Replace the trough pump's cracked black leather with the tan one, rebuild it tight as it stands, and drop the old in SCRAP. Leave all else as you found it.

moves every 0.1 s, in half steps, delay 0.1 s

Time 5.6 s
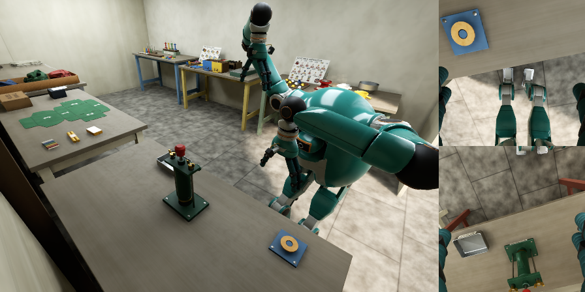C532 R537556463501600500556499417126t500425646i512574647m488574647e540525532 L553613386500600501444499583126t500575645i512426647m488426647e607565335

hold
R502494501e514486504 L500492500
R503478502499500502500e543458510 L502476501499500502500e498496503
R507458504498500503500e566430510 L502456501e500488507
R507444504e570422508 L502444501499500502500e503474511
R505442503499500502500e547432503 L502440501499500502500e508462514
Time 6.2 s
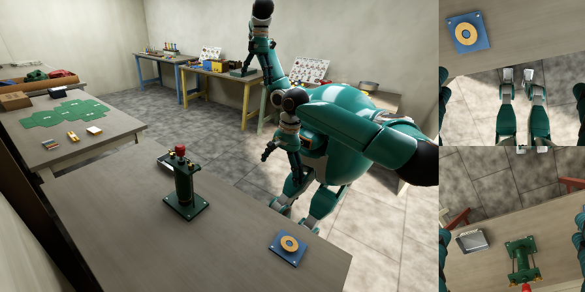C532 R538549464499600499556499417126t500425646i512574647m488574647e548517533 L553605386499600500444499583126t500575645i512426647m488426647e607563336

R502450501499500502500e522446502 L502448501499500502500e511460516
R500458500e508454502 L500458500e514460516
R500462500e502458501 L500464500e515462518
R497466498e497464498 L500468500e517464522
R493478496501500498500e491470495 L498480499501500498500e518470525
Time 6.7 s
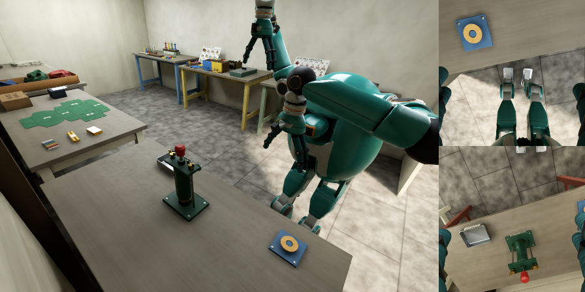C532 R538536464499600498556499417126t500425646i512574647m488574647e555502534 L553592386498600499444499583126t500575645i512426647m488426647e610552340

R488498493503500495500e489482491 L497502498503500495500e512490522
R488508493e489496491 L497512498e504504509
hold
hold
hold
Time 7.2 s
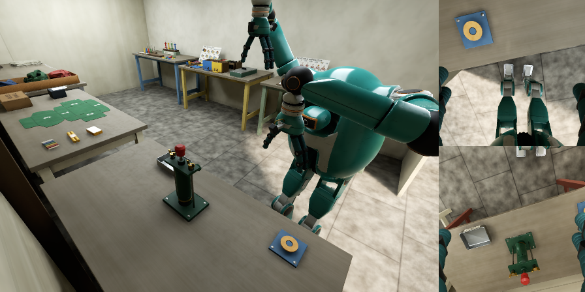C532 R536536463501600500556499417126t500425646i512574647m488574647e553498532 L553593386501600501444499583126t500575645i512426647m488426647e613550344

L502494501
E503509
E508525
E512538
E511536
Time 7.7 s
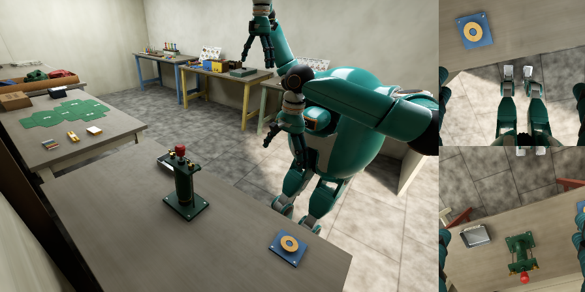C532 R536535463501600500556499417126t500425646i512574647m488574647e553498532 L553592386500600501444499583126t500575645i512426647m488426647e613549344

hold
hold
hold
hold
hold
hold
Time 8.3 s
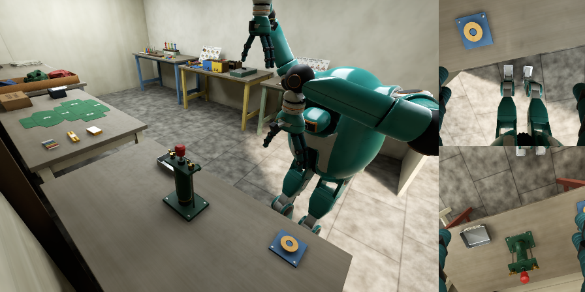C532 R536535463501600500556499417126t500425646i512574647m488574647e553498532 L553592386500600501444499583126t500575645i512426647m488426647e613549344

hold
B500499500
B502497501
B503493503
B505490504
B507486505
B509483506
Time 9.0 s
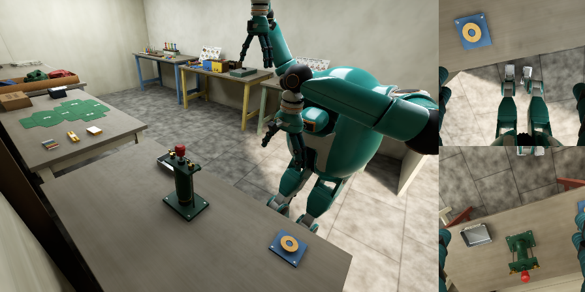C532 R534535464501600500557499418126t500425646i512574647m488574647e550498533 L551592387500600501443499582126t500575645i512426647m488426647e611549345

B510480508
B511478509
B512475510
B514472511
B515470512
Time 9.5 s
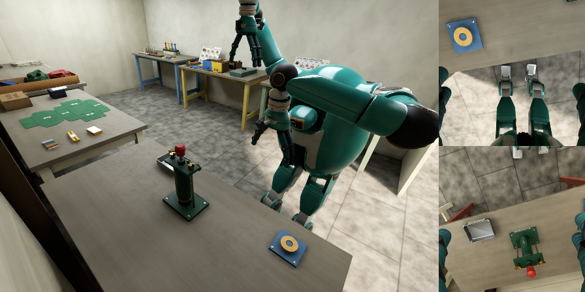C532 R523535467501600500559500419126t500425646i512574647m488574647e537498536 L542592390500600501441499581126t500575645i512426647m488426647e604549351

B516468512
B517466513
B518465514
B518464514
B518462515
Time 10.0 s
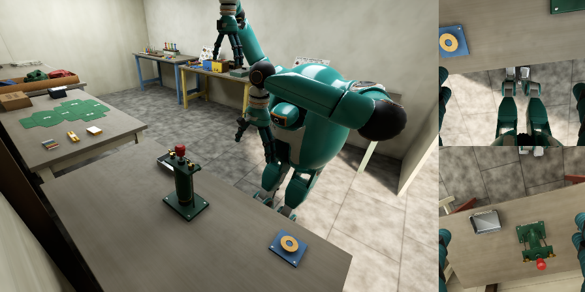C532 R506535471501600500563499422126t500425646i512574647m488574647e517498541 L529592396500600501437499578126t500575645i512426647m488426647e592549359

B519461515
B520461515
B520461515
B520461516
B519462515
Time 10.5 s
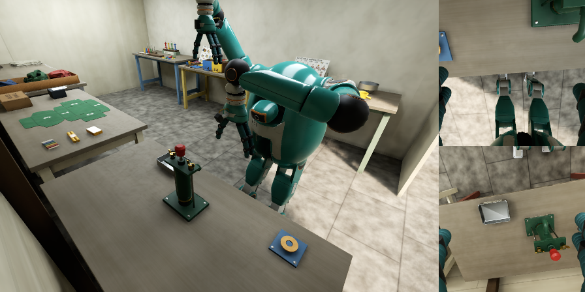C532 R485535475501600500567499426126t500425646i512574647m488574647e492498546 L512592401500600501433499574126t500575645i512426647m488426647e577549368

B519462515
B518463514
B518465514
B517466513
B516468513
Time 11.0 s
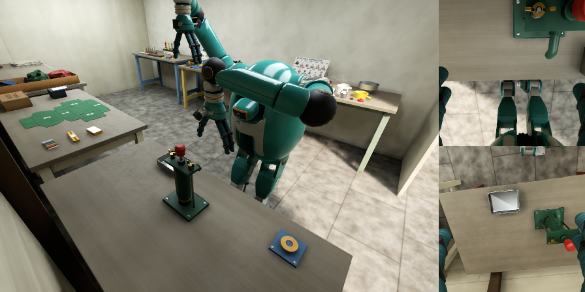C532 R465535478501600500571499430126t500425646i512574647m488574647e468498549 L496592406500600501429499570126t500575645i512426647m488426647e563549376

B515470512
B514472511
B513474510
B511477509
B510480508
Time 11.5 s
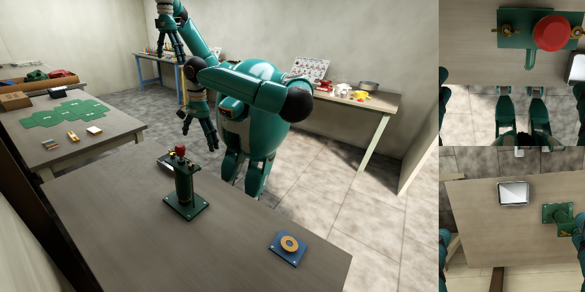C532 R448535479501600500574499433126t500425646i512574647m488574647e448498550 L483592408500600501426499567126t500575645i512426647m488426647e551549382

B508483506
B507486505
B505490504
B503493503
hold
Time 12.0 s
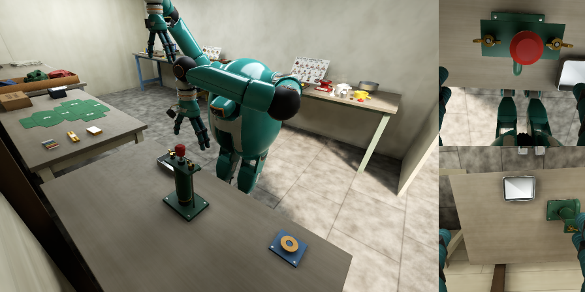C532 R439535480501600500576499435126t500425646i512574647m488574647e438498551 L475592409500600501424499565126t500575645i512426647m488426647e545549385

hold
hold
hold
hold
hold
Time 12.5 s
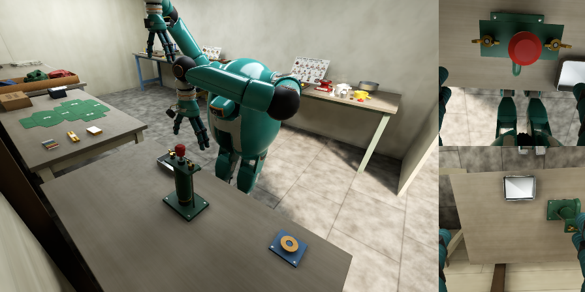C532 R439535480501600500576499435126t500425646i512574647m488574647e437498551 L475592410500600501424499565126t500575645i512426647m488426647e544549385

hold
hold
hold
R496500501
R487496506496502501500
R476492512493504501500e498504523
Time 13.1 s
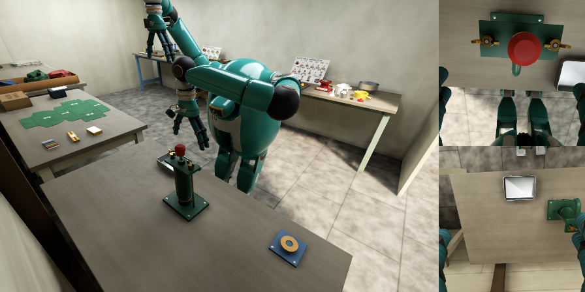C532 R439535480501600500576499435126t500425646i512574647m488574647e437498551 L475592410500600501424499565126t500575645i512426647m488426647e544549385

R466490521490506503500e500506534
R454488526487506503500e497510542
R443490532483508501500e492518552
R434488540479508503500e491524563
R430496544479508503500e485532563
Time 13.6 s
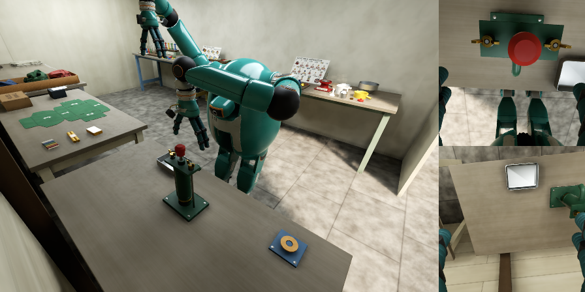C532 R428532485499599489572493431126t500425646i512574647m488574647e436501561 L475591409500600501424499565126t500575645i512426647m488426647e544549385

R425502545479506503500e484540564
R423512545479504500500e478548561
R422522541477502498500e471558556
R426530534477498498500e469562550
R432544521479496497500e466566537
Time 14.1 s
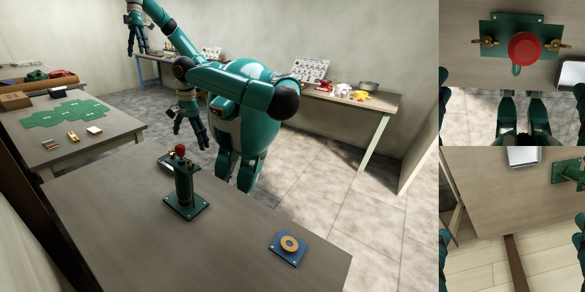C532 R408534496498595468569479431126t500425646i512574647m488574647e430513578 L475592410500600501424499565126t500575645i512426647m488426647e544549385

R441552508482492497500e461570525
R449558493483488496500e457572511
R461558478485486497500e459566501
R471562466487484498500e458560488
R481560456490480498500e459556480
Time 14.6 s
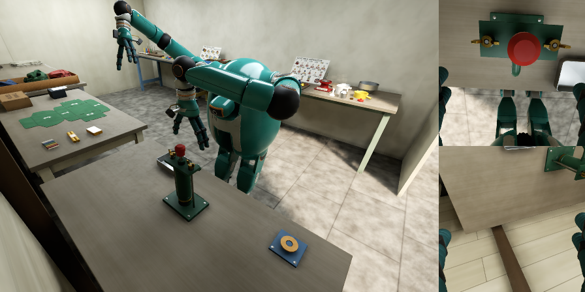C532 R394548496505588452574465443126t500425646i512574647m488574647e420532583 L475591410500600501424499565126t500575645i512426647m488426647e544549385

R492552447492478499500e460546468
R500544445493480501500e467536468
R506542448494482502500e471534469
R508534454495482504500e477528473
R510522463495486504500e482518473
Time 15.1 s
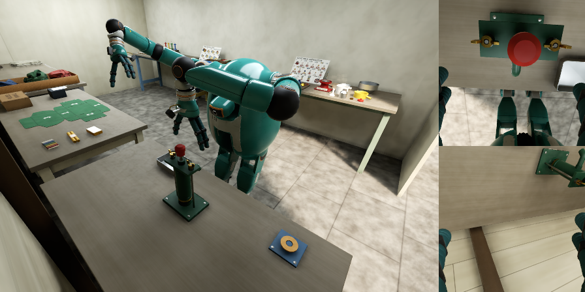C532 R392562482515584448583461461126t500425646i512574647m488574647e410544576 L475592410500600501424499565126t500575645i512426647m488426647e544549385

R510522468498490501500e486512478
R507506481498494501500
R504504492500496500500
hold
hold
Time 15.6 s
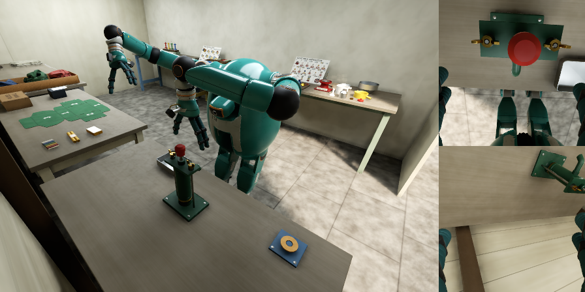C532 R395566475518583448587461469126t500425646i512574647m488574647e406547571 L475592410500600501424499565126t500575645i512426647m488426647e544549385

hold
R514510486500492506500t500508500i500492500m500492500 L503502495501488502500t500492500i500509500m500509500
R528518471502482512500t500512500i500488500m500488500 L508502488503476503500t500488500i500512500m500512500
R537526458503474516500t500511500i500489500m500489500 L510504484502468506500t500489500i500511500m500511500
R542528451504470520500t500508499i500490499m500490499 L510504481504466507500t500491500i500511500m500511500
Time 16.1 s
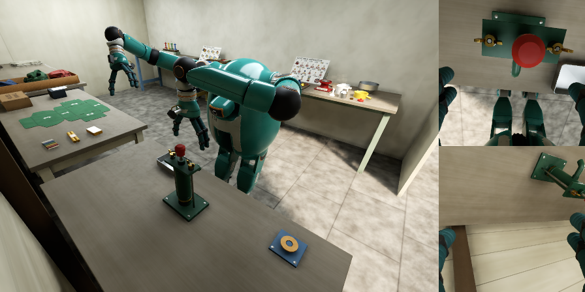C532 R397568473518584449590465475116t500432646i512566647m488566647e405549568 L476592408499600501419498558116t500568646i512434647m488434647e546549384

R547530450504468520500t500507500i500489500m500489500 L510506481505464506500t500493500i500511500m500511500
R547530450504466520500t500506500i500489500m500489500 L510504484505464506500t500494500i500511500m500511500
R547530450504466520500t500506500i500488500m500488500 L508504485502464506500t500494500i500511500m500511500
R547530450503468519500t500507500i500489500m500489500 L507506486502464506500t500494500i500511500m500511500
R547530450503468519500t500508500i500490500m500490500 L508506488505464506500t500493500i500510500m500510500
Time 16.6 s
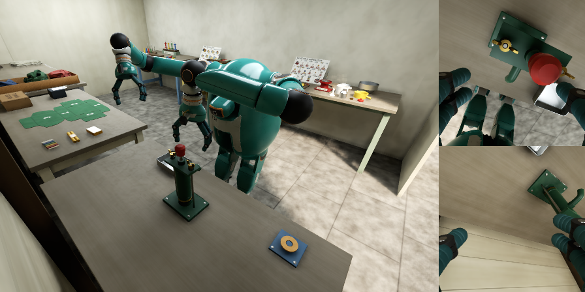C532 R410576459516589458599484503088t500444646i512549647m488549647e399556552 L478593404492600503404491528088t500556646i512451647m488451647e553551382

R547530450504468520500t500508500i500495500m500495500 L508506488505464506500t500492500i500504500m500504500
R546530453504468520500t500509500i500496500m500496500 L507506486502464506500t500491500i500504500m500504500
R546528453503468519500t500509500 L505506488502464506500t500491500
R545526454501468520500i500492499m500492499 L505504490504464507500t500494499i500508499m500508499
R548528454503470519500t500501500i500499500m500499500 L503504492505464506500t500501500i500501500m500501500
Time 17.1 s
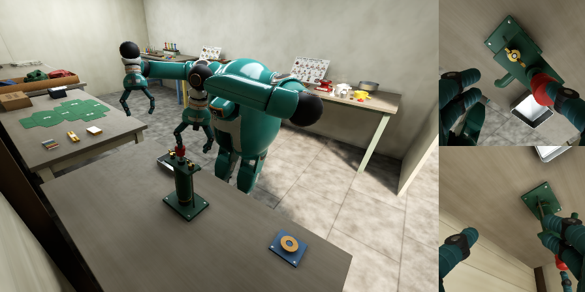C532 R422584446511593465595501532066t500457646i512540647m488540647e398560534 L480595400485599503401485494067t500544646i512460647m488460647e559552381

R558534445504472517500t500501500i500501500m500501500 L505506490505464506500t500496500i500503500m500503500
R568538435503476516500 L503508492504464507500t500498500i500498500m500498500
R577540430502476514500 L503510492502464506500i500498500m500498500
R578538431502476514500 L503510492504464505500
R579538433501474517500 L499514493505464506500
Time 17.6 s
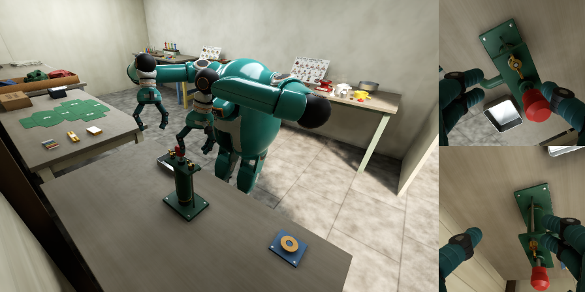C532 R439594431505595469582514556062t500459646i512538647m488538647e402563511 L481596398479598500410481461060t500540646i512462647m488462647e564553380

R576536435501474517500 L498516494504464507500
R564530446502480512500 L494518500502464506500
R546522461502486509500 L491516505502464506500
R524512482500492506500 L487518509502466506500
L486516512504470505500
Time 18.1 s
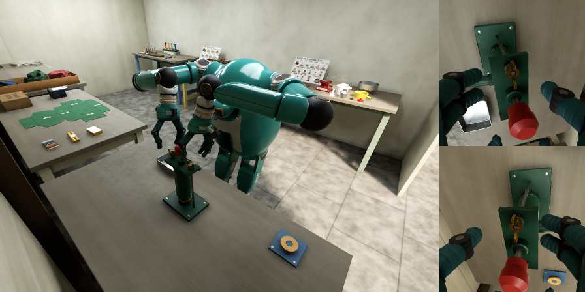C532 R457602416498596472567522571062t500459646i512539647m488539647e413564490 L480600397474596496429478433061t500540646i512461647m488461647e566555380

L491510508503482503500
Le498494501
hold
hold
R515518495 L514518498
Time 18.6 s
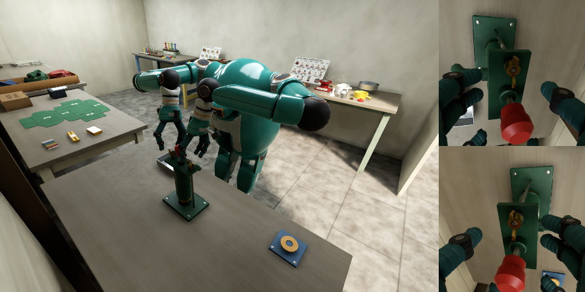C532 R458603415498596471566523572062t500459646i512539647m488539647e414564490 L478603399472596493441478423061t500540646i512461647m488461647e565555380

R529534494 L527534495
R537540494 L533540496
R535536501502500499500 L530532501
R529524512 L526520512
R522510520 L521510519
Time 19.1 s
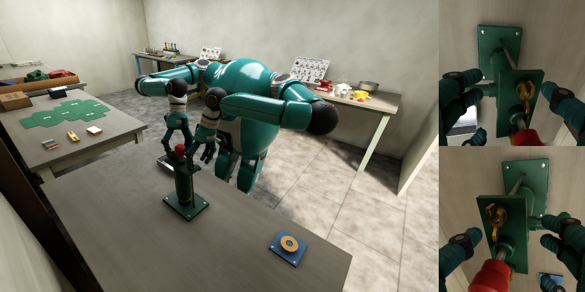C532 R465610414498596472566522572062t500459646i512539647m488539647e417568486 L484610398472596494440478423061t500540646i512461647m488461647e571558380

R519502523499502498500 L518502521500502500500
R521502524 L521502524502502499500
R523500527t500507499 L523500527t500492500
R523500530t500512499 L523500530t500488500
R521498527t500518499 L521500527t500482499
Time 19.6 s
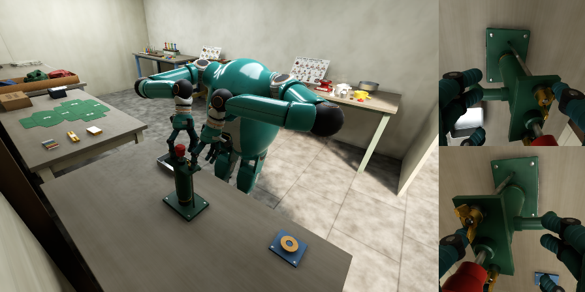C532 R469612418499596471567522571075t500447645i512539647m488539647e417569487 L488611402472596494440477423075t500553645i512461647m488461647e575558380

Rt500524500 Lt500477499
Rt500528499 Lt500474499
Rt500532499 Lt500476498
Rt500535498 Lt500494499
Rt500538497 Lt500506501
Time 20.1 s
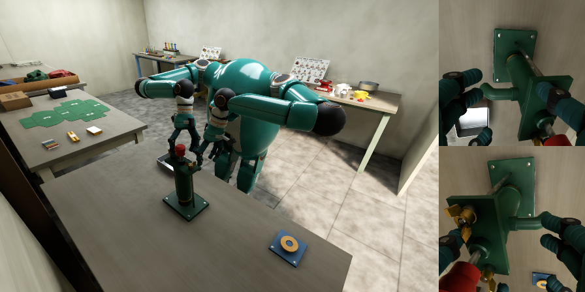C532 R470612420499596472566522572078t500443645i512539647m488539647e417570487 L490611405473596494440478423053t500532644i512461647m488461647e576558380

R508500512t500527495 Lt500510502
R504500505t500499500
R503502500500500500500t500484503
Rt500482504 Lt500502500
R501498502t500488502
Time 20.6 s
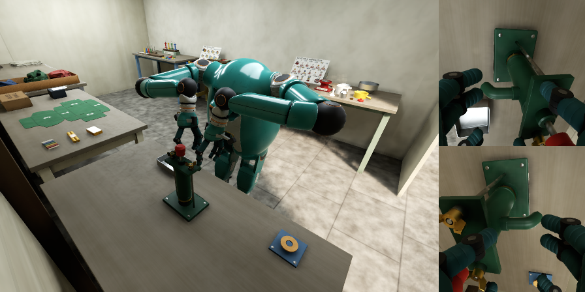C532 R472612422499596472566522572049t500472644i512539647m488539647e417570487 L490611405473596494440478423061t500539646i512461647m488461647e575558380

hold
hold
hold
R485502505t500499500 L488500508
R474504509 L477502517
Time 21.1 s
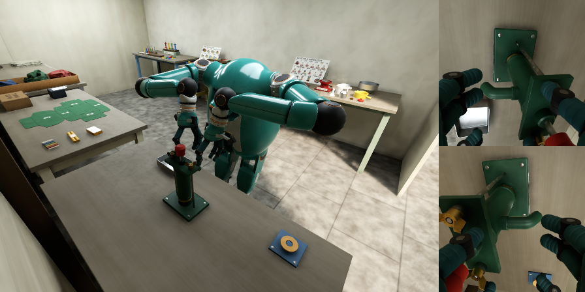C532 R472611423499596472566522572061t500461646i512539647m488539647e417570487 L490611405473596494440478423062t500540646i512461647m488461647e575558380

R464504513 L466502519
R455504509 L458502512
R453504498t500495500 L456500501t500504500
R458502488 L460500490t500505500
R469500479t500495500 L471500478
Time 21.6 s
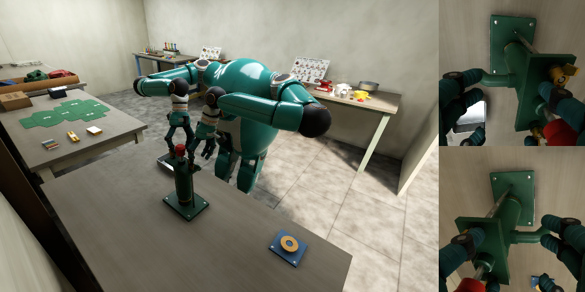C532 R463612424499596472566522572059t500463645i512539647m488539647e412570493 L482612408473596494440478423058t500537645i512461647m488461647e566560380

R478498471 L480500470t500506501
R494500468t500493501 L493500467t500507501
R510500468 L508500467
R525500476 L525500474t500505500
R535498486t500498500 L535500483
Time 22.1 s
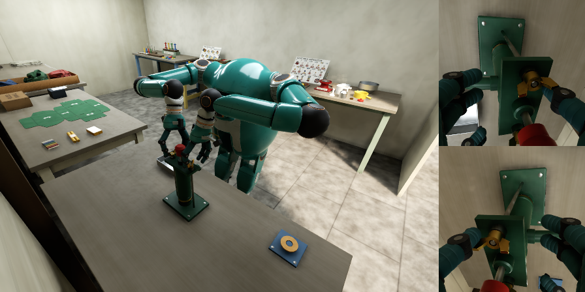C532 R461612417499596472566522572064t500457646i512539647m488539647e413570491 L480611401473596494439478424064t500542646i512461647m488461647e565560380

R538498499 L540500498
R539500509t500502500 L541500508t500499500
R531500521t500504500 L531502518t500497500e525490502
R522500529 L521500527t500495500
R507500533t500506499 L505498530t500494500
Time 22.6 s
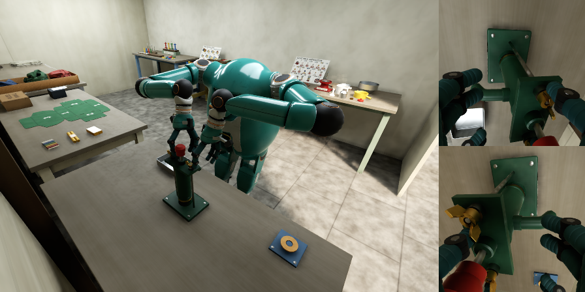C532 R470611419499596471566522572067t500454646i512539647m488539647e417569486 L488611402473596494440478423067t500546646i512461647m488461647e574559380

R492502533t500507499 L489500530t500494499
R475502526t500508499 L475500526t500494499
R463502518 L467500517t500494499
R458502507 L461498504t500495500
R458502494 L458498491
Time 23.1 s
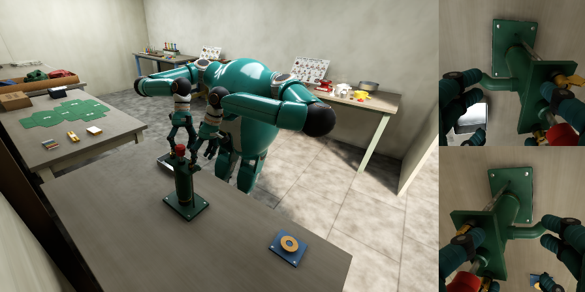C532 R466611424499596471566522572058t500464645i512539647m488539647e413570492 L485611408473596494440478423059t500537645i512461647m488461647e569559380

R465500480t500498501 L465498480t500501501
R477500473t500496501 L477500470t500504501
R494500468t500494501 L493500467t500507501
R508500469t500493501 L507500465t500508501
R523500475t500493501 L524500469t500508500
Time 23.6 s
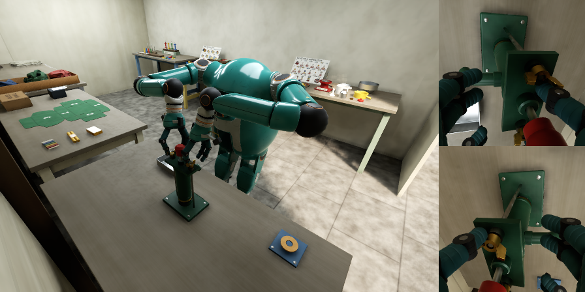C532 R460611419499596472566522572057t500464645i512539647m488539647e413569492 L479611403472596494439478424058t500536645i512461647m488461647e564560380

R535500483t500493501 L537500479t500506500
R540500498 L540500495
R540500510 L539500506
R532500522 L531500518t500498500
R522500529t500504499 L519500526t500496500
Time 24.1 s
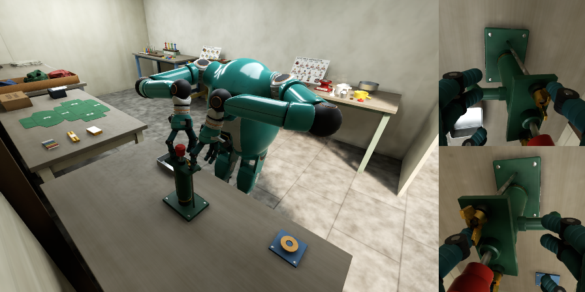C532 R468611417499596472567522571067t500454646i512539647m488539647e417569487 L487611401473596494440478423067t500546646i512461647m488461647e573559380

R506500532t500506499 L505498530t500495500
R492500533t500507499 L492498531t500494500
R475502529t500507500 L477498525t500493500
R463502521t500505500 L465500517t500493499
R458502507t500503500 L460500505e460498500
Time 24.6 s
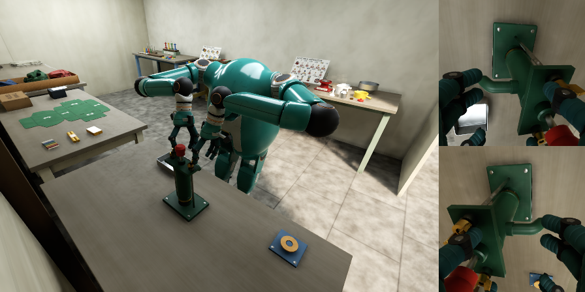C532 R468611424499596471566522572061t500461645i512539647m488539647e414570490 L486611407473596494440478423062t500541646i512461647m488461647e571559380

R459502492 L459500492t500498500
R466502482t500498500 L466498479t500501500
R478500474t500496500 L475498471t500504501
R494500468t500494501 L491498465t500506501
R508500467t500493501 L506500464t500508501
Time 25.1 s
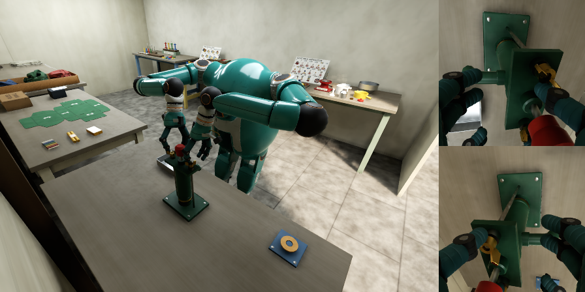C532 R460611421499596472566522572056t500465645i512539647m488539647e412570493 L479611405473596494439478423055t500533645i512461647m488461647e564559380

R523500475t500493501 L522500468t500509501
R535498483t500494501 L536502477t500506500
R540498498t500496500 L540500495
R540500510 L539500506
R534500521 L530500517t500498500
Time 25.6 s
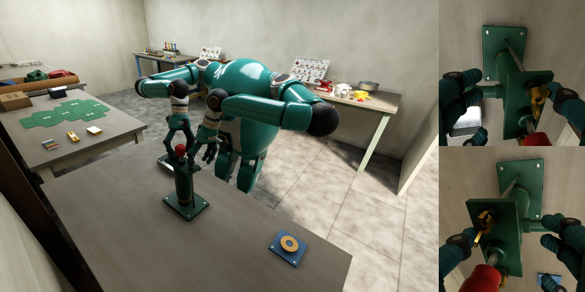C532 R466611417499596472567522571066t500455646i512539647m488539647e416569487 L485611400473596494439478424066t500545645i512461647m488461647e571559380

R523500527t500503500 L519500526
R509500532t500505500 L505500530t500496500
R494502534t500507500 L492498531t500495500
R478502529t500508500 L477498525t500494500
R463504521t500507500 L466500516t500494500
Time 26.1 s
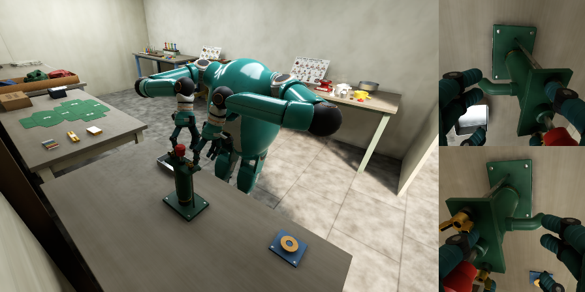C532 R470611423499596471566522572064t500458646i512539647m488539647e415570488 L488611406473596494440478423065t500544646i512461647m488461647e573559380

R457502508 L458500507t500495500
R458502494 L458498494
R465500480t500497500 L465498480
R477500473t500496500 L477500470t500504500
R493500470t500493500 L491500465t500506500
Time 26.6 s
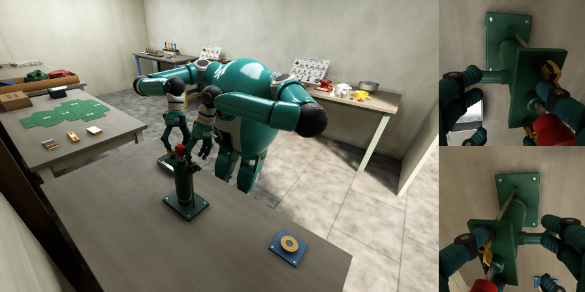C532 R460611422499596472566522572055t500466645i512539647m488539647e412570493 L479611406473596494440478423056t500534645i512461647m488461647e564560380

R508500469t500493500 L506500464t500507500
R523500475t500493500 L522500468t500507500
R533500480502502499500t500494501 L532500476500500500500t500505500
R520498486507510496500 L518498484502512493500e514488501
R501496492515520493500 L498496488504526486500
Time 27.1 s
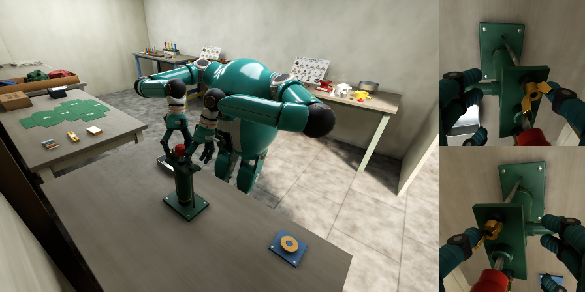C532 R464611416499596473568520571064t500457646i512539647m488539647e416569488 L483610400473596495438478424064t500543645i512461647m488461647e569560380

R485494492519526492500 L484494490503532482500t500499501
R482496491519530492500t500503500 L481498490503532482500t500498500
R484496490518530490500 L482496491501534483500t500498500
R484496493518528490500 L484496493501534483500t500498500
R484496493518526490500 L484494493503532485500
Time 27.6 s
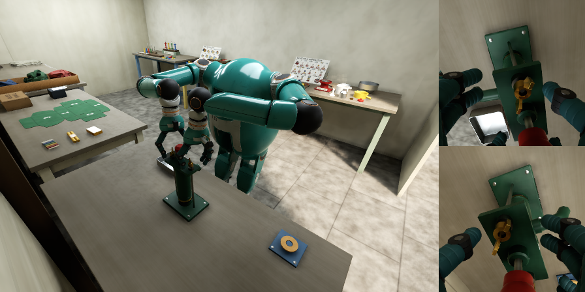C532 R460610414503599490585503553063t500459646i512539647m488539647e420567483 L479610397489599503416492447063t500541645i512461647m488461647e560558381

R486496493516524491500 L484496493504528486500
R490498495510514497500 L490498495501518492500
hold
R500500500500500500500 L500498500500500500500
hold
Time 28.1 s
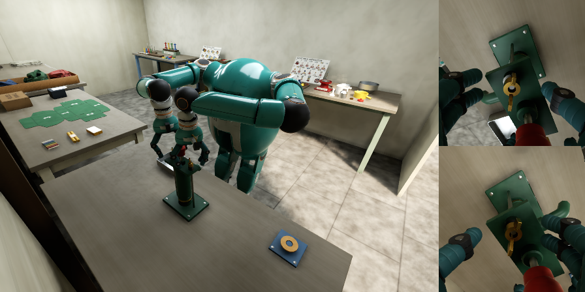C532 R458609413506600499591495541062t500459646i512539647m488539647e423566480 L477609396498600506408500462062t500540646i512461647m488461647e552557382

L500500500
hold
hold
R501500502500506500500t500508500i500492500m500492500 L500500500500502500500t500492500i500508500m500508500
R500500500500510500500t500512500i500488500m500488500 L500500500500504500500t500488500i500512500m500512500
Rt500512500i500488500m500488500 Lt500488500i500512500m500512500
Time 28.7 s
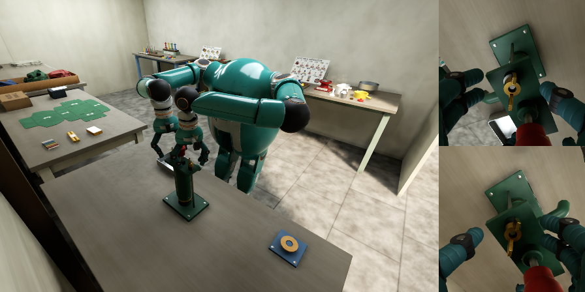C532 R458609413506600499592495538055t500463646i512535647m488535647e423566480 L477609396498600506407500462054t500536646i512465647m488465647e552557382

Rt500509500 Lt500491500i500508500m500508500
Rt500511497i500492498m500492498 Lt500490497i500508498m500508498
Rt500504500i500497500m500497500 Lt500497500i500503500m500503500
Rt500509498i500494499m500494499 Lt500492498i500506499m500506499
Rt500521492i500484495m500484495 Lt500480492i500516495m500516495
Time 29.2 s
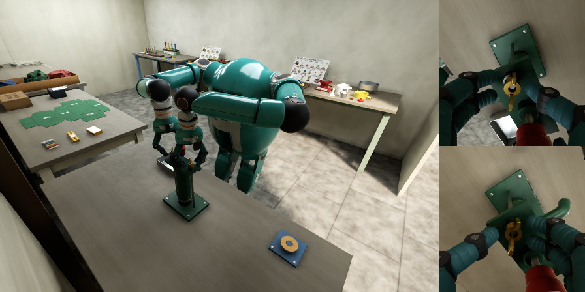C532 R458609413506600499593495537029t500477645i512523646m488523646e423566480 L477609396498600506407500463029t500523645i512477646m488477646e552557382

Rt500504499i500497499m500497499 Lt500496499i500503499m500503499
Rt500492503i500504502m500504502 Lt500507503i500496502m500496502
Rt500488504i500507503 Lt500510504
R501500502t500493502
Lt500502500
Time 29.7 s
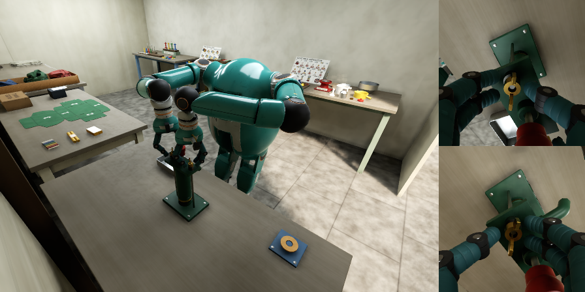C532 R458609413506600499593495537026t500478646i512521646m488521646e423566480 L477609396498600506407500463026t500523645i512479647m488479647e552557382

Lt500499500
Rt500501500
hold
Rt500504500i500496500m500496500 L500500500t500496500i500505500m500505500
R501500502t500505500i500495500m500495500 L499500498t500495500
Rt500505500i500495500m500495500 Lt500495500i500506500m500506500
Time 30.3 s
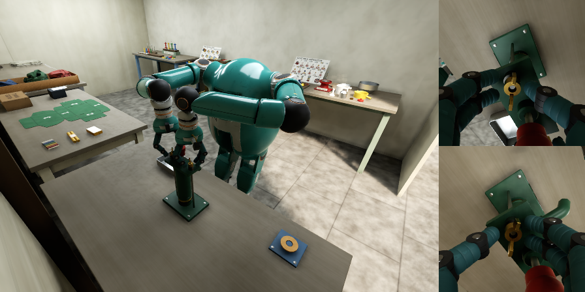C532 R458609413506600499593495537024t500479646i512520647m488520647e423566480 L477609396498600506407500463023t500521646i512480647m488480647e552557382

Rt500505500i500495500m500495500 L497500500t500495500i500506500m500506500
Rt500505500i500495500m500495500 Lt500495500i500506500m500506500
Rt500505500i500495500m500495500 L500500500t500495500i500506500m500506500
Rt500500499i500495500m500495500 Lt500499500i500506500m500503500
Rt500499500i500499500m500495500 Lt500498499i500502499m500502499
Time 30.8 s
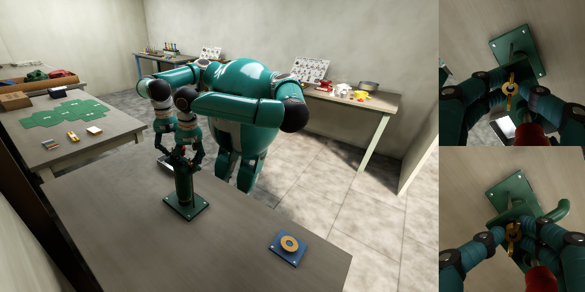C532 R458609413506600499593495537011t500485646i512514647m488513647e423566480 L477609396498600506407500463010t500515646i512488647m488487648e552557382

Rt500502499i500498499m500499499 Lt500493497i500503498m500505498
Rt500508498i500496498m500498498 Lt500489496i500506497m500508497
Rt500512496i500493497m500495497 Lt500487495i500507497m500509496
Rt500513495i500491497m500492497
R501500502500494500500 L500500500500494500500i500507497m500510496
R501500502498460501500 L500500500500462497500
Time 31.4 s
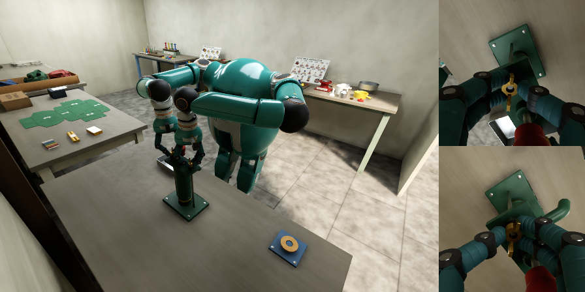C532 R458609413506600499593495537008t500486645i512513647m488511646e423566480 L476609396498600506407500462007t500514646i512490646m488488647e552557382

R501500502496424501500i500491496 L501500502502426496500
R501500502494406502500 L501498502502406496500
R501498502494406502500 L500498500502408496500t500491496i500504499m500508497
R501498502496428501500 L498498501502432496500t500492497i500503499m500507497
R500496503497452500500 L498496501500454497500
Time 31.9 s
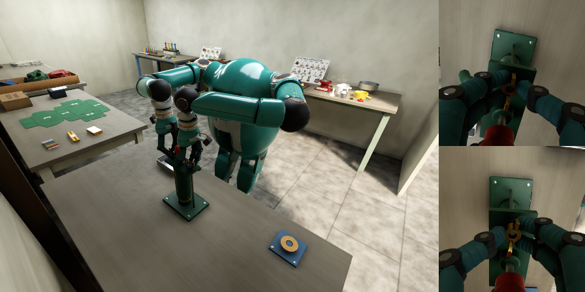C532 R458609413506600499548498588008t500486646i512512646m488510646e422565480 L477609396498600506452504412007t500513645i512490646m488488647e552556382

R500494503498468501500 L498496501499468498500
R498492501498474501500 L500492500500476500500i500505498m500508497
R500488500500478500500 L500488500502480499500
R498484501499484498500 L500484500502486499500
R494478505 L505480496500492500500
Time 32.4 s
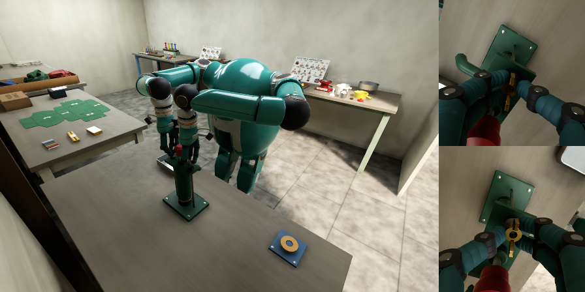C532 R458607413506600499523499597008t500486645i512512646m488511646e423564480 L477607396498600506476505403007t500513645i512490646m488488647e552555382

R484476509500498500500e488476510 L512476487
R461480522e472470529 L530482464
R438494535e459484548 L546494443
R421510543 L555508429
R420526542 L554524428
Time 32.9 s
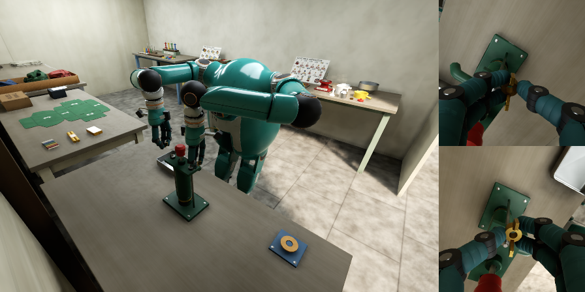C532 R448603418506600499521500598008t500486645i512512646m488511646e417559486 L484603387497600506478505402007t500513645i512490646m488488647e558553381

R434554527 L540556439
R454582510 L521582456
R472600498 L504600473
R484602490 L493602482
R490602488 L490604488
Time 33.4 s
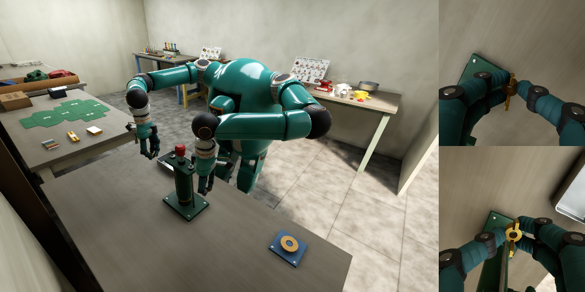C532 R434623423507600499521500598008t500486645i512512646m488511646e410568496 L491622374497600506479505402007t500513645i512490646m488488647e567561380

R491604489 L490604488t500491496m500509497
R491604489 L490604488t500490496
R491602489 L488602489t500489495i500506497m500510496
R491592489 L489592491m500511496
R492578491 L494580492i500506498e478534508
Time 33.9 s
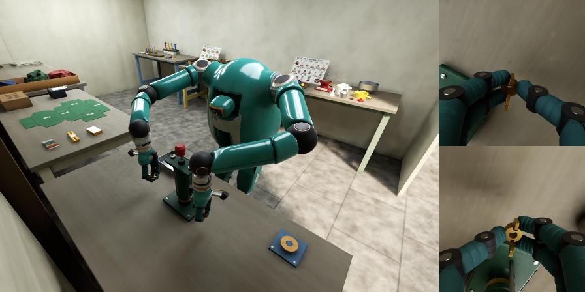C532 R432650420507600499521499598008t500486645i512512646m488511646e414581494 L488650371498600506478505402007t500513645i512490646m488488647e562575382

R495556494 L495556494t500490496
R497536497 L497536497
R499526498 L499526498
R499526498 L502524499
R500526500 L500524500
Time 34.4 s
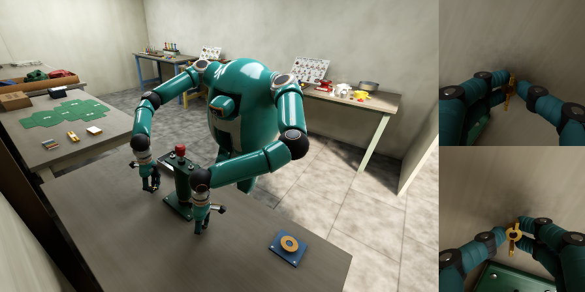C532 R431663418507600499521500598008t500486645i512512646m488511646e418588492 L487663370497600506479505402007t500513645i512490646m488488647e558581383

R500522500 L499524498
R500514500 L500514500
L500506500
Ri500492498
hold
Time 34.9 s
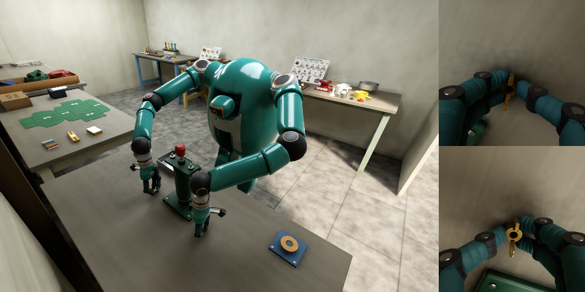C532 R431666418506600498521500598008t500487645i512512646m488511646e419590492 L487666370497600505479504402006t500512645i512490646m488487647e557584384

Rt500508497i500494499m500494498 Lt500493497i500505498m500509496
Rt500503499i500498499m500498499 Lt500498499i500502499m500503499
R500506500t500499500i500501500m500501500 L500504500502500499500t500501500i500499500m500499500
Rt500498500i500502500m500502500 L500502500t500502500i500498500m500498500
R500500500t500496500i500504500m500503499 L500500500t500504500i500497500m500497500
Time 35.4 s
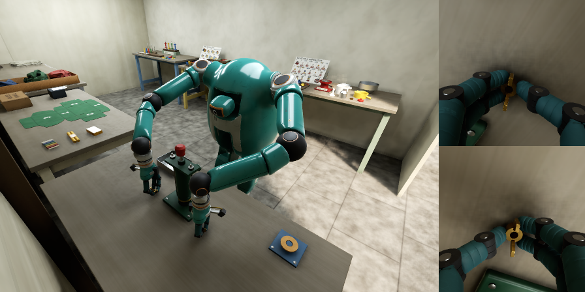C532 R431666418506600499521500598009t500486645i512513645m488512647e419590492 L487666370498600505479505402008t500513644i512489646m488486647e557584384

R500480500t500495501i500505501m500504500 L500482500t500505501i500496500m500496500
R500456500t500486501i500515501m500514500 L502462499t500515501i500485500m500487499
R503436500498502501500t500480500i500521500m500520500 L503442500498502501500t500521501i500478500m500481499
R510432505501508502500t500475500i500525500m500525500 L507436505500506500500t500525500i500474500m500476499
R515422508501516502500t500480500i500520500m500521500 L513430510499514498500t500519500i500479500m500480500
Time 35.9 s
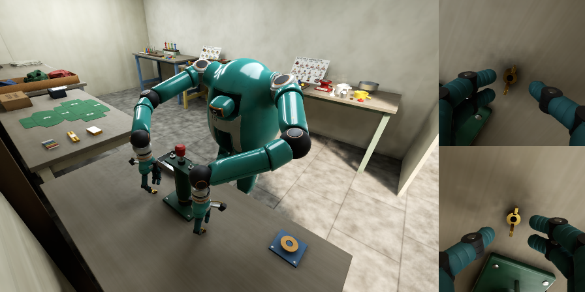C532 R432656419506600498522500598043t500469646i512530646m488528647e416586493 L487657370497600505477504403042t500531646i512472647m488471647e559580383

R520410512501524502500 L518424511499522498500
R523402515501528502500 L522416513497526500500t500505500
R526398515504528502500 L526410515497528500500m500498500
R527396514504528502500 L527408516499530498500
R528398511503528503500m500501500 L526408515499530498500
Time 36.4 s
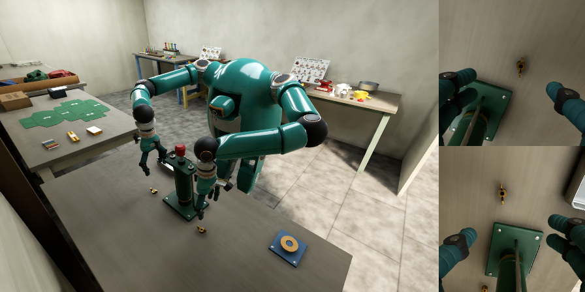C532 R437631422503600499544500590075t500453646i512546646m488545647e412574494 L493635373499600503457502410073t500546646i512455647m488455647e566568380

R532406507503532503500 L526410515497528497500
R540412498503532503500 L524414516496526498500
R556428479503522500500 L519432513499522498500
R568446460502510499500 L514452507500516500500
R575470444 L507476502
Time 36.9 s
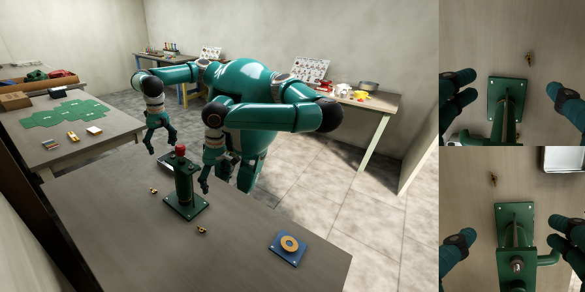C532 R449607420501600500564499577075t500453646i512546646m488546647e415562489 L499613377500600500437500423074t500546646i512455647m488455647e573556380

R579488435
R570506440
R555516451
R535530467
R520542483
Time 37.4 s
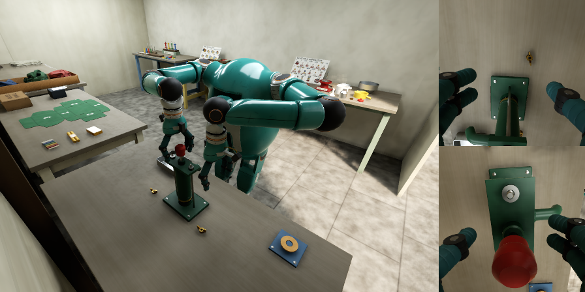C532 R467607406501600501565499576075t500453646i512546646m488546647e431558473 L499611377500600500435500424074t500546646i512455647m488455647e574555380

R508548494
R502544499
R500526500
R500508500
hold
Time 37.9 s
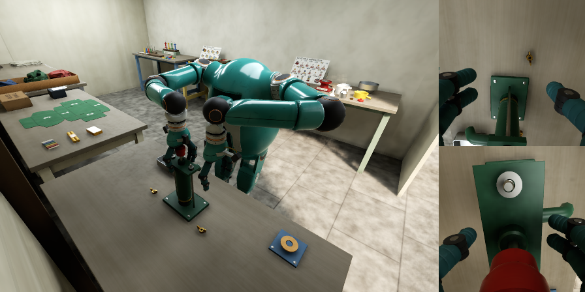C532 R468616404501600500565499576075t500453646i512546646m488546647e433564471 L499611377500600500435500424074t500546646i512455647m488455647e574555380

hold
R500502500t500504500i500495500m500496500
Rm500495500
R500502500t500504500i500495500m500495500
Rt500504500i500495500m500495500
Rt500504500i500495500m500495500
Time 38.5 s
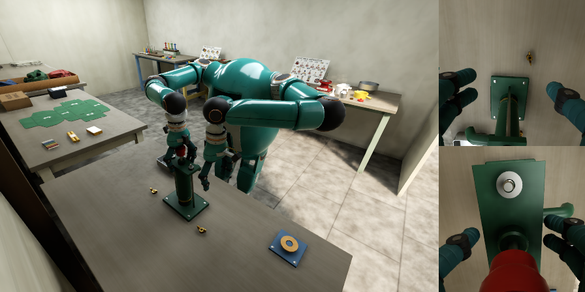C532 R468617404501600500565499576067t500457646i512541646m488541647e433564471 L499611377500600500435500424074t500546646i512455647m488455647e574555380

Rt500505500i500495500m500495500
Rt500505500i500495500m500495500
Rt500505500i500495500m500495500
Rt500505500i500501500m500501500
Rt500514497i500490498m500489498
Rt500529491i500477495m500477495
Rt500539484i500467491m500467491
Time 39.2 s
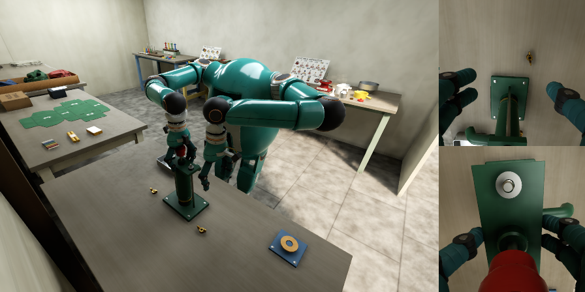C532 R468617404501600500565499576054t500465646i512536646m488536646e433564471 L499611377500600500435500424074t500546646i512455647m488455647e574555380

hold
R500498500t500539484i500467490m500467490
R500484500
R500468500
R500454500
R501444502
R501426502
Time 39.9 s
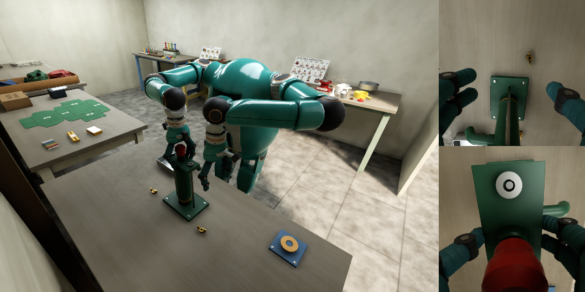C532 R468612404501600500565499576052t500466645i512535646m488535646e433561471 L499611377500600500435500424074t500546646i512455647m488455647e574555380

R500408500
R500392500e510432499
R500388500e515418503
R501388502e521412506
R500390503e528410511
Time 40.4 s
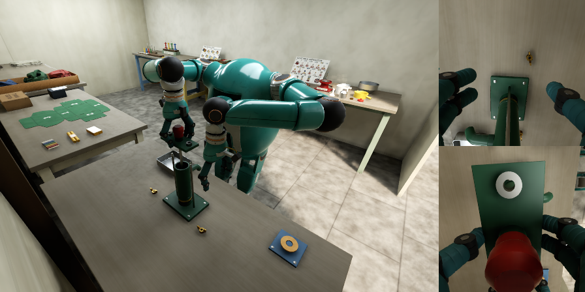C532 R468589404501600500565499576052t500466645i512535646m488535646e436546470 L499611377500600500435500424074t500546646i512455647m488455647e574555380

R495400504e529420512
R487412506e521432516 L498502504
R462442517e494458524 L485502516
R434468527e465480535 L463502531
R413484537e448482550 L439500549
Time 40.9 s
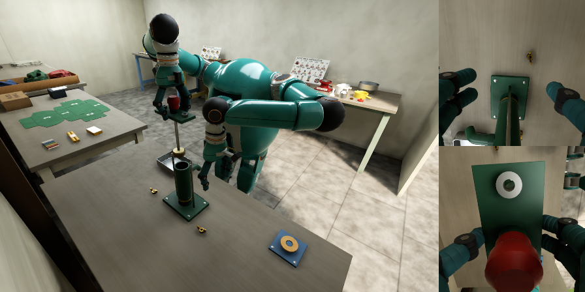C532 R465566406500600501565499576052t500466645i512535646m488535646e440528474 L498611378500600500435500424074t500546646i512455647m488455647e573555380

R404494542e443488556 L425504563
R403494543e444496555 L418502570
R406494541e451502550 L419502569
R406496541e455506549 L425504566
R409496541e461506547 L430508560
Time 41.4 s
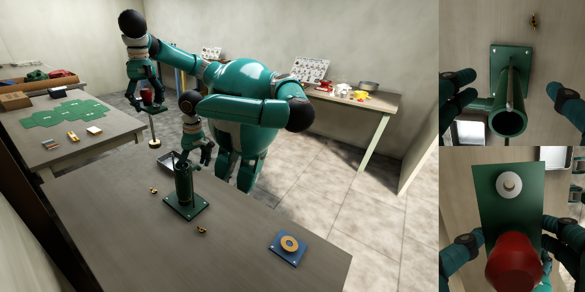C532 R440564416501600500565499576052t500466645i512535646m488535646e425526488 L479612394500600500435500424074t500546646i512455647m488455647e553557382

R426492534 L450518543
R447494524 L469534529
R475494511 L488542513
L497540503
L502526499
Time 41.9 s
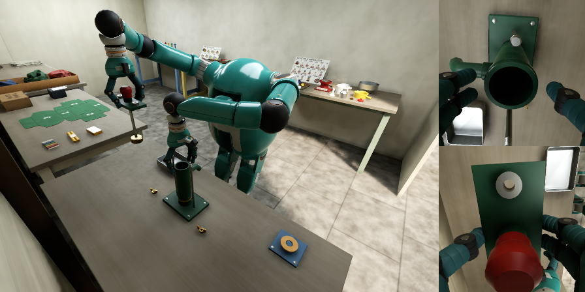C532 R422564424501600500565499576052t500466645i512535646m488535646e418527496 L467618405500600500435500424074t500546646i512455647m488455647e539560386

hold
R501494502
hold
hold
hold
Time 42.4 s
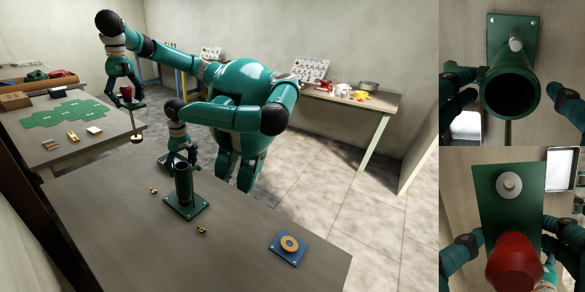C532 R422564424501600501565499576052t500466645i512535646m488535646e418527496 L467621404500600501435500424074t500546646i512455647m488455647e540562386

hold
L503498503t500495500i500505500m500505500
hold
Lt500495500i500505500m500505500
Lt500495500i500505500m500505500
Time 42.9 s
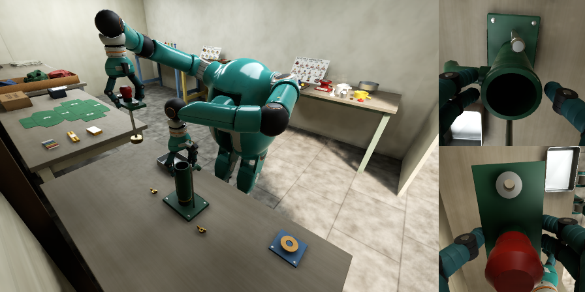C532 R422564424501600501565499576052t500466645i512535646m488535646e418527496 L467621405500600501435500424067t500542646i512458647m488458647e540562386

Lt500495500i500505500m500505500
Lt500495500i500505500m500505500
Lt500495500i500505500m500505500
Lt500499500i500505500m500505500
L501500502t500501500i500505500m500505500
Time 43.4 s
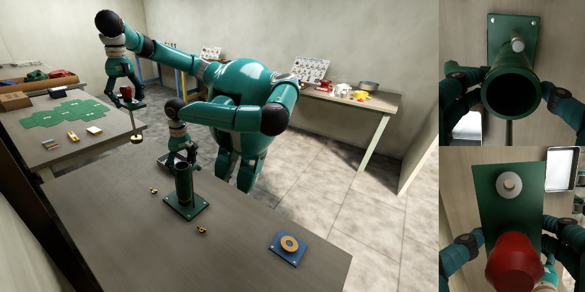C532 R422564424501600501565499576052t500466645i512535646m488535646e418527496 L467621405500600501435500424054t500536646i512465647m488465647e540562386

Lt500493498i500505499m500505499
Lt500476494i500515497m500515497
Lt500462486i500525492m500526492
Lt500460483i500529490m500530490
Lt500460483i500531490m500532490
hold
L501496502
L501480502
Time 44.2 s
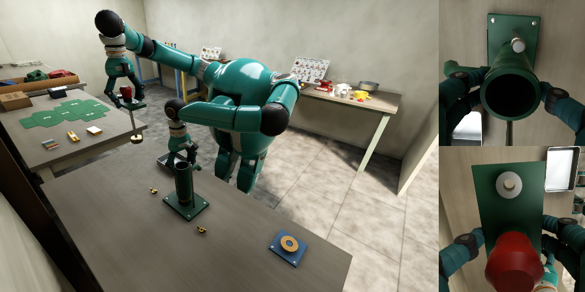C532 R422564424501600501565499576052t500466645i512535646m488535646e418527496 L467621405500600501435500424049t500533645i512468646m488467646e540562386

L500462500
L499444498
L496434495
L479450478
L460472456
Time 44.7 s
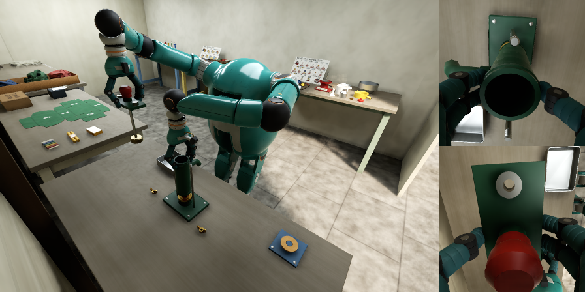C532 R422564424501600500565499576052t500466645i512535646m488535646e418527496 L467612404500600500435500424049t500533645i512467647m488467647e540557386

L444490435
L435492421
L443494417
L458498417
L500506416
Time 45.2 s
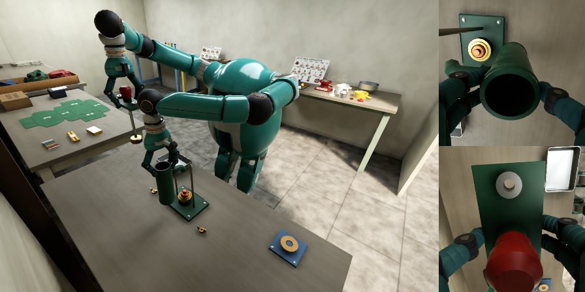C532 R422564423501600501565499576052t500466645i512535646m488535646e418527496 L453610386500600501435501424049t500533645i512467647m488467647e527556392

L535516415
L556524415
L559534424
L541552452t500462484i500532489m500533488
L522570476
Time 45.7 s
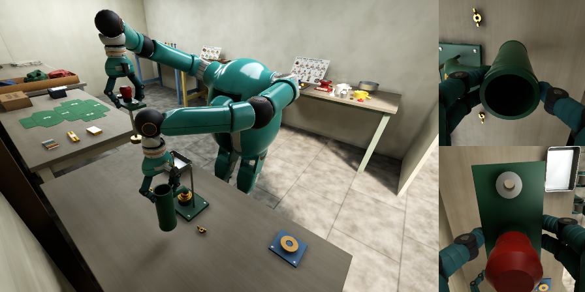C532 R422564423501600501565499576052t500466645i512535646m488535646e418527496 L460617364500600500435500424049t500533645i512467647m488467647e530559390

L506562495
L501542502
L501524502
L503516503
L501506502
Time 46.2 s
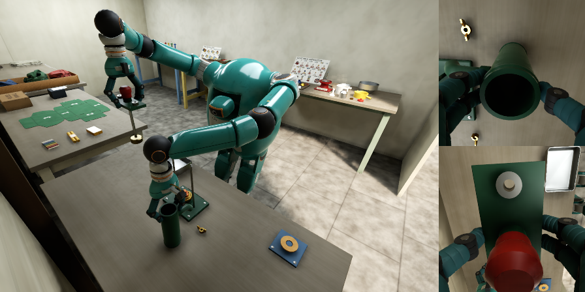C532 R422564423501600501565499576052t500466645i512535646m488535646e418527496 L462632360500600500435500424049t500533645i512467647m488467647e531567390

hold
hold
hold
hold
hold
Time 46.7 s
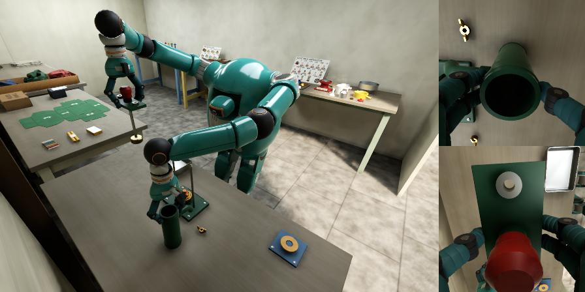C532 R422565424501600501565499576052t500466645i512535646m488535646e418527496 L462633360500600500435500424049t500533645i512468646m488467647e531567390

hold
L501504502t500474492i500521494m500522494
L501502502t500494499i500505499m500505499
Lt500501500i500499500m500499500
L501498502500498500500t500502500i500498500m500498500
L501484502500488500500t500502500i500497500m500497500
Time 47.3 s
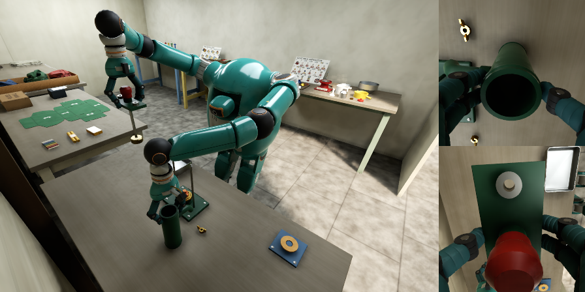C532 R422565424501600501565499576052t500466645i512535646m488535646e418527496 L463633360500600500435500424053t500536645i512466646m488465647e531568390

L501464502500478500500t500504500i500494500m500495500
L501450504500470500500t500508500i500492500m500492500
L503452510500466500500t500508500m500494500
L505468522500466500500t500505500
L507484533500466500500t500501500
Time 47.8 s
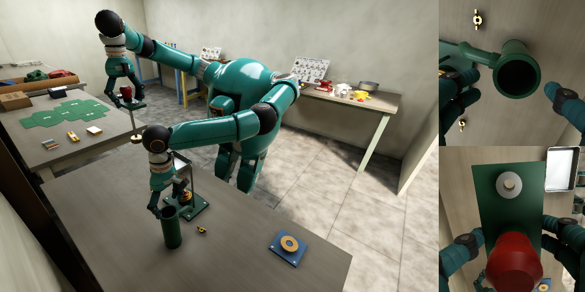C532 R422564424501600501565499576052t500466645i512535646m488535646e418527496 L463624362500600500456500410069t500544645i512458646m488458647e532563389

L511494543500464500500
L512498551500462500500
L511500553500462500500
L511500556500464500500
L508500559500472500500
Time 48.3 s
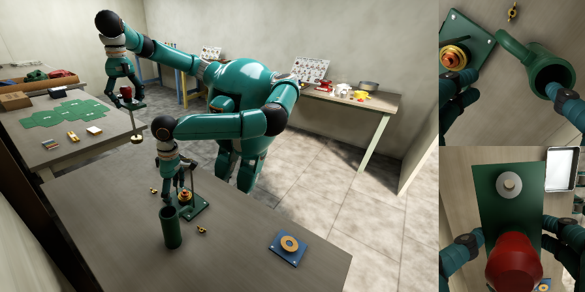C532 R422565424501600501565499576052t500466645i512535646m488535646e418527496 L465623375500600500488500401070t500545645i512458646m488458647e539562386

L506500566500482500500
L505500583502492499500
L504500597
L504506591
L502520577
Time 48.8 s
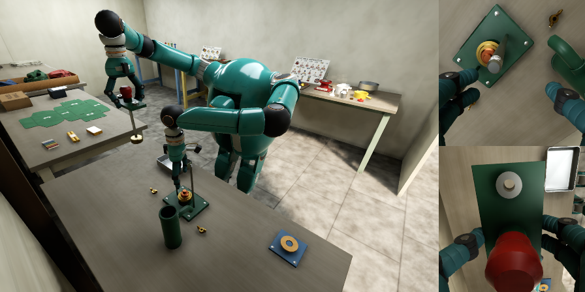C532 R422564424501600501565499576052t500466645i512535646m488535646e418527496 L467623396500600500499500400070t500545645i512458646m488458647e541562385

L502552546
L501582517
L501598504
L500602500
L500588500
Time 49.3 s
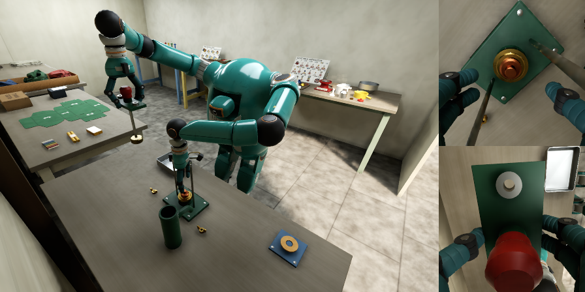C532 R422565424501600501565499576052t500466645i512535646m488535646e418527496 L467641405501600501499501400070t500545645i512458646m488458647e539571387

L502570499
L500550500
L501538502
L501520502498500501500
hold
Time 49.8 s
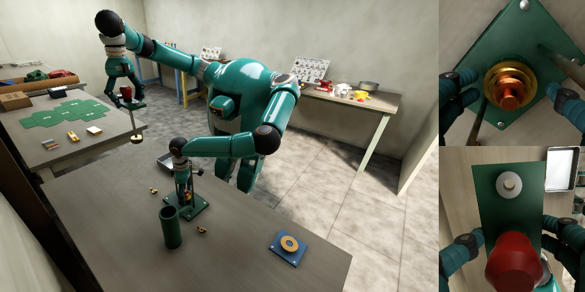C532 R422564424501600501565499576052t500466645i512535646m488535646e418527496 L467657405501600500499501400070t500545645i512458646m488458647e538581389

hold
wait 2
Lt500494500i500505500m500505500
L501498502
Li500505500m500505500
L500498500t500495500i500505500m500505500
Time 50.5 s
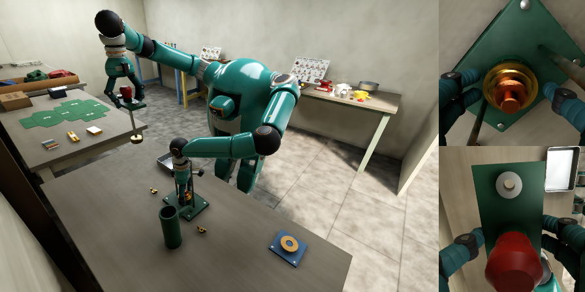C532 R422564424501600501565499576052t500466645i512535646m488535646e418527496 L467657405500600500499500400063t500541645i512461646m488461647e538581389

L500498500t500495500i500505500m500505500
Lt500495500i500505500m500505500
Lt500496500i500505500m500501500
Lt500501500i500505500m500499500
Lt500491499i500507499m500508499
Lt500480495i500514497m500517497
Lt500472491i500520495m500522495
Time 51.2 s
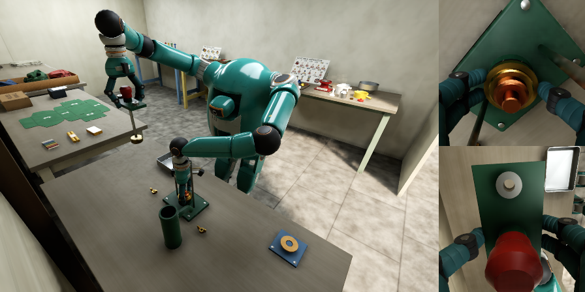C532 R422564424501600501565499576052t500466645i512535646m488535646e418527496 L467657405500600500499500400050t500534645i512467647m488466647e538581389

hold
Lt500472491i500522494m500523494
L500496500
L500486500
L500472500
L500454503
L501438502e502462490
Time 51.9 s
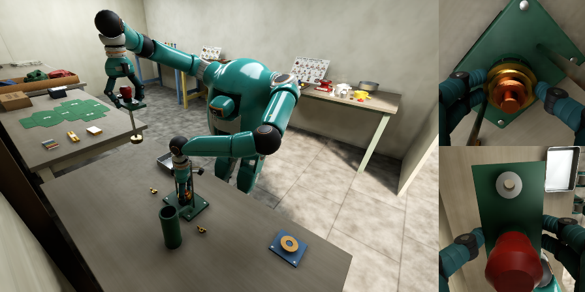C532 R422564424501600501565499576052t500466645i512535646m488535646e418527496 L467655405500600500499500400048t500532645i512468646m488466647e538580389

L500420500e504452489
L500406500e503448492
L501400502e503446492
L501406502e503450495
L500426494e502462496
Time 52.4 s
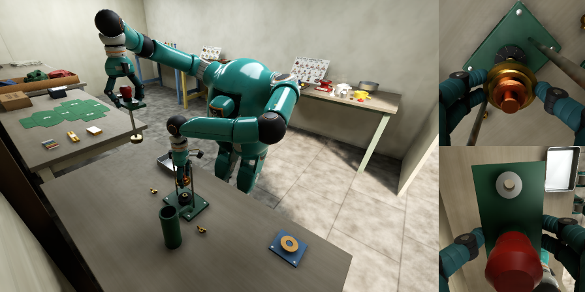C532 R422564424501600500565499576052t500466645i512535646m488535646e418527496 L467633405500600500499500400048t500532645i512468646m488466647e539568386

L499442483e503470497
L500468463e506482498
L499482443
L498492420
L498498405
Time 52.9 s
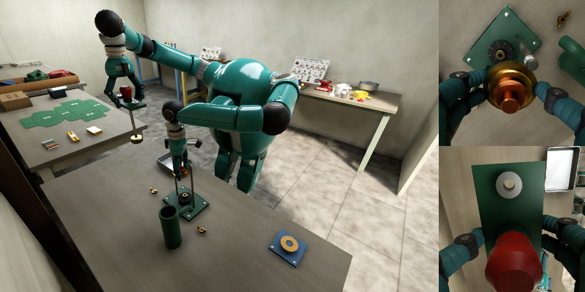C532 R422564424501600501565499576052t500466645i512535646m488535646e418527496 L467620397500600500499500400048t500532645i512468646m488466647e541561385

L493500393
L489498394
L485498405
L484500419
L486500441498500501500
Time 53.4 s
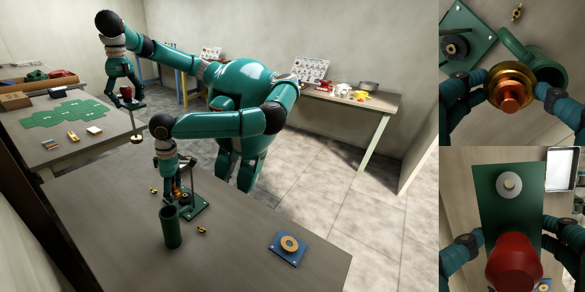C532 R422564424501600501565499576052t500466645i512535646m488535646e418527496 L464621370501600501499501400048t500532645i512468646m488466647e537561387

L490498461
L494498481
hold
L501498502
hold
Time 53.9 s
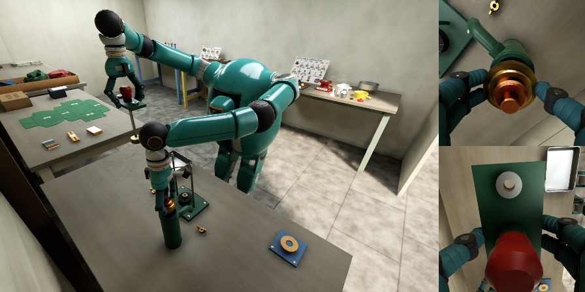C532 R422564424501600501565499576052t500466645i512535646m488535646e418527496 L462621360500600500499500400048t500532645i512468646m488466647e531561390

hold
hold
L503506500
L504516499
L503520497
L502516499
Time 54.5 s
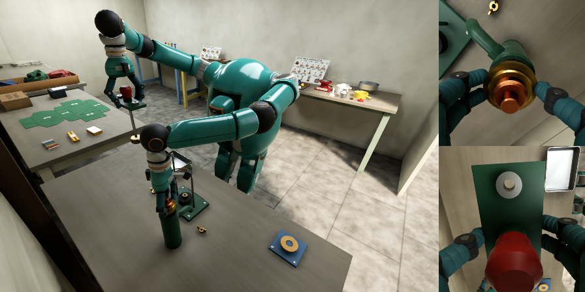C532 R422564424501600501565499576052t500466645i512535646m488535646e418527496 L462623360500600500499500400048t500532645i512468646m488466647e531562389

L501514502
L501514502
hold
hold
hold
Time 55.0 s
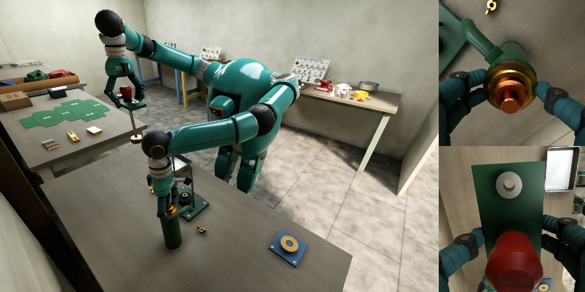C532 R422564424501600501565499576052t500466645i512535646m488535646e418527496 L463627360500600500499500400048t500532645i512468646m488466647e531564390

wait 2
L501502502t500485497i500512498m500513498
L501500502t500499500i500501500m500501500
Lt500501500i500499500m500499500
L500496500t500502500i500497500m500497500
L500476500t500502500i500496500m500496500
L501452502t500506500i500492500m500493500
L503442510t500508500
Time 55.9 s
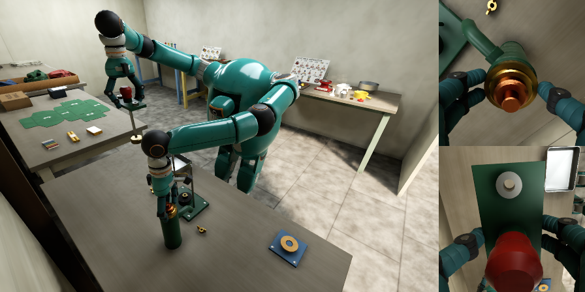C532 R422565424501600501565499576052t500466645i512535646m488535646e418527495 L462626360500600500499500400054t500536645i512465647m488463647e531564390

L505450525t500506500
L513470555m500499500
L514490585
Rt500538485m500466489 L517506604
L515512608
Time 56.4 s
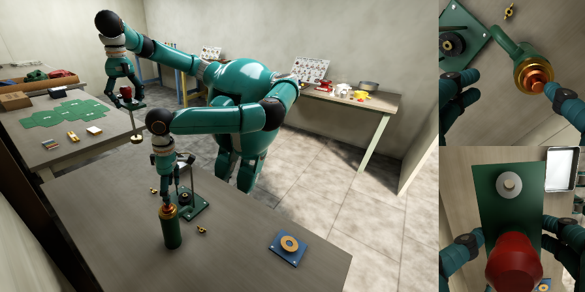C532 R422565424501600501565499576052t500466645i512535646m488535646e418527496 L464616371500600499499499400067t500543645i512459647m488458647e538558386

L511520609
L506526605
L504534594
L504544578
L502568546
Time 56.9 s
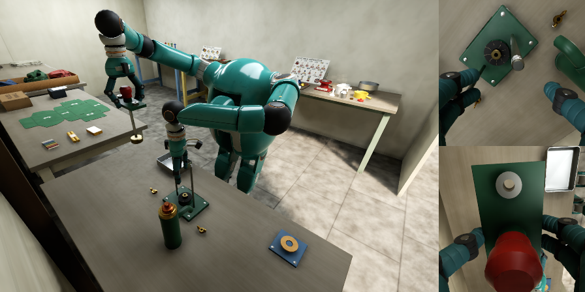C532 R422564424501600501565499576052t500466645i512535646m488535646e418527496 L467622399500600500499500400068t500543645i512459647m488458647e541562385

L500592518
L500606503
L500608500
L503592500
L503572500
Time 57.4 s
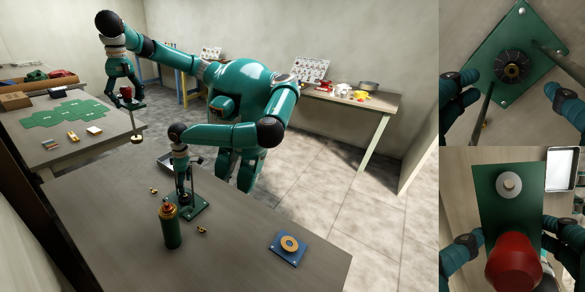C532 R422565424501600501565499576052t500466645i512535646m488535646e418527496 L467646405500600500499500400068t500543645i512459647m488458647e539575387

L500554500
L500538500
L500518500
L501506502
hold
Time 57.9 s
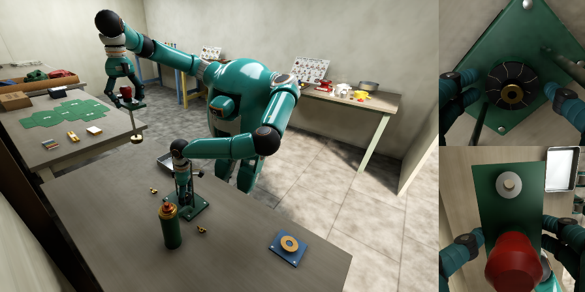C532 R422564424501600501565499576052t500466645i512535646m488535646e418527496 L467659405500600500499500400068t500543645i512459647m488458647e538582389

hold
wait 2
L499498498t500495500i500505500m500505500
L497498497
L499498498t500495500i500505500m500505500
Lt500495500i500505500m500505500
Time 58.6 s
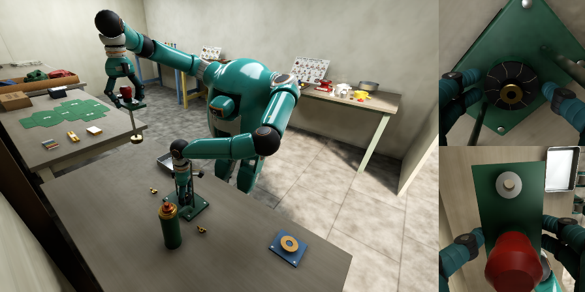C532 R422564424501600501565499576052t500466645i512535646m488535646e418527496 L467659405500600500499500400061t500540645i512462647m488461647e538582389

Lt500495500i500505500m500505500
Lt500495500i500505500m500505500
Lt500501500i500505500m500501500
Lt500497500i500502500m500502500
Lt500492499i500505499m500506499
Lt500486497i500508498m500510498
Lt500486497i500510498m500511498
L500498500t500486497i500511498m500512498
L500486500
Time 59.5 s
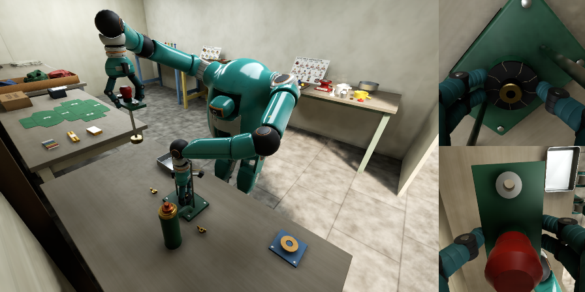C532 R422564424501600501565499576052t500466645i512535646m488535646e418527496 L467659405500600500499500400050t500534645i512468646m488466647e538582389

L500470500
L501448502i500510498
L501428502
L500410500
L500398500
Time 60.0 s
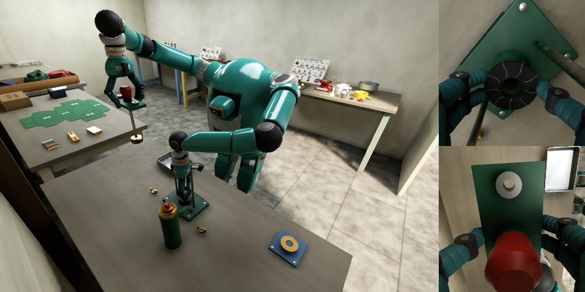C532 R422564424501600501565499576052t500466645i512535646m488535646e418527496 L467649405500600500499500400050t500534645i512468646m488467647e539577387

L501396502
L502404509
L503434531
L502464558
L502486585e473488512
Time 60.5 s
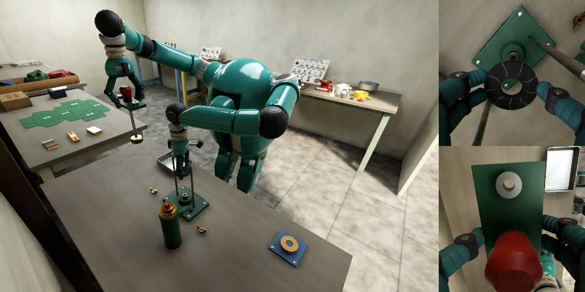C532 R422564424501600501565499576052t500466645i512535646m488535646e418527496 L467624407500600500499500400050t500534645i512468646m488467647e539564386

L500496602
L490512603
L478528600
L463536592
L455542586
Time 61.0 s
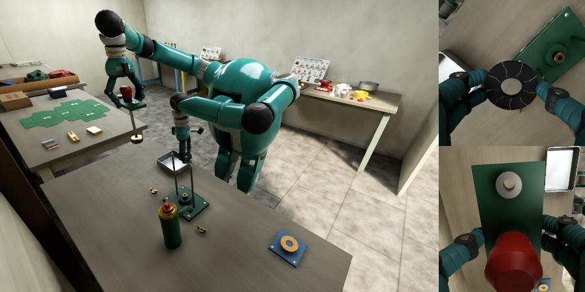C532 R422565424501600501565499576052t500466645i512535646m488535646e418527496 L465625433500600500499500400050t500534645i512468646m488467647e528564392

L452548583
L451548581
L449548582
L451550581
L456558574
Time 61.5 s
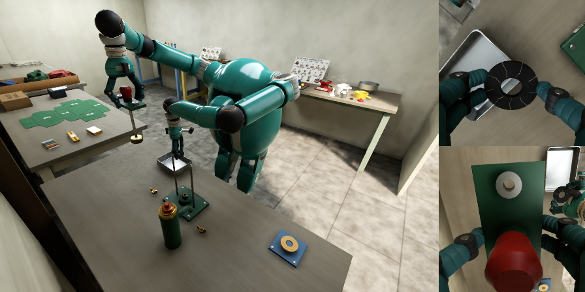C532 R422564424501600501565499576052t500466645i512535646m488535646e418527496 L452638455501600500499501400050t500534645i512468646m488467647e509572408

L461564565
L475562542
L490552519
L498530504
L500510500
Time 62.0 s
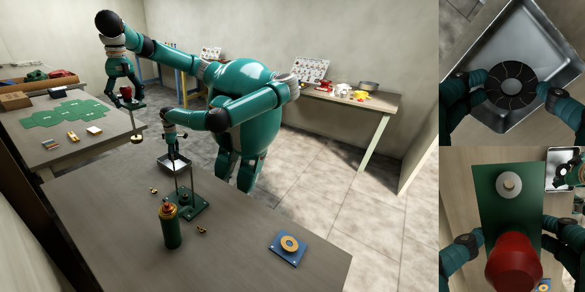C532 R422564424501600501565499576052t500466645i512535646m488535646e418527496 L444654469501600500499500400050t500534645i512468646m488467647e501581423

hold
hold
L501498502t500489498i500508499m500509499
Lt500496500i500503500m500503500
L500496500t500501500i500499500m500499500
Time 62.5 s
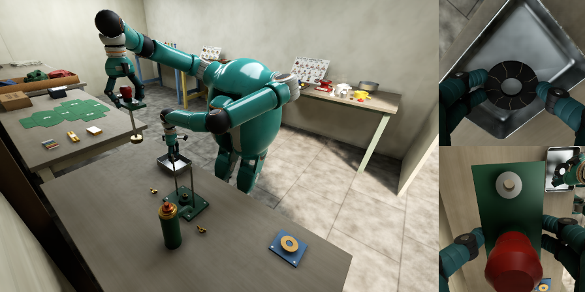C532 R422564424501600501565499576052t500466645i512535646m488535646e418527496 L444655470500600501499501400050t500534645i512468646m488467647e501582423

L503496497t500502500i500498500m500498500
L518490484t500503500i500497500m500497500
L537484469t500504500i500496500m500496500
L558478451t500511500i500488500m500489500
L573476438t500510500
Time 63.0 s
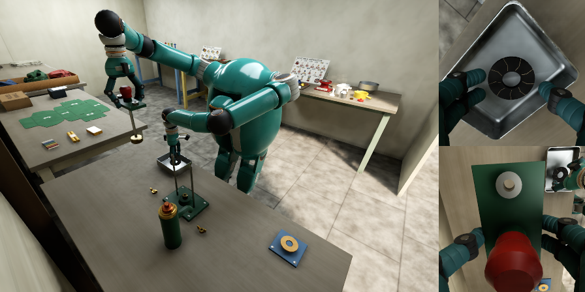C532 R422564424501600501565499576052t500466645i512535646m488535646e418527496 L447653466500600500499500400057t500538646i512464647m488463647e504581418

L581478431
L584484432i500496500
L584488432
L584490429
L582492427
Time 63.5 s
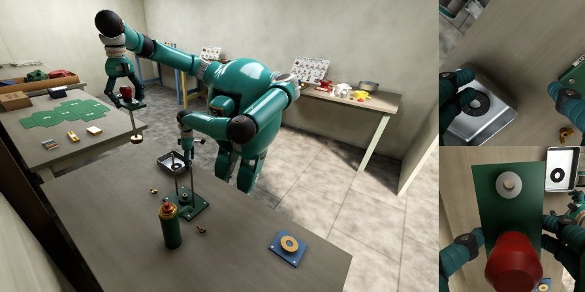C532 R422564424501600501565499576052t500466645i512535646m488535646e418527496 L468648448499600501499501400077t500547646i512453647m488454647e522577397

L582492427
L581494426e597476454
L581496426e599474463
L581498426e603474470
L580498424
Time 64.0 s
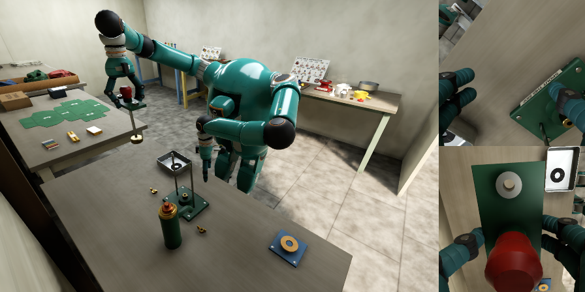C532 R422565424501600501565499576052t500466645i512535646m488535646e418527496 L490646428499600500499500400077t500548646i512453647m488454647e549572383

L580500424
L579502423
L579504423
L579504423
L577502424e587466515
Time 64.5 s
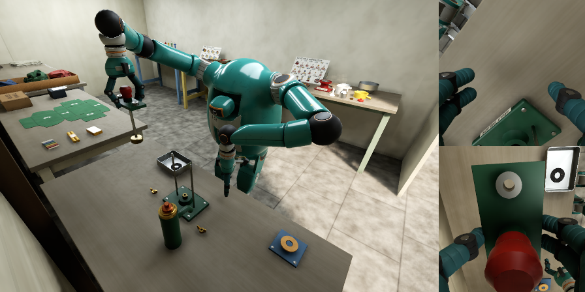C532 R422564424501600501565499576052t500466645i512535646m488535646e418527496 L512646407500600500499500400077t500548646i512453647m488454647e578565381

L576502422e581464521
L577504421e576470525
L577504421e570472527
L579504423
L579502423
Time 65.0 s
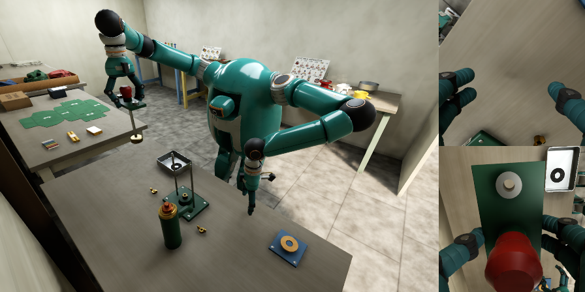C532 R422564424501600501565499576052t500466645i512535646m488535646e418527496 L532648386500600500499500400077t500548646i512453647m488454647e600557386

L577504424
L577506424500500500500
L578514425
L577520430
L563522444
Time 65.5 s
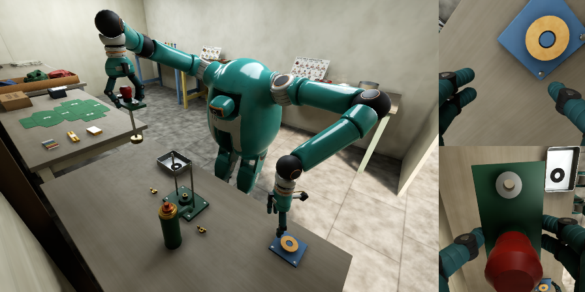C532 R422564424501600501565499576052t500466645i512535646m488535646e418527496 L554649365500600500499500400077t500548646i512453647m488454647e612553393

L547520460
L523512481
L506504495
hold
hold
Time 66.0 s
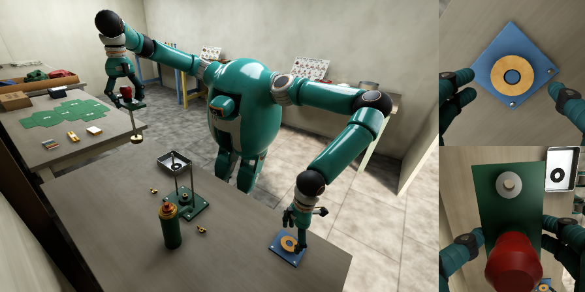C532 R422564424501600501565499576052t500466645i512535646m488535646e418527496 L564654356500600500499500400077t500548646i512453647m488454647e614554393

L500516500t500495500i500504500m500504500
L499532498
L497538500t500495500i500504500m500504500
L498534501t500495500i500505500m500504500e487514490
L500520500t500496500i500505500m500505500e488506492
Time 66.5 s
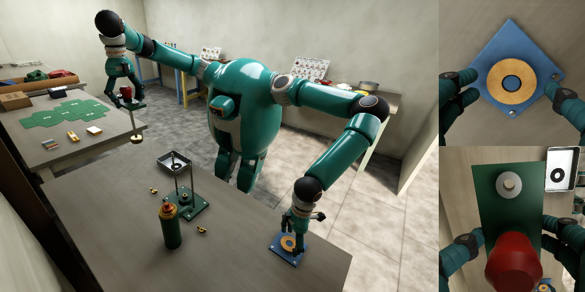C532 R422565424501600501565499576052t500466645i512535646m488535646e418527496 L563660355500600500499500400068t500543646i512457647m488458647e612557392

L500506500t500495500i500505500m500505500
Lt500495500i500505500m500505500
Lt500495500i500505500m500505500
Lt500495500i500505500m500505500
Lt500495500i500505500m500505500
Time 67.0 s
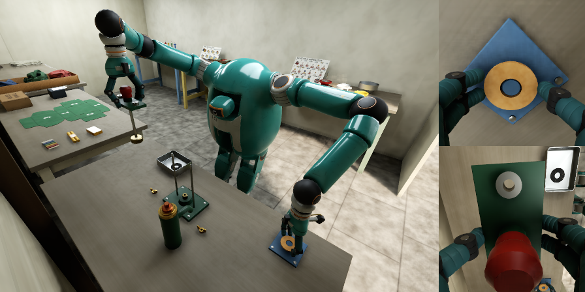C532 R422564424501600501565499576052t500466645i512535646m488535646e418527496 L563662355500600500499500400054t500535646i512464647m488464647e611558391

Lt500500499i500505500m500501500
Lt500499500i500501500
Lt500494499i500503499m500505499
Lt500487498i500507498m500508498
Lt500485497i500510498m500511498
L500498500
L500484500t500485497i500510498m500512498
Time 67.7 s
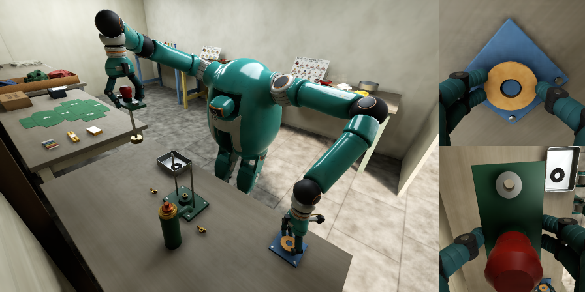C532 R422564424501600501565499576052t500466645i512535646m488535646e418527496 L563662355500600500499500400049t500533646i512468646m488466647e611558391

L498464501
L488446508
L475434514
L450434524t500491498i500509499m500509499
L429438534t500502503i500499502m500500502
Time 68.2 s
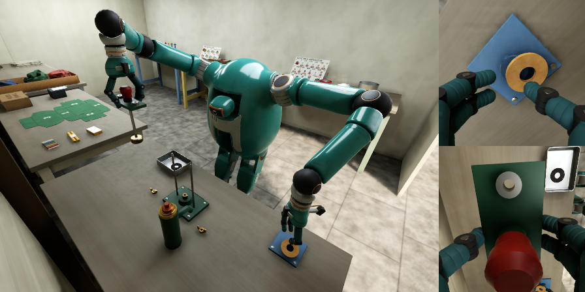C532 R422564424501600501565499576052t500466645i512535646m488535646e418527496 L560651357500600500499500400026t500520643i512476645m488476645e613553393

L436452533t500501503i500501502m500501502
L469476516t500500502i500502501m500502501
L494496502t500496500m500504500
Lt500495500i500504500m500505500
L501500502t500496500i500504500m500505500
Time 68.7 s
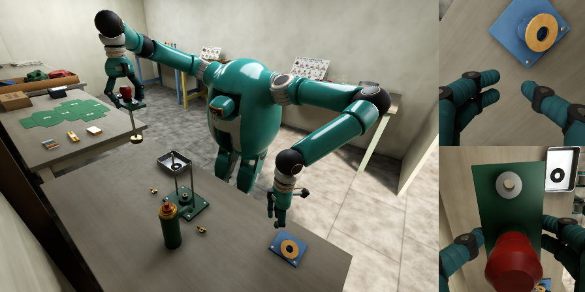C532 R422565424501600501565499576052t500466645i512535646m488535646e418527496 L549641362500600500499500400020t500518645i512480646m488480646e610551392

Lt500496500i500504500m500505500
Lt500496500i500504500m500505500
Lt500496500i500504500m500505500
Lt500496500i500504500m500505500
Lt500496500i500504500m500505500
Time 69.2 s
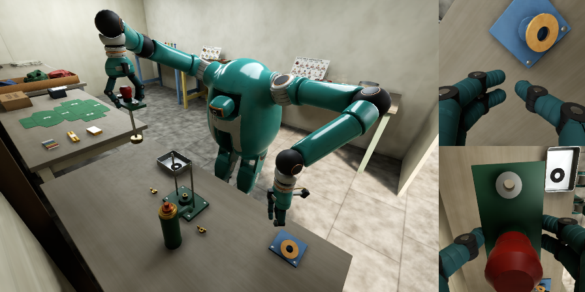C532 R422564424501600501565499576052t500466645i512535646m488535646e418527496 L549641362500600500499500400008t500511645i512486646m488487647e610551392

Lt500496500i500504500m500505500
Lt500496500i500504500m500505500
Li500504500m500504500
L503502497500494497500t500512500i500493500m500490500
L506506492503480495500t500521500i500483500m500481500
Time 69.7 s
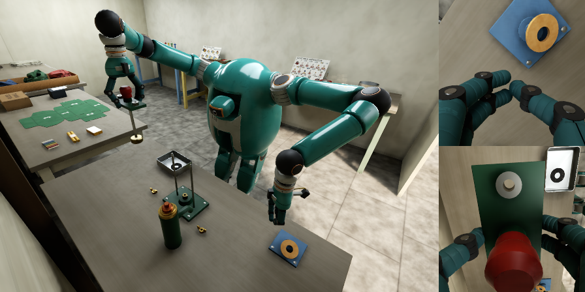C532 R422564424501600501565499576052t500466645i512535646m488535646e418527496 L549641362500600500499500400000t500506645i512491646m488494647e610551392

L508510488505472493500t500527500i500476500m500474500
L511512485506468492500t500527500i500473500m500472500
L511512485508464491500t500524500i500476500m500475500
L511512485508464491500t500515500
L511512485508466491500
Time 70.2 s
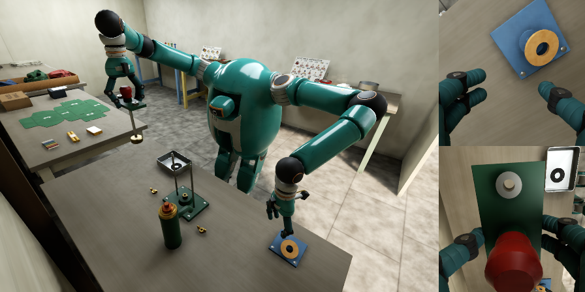C532 R422564424501600501565499576052t500466645i512535646m488535646e418527496 L551644359506600506525504403062t500541646i512461647m488461647e607554390

L513512484507466489500
L510512484505466490500
L510512484505466490500
L511512485508466491500
L513512484508466491500
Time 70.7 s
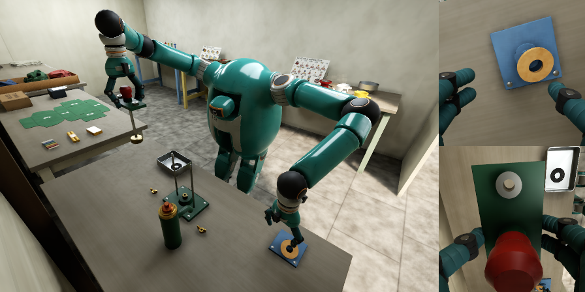C532 R422564424501600501565499576052t500466645i512535646m488535646e418527496 L554647355512598515555506416077t500548646i512454647m488453647e602558387

L511512485506466492500
L511512485505466490500
L511512485505466490500
L511512485506466492500
L513512484508466491500
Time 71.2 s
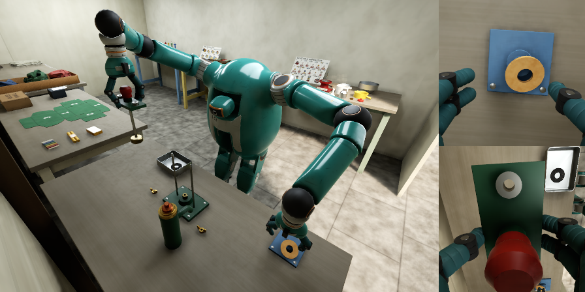C532 R422564424501600501565499576052t500466645i512535646m488535646e418527496 L557651351513596526579505439077t500548646i512454647m488453647e597563385

L513514484508466491500
L511512485506466492500
L511510485505468490500
L508508491505476493500
L505504496
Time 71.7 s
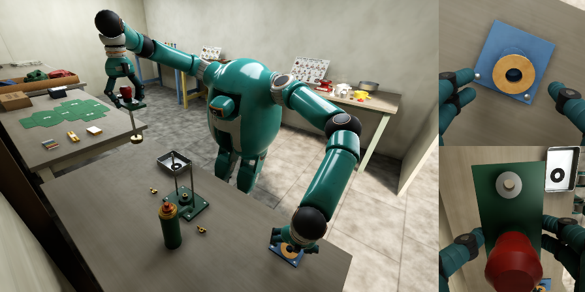C532 R422564424501600501565499576052t500466645i512535646m488535646e418527496 L560654347512592536594501467077t500548646i512454647m488453647e591568383

hold
hold
hold
L504516507499498498500t500495500i500505500m500504500
L506532513500496500500
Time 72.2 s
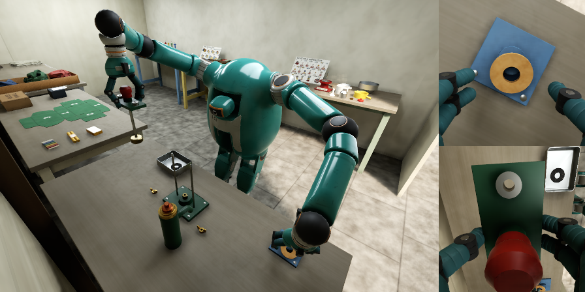C532 R422564424501600501565499576052t500466645i512535646m488535646e418527496 L561655347511592538596500472077t500548646i512454647m488453647e589569383

L507538518i500505500m500504500
L506532513500500500500t500496500i500505500m500505500
L502520509t500496500i500505500m500505500
L501508504t500495500i500505500m500505500
Lt500495500i500505500m500505500
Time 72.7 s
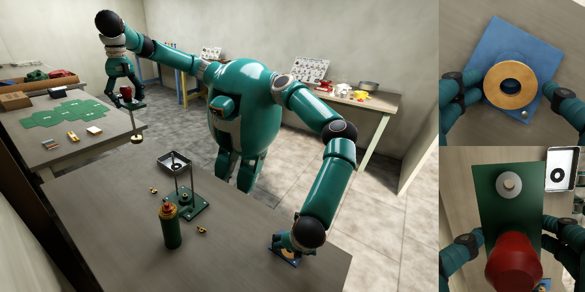C532 R422564424501600501565499576052t500466645i512535646m488535646e418527496 L562663350511592538596500473063t500540646i512461647m488460647e590573383

Lt500495500i500505500m500505500
Lt500495500i500505500m500505500
Lt500495500i500505500m500505500
Lt500500499i500501500m500505500
Lt500499500m500501500
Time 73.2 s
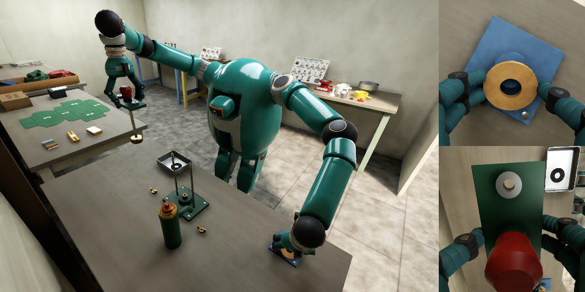C532 R422564424501600501565499576052t500466645i512535646m488535646e418527496 L562663350511592538596500473052t500535646i512466647m488465647e591573383

Lt500494499i500504499m500504499
Lt500488498i500508499m500507499
Lt500485497i500511498m500510498
Lm500510498
Lt500486497i500511498m500511498
L500498500
L499488496
L497476490
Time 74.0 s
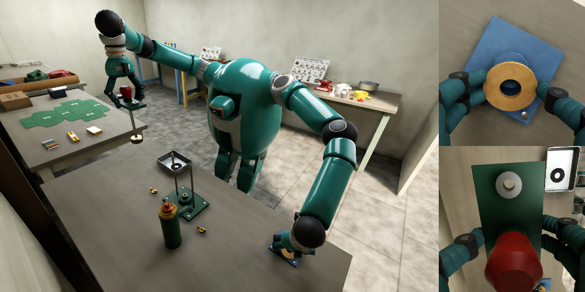C532 R422564424501600501565499576052t500466645i512535646m488535646e418527496 L562663350511592538596500473049t500533645i512467646m488466647e591573383

L497468487
L497466487
L499478493
L500492497
hold
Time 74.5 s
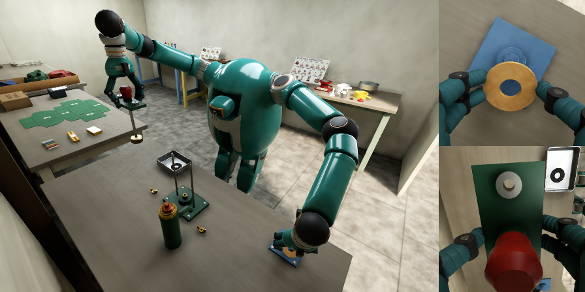C532 R422564424501600501565499576052t500466645i512535646m488535646e418527496 L561656347511592538596500473049t500533645i512467646m488466647e590570383

hold
L497476503
L494452505
L485444510498504501500e511460501
Rt500538486i500467489m500466488 L476452518498510504500
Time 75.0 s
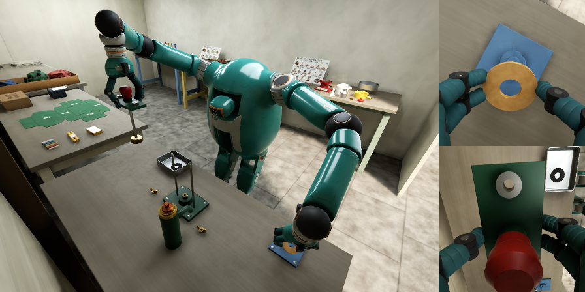C532 R422564424501600501565499576052t500466645i512535646m488535646e418527496 L560649348511592538596500472049t500533645i512467646m488466647e591567383

L464458525497520505500
L457464529495530507500
L446462535494534508500
L439456539493536511500
L436454542493536511500
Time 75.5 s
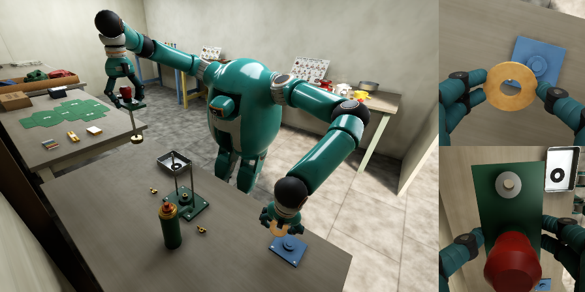C532 R422565424501600501565499576052t500465645i512535646m488535646e418527496 L548638355513594530587504450049t500533645i512467646m488466647e594558384

L438454542493536511500
L437456543493536511500
L436456542492536509500
L436456542494536508500
L436454542495536510500
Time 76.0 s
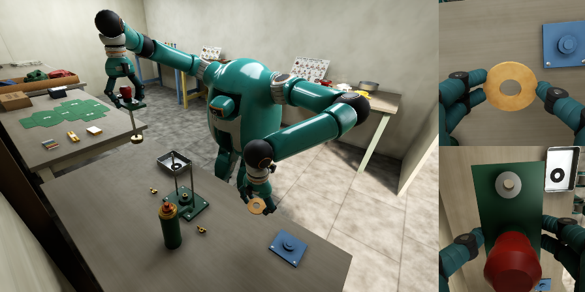C532 R422564424501600501565499576052t500465645i512535646m488535646e418527496 L531626366513597519564506424049t500533645i512467646m488466647e591553384

L437456543493536511500
L438456542493536511500
L438456542493534511500e465480496
L437454543493534511500
L438456542492536509500
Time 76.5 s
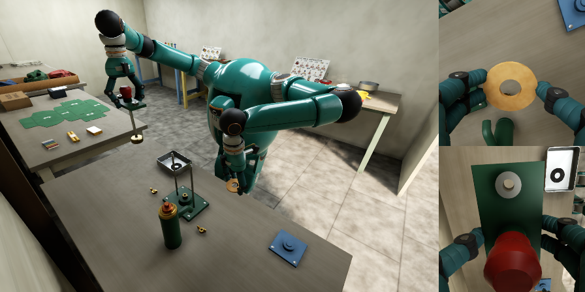C532 R422564424501600501565499576052t500465645i512535646m488535646e418527496 L514614377508599509535506407049t500533645i512467646m488466647e584549382

L442460539492536509500
L446468535493536511500
L451474531495534510500
L443474535495524507500
L433476541495512504500
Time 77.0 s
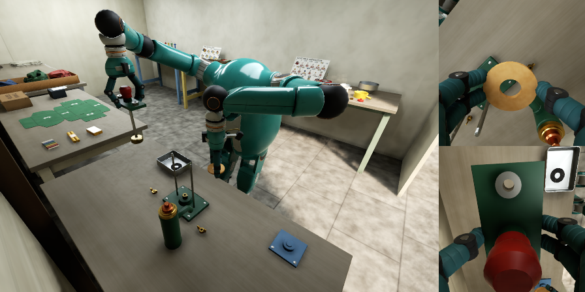C532 R422564424501600501565499576052t500465645i512535646m488535646e418527496 L498605387501600501503501400049t500533645i512467646m488466647e574546382

L421482549498504501500
L411488552
L408496555e402494518
L412508551
L433536539
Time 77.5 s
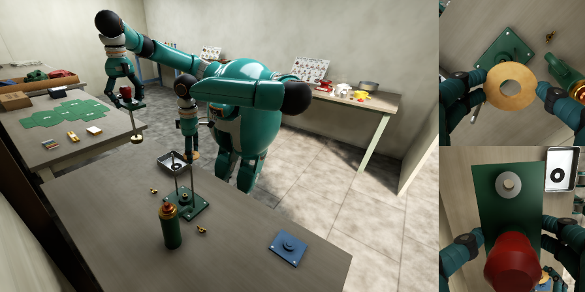C532 R422565424501600501565499576052t500465645i512535646m488535646e418527496 L475602400501600500500500400049t500533645i512467646m488466647e551545384

L458566525
L482592510
L495604504
L502610499
L502610499
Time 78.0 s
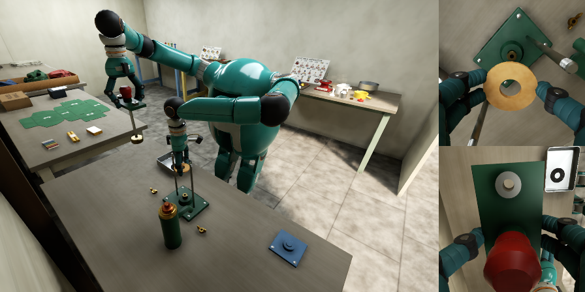C532 R422564424501600501565499576052t500465645i512535646m488535646e418527496 L467623405500600500500500400049t500533645i512467646m488466647e539554386

L500610500498502501500
L500604500
L501586502
L503564500
L503532500
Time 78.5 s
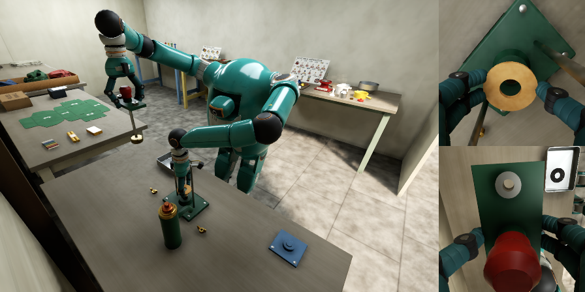C532 R422564424501600501565499576052t500465645i512535646m488535646e418527496 L467650405500600500499500400049t500533645i512467646m488466647e537570387

L502510499
hold
hold
L501504502
L500510500
L500514500
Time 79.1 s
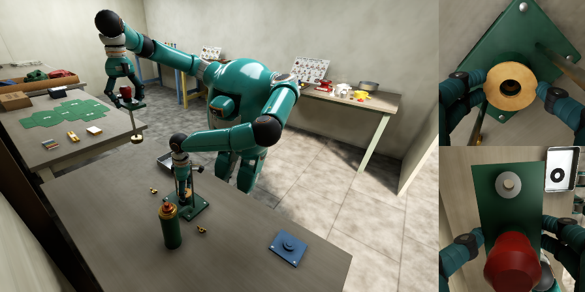C532 R422564424501600501565499576052t500465645i512535646m488535646e418527496 L467653405500600500499500400049t500533645i512467646m488466647e537573388

L500514500
L500514500
L500514500
L500516500
L500518500
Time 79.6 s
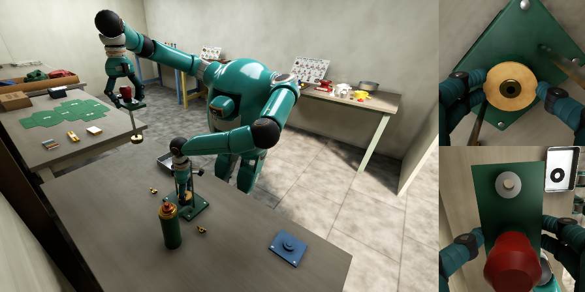C532 R422564424501600501565499576052t500465645i512535646m488535646e418527496 L467657405500600500499500400049t500533645i512467646m488466647e536575388

L501512502
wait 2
Lt500489498i500508499m500508499
L500500500t500496500i500503500m500503500
Lt500501500i500499500m500499500
L501498502t500502500i500498500m500498500
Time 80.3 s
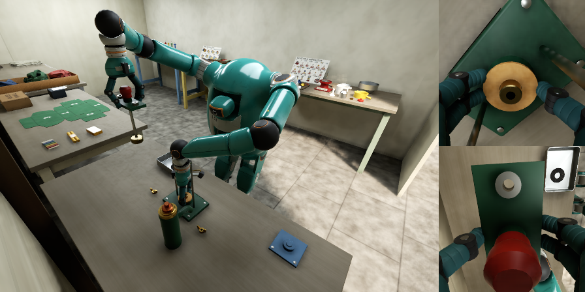C532 R422565424501600501565499576052t500465645i512535646m488535646e418527496 L467659405500600500499500400051t500534646i512467647m488466647e536576389

L501486502t500503500i500497500m500497500
L500468500t500504500i500496500m500496500
L500444500t500512500i500489500m500489500
L501424502i500489500
L501404502e506440492
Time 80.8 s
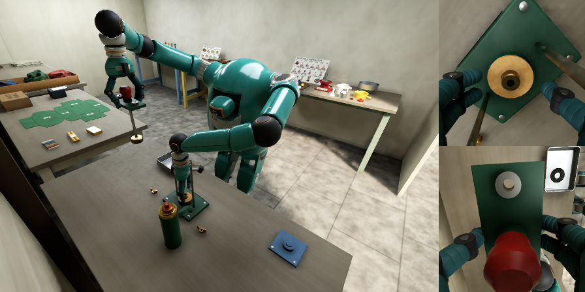C532 R422564424501600501565499576052t500465645i512535646m488535646e418527496 L467651405500600500499500400068t500543646i512459647m488458647e537573388

L501394502
L500386500
L502392499
L501408489
L499432474
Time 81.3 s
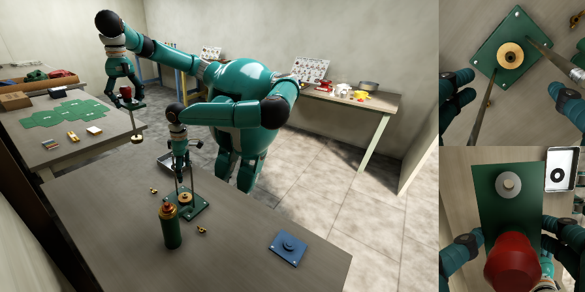C532 R422564424501600501565499576052t500465645i512535646m488535646e418527496 L467622404500600500499500400077t500548646i512453647m488453647e539557386

L499462440
L499486409
L497498395
L493498390
L488498390
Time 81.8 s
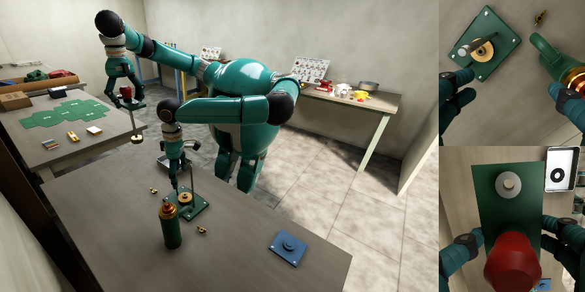C532 R422565424501600501565499576052t500465645i512535646m488535646e418527496 L466615383500600500499500400077t500548646i512453647m488453647e541553385

L484500395
L486500412
L490500435
L494498465
hold
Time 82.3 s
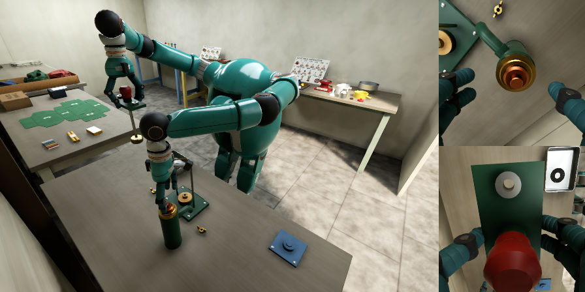C532 R422564424501600501565499576052t500465645i512535646m488535646e418527496 L463616360500600500499500400077t500548646i512453647m488453647e533555389

hold
hold
hold
L498516501t500495500i500505500m500505500
L497530500
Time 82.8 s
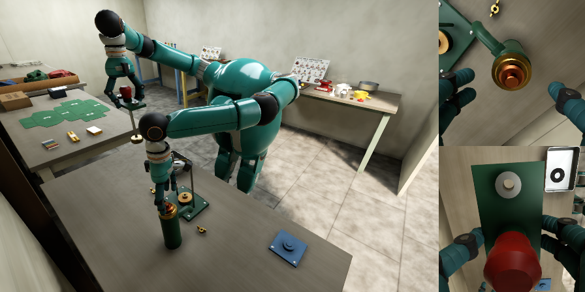C532 R422564424501600501565499576052t500465645i512535646m488535646e418527496 L463616360500600500499500400077t500548646i512453647m488453647e532555389

L500540500i500505500m500505500
L500542500t500496500i500505500m500505500
L500538500t500496500i500505500m500505500
L500530500t500496500i500505500m500505500
L500516500t500495500i500505500m500505500
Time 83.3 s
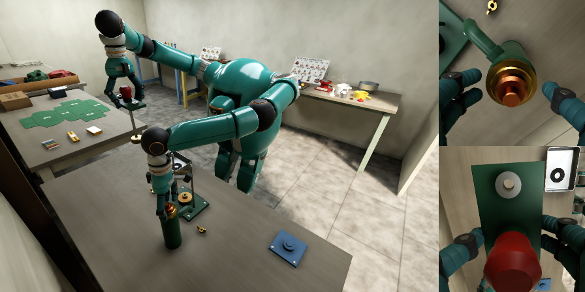C532 R422564424501600501565499576052t500465645i512535646m488535646e418527496 L462626360500600500499500400062t500541646i512461647m488461647e531560390

L500506500t500495500i500505500m500505500
Lt500495500i500505500m500505500
Lt500495500i500505500m500501500
Lt500499500i500501500
Lt500490498i500507499m500508499
Lt500479494i500515496m500517496
Lt500472490i500522494m500523494
Lt500473491
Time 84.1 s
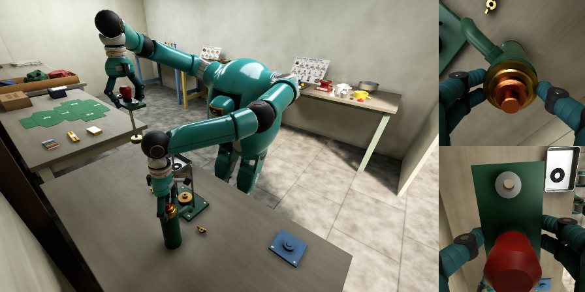C532 R422564424501600501565499576052t500465645i512535646m488535646e418527496 L462628360500600500499500400049t500533645i512468646m488466646e530562390

L501496502t500473491i500522494m500523494
L501484502
L500472503
L502466512
R501494502 L505468525
L511478541
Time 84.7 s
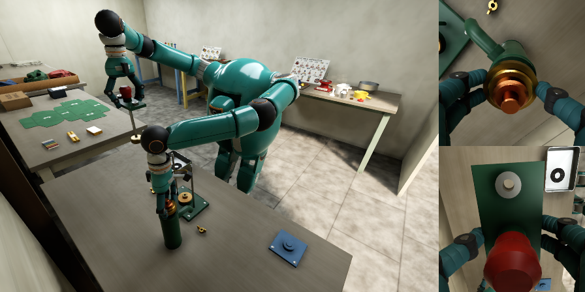C532 R422564424501600501565499576052t500465645i512535646m488535646e418527496 L462623361500600500499500400048t500533645i512468646m488467646e532559389

L512488561
L516494581
L518494595
L513496602
L507498604
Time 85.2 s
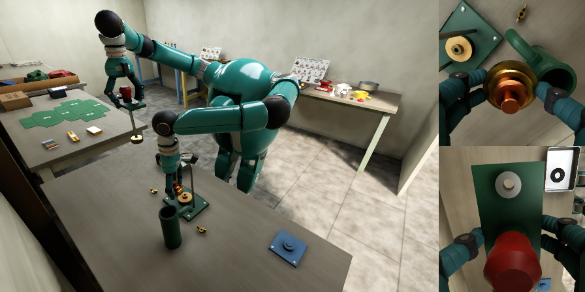C532 R422564424501600501565499576052t500465645i512535646m488535646e418527496 L466620378500600499499499400048t500533645i512468646m488467646e540556386

L505498595
L505500583
L502508564
L501518544
L502538524
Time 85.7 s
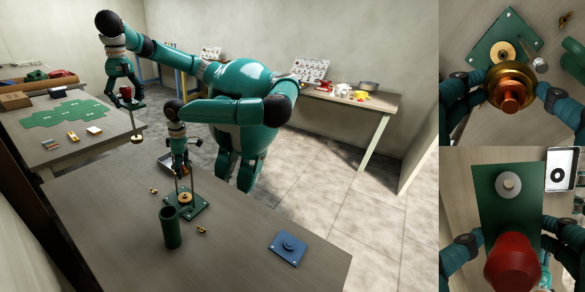C532 R422564424501600501565499576052t500465645i512535646m488535646e418527496 L467621402500600499499499400048t500533645i512468646m488467646e540555386

L501558510e493524501
L501578504
L500586500
L502584499
L503572500
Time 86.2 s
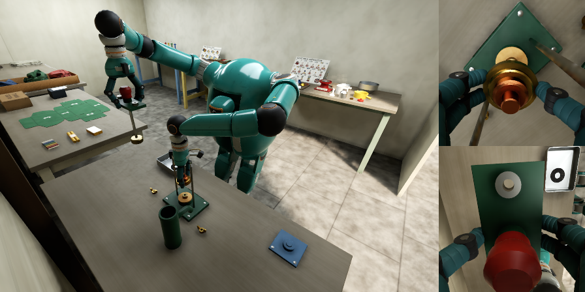C532 R422565424501600501565499576052t500465645i512535646m488535646e418527495 L467638405500600500499500400048t500533645i512468646m488467646e538564386

L501554502
L500536500
L500518500
hold
hold
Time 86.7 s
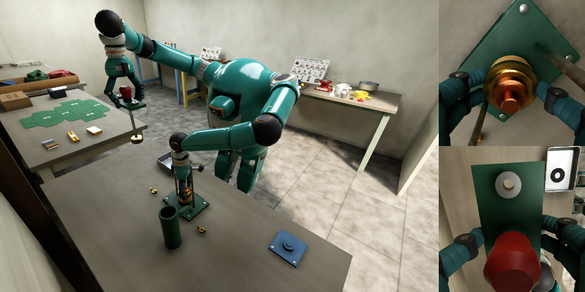C532 R422564424501600501565499576052t500465645i512535646m488535646e418527496 L467652405500600500499500400048t500533645i512468646m488467646e537572387

hold
hold
L502504499
L502510499
L500514500
L500514500
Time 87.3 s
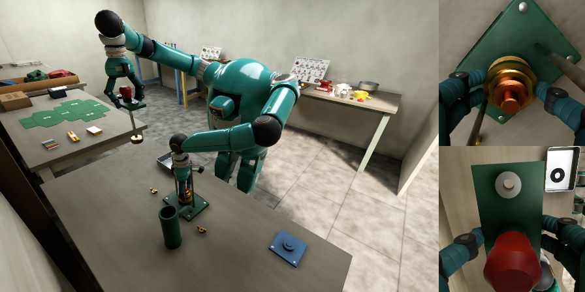C532 R422565424501600501565499576052t500465645i512535646m488535646e418527496 L467654405500600500499500400048t500533645i512468646m488467646e537572388

L501516502
L501516502
L500510500
L500502500
hold
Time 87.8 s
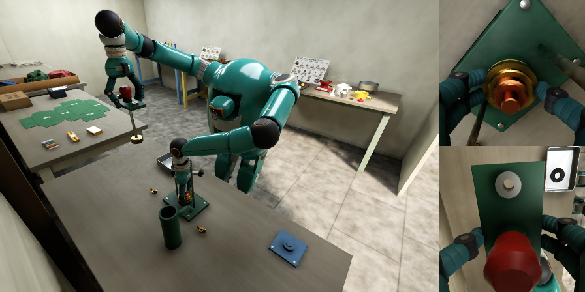C532 R422564424501600501565499576052t500465645i512535646m488535646e418527495 L467658405500600500499500400048t500533645i512468646m488467646e536575388

hold
Lt500486497i500511498m500512498
Lt500499500i500500501m500500501
Lt500501500i500499500m500499500
L501496502t500502500i500497500m500497500
L501486502t500503500i500497500m500497500
L500470500t500508500i500492500m500493500
L500450500t500513500i500488500m500489500
L501432502t500510500
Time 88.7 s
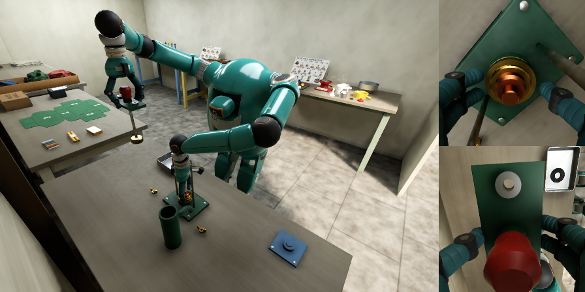C532 R422565424501600501565499576052t500465645i512535646m488535646e418527495 L467653405500600500499500400062t500540645i512461647m488460647e537573388

L501412502
L500400500
L500398497
L502408493
L501436470
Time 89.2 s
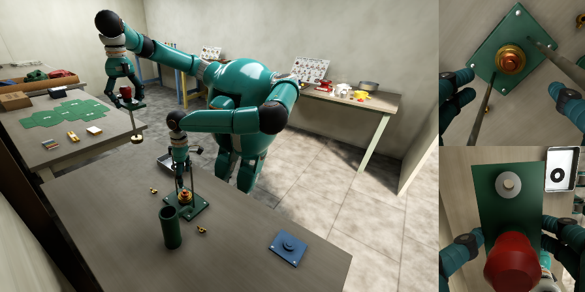C532 R422564424501600501565499576052t500465645i512535646m488535646e418527495 L467629404500600500499500400078t500548645i512453647m488453647e539561386

L499466443
L498488418
L498494405
L497498413500504500500
L495500433500510500500
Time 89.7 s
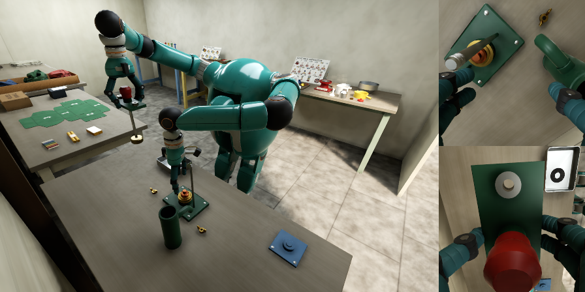C532 R422565424501600501565499576052t500465645i512535646m488535646e418527495 L467622385500600500499500400078t500548645i512453647m488453647e541557385

L495500451500520500500
L495500460498530501500
L494500463498536501500
L494502465498536501500
L494502465500536500500
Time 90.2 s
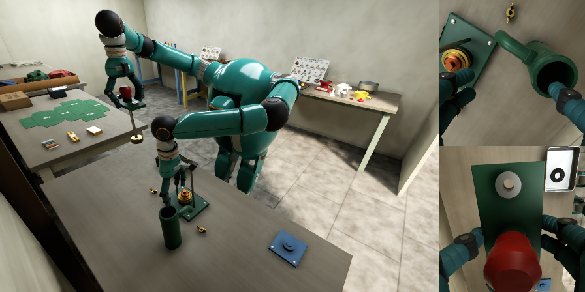C532 R422564424501600501565499576052t500465645i512535646m488535646e418527496 L465622372500600501475500403078t500548645i512453647m488453647e539558386

L494500465499538498500
L494498465497538500500
L494500465498536501500
L493500467500534500500
L495500473500530500500
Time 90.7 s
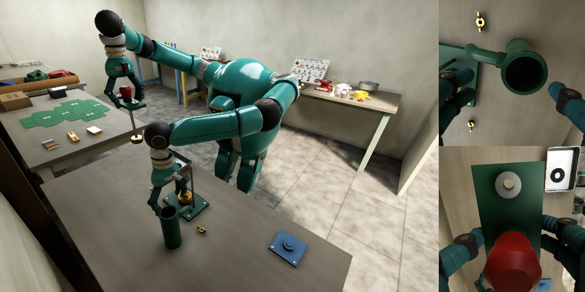C532 R422564424501600501565499576052t500465645i512535646m488535646e418527496 L463623363500600500444500417078t500548645i512453647m488453647e534559388

L497500484500518500500
hold
hold
hold
L500520500498502501500t500494500i500505500m500505500
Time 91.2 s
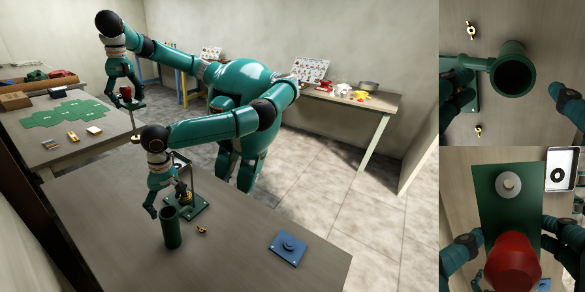C532 R422564424501600501565499576052t500465645i512535646m488535646e418527495 L462623360500600501435500424078t500548645i512453647m488453647e531560390

L500540497498506501500
L500546497i500505500
L499538498500502500500t500495500i500505500m500505500
L500524503t500496500i500505500m500505500
Lt500495500i500505500m500505500
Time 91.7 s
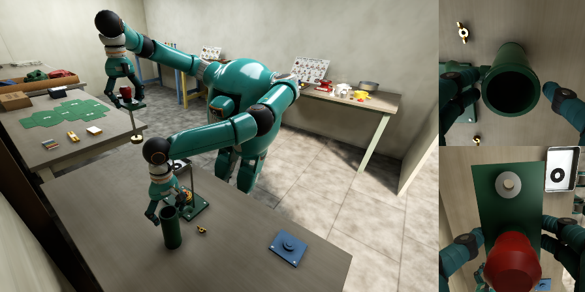C532 R422565424501600501565499576052t500465645i512535646m488535646e418527495 L462633360500600500433500426064t500541645i512460647m488459647e530565390

Lt500495500i500505500m500505500
Lt500495500i500505500m500505500
L502500499t500495500i500505500m500505500
Lt500501500i500505500m500505500
Lt500499500i500501500m500501500
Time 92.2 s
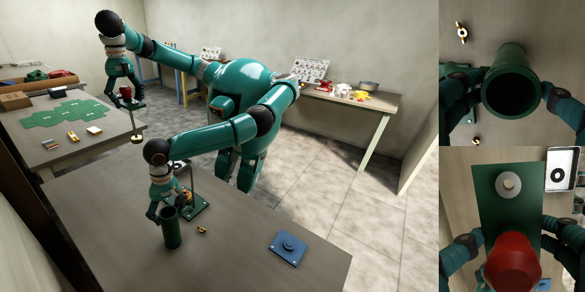C532 R422564424501600501565499576052t500465645i512535646m488535646e418527496 L462633360500600500433500426053t500536646i512466647m488465647e530565390

Lt500484497i500511498m500511498
Lt500468490i500522494m500522494
Lt500459483i500530490m500530490
Lt500461483m500530490
L501496502t500461483i500531490m500532490
L501482502
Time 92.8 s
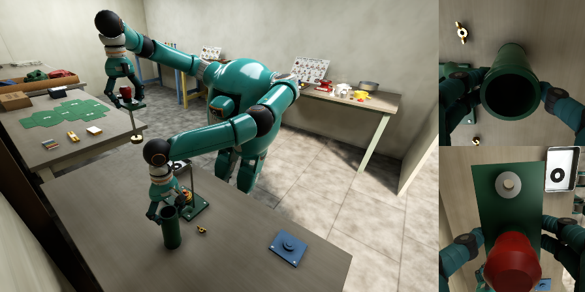C532 R422565424501600501565499576052t500465645i512535646m488535646e418527495 L462633360500600500433500426049t500533645i512467646m488467646e530565390

L501464502i500532490
L497434503
L492414512
L476416536
L460434558502498499500
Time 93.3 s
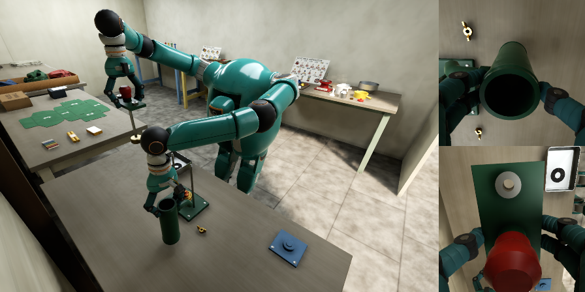C532 R422564423500600500565499576052t500465645i512535646m488535646e418527496 L462622360499600500433499426049t500533645i512467647m488466647e531560389

L446452572502496499500
L447462579
L469468581500498500500
L498474584500498500500
L533484582
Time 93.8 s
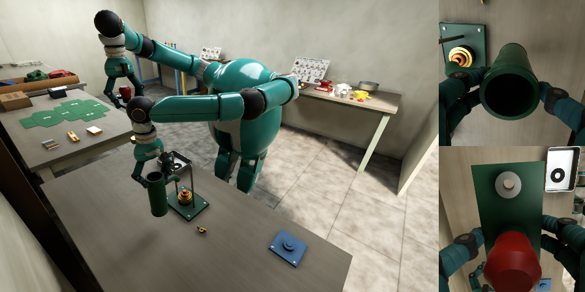C532 R422565424501600501565499576052t500465645i512535646m488535646e418527496 L450611379500600499434499425049t500533645i512467647m488466647e524553394

L557492580e558486469
L568496576e559486471
L566498575t500462484m500533489e551490477
L549504558e535498486
L532510538e521502490
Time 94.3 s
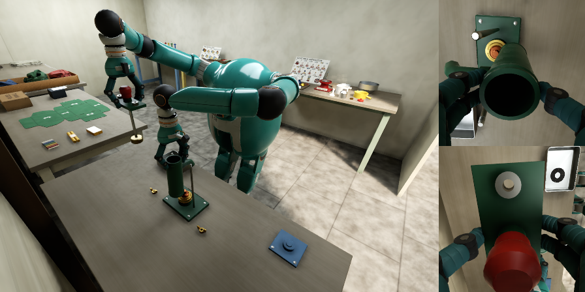C532 R422564423501600501565499576052t500465645i512535646m488535646e418527496 L463610400499600499435499424049t500533645i512467647m488466647e537550387

L514522517e507510496
L505530506e500518497
L501516502e499510498
L501502502e500502500
Le498496501
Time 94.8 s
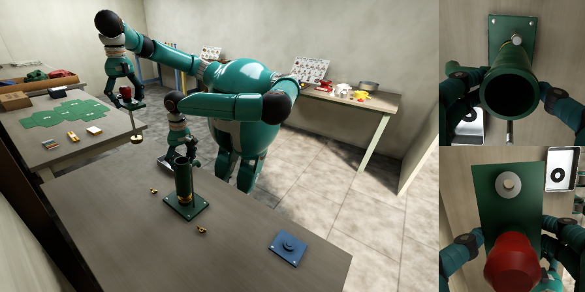C532 R422565423501600501565499576052t500465645i512535646m488535646e418527495 L467616405500600500435500424049t500533645i512467647m488466647e540553386

hold
L501494502502500499500
hold
hold
hold
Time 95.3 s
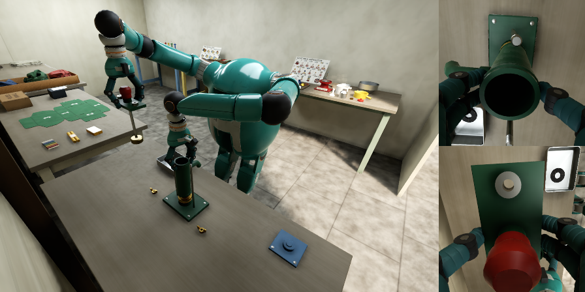C532 R422565423501600501565499576052t500465645i512535646m488535646e418527495 L467616405500600500435500424049t500533645i512467647m488466647e540553386

L501498502502500499500
L500504500504500499500
L502506499506500498500
L502504499
L500506500503500497500
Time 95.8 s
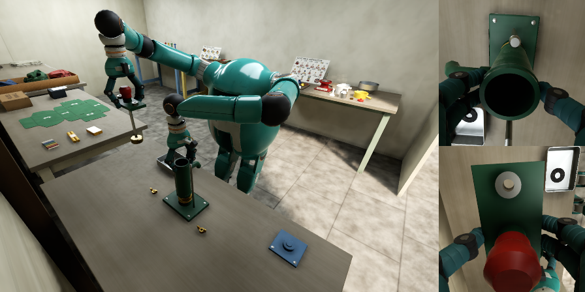C532 R422565423501600501565499576052t500465645i512535646m488535646e418527496 L467618405501600502435502424049t500533645i512467647m488466647e539554386

L501508502
L501508502
L501506502
hold
hold
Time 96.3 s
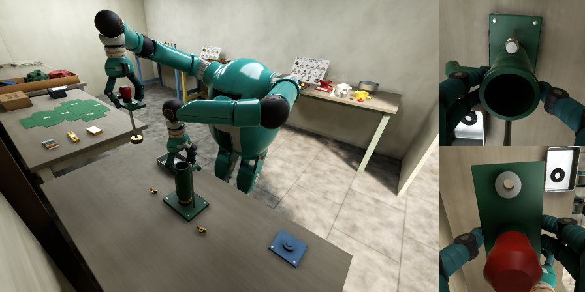C532 R422565423501600501565499576052t500465645i512535646m488535646e418527496 L467621404502600503435503424049t500533645i512467647m488466647e539556386

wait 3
L501502502t500471490i500525492m500526492
Lt500490498i500509499m500509499
Lt500501500i500499500m500499500
L503498500t500502500i500498500m500498500
L503478500t500502500i500497500m500497500
R503492500 L506454495t500503500i500496500m500496500
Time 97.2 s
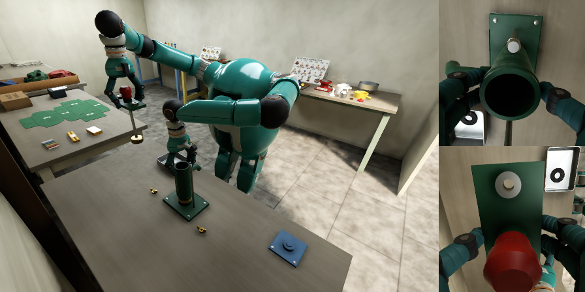C532 R422565424501600501565499576052t500465645i512535646m488535646e418527495 L467621405502600503435504424053t500535645i512465647m488464647e539556386

R516490497 L524442482498500501500t500511501i500490500m500490500
R531492490 L545446464m500492500
R553494479 L565458447498500501500t500507500
R569494470 L577466437
R585494464 L582472433498500501500
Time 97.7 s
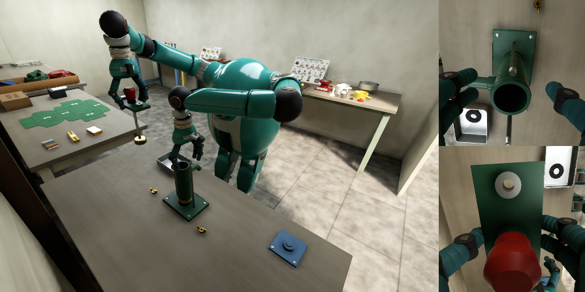C532 R428565421501600501565499576052t500465645i512535646m488535646e420527493 L476609397501600502435502424073t500546646i512456647m488456647e549550383

R592494463 L579474435496500501500
R594494462 L564478448
R594494462 L547482463
R590496463 L526490481
R584498466
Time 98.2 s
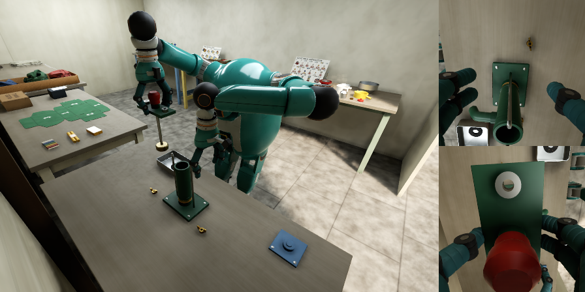C532 R452565411500600501565499576052t500465645i512535646m488535646e432526481 L494603382500600500435500424074t500546645i512455647m488455647e569547381

R565500474
R545506482
R525518489
R512528495
R503532500
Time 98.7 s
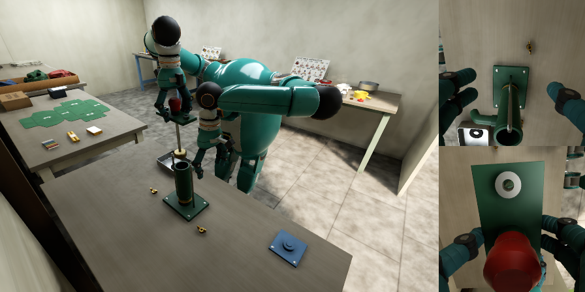C532 R468569405500600501565499576052t500465645i512535646m488535646e442527473 L495602381500600500435500424074t500546645i512455647m488455647e570546381

R501526502
R501512502
hold
hold
hold
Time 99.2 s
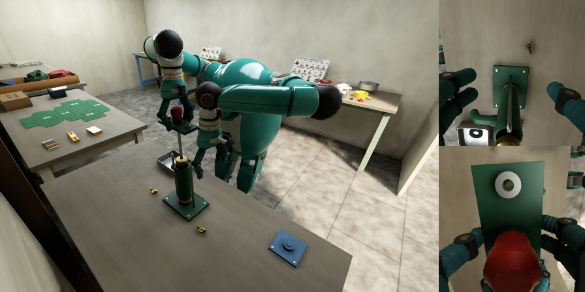C532 R468575404500600501565499576052t500465645i512535646m488535646e440530473 L495602381500600500435500424074t500546645i512455647m488455647e569546381

L500500500
hold
hold
R500492503
hold
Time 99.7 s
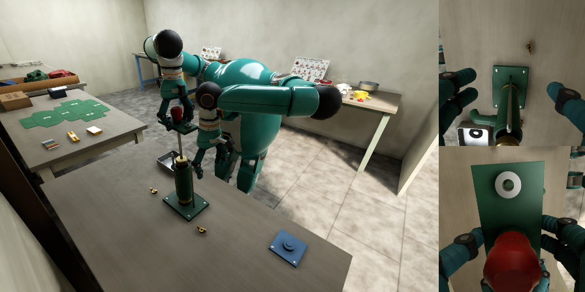C532 R468575404501600501565499576052t500465645i512535646m488535646e440530473 L495603381500600500435500424074t500546645i512455647m488455647e569546381

hold
hold
R500500500
R500506500
R500512500
R500514500
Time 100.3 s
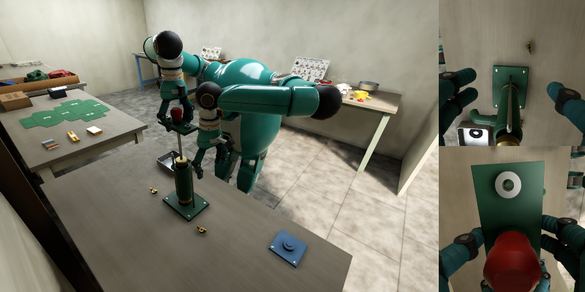C532 R468576404501600501565499576052t500465645i512535646m488535646e440530473 L495603381500600500435500424074t500546645i512455647m488455647e569546381

R501518502
R501524502
R501540502
R501558502
R501566502
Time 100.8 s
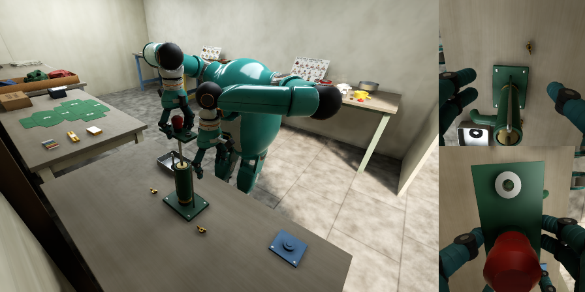C532 R468585404501600501565499576052t500465645i512535646m488535646e438534473 L495602381500600500435500424074t500546645i512455647m488455647e569546381

R503564500
R504560502
R501554502
R501540502
R500528500
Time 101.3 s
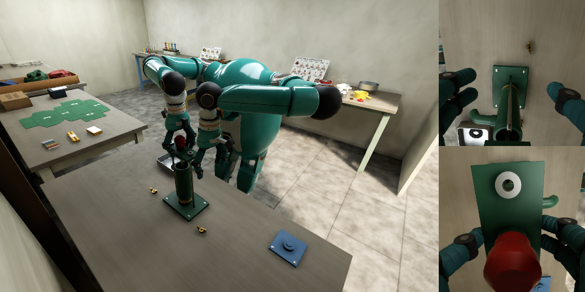C532 R469603405501600501565499576052t500465645i512534646m488535646e435543472 L495603381500600500435500424074t500546645i512455647m488455647e569546381

R501512502
R501500502
hold
hold
R499498498
R497502500
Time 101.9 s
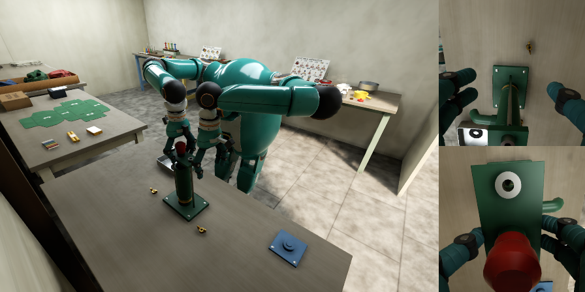C532 R469608405501600500565499576052t500465645i512534646m488535646e434546472 L495602381500600500435500424074t500546645i512455647m488455647e569546381

R497506500
R500510500
R500516500
R501518502
R501512502
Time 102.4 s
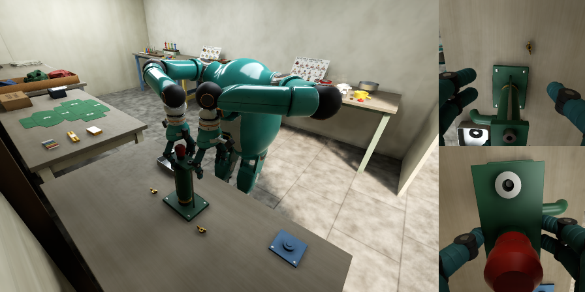C532 R468611404501600500565499576052t500465645i512534646m488534646e434548471 L495602381500600500435500424074t500546645i512455647m488455647e569546381

hold
hold
hold
R500504500
R500512500
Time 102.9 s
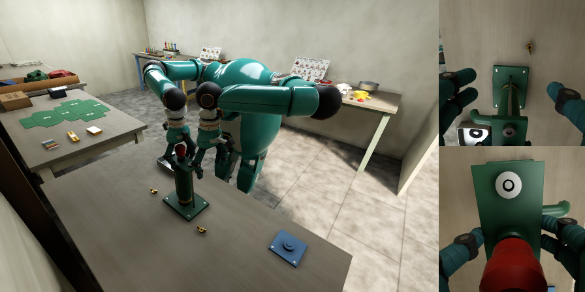C532 R468614405501600500565499576052t500465645i512534646m488534646e434549471 L495603381500600500435500424074t500546645i512455647m488455647e569546381

R500514500
R500510500
hold
hold
hold
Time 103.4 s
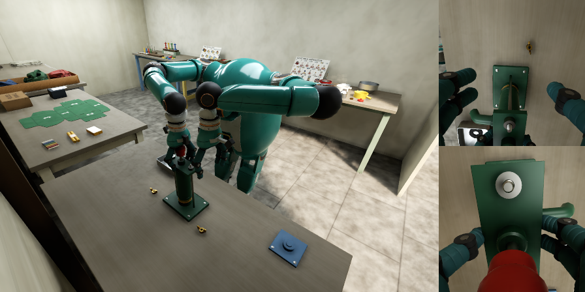C532 R468617405501600500565499576052t500465645i512534646m488534646e434551471 L495602381500600500435500424074t500546645i512455647m488455647e569546381

R500500500t500530491i500475493m500475493 Lt500495501i500504500m500504500
Rt500511499i500491499m500491499 Lt500487501i500512500m500511500
Rt500499500i500501500m500501500 Lt500488500m500511500
R500494500t500498500i500502500m500502500 Lt500488500i500512500m500512500
R498474501t500497500i500503500m500503500 Lt500495499i500504499m500504499
R494454505t500497500i500504500m500504500 Lt500483495i500514497m500514497
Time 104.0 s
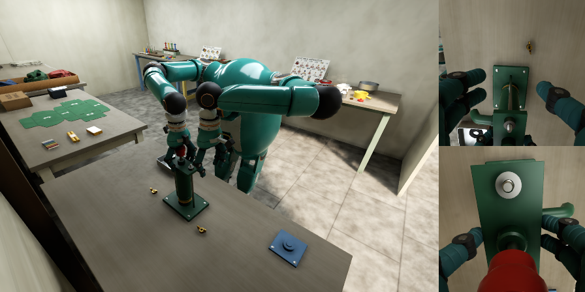C532 R468617405501600500565499576057t500463646i512537646m488537646e434551471 L495603381500600500435500424050t500534646i512466647m488466647e569546381

R478450521t500495500i500505500m500505500 Lt500497499i500503499m500503499
R457460539t500497499i500503500m500503500 L500502500500498500500t500485496i500512498m500512498
R435474556 L496520495500496500500t500506502i500497501m500498501e500502500
R421490567 L491544489501492502500m500497501
R415508570 L487572482501488502500
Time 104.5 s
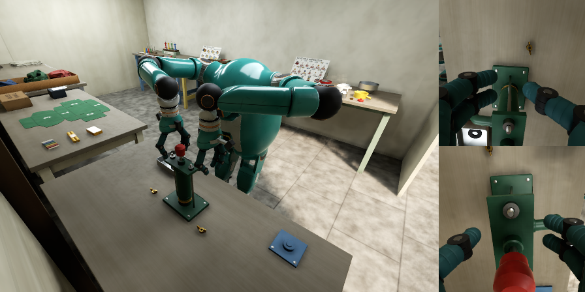C532 R460606412501600500565500576066t500458645i512541646m488541646e425544479 L495604381500600500436500423026t500520643i512477645m488477645e569547381

R416526561503498500500 L485594476503486503500i500498501
R427554541502490499500 L482604473503484503500
R442580518500484497500 L482606473503484503500
R458598497500482497500 L484604475503484503500
R469604482499482496500 L484602475503484503500
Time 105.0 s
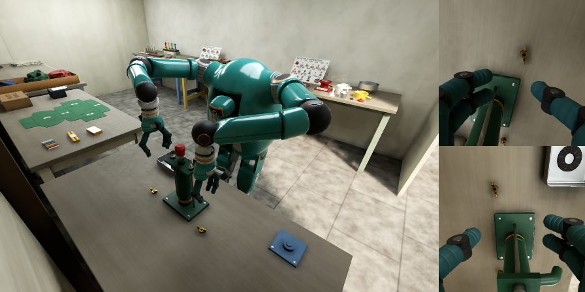C532 R439617425502600500559498580066t500458645i512541646m488541646e411550495 L490629375498600503447502415040t500529645i512472647m488473646e565559380

R476608475499482496500 L486596478501486502500
R478606477500482497500 L489586483501488502500
R480598480499484498500 L494572490
R484590485499488498500 L498558494
R491576492499492498500 L499534498
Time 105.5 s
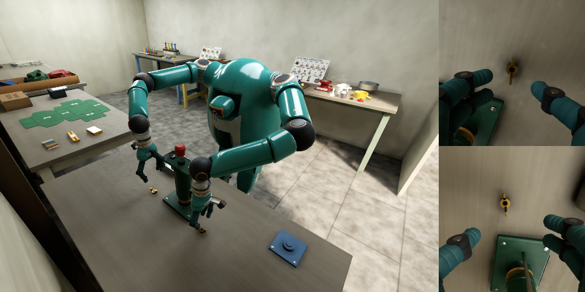C532 R433645420506600501545496589066t500458645i512541646m488541646e414568490 L487654370497600505457503410040t500529645i512472647m488472646e559573382

R496560495
R499534498
hold
hold
hold
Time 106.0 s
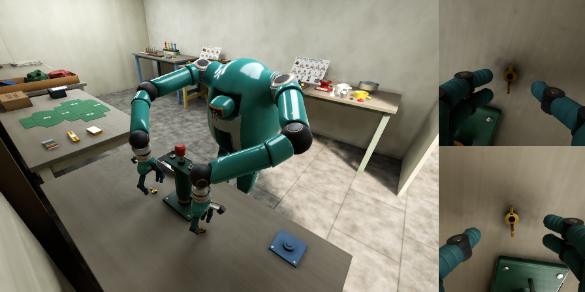C532 R431658418507600501542496591066t500458645i512541646m488541646e417576489 L487658370496600505457503410040t500529645i512472647m488472646e558575382

R496516501498500501500t500505500i500496500m500496500 L500516500500506500500t500496500i500505500m500504500
R493532501i500495500m500495500 L498532501500510500500
R496538501498498501500t500505500i500495500m500495500 L498540504500508500500t500496500i500505500m500504500
R497532500t500505500i500495500m500495500 L497534500t500496500i500505500m500504500
R500520500i500495500m500495500 L500520500t500496500i500505500m500504500
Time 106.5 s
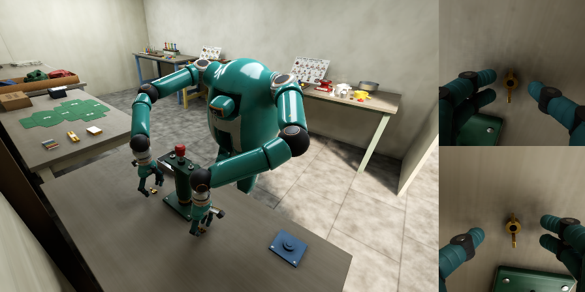C532 R431664419506600500542498591057t500463645i512537646m488537646e417579488 L487663370497600505452503412032t500525645i512477647m488476646e557578383

R500506500t500504500i500495500m500495500 L500508500t500496500i500505500m500504500
Rt500504500i500495500m500495500 Lt500496500i500505500m500504500
Rt500504500i500495500m500495500 Lt500496500i500505500m500504500
Rt500504500i500495500m500495500 Lt500496500i500505500m500504500
Rt500504500m500495500 Lt500496500i500505500m500504500
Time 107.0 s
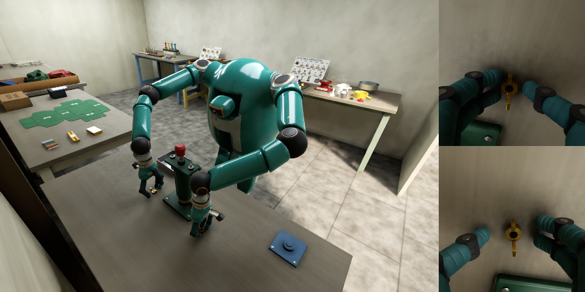C532 R431666419506600500541498591045t500469645i512531646m488530646e418580488 L487666370497600505452503412020t500520645i512482647m488482646e556580383

Rt500504500i500495500m500495500 Lt500496500i500505500m500504500
Rt500504500m500495500 Lt500496500i500506500m500504500
Rt500504500i500496500m500495500 Lt500496500m500504500
Rt500504500i500496500m500495500 Lt500501500i500506500m500499500
Rt500504500i500496500m500495500 Li500506500m500499500
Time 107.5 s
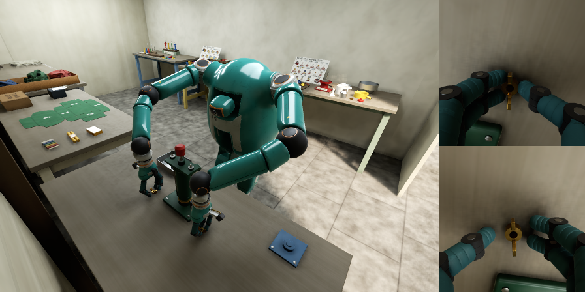C532 R431666419506600500541498591033t500474645i512526646m488523646e418580488 L487666370497600505452503412011t500515645i512487647m488486647e556580383

Rt500504500i500496500m500495500 Lt500497499i500502499m500503499
Rt500504500i500496500m500495500 Lt500492497i500505497m500506498
Rt500504500i500496500m500495500 Lt500488496i500507496m500509497
Rt500504500i500496500m500495500 Li500508497m500509497
Rt500504500i500496500m500495500
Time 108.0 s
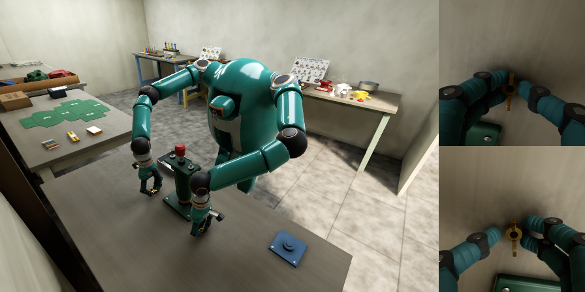C532 R430666419506600500541498591021t500480645i512521646m488516646e418580488 L486666370497600505452503412008t500514645i512490646m488487646e556580383

Rt500504500i500496500m500495500
Rt500504500i500496500m500495500 Li500506498
Rt500499501i500496501m500500499 L501502502
R500500500t500498500i500496500m500500499 L501500502
R500486500i500495500m500501500 L501486502
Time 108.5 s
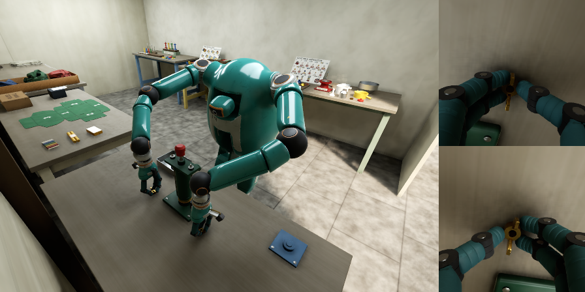C532 R430666419506600500541498591012t500484645i512515646m488511647e418580488 L486666370496600505452502412007t500513645i512491646m488487646e556580383

R500466500i500495500 L501466502e506474492
R503436500i500495500e485456505 L501440502
R507418505500498500500i500495500 L504424505500496500500
R511404507500494500500i500495500 L503410510500492500500
R515402508500494500500t500501500i500499500m500498500 L506404513502490499500
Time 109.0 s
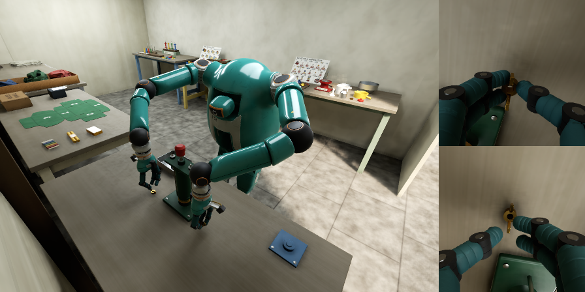C532 R431653419505600499541499591012t500482645i512509647m488512647e415572490 L487654370496600504453502412007t500513645i512491646m488487646e559572381

R515398508500494500500t500506498i500497498m500495498 L506396513502490499500
R515396508500494500500t500505500i500497500m500495500 L507394515502490499500
R515398508499492498500m500495500 L507396515502490499500
R515398508499492498500t500502501i500499501 L507396515502490499500
R515398508500492500500t500504501m500497500 L506396516503488497500
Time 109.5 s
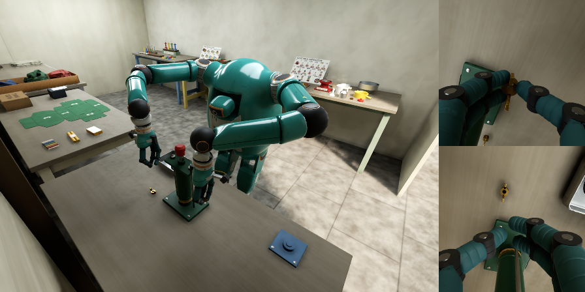C532 R435626421505600499535500594002t500486645i512504647m488507647e411556494 L489627374496600504462503408007t500513645i512491646m488487646e565558380

R520398504500492500500t500504500 L504396517502488496500
R536408496500494500500t500505500 L493404529500490497500
R552422484500494500500t500505500 L478418545500490500500
R569450470t500503499i500497499m500498499 L459448563e460468508
R581476460t500506497i500494498m500494498 L447474574502498499500
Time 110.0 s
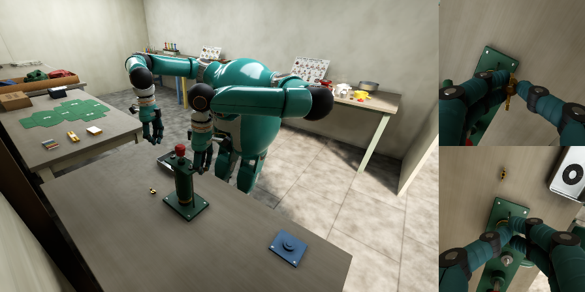C532 R443601421505600498529500596000t500492646i512504647m488504647e414543493 L488600381497600505471504404007t500513645i512491646m488487646e564546382

R573494462t500509495i500492496m500492496 L449492567m500510496
R552500472t500507497i500495497m500494498 L462498548
R527502485t500501500i500500499m500499500 L481502524
L494502508
Ri500499500
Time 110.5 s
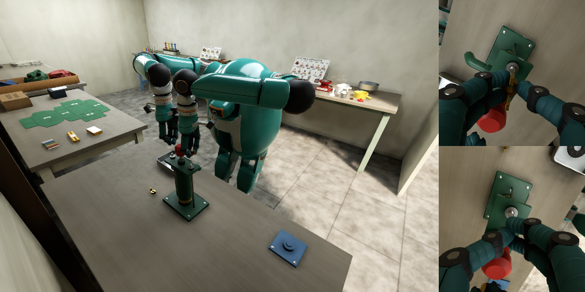C532 R458598413505600499528500596000t500494645i512502646m488502646e423542482 L477597396498600505472505404007t500513645i512491646m488487646e552544384

Rm500499499
hold
hold
L500500500
R499502498
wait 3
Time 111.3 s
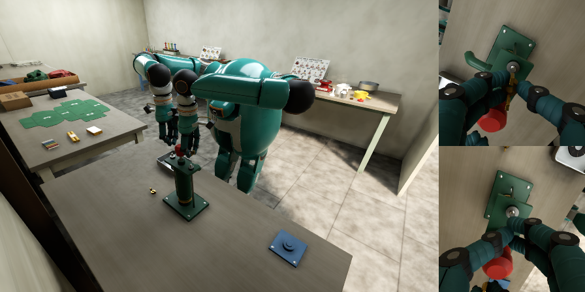C532 R458598413505600498528500596000t500493645i512503646m488503646e423542482 L477597396498600505472505404007t500513645i512491646m488487646e552544384

R482502510t500499500i500501500m500501500
R460504524t500490501i500511501m500511501e475496529
R433508536t500481501i500521501m500521501 Li500505498
R420518542t500480500i500523500m500523500
R420544536502502499500m500516500
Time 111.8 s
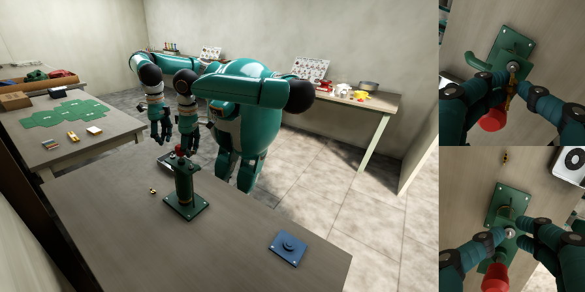C532 R448599418505600498528501596018t500481646i512516647m488516647e418541488 L477597396498600505472505404007t500513645i512491646m488487646e553544384

R434566524502504499500
R452586509503508500500
R472598498501510502500
R482602491501508502500
R485602489500508500500
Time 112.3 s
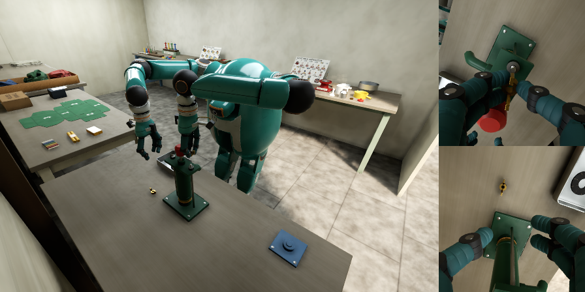C532 R435620422505600499534499594040t500471645i512528647m488528647e411552495 L477597396498600505472505404007t500513645i512491646m488487646e552544384

R484602487500508500500
R487602488500508500500
R488602489501508502500
R489598491501506502500
R493580495500504500500
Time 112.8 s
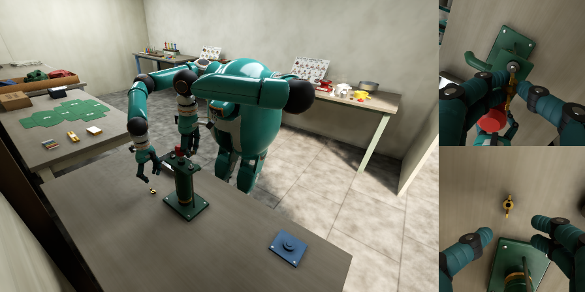C532 R431648419505600500540497591040t500471645i512528647m488528647e414567491 L477597396498600505472505404007t500513645i512491646m488487646e552544384

R496558498
R499530498
R500510500
hold
hold
R497506500500512500500t500504500i500496500m500496500
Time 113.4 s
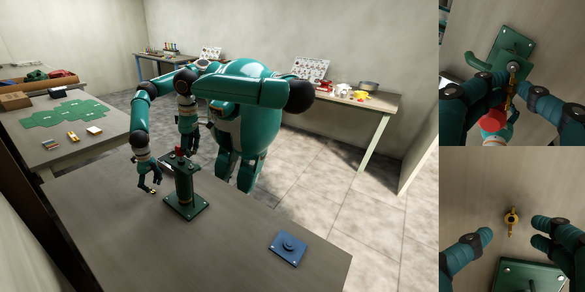C532 R431658418506600500542498591040t500471645i512528647m488528647e416575489 L477597396498600505472505404007t500513645i512491646m488487646e552544384

R494514500500524500500t500505500i500495500m500495500
R496522501500524500500t500505500i500495500m500495500
R497524500500518500500t500505500i500495500m500495500
R499528498500510500500t500505500i500495500m500495500 Lt500490496i500504499
R500528500t500505500i500495500m500495500
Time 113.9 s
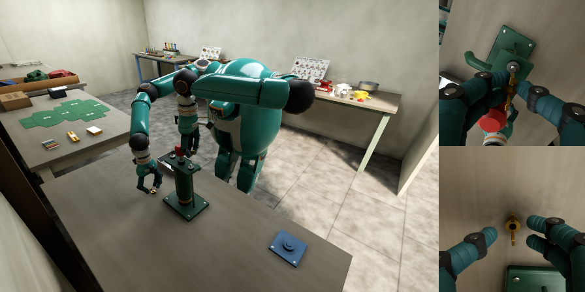C532 R430662418506600499555498583029t500477645i512523647m488522647e417578489 L477597396498600505472505404007t500513645i512491646m488487646e552544384

R500518500t500505500i500495500m500495500
Rt500505500i500495500m500495500
R500502500t500504500i500495500m500495500
Rt500505500i500495500m500495500
Rt500505500i500495500m500495500
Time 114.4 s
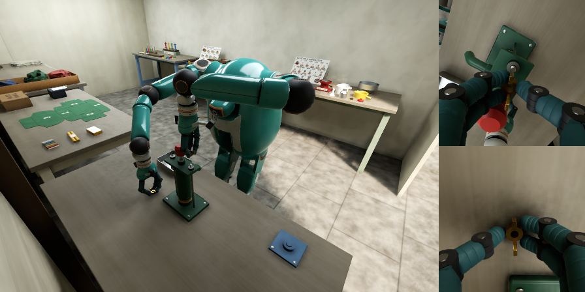C532 R430666418506600499556498582014t500484645i512516647m488515647e418580488 L477597396498600505472505404007t500513645i512490647m488487646e552544384

Rt500499500i500495500m500499500
Rt500499500i500498500
Rt500505498i500497499m500495498
Rt500510497i500496498m500492497
R500500500t500513495i500493497m500491496
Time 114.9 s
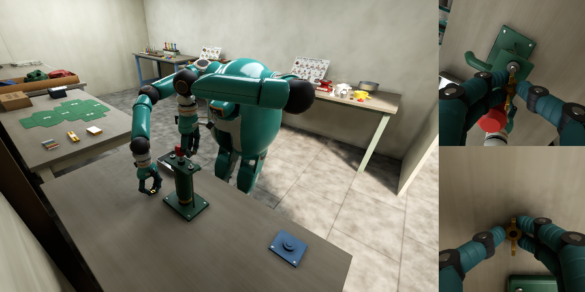C532 R430666418505600499556498583011t500485646i512512647m488513647e418580488 L477597396498600506472505404007t500513645i512490647m488487646e552544384

R500484500
R500466500m500491497
R501444502500498500500t500510496i500492497
R505432503500496500500
R511416504499492498500
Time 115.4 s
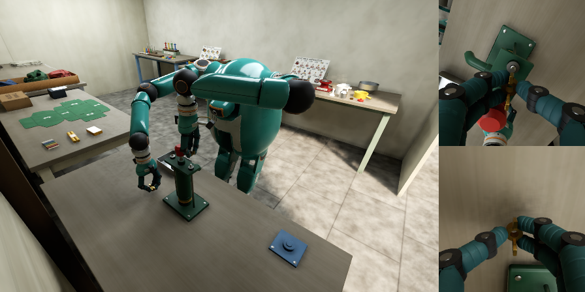C532 R430659418505600499556498583008t500487645i512512646m488512647e416576489 L477597396498600505472505404007t500513645i512490647m488487646e552544384

R514406507499488498500e483438511
R515398508500484500500e486434512
R516394510500484500500
R516392510500484500500
R515392508500484500500
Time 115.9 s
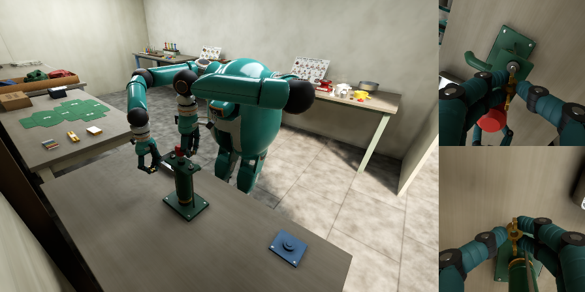C532 R433634420505600499546499589008t500487645i512512646m488512647e412560493 L477597396498600506472505404007t500513645i512490647m488487646e552544384

R516394507500484500500
R521394506499484498500
R534402500499484498500
R551416488500484500500
R572444470
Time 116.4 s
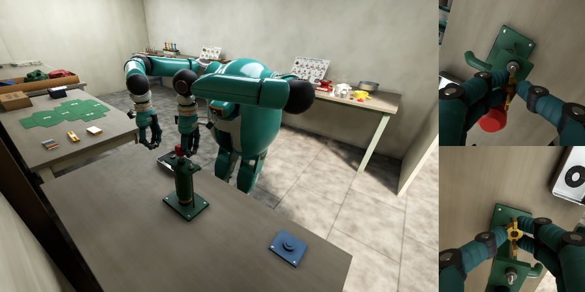C532 R439605422506600498532500595008t500487645i512512646m488512647e412546495 L477597396498600505472505404007t500513645i512490647m488487646e552544384

R584472460
R575492462
R555500472
R530502485
hold
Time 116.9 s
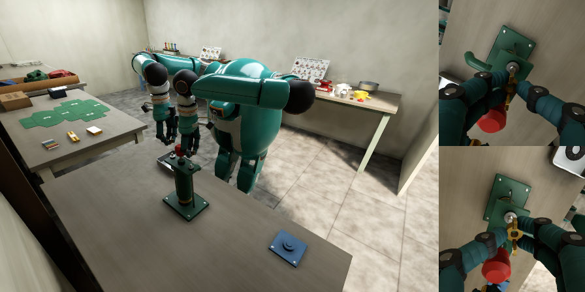C532 R457597414505600499528499596008t500487645i512512646m488512647e422542483 L477597396498600506472505404007t500513645i512490647m488487646e552544384

R499500498
hold
R500504500 L500502500
R499518498 L499518498
R497534497 L500534497
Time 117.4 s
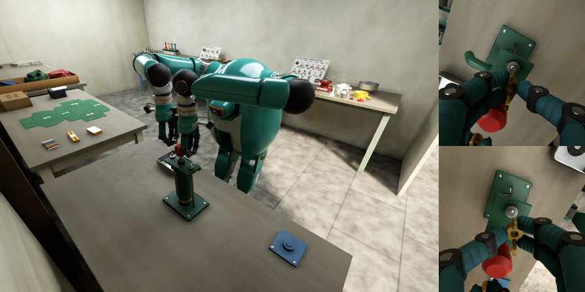C532 R458598413506600499528500596008t500487645i512512646m488512647e423542482 L477597396498600505472505404007t500513645i512490647m488487646e552544384

R497542497 L500538497
R499538496 L500532497
R500526497 L500524500
R500518500 L500520500
R498518501 L500518500
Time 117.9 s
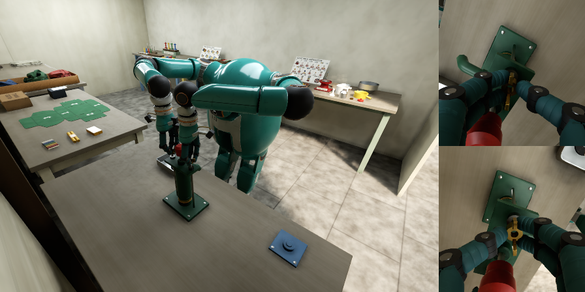C532 R458607412506600499528500596008t500487645i512512646m488512647e423546481 L477606395498600506472505404007t500513645i512490647m488487646e553548383

R500518500500504500500 L500516500498506501500
R500512500502532499500 L500510500498534501500
R500506500504564499500 L500504500500564503500t500491496m500511495
R500506500504578499500 L500502500498578504500
R502504499504582499500 L500502500498580504500
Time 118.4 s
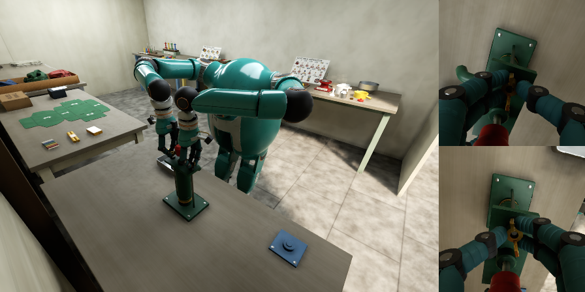C532 R458609412506600499550498587007t500487645i512510646m488512647e423547481 L477609396498600505450503414007t500513645i512490647m488487646e552550383

R502504499503582497500e503486500 L502502499498582504500
R502504499503578497500 L502502499498576504500
R503504497502548499500 L502502499498548501500
R503504497502518499500
hold
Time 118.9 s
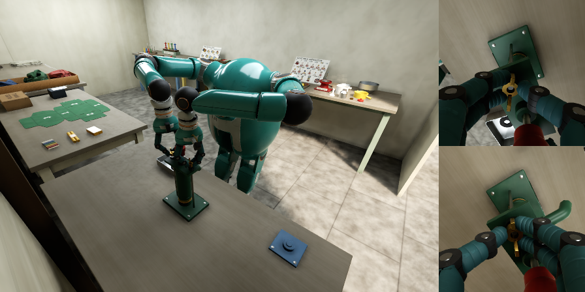C532 R458609413505600498592496539007t500487645i512510646m488512647e423544482 L477609396497600505408500462007t500514645i512491646m488488646e552552382

L502502499500500500500
hold
Rt500507497i500496498m500493497 Lt500492497i500502499m500507498
Rt500502499i500499499m500498499 L502500499t500497499i500501500m500502499
R503502497t500499500i500501500m500501500 L503500500500498500500t500501500i500499500m500499500
R505502503495492504500t500498500i500502500m500502500 L504502505500488506500t500502500i500498500m500498500
R506504510490482506500t500497500i500503500m500503500 L503502513499478511500t500503500i500496500m500497500
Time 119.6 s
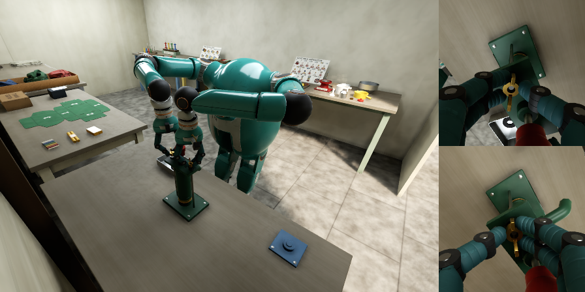C532 R458609413506600498592496538009t500486645i512512646m488513647e423545482 L477609396497600505407499462010t500516645i512491646m488487646e552552382

R506504519485476507500t500496500i500504500m500505500 L504502520499474514500t500504500i500495500m500496500
R504504523485474507500t500488500i500512501m500512500 L505502525499472514500t500511499i500484500m500488500
R504502523485474507500t500479499i500520501m500519500 L505504525499472514500t500521499i500478501m500480501
R504502520484474509500t500476499i500522501m500521500 L504504520497472515500t500525498i500477500m500479500
R504504517484474509500t500487500 L504504517497470515500t500513500m500486500
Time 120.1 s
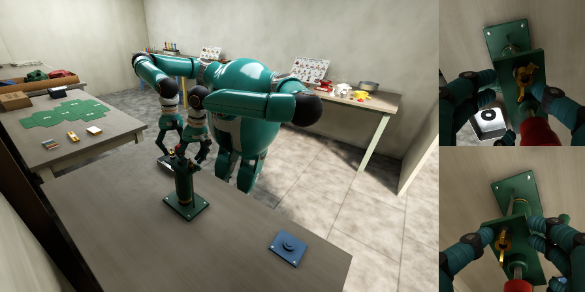C532 R459610417500599485581508558043t500467645i512527647m488528647e418543488 L478610401484599501421487441044t500533645i512472647m488472647e559552381

R503504519485476507500t500496500 L504504517499470514500t500503500m500493500e517494499
R501504520487476506500m500503500 L504504520498474513500
R504502520487478506500t500501500 L504504520499478511500t500498500
R512500524 L514502522501486507500
R522502526498496501500 L525502523500494503500
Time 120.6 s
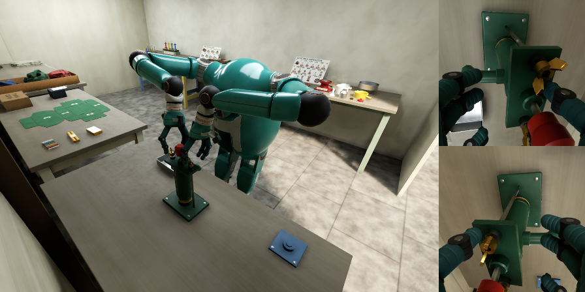C532 R460611422499596471566522572062t500459645i512538647m488539647e413543495 L479610406472596494439478424062t500541645i512461646m488462647e564551381

R530502519 L530502514
R532502510t500502500 L532502504t500497500
R532500494t500504500 L532502488
R530500480t500505500 L529502473t500496500
R523500465 L519502460
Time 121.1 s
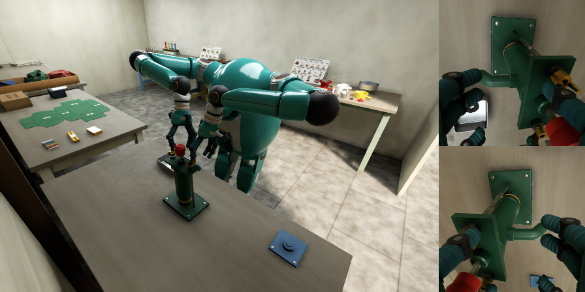C532 R467611425499596472566522572063t500459645i512538647m488539647e414542494 L486610408472596494440477424062t500540645i512461646m488462647e570551381

R512500458 L506502458t500499501
R496500459 L492502460t500502501
R483500465 L480502467
R472500476t500496501 L470502481t500505501
R466500487t500495501 L466500494t500506500
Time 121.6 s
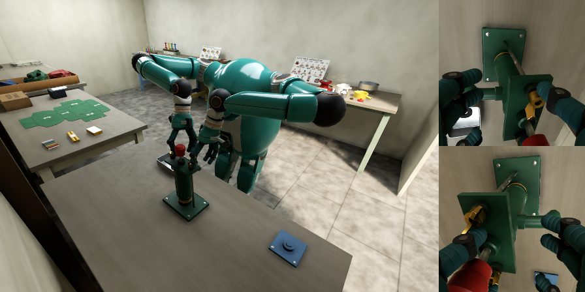C532 R467611416499596472565522572057t500465645i512538647m488539647e418543488 L485611399472596494440477423057t500536646i512461646m488462647e573552381

R464502504t500494501e486494520 L469500510t500506500
R470502520t500495500e484492527 L474500525t500506500
R478502532t500495500 L484500534
R488500539 L495500541
R502502540 L507502539
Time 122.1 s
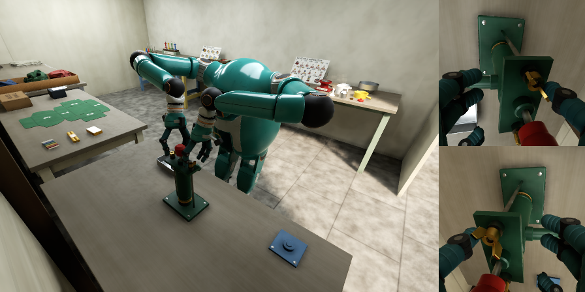C532 R461611420499596471565523572065t500457646i512538647m488539647e414543493 L479611403472596493441477423065t500544646i512461646m488462647e566552381

R516502534t500502500 L519500534t500498500
R524502522t500504499 L528500521t500496500
R531500508t500505499 L532502507t500494500
R532500494t500506499 L533502490t500492499e531490500
R530498480t500506500 L532504476t500493499
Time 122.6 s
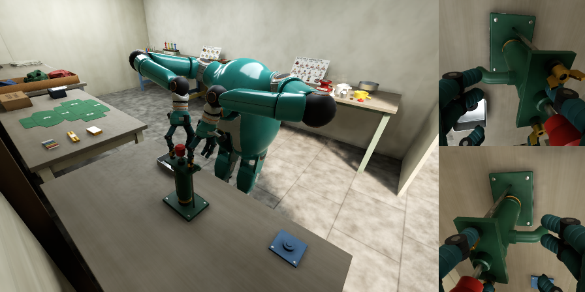C532 R465612426498596472566522572066t500455645i512538647m488539647e413542495 L483610409471596494439477424066t500544646i512461646m488462647e568552381

R524498464t500506500 L526504459500496497500t500494499
R512498456 L512502456t500498500
R496500459 L493502458t500501501
R483500465t500497501 L481502469t500503501
R472500476t500495501 L473500481t500505501
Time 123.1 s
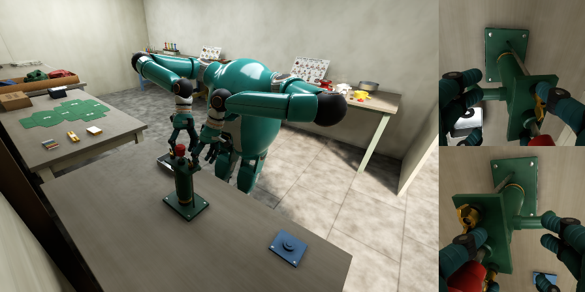C532 R469611418499596472566522572056t500465645i512538647m488539647e417543488 L486611400472596494440477423055t500534645i512461646m488462647e574551381

R467500489t500494501 L469500495t500507501
R465502506t500494500 L469500510t500507501
R467502520t500494500 L474500525t500507500
R476502531e482492531 L482500534
R488502539 L494500539
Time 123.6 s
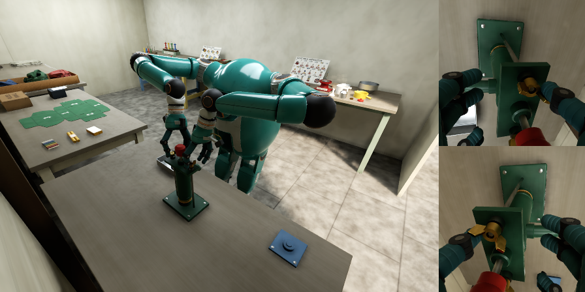C532 R462611418499596471565522572063t500458646i512538647m488539647e415544491 L480611401472596493440478423063t500541646i512461646m488462647e567552380

R502500540 L507500539
R514504535t500502500 L519502534
R524500522 L528502524t500496500
R531500508t500505500 L533502508t500494500
R533500493t500506500 L536502493t500492500
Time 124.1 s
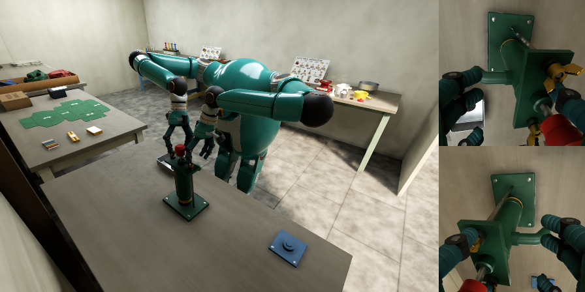C532 R464612426499596472566522572067t500455646i512538647m488539647e412542496 L482611409472596494440477423068t500547645i512461646m488462647e566552381

R530498480t500507500 L533504477t500492500
R526498462 L529506460t500493500
R514500454 L515504453
R496500456 L496502459
R481500466t500497500 L481502469t500503500
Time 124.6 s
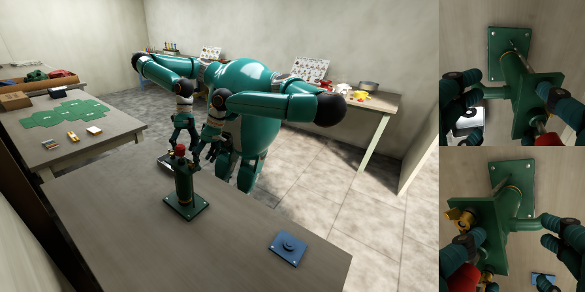C532 R469612419499596472566522572057t500464645i512538647m488539647e417543489 L488611402472596494440477423056t500535645i512461646m488462647e574552381

R471500478t500496500 L472500482t500505501
R465500490t500495500 L469500495t500507501e470496499
R465500506t500494500 L471500509t500507501
R468502522t500494500 L474502522t500506500
R478500532 L482500534t500505500
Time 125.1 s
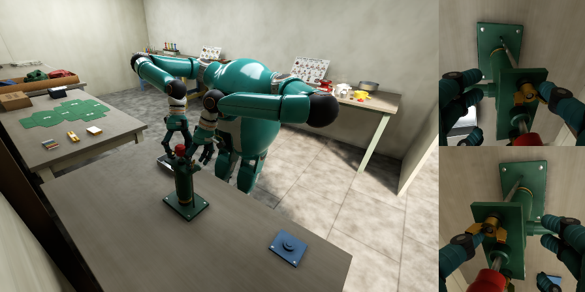C532 R463612416499596472565522572061t500461645i512538647m488539647e416544490 L481611400472596494440478423060t500539646i512461646m488462647e569552380

R488502539e485490529 L492500541
R503502537 L507500542
R514500532t500502500 L519500534
R525502523t500503500 L528502524t500497499
R532500510t500505500 L535502510t500495499
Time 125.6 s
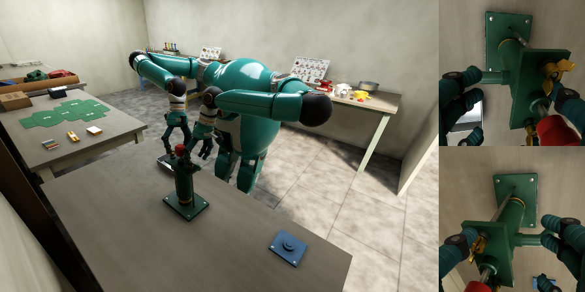C532 R462612425499596472566522572067t500455645i512538647m488539647e412543496 L481611408472596493440477423068t500546646i512461646m488462647e565551381

R533500493t500506500 L535502494t500493500
R529498478t500507500 L533504477t500492500
R526498462t500507500 L527506461t500493500
R514500454t500503500 L515506453t500497500
R498500457 L498502457
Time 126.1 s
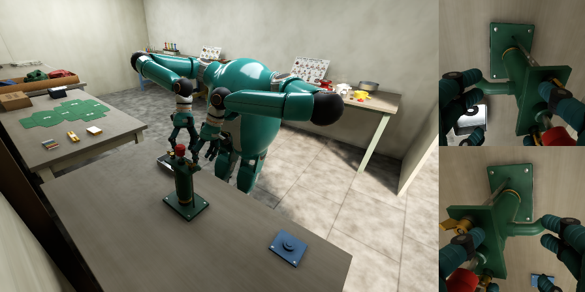C532 R469612421499596472566522572058t500464645i512538647m488539647e416543490 L487611404472596494439477424057t500535645i512461646m488462647e572551381

R481500466t500497501 L484502466t500503500
R469500479t500495501 L473500481t500505501
R467500489t500494501 L471500493t500507501
R476500497t500494500 L479500500t500507501
R487502500t500494500 Lt500507500
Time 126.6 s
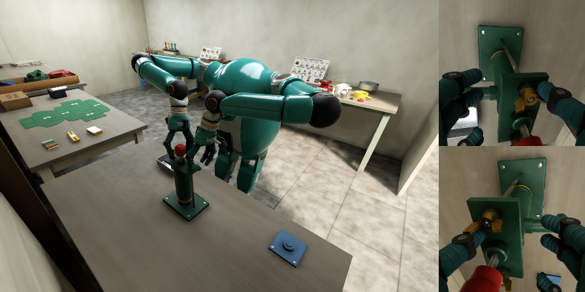C532 R465612415499596472565522572059t500462646i512538647m488539647e417544488 L482612399472596494440478423059t500537645i512461646m488462647e570552381

Lt500505500
hold
hold
hold
R491498508500504500500 L497500508499504498500t500499500
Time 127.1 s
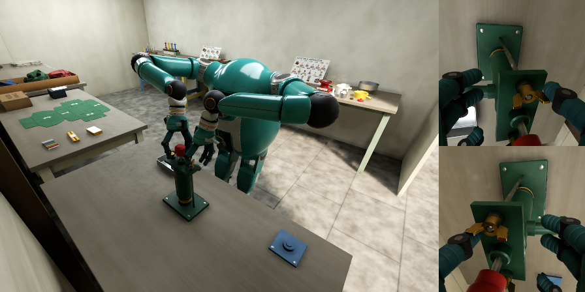C532 R464612415499596472565522572063t500458646i512538647m488539647e416544489 L482612399472596494440477423064t500543646i512461646m488462647e569552381

R488496513500510497500t500499500 L492498515497510500500
R490496513499520493500 L493498516494522500500t500498500
R496496511499532490500t500501499 L498500513490532498500t500496500
R502496509499536490500 L503500510489538496500t500495500
R506496508499536490500e501492502 L508500509490538498500t500494500e504490502
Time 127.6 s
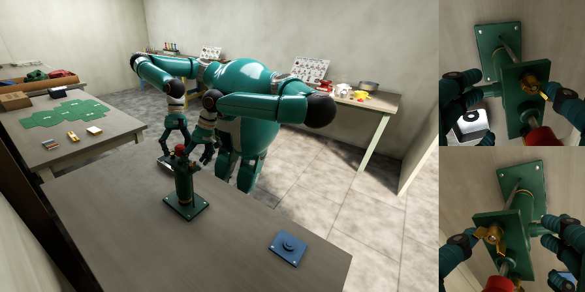C532 R462611418499596472578519559064t500458645i512538647m488539647e415544491 L481612401472596493427475436065t500544646i512461646m488462647e568552381

R511496507498536488500t500502500e503492500 L512500508490538498500
R514496507498538488500t500503500e502494499 L515500508489538496500t500494499
R518498506500538487500 L519502507489538496500t500494499
R520498504501536489500t500504500 L522502505489538496500t500493499
R523496502499534490500 L524500501490538498500
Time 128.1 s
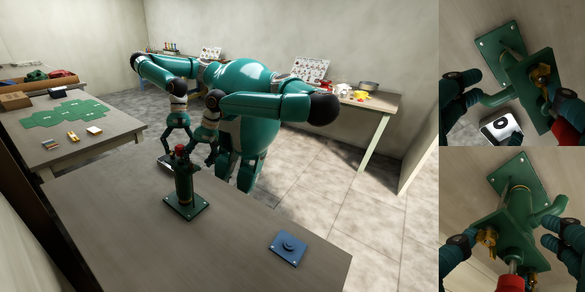C532 R464611418499596472595510529065t500457645i512538647m488539647e415543491 L483612402472596493410472467065t500544646i512461646m488462647e570551381

R524496501499530490500t500506500 L526500499492534497500t500491499
R520498502499520493500 L520500502495520497500t500489499
Rt500509500 Lt500487499
R512500505t500510500 L512500505t500485499
Rt500511500 Lt500484499
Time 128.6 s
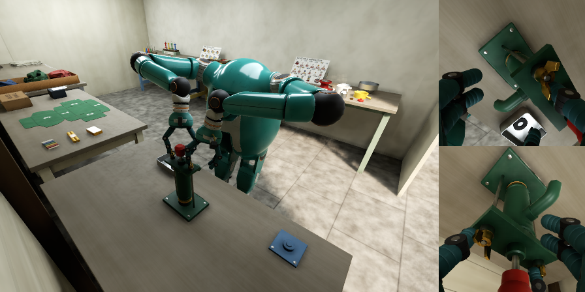C532 R466610418498596471599505511067t500455646i512538647m488539647e417543489 L486612401473596494405472486068t500546645i512461646m488462647e573551381

Rt500512499 Lt500483499
Rt500513499 Lt500482498
R515500503500502497500 L517500504498506501500t500482498
R521498500500510494500t500513499 L524500498494518500500t500481498
R529498497500518494500t500514499 L530500493492528497500t500480498
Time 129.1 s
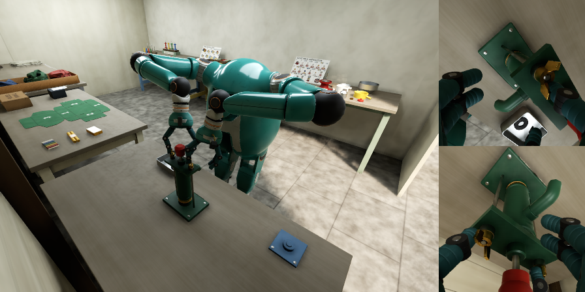C532 R466610418498596471599505509065t500456646i512538647m488539647e417543489 L486612401472596494405471489066t500545646i512461646m488462647e573551381

R536498493500516494500 L535500486492528497500
R538498492500512494500t500516498 L538500483493524498500t500478497
R535498494t500518498 L535502489496514498500t500476497
Rt500521498 Lt500474496
Rt500523498 Lt500472496
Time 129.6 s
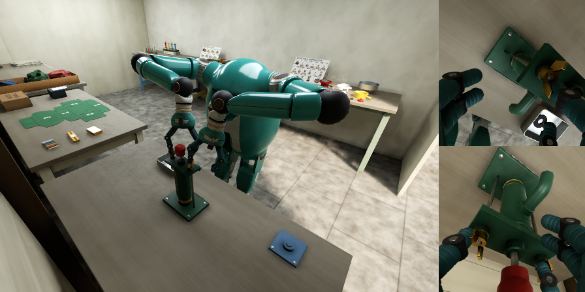C532 R468610416497596472600502496069t500452646i512538647m488539647e419543486 L488612399472596494404473510069t500548646i512461646m488462647e577550381

Rt500524497 Lt500471495
Rt500525497 Lt500469495
Rt500526496 Lt500468494
Rt500527496 Lt500467493
Rt500528496 Lt500467493
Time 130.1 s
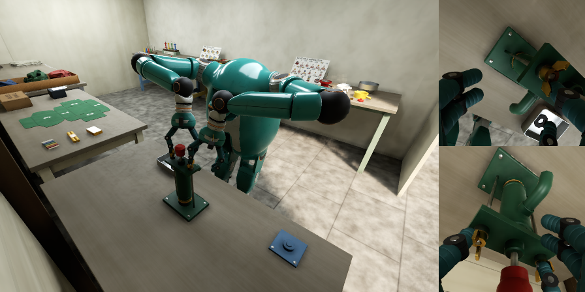C532 R469610417497596472600502496067t500454645i512538647m488539647e419543486 L488611399472596494404473510068t500546646i512461646m488462647e577550381

Rt500528496 Lt500467493
Rt500528495 Lt500467493
Rt500528495 Lt500467492
R530498495t500528495 Lt500467492
Rt500529495 Lt500467492
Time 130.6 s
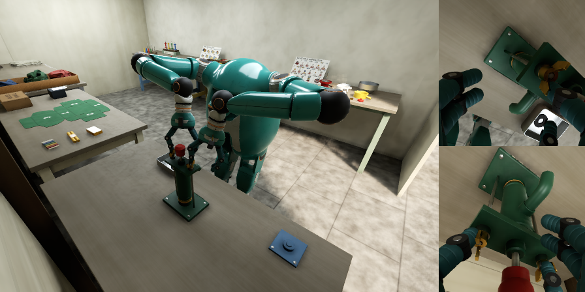C532 R468610417497596472600502496064t500457645i512538647m488539647e419543486 L488611399472596494404473511064t500543645i512461646m488462647e577550381

Rt500529494
hold
Lt500468492
Rt500528494
Rt500528494
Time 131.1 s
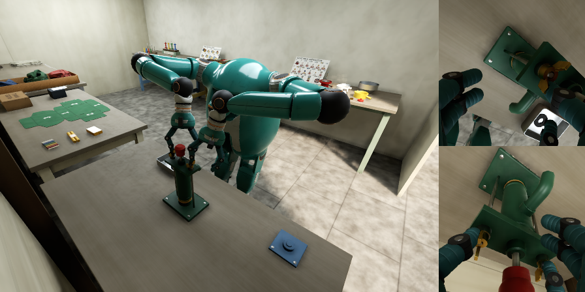C532 R468610417497596472600502496063t500459645i512538647m488539647e419543486 L488611399472596494405472511062t500541646i512461646m488462647e577550381

hold
Rt500528494
hold
hold
hold
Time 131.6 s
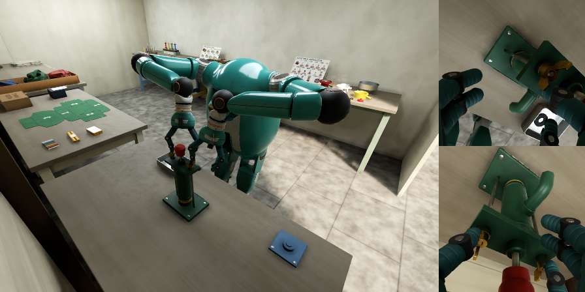C532 R468610417497596472600502496062t500460646i512538647m488539647e419543486 L488611399472596494405472511060t500539645i512461646m488462647e578550381

hold
Lt500472492
hold
Lt500473493
Lt500474493
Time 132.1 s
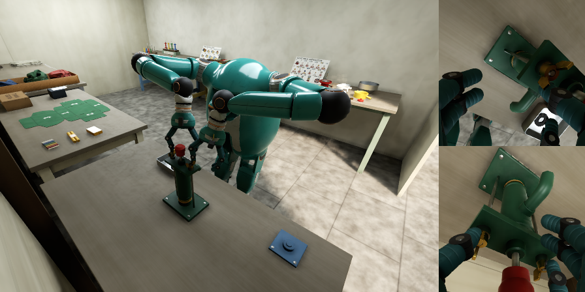C532 R468610417497596472600502496062t500460646i512538647m488539647e419543486 L488611399472596494405472511059t500537645i512461646m488462647e578550381

Lt500475493
Rt500528493 Lt500476494
hold
Lt500477494
Lt500478494
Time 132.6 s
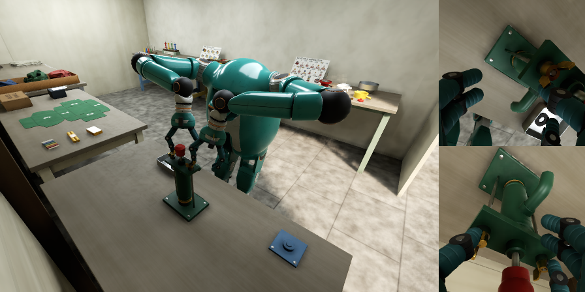C532 R468610417497596472600502496061t500461645i512538647m488539647e419543486 L489611399472596494405472511058t500537645i512461646m488462647e578550381

Rt500527494 Lt500479495
hold
Lt500480495
Rt500526494
Lt500481496
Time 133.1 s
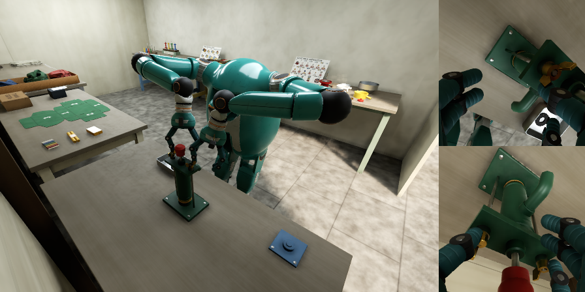C532 R468610417497596472600502496061t500461645i512538647m488539647e419543486 L489611399472596494405472511058t500536645i512461646m488462647e578550381

R519498497 L513504491t500482496
R501498504 L497504497500494500500t500483496
R492488506 L490494501t500484497
R495470504t500519495 L493478501t500488497
R501452504t500512497 L502458499500496500500t500494499
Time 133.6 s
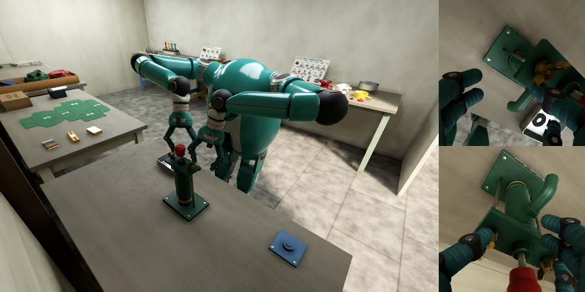C532 R466609418498596473600501497048t500474644i512538647m488539647e417543488 L487611400472596494404473510049t500527644i512461646m488462647e575550381

R505440509497494500500t500506498 L510444497500496500500t500499500
R496448529500488503500t500488503 L523450499503490500500t500509502e521468509
R486460554501476507500t500480504 L533462501506480500500t500514502
R480470575501468510500t500481503 L544470505508472501500t500514502
R479472586501464510500e467476575 L555472506510468502500
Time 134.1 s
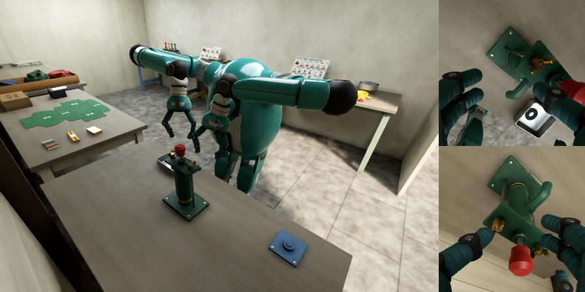C532 R464596426498596472599505510054t500468645i512538647m488539647e414536496 L492599400472596493404472498055t500534645i512461646m488462647e579544383

R479470589501462510500 L561470503510466502500
R477468593502462512500 L564470504510466502500
R479472583502466512500 L562472505510466502500t500501500
R482478565502474509500 L561472503511466501500
R488488542502484506500 L555472503511468501500
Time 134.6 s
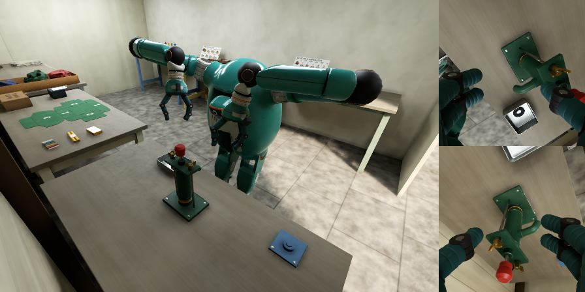C532 R458588450498596471590514541061t500461645i512538647m488539647e406531518 L508591401472596493410471466061t500540646i512461646m488462647e596539388

R494494518501492502500 L549476503510472502500
L533484501506482500500
L516494500
hold
hold
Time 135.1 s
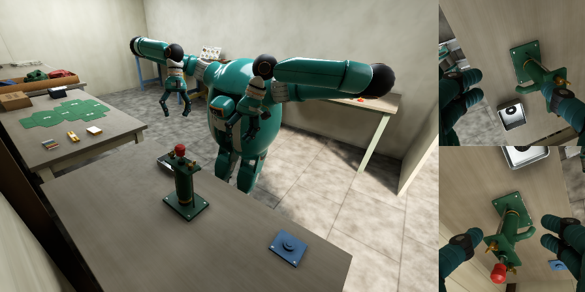C532 R457587453499596471587515546061t500461645i512538647m488539647e405531524 L518586402472596494418473449061t500540646i512461646m488462647e607536394

hold
hold
hold
hold
hold
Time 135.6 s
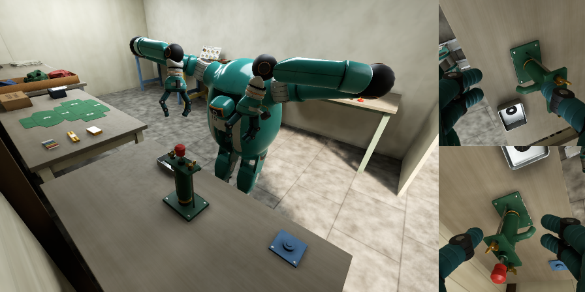C532 R457587453499596471587515546061t500461645i512538647m488539647e405531524 L518586402473596494418473450061t500540646i512461646m488462647e607536394

hold
hold
hold
hold
hold
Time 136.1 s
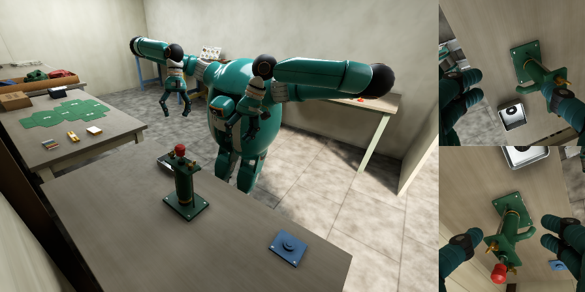C532 R457587453499596471587515546061t500461645i512538647m488539647e405531524 L517586402473596494418473450061t500540646i512461646m488462647e607536394

done
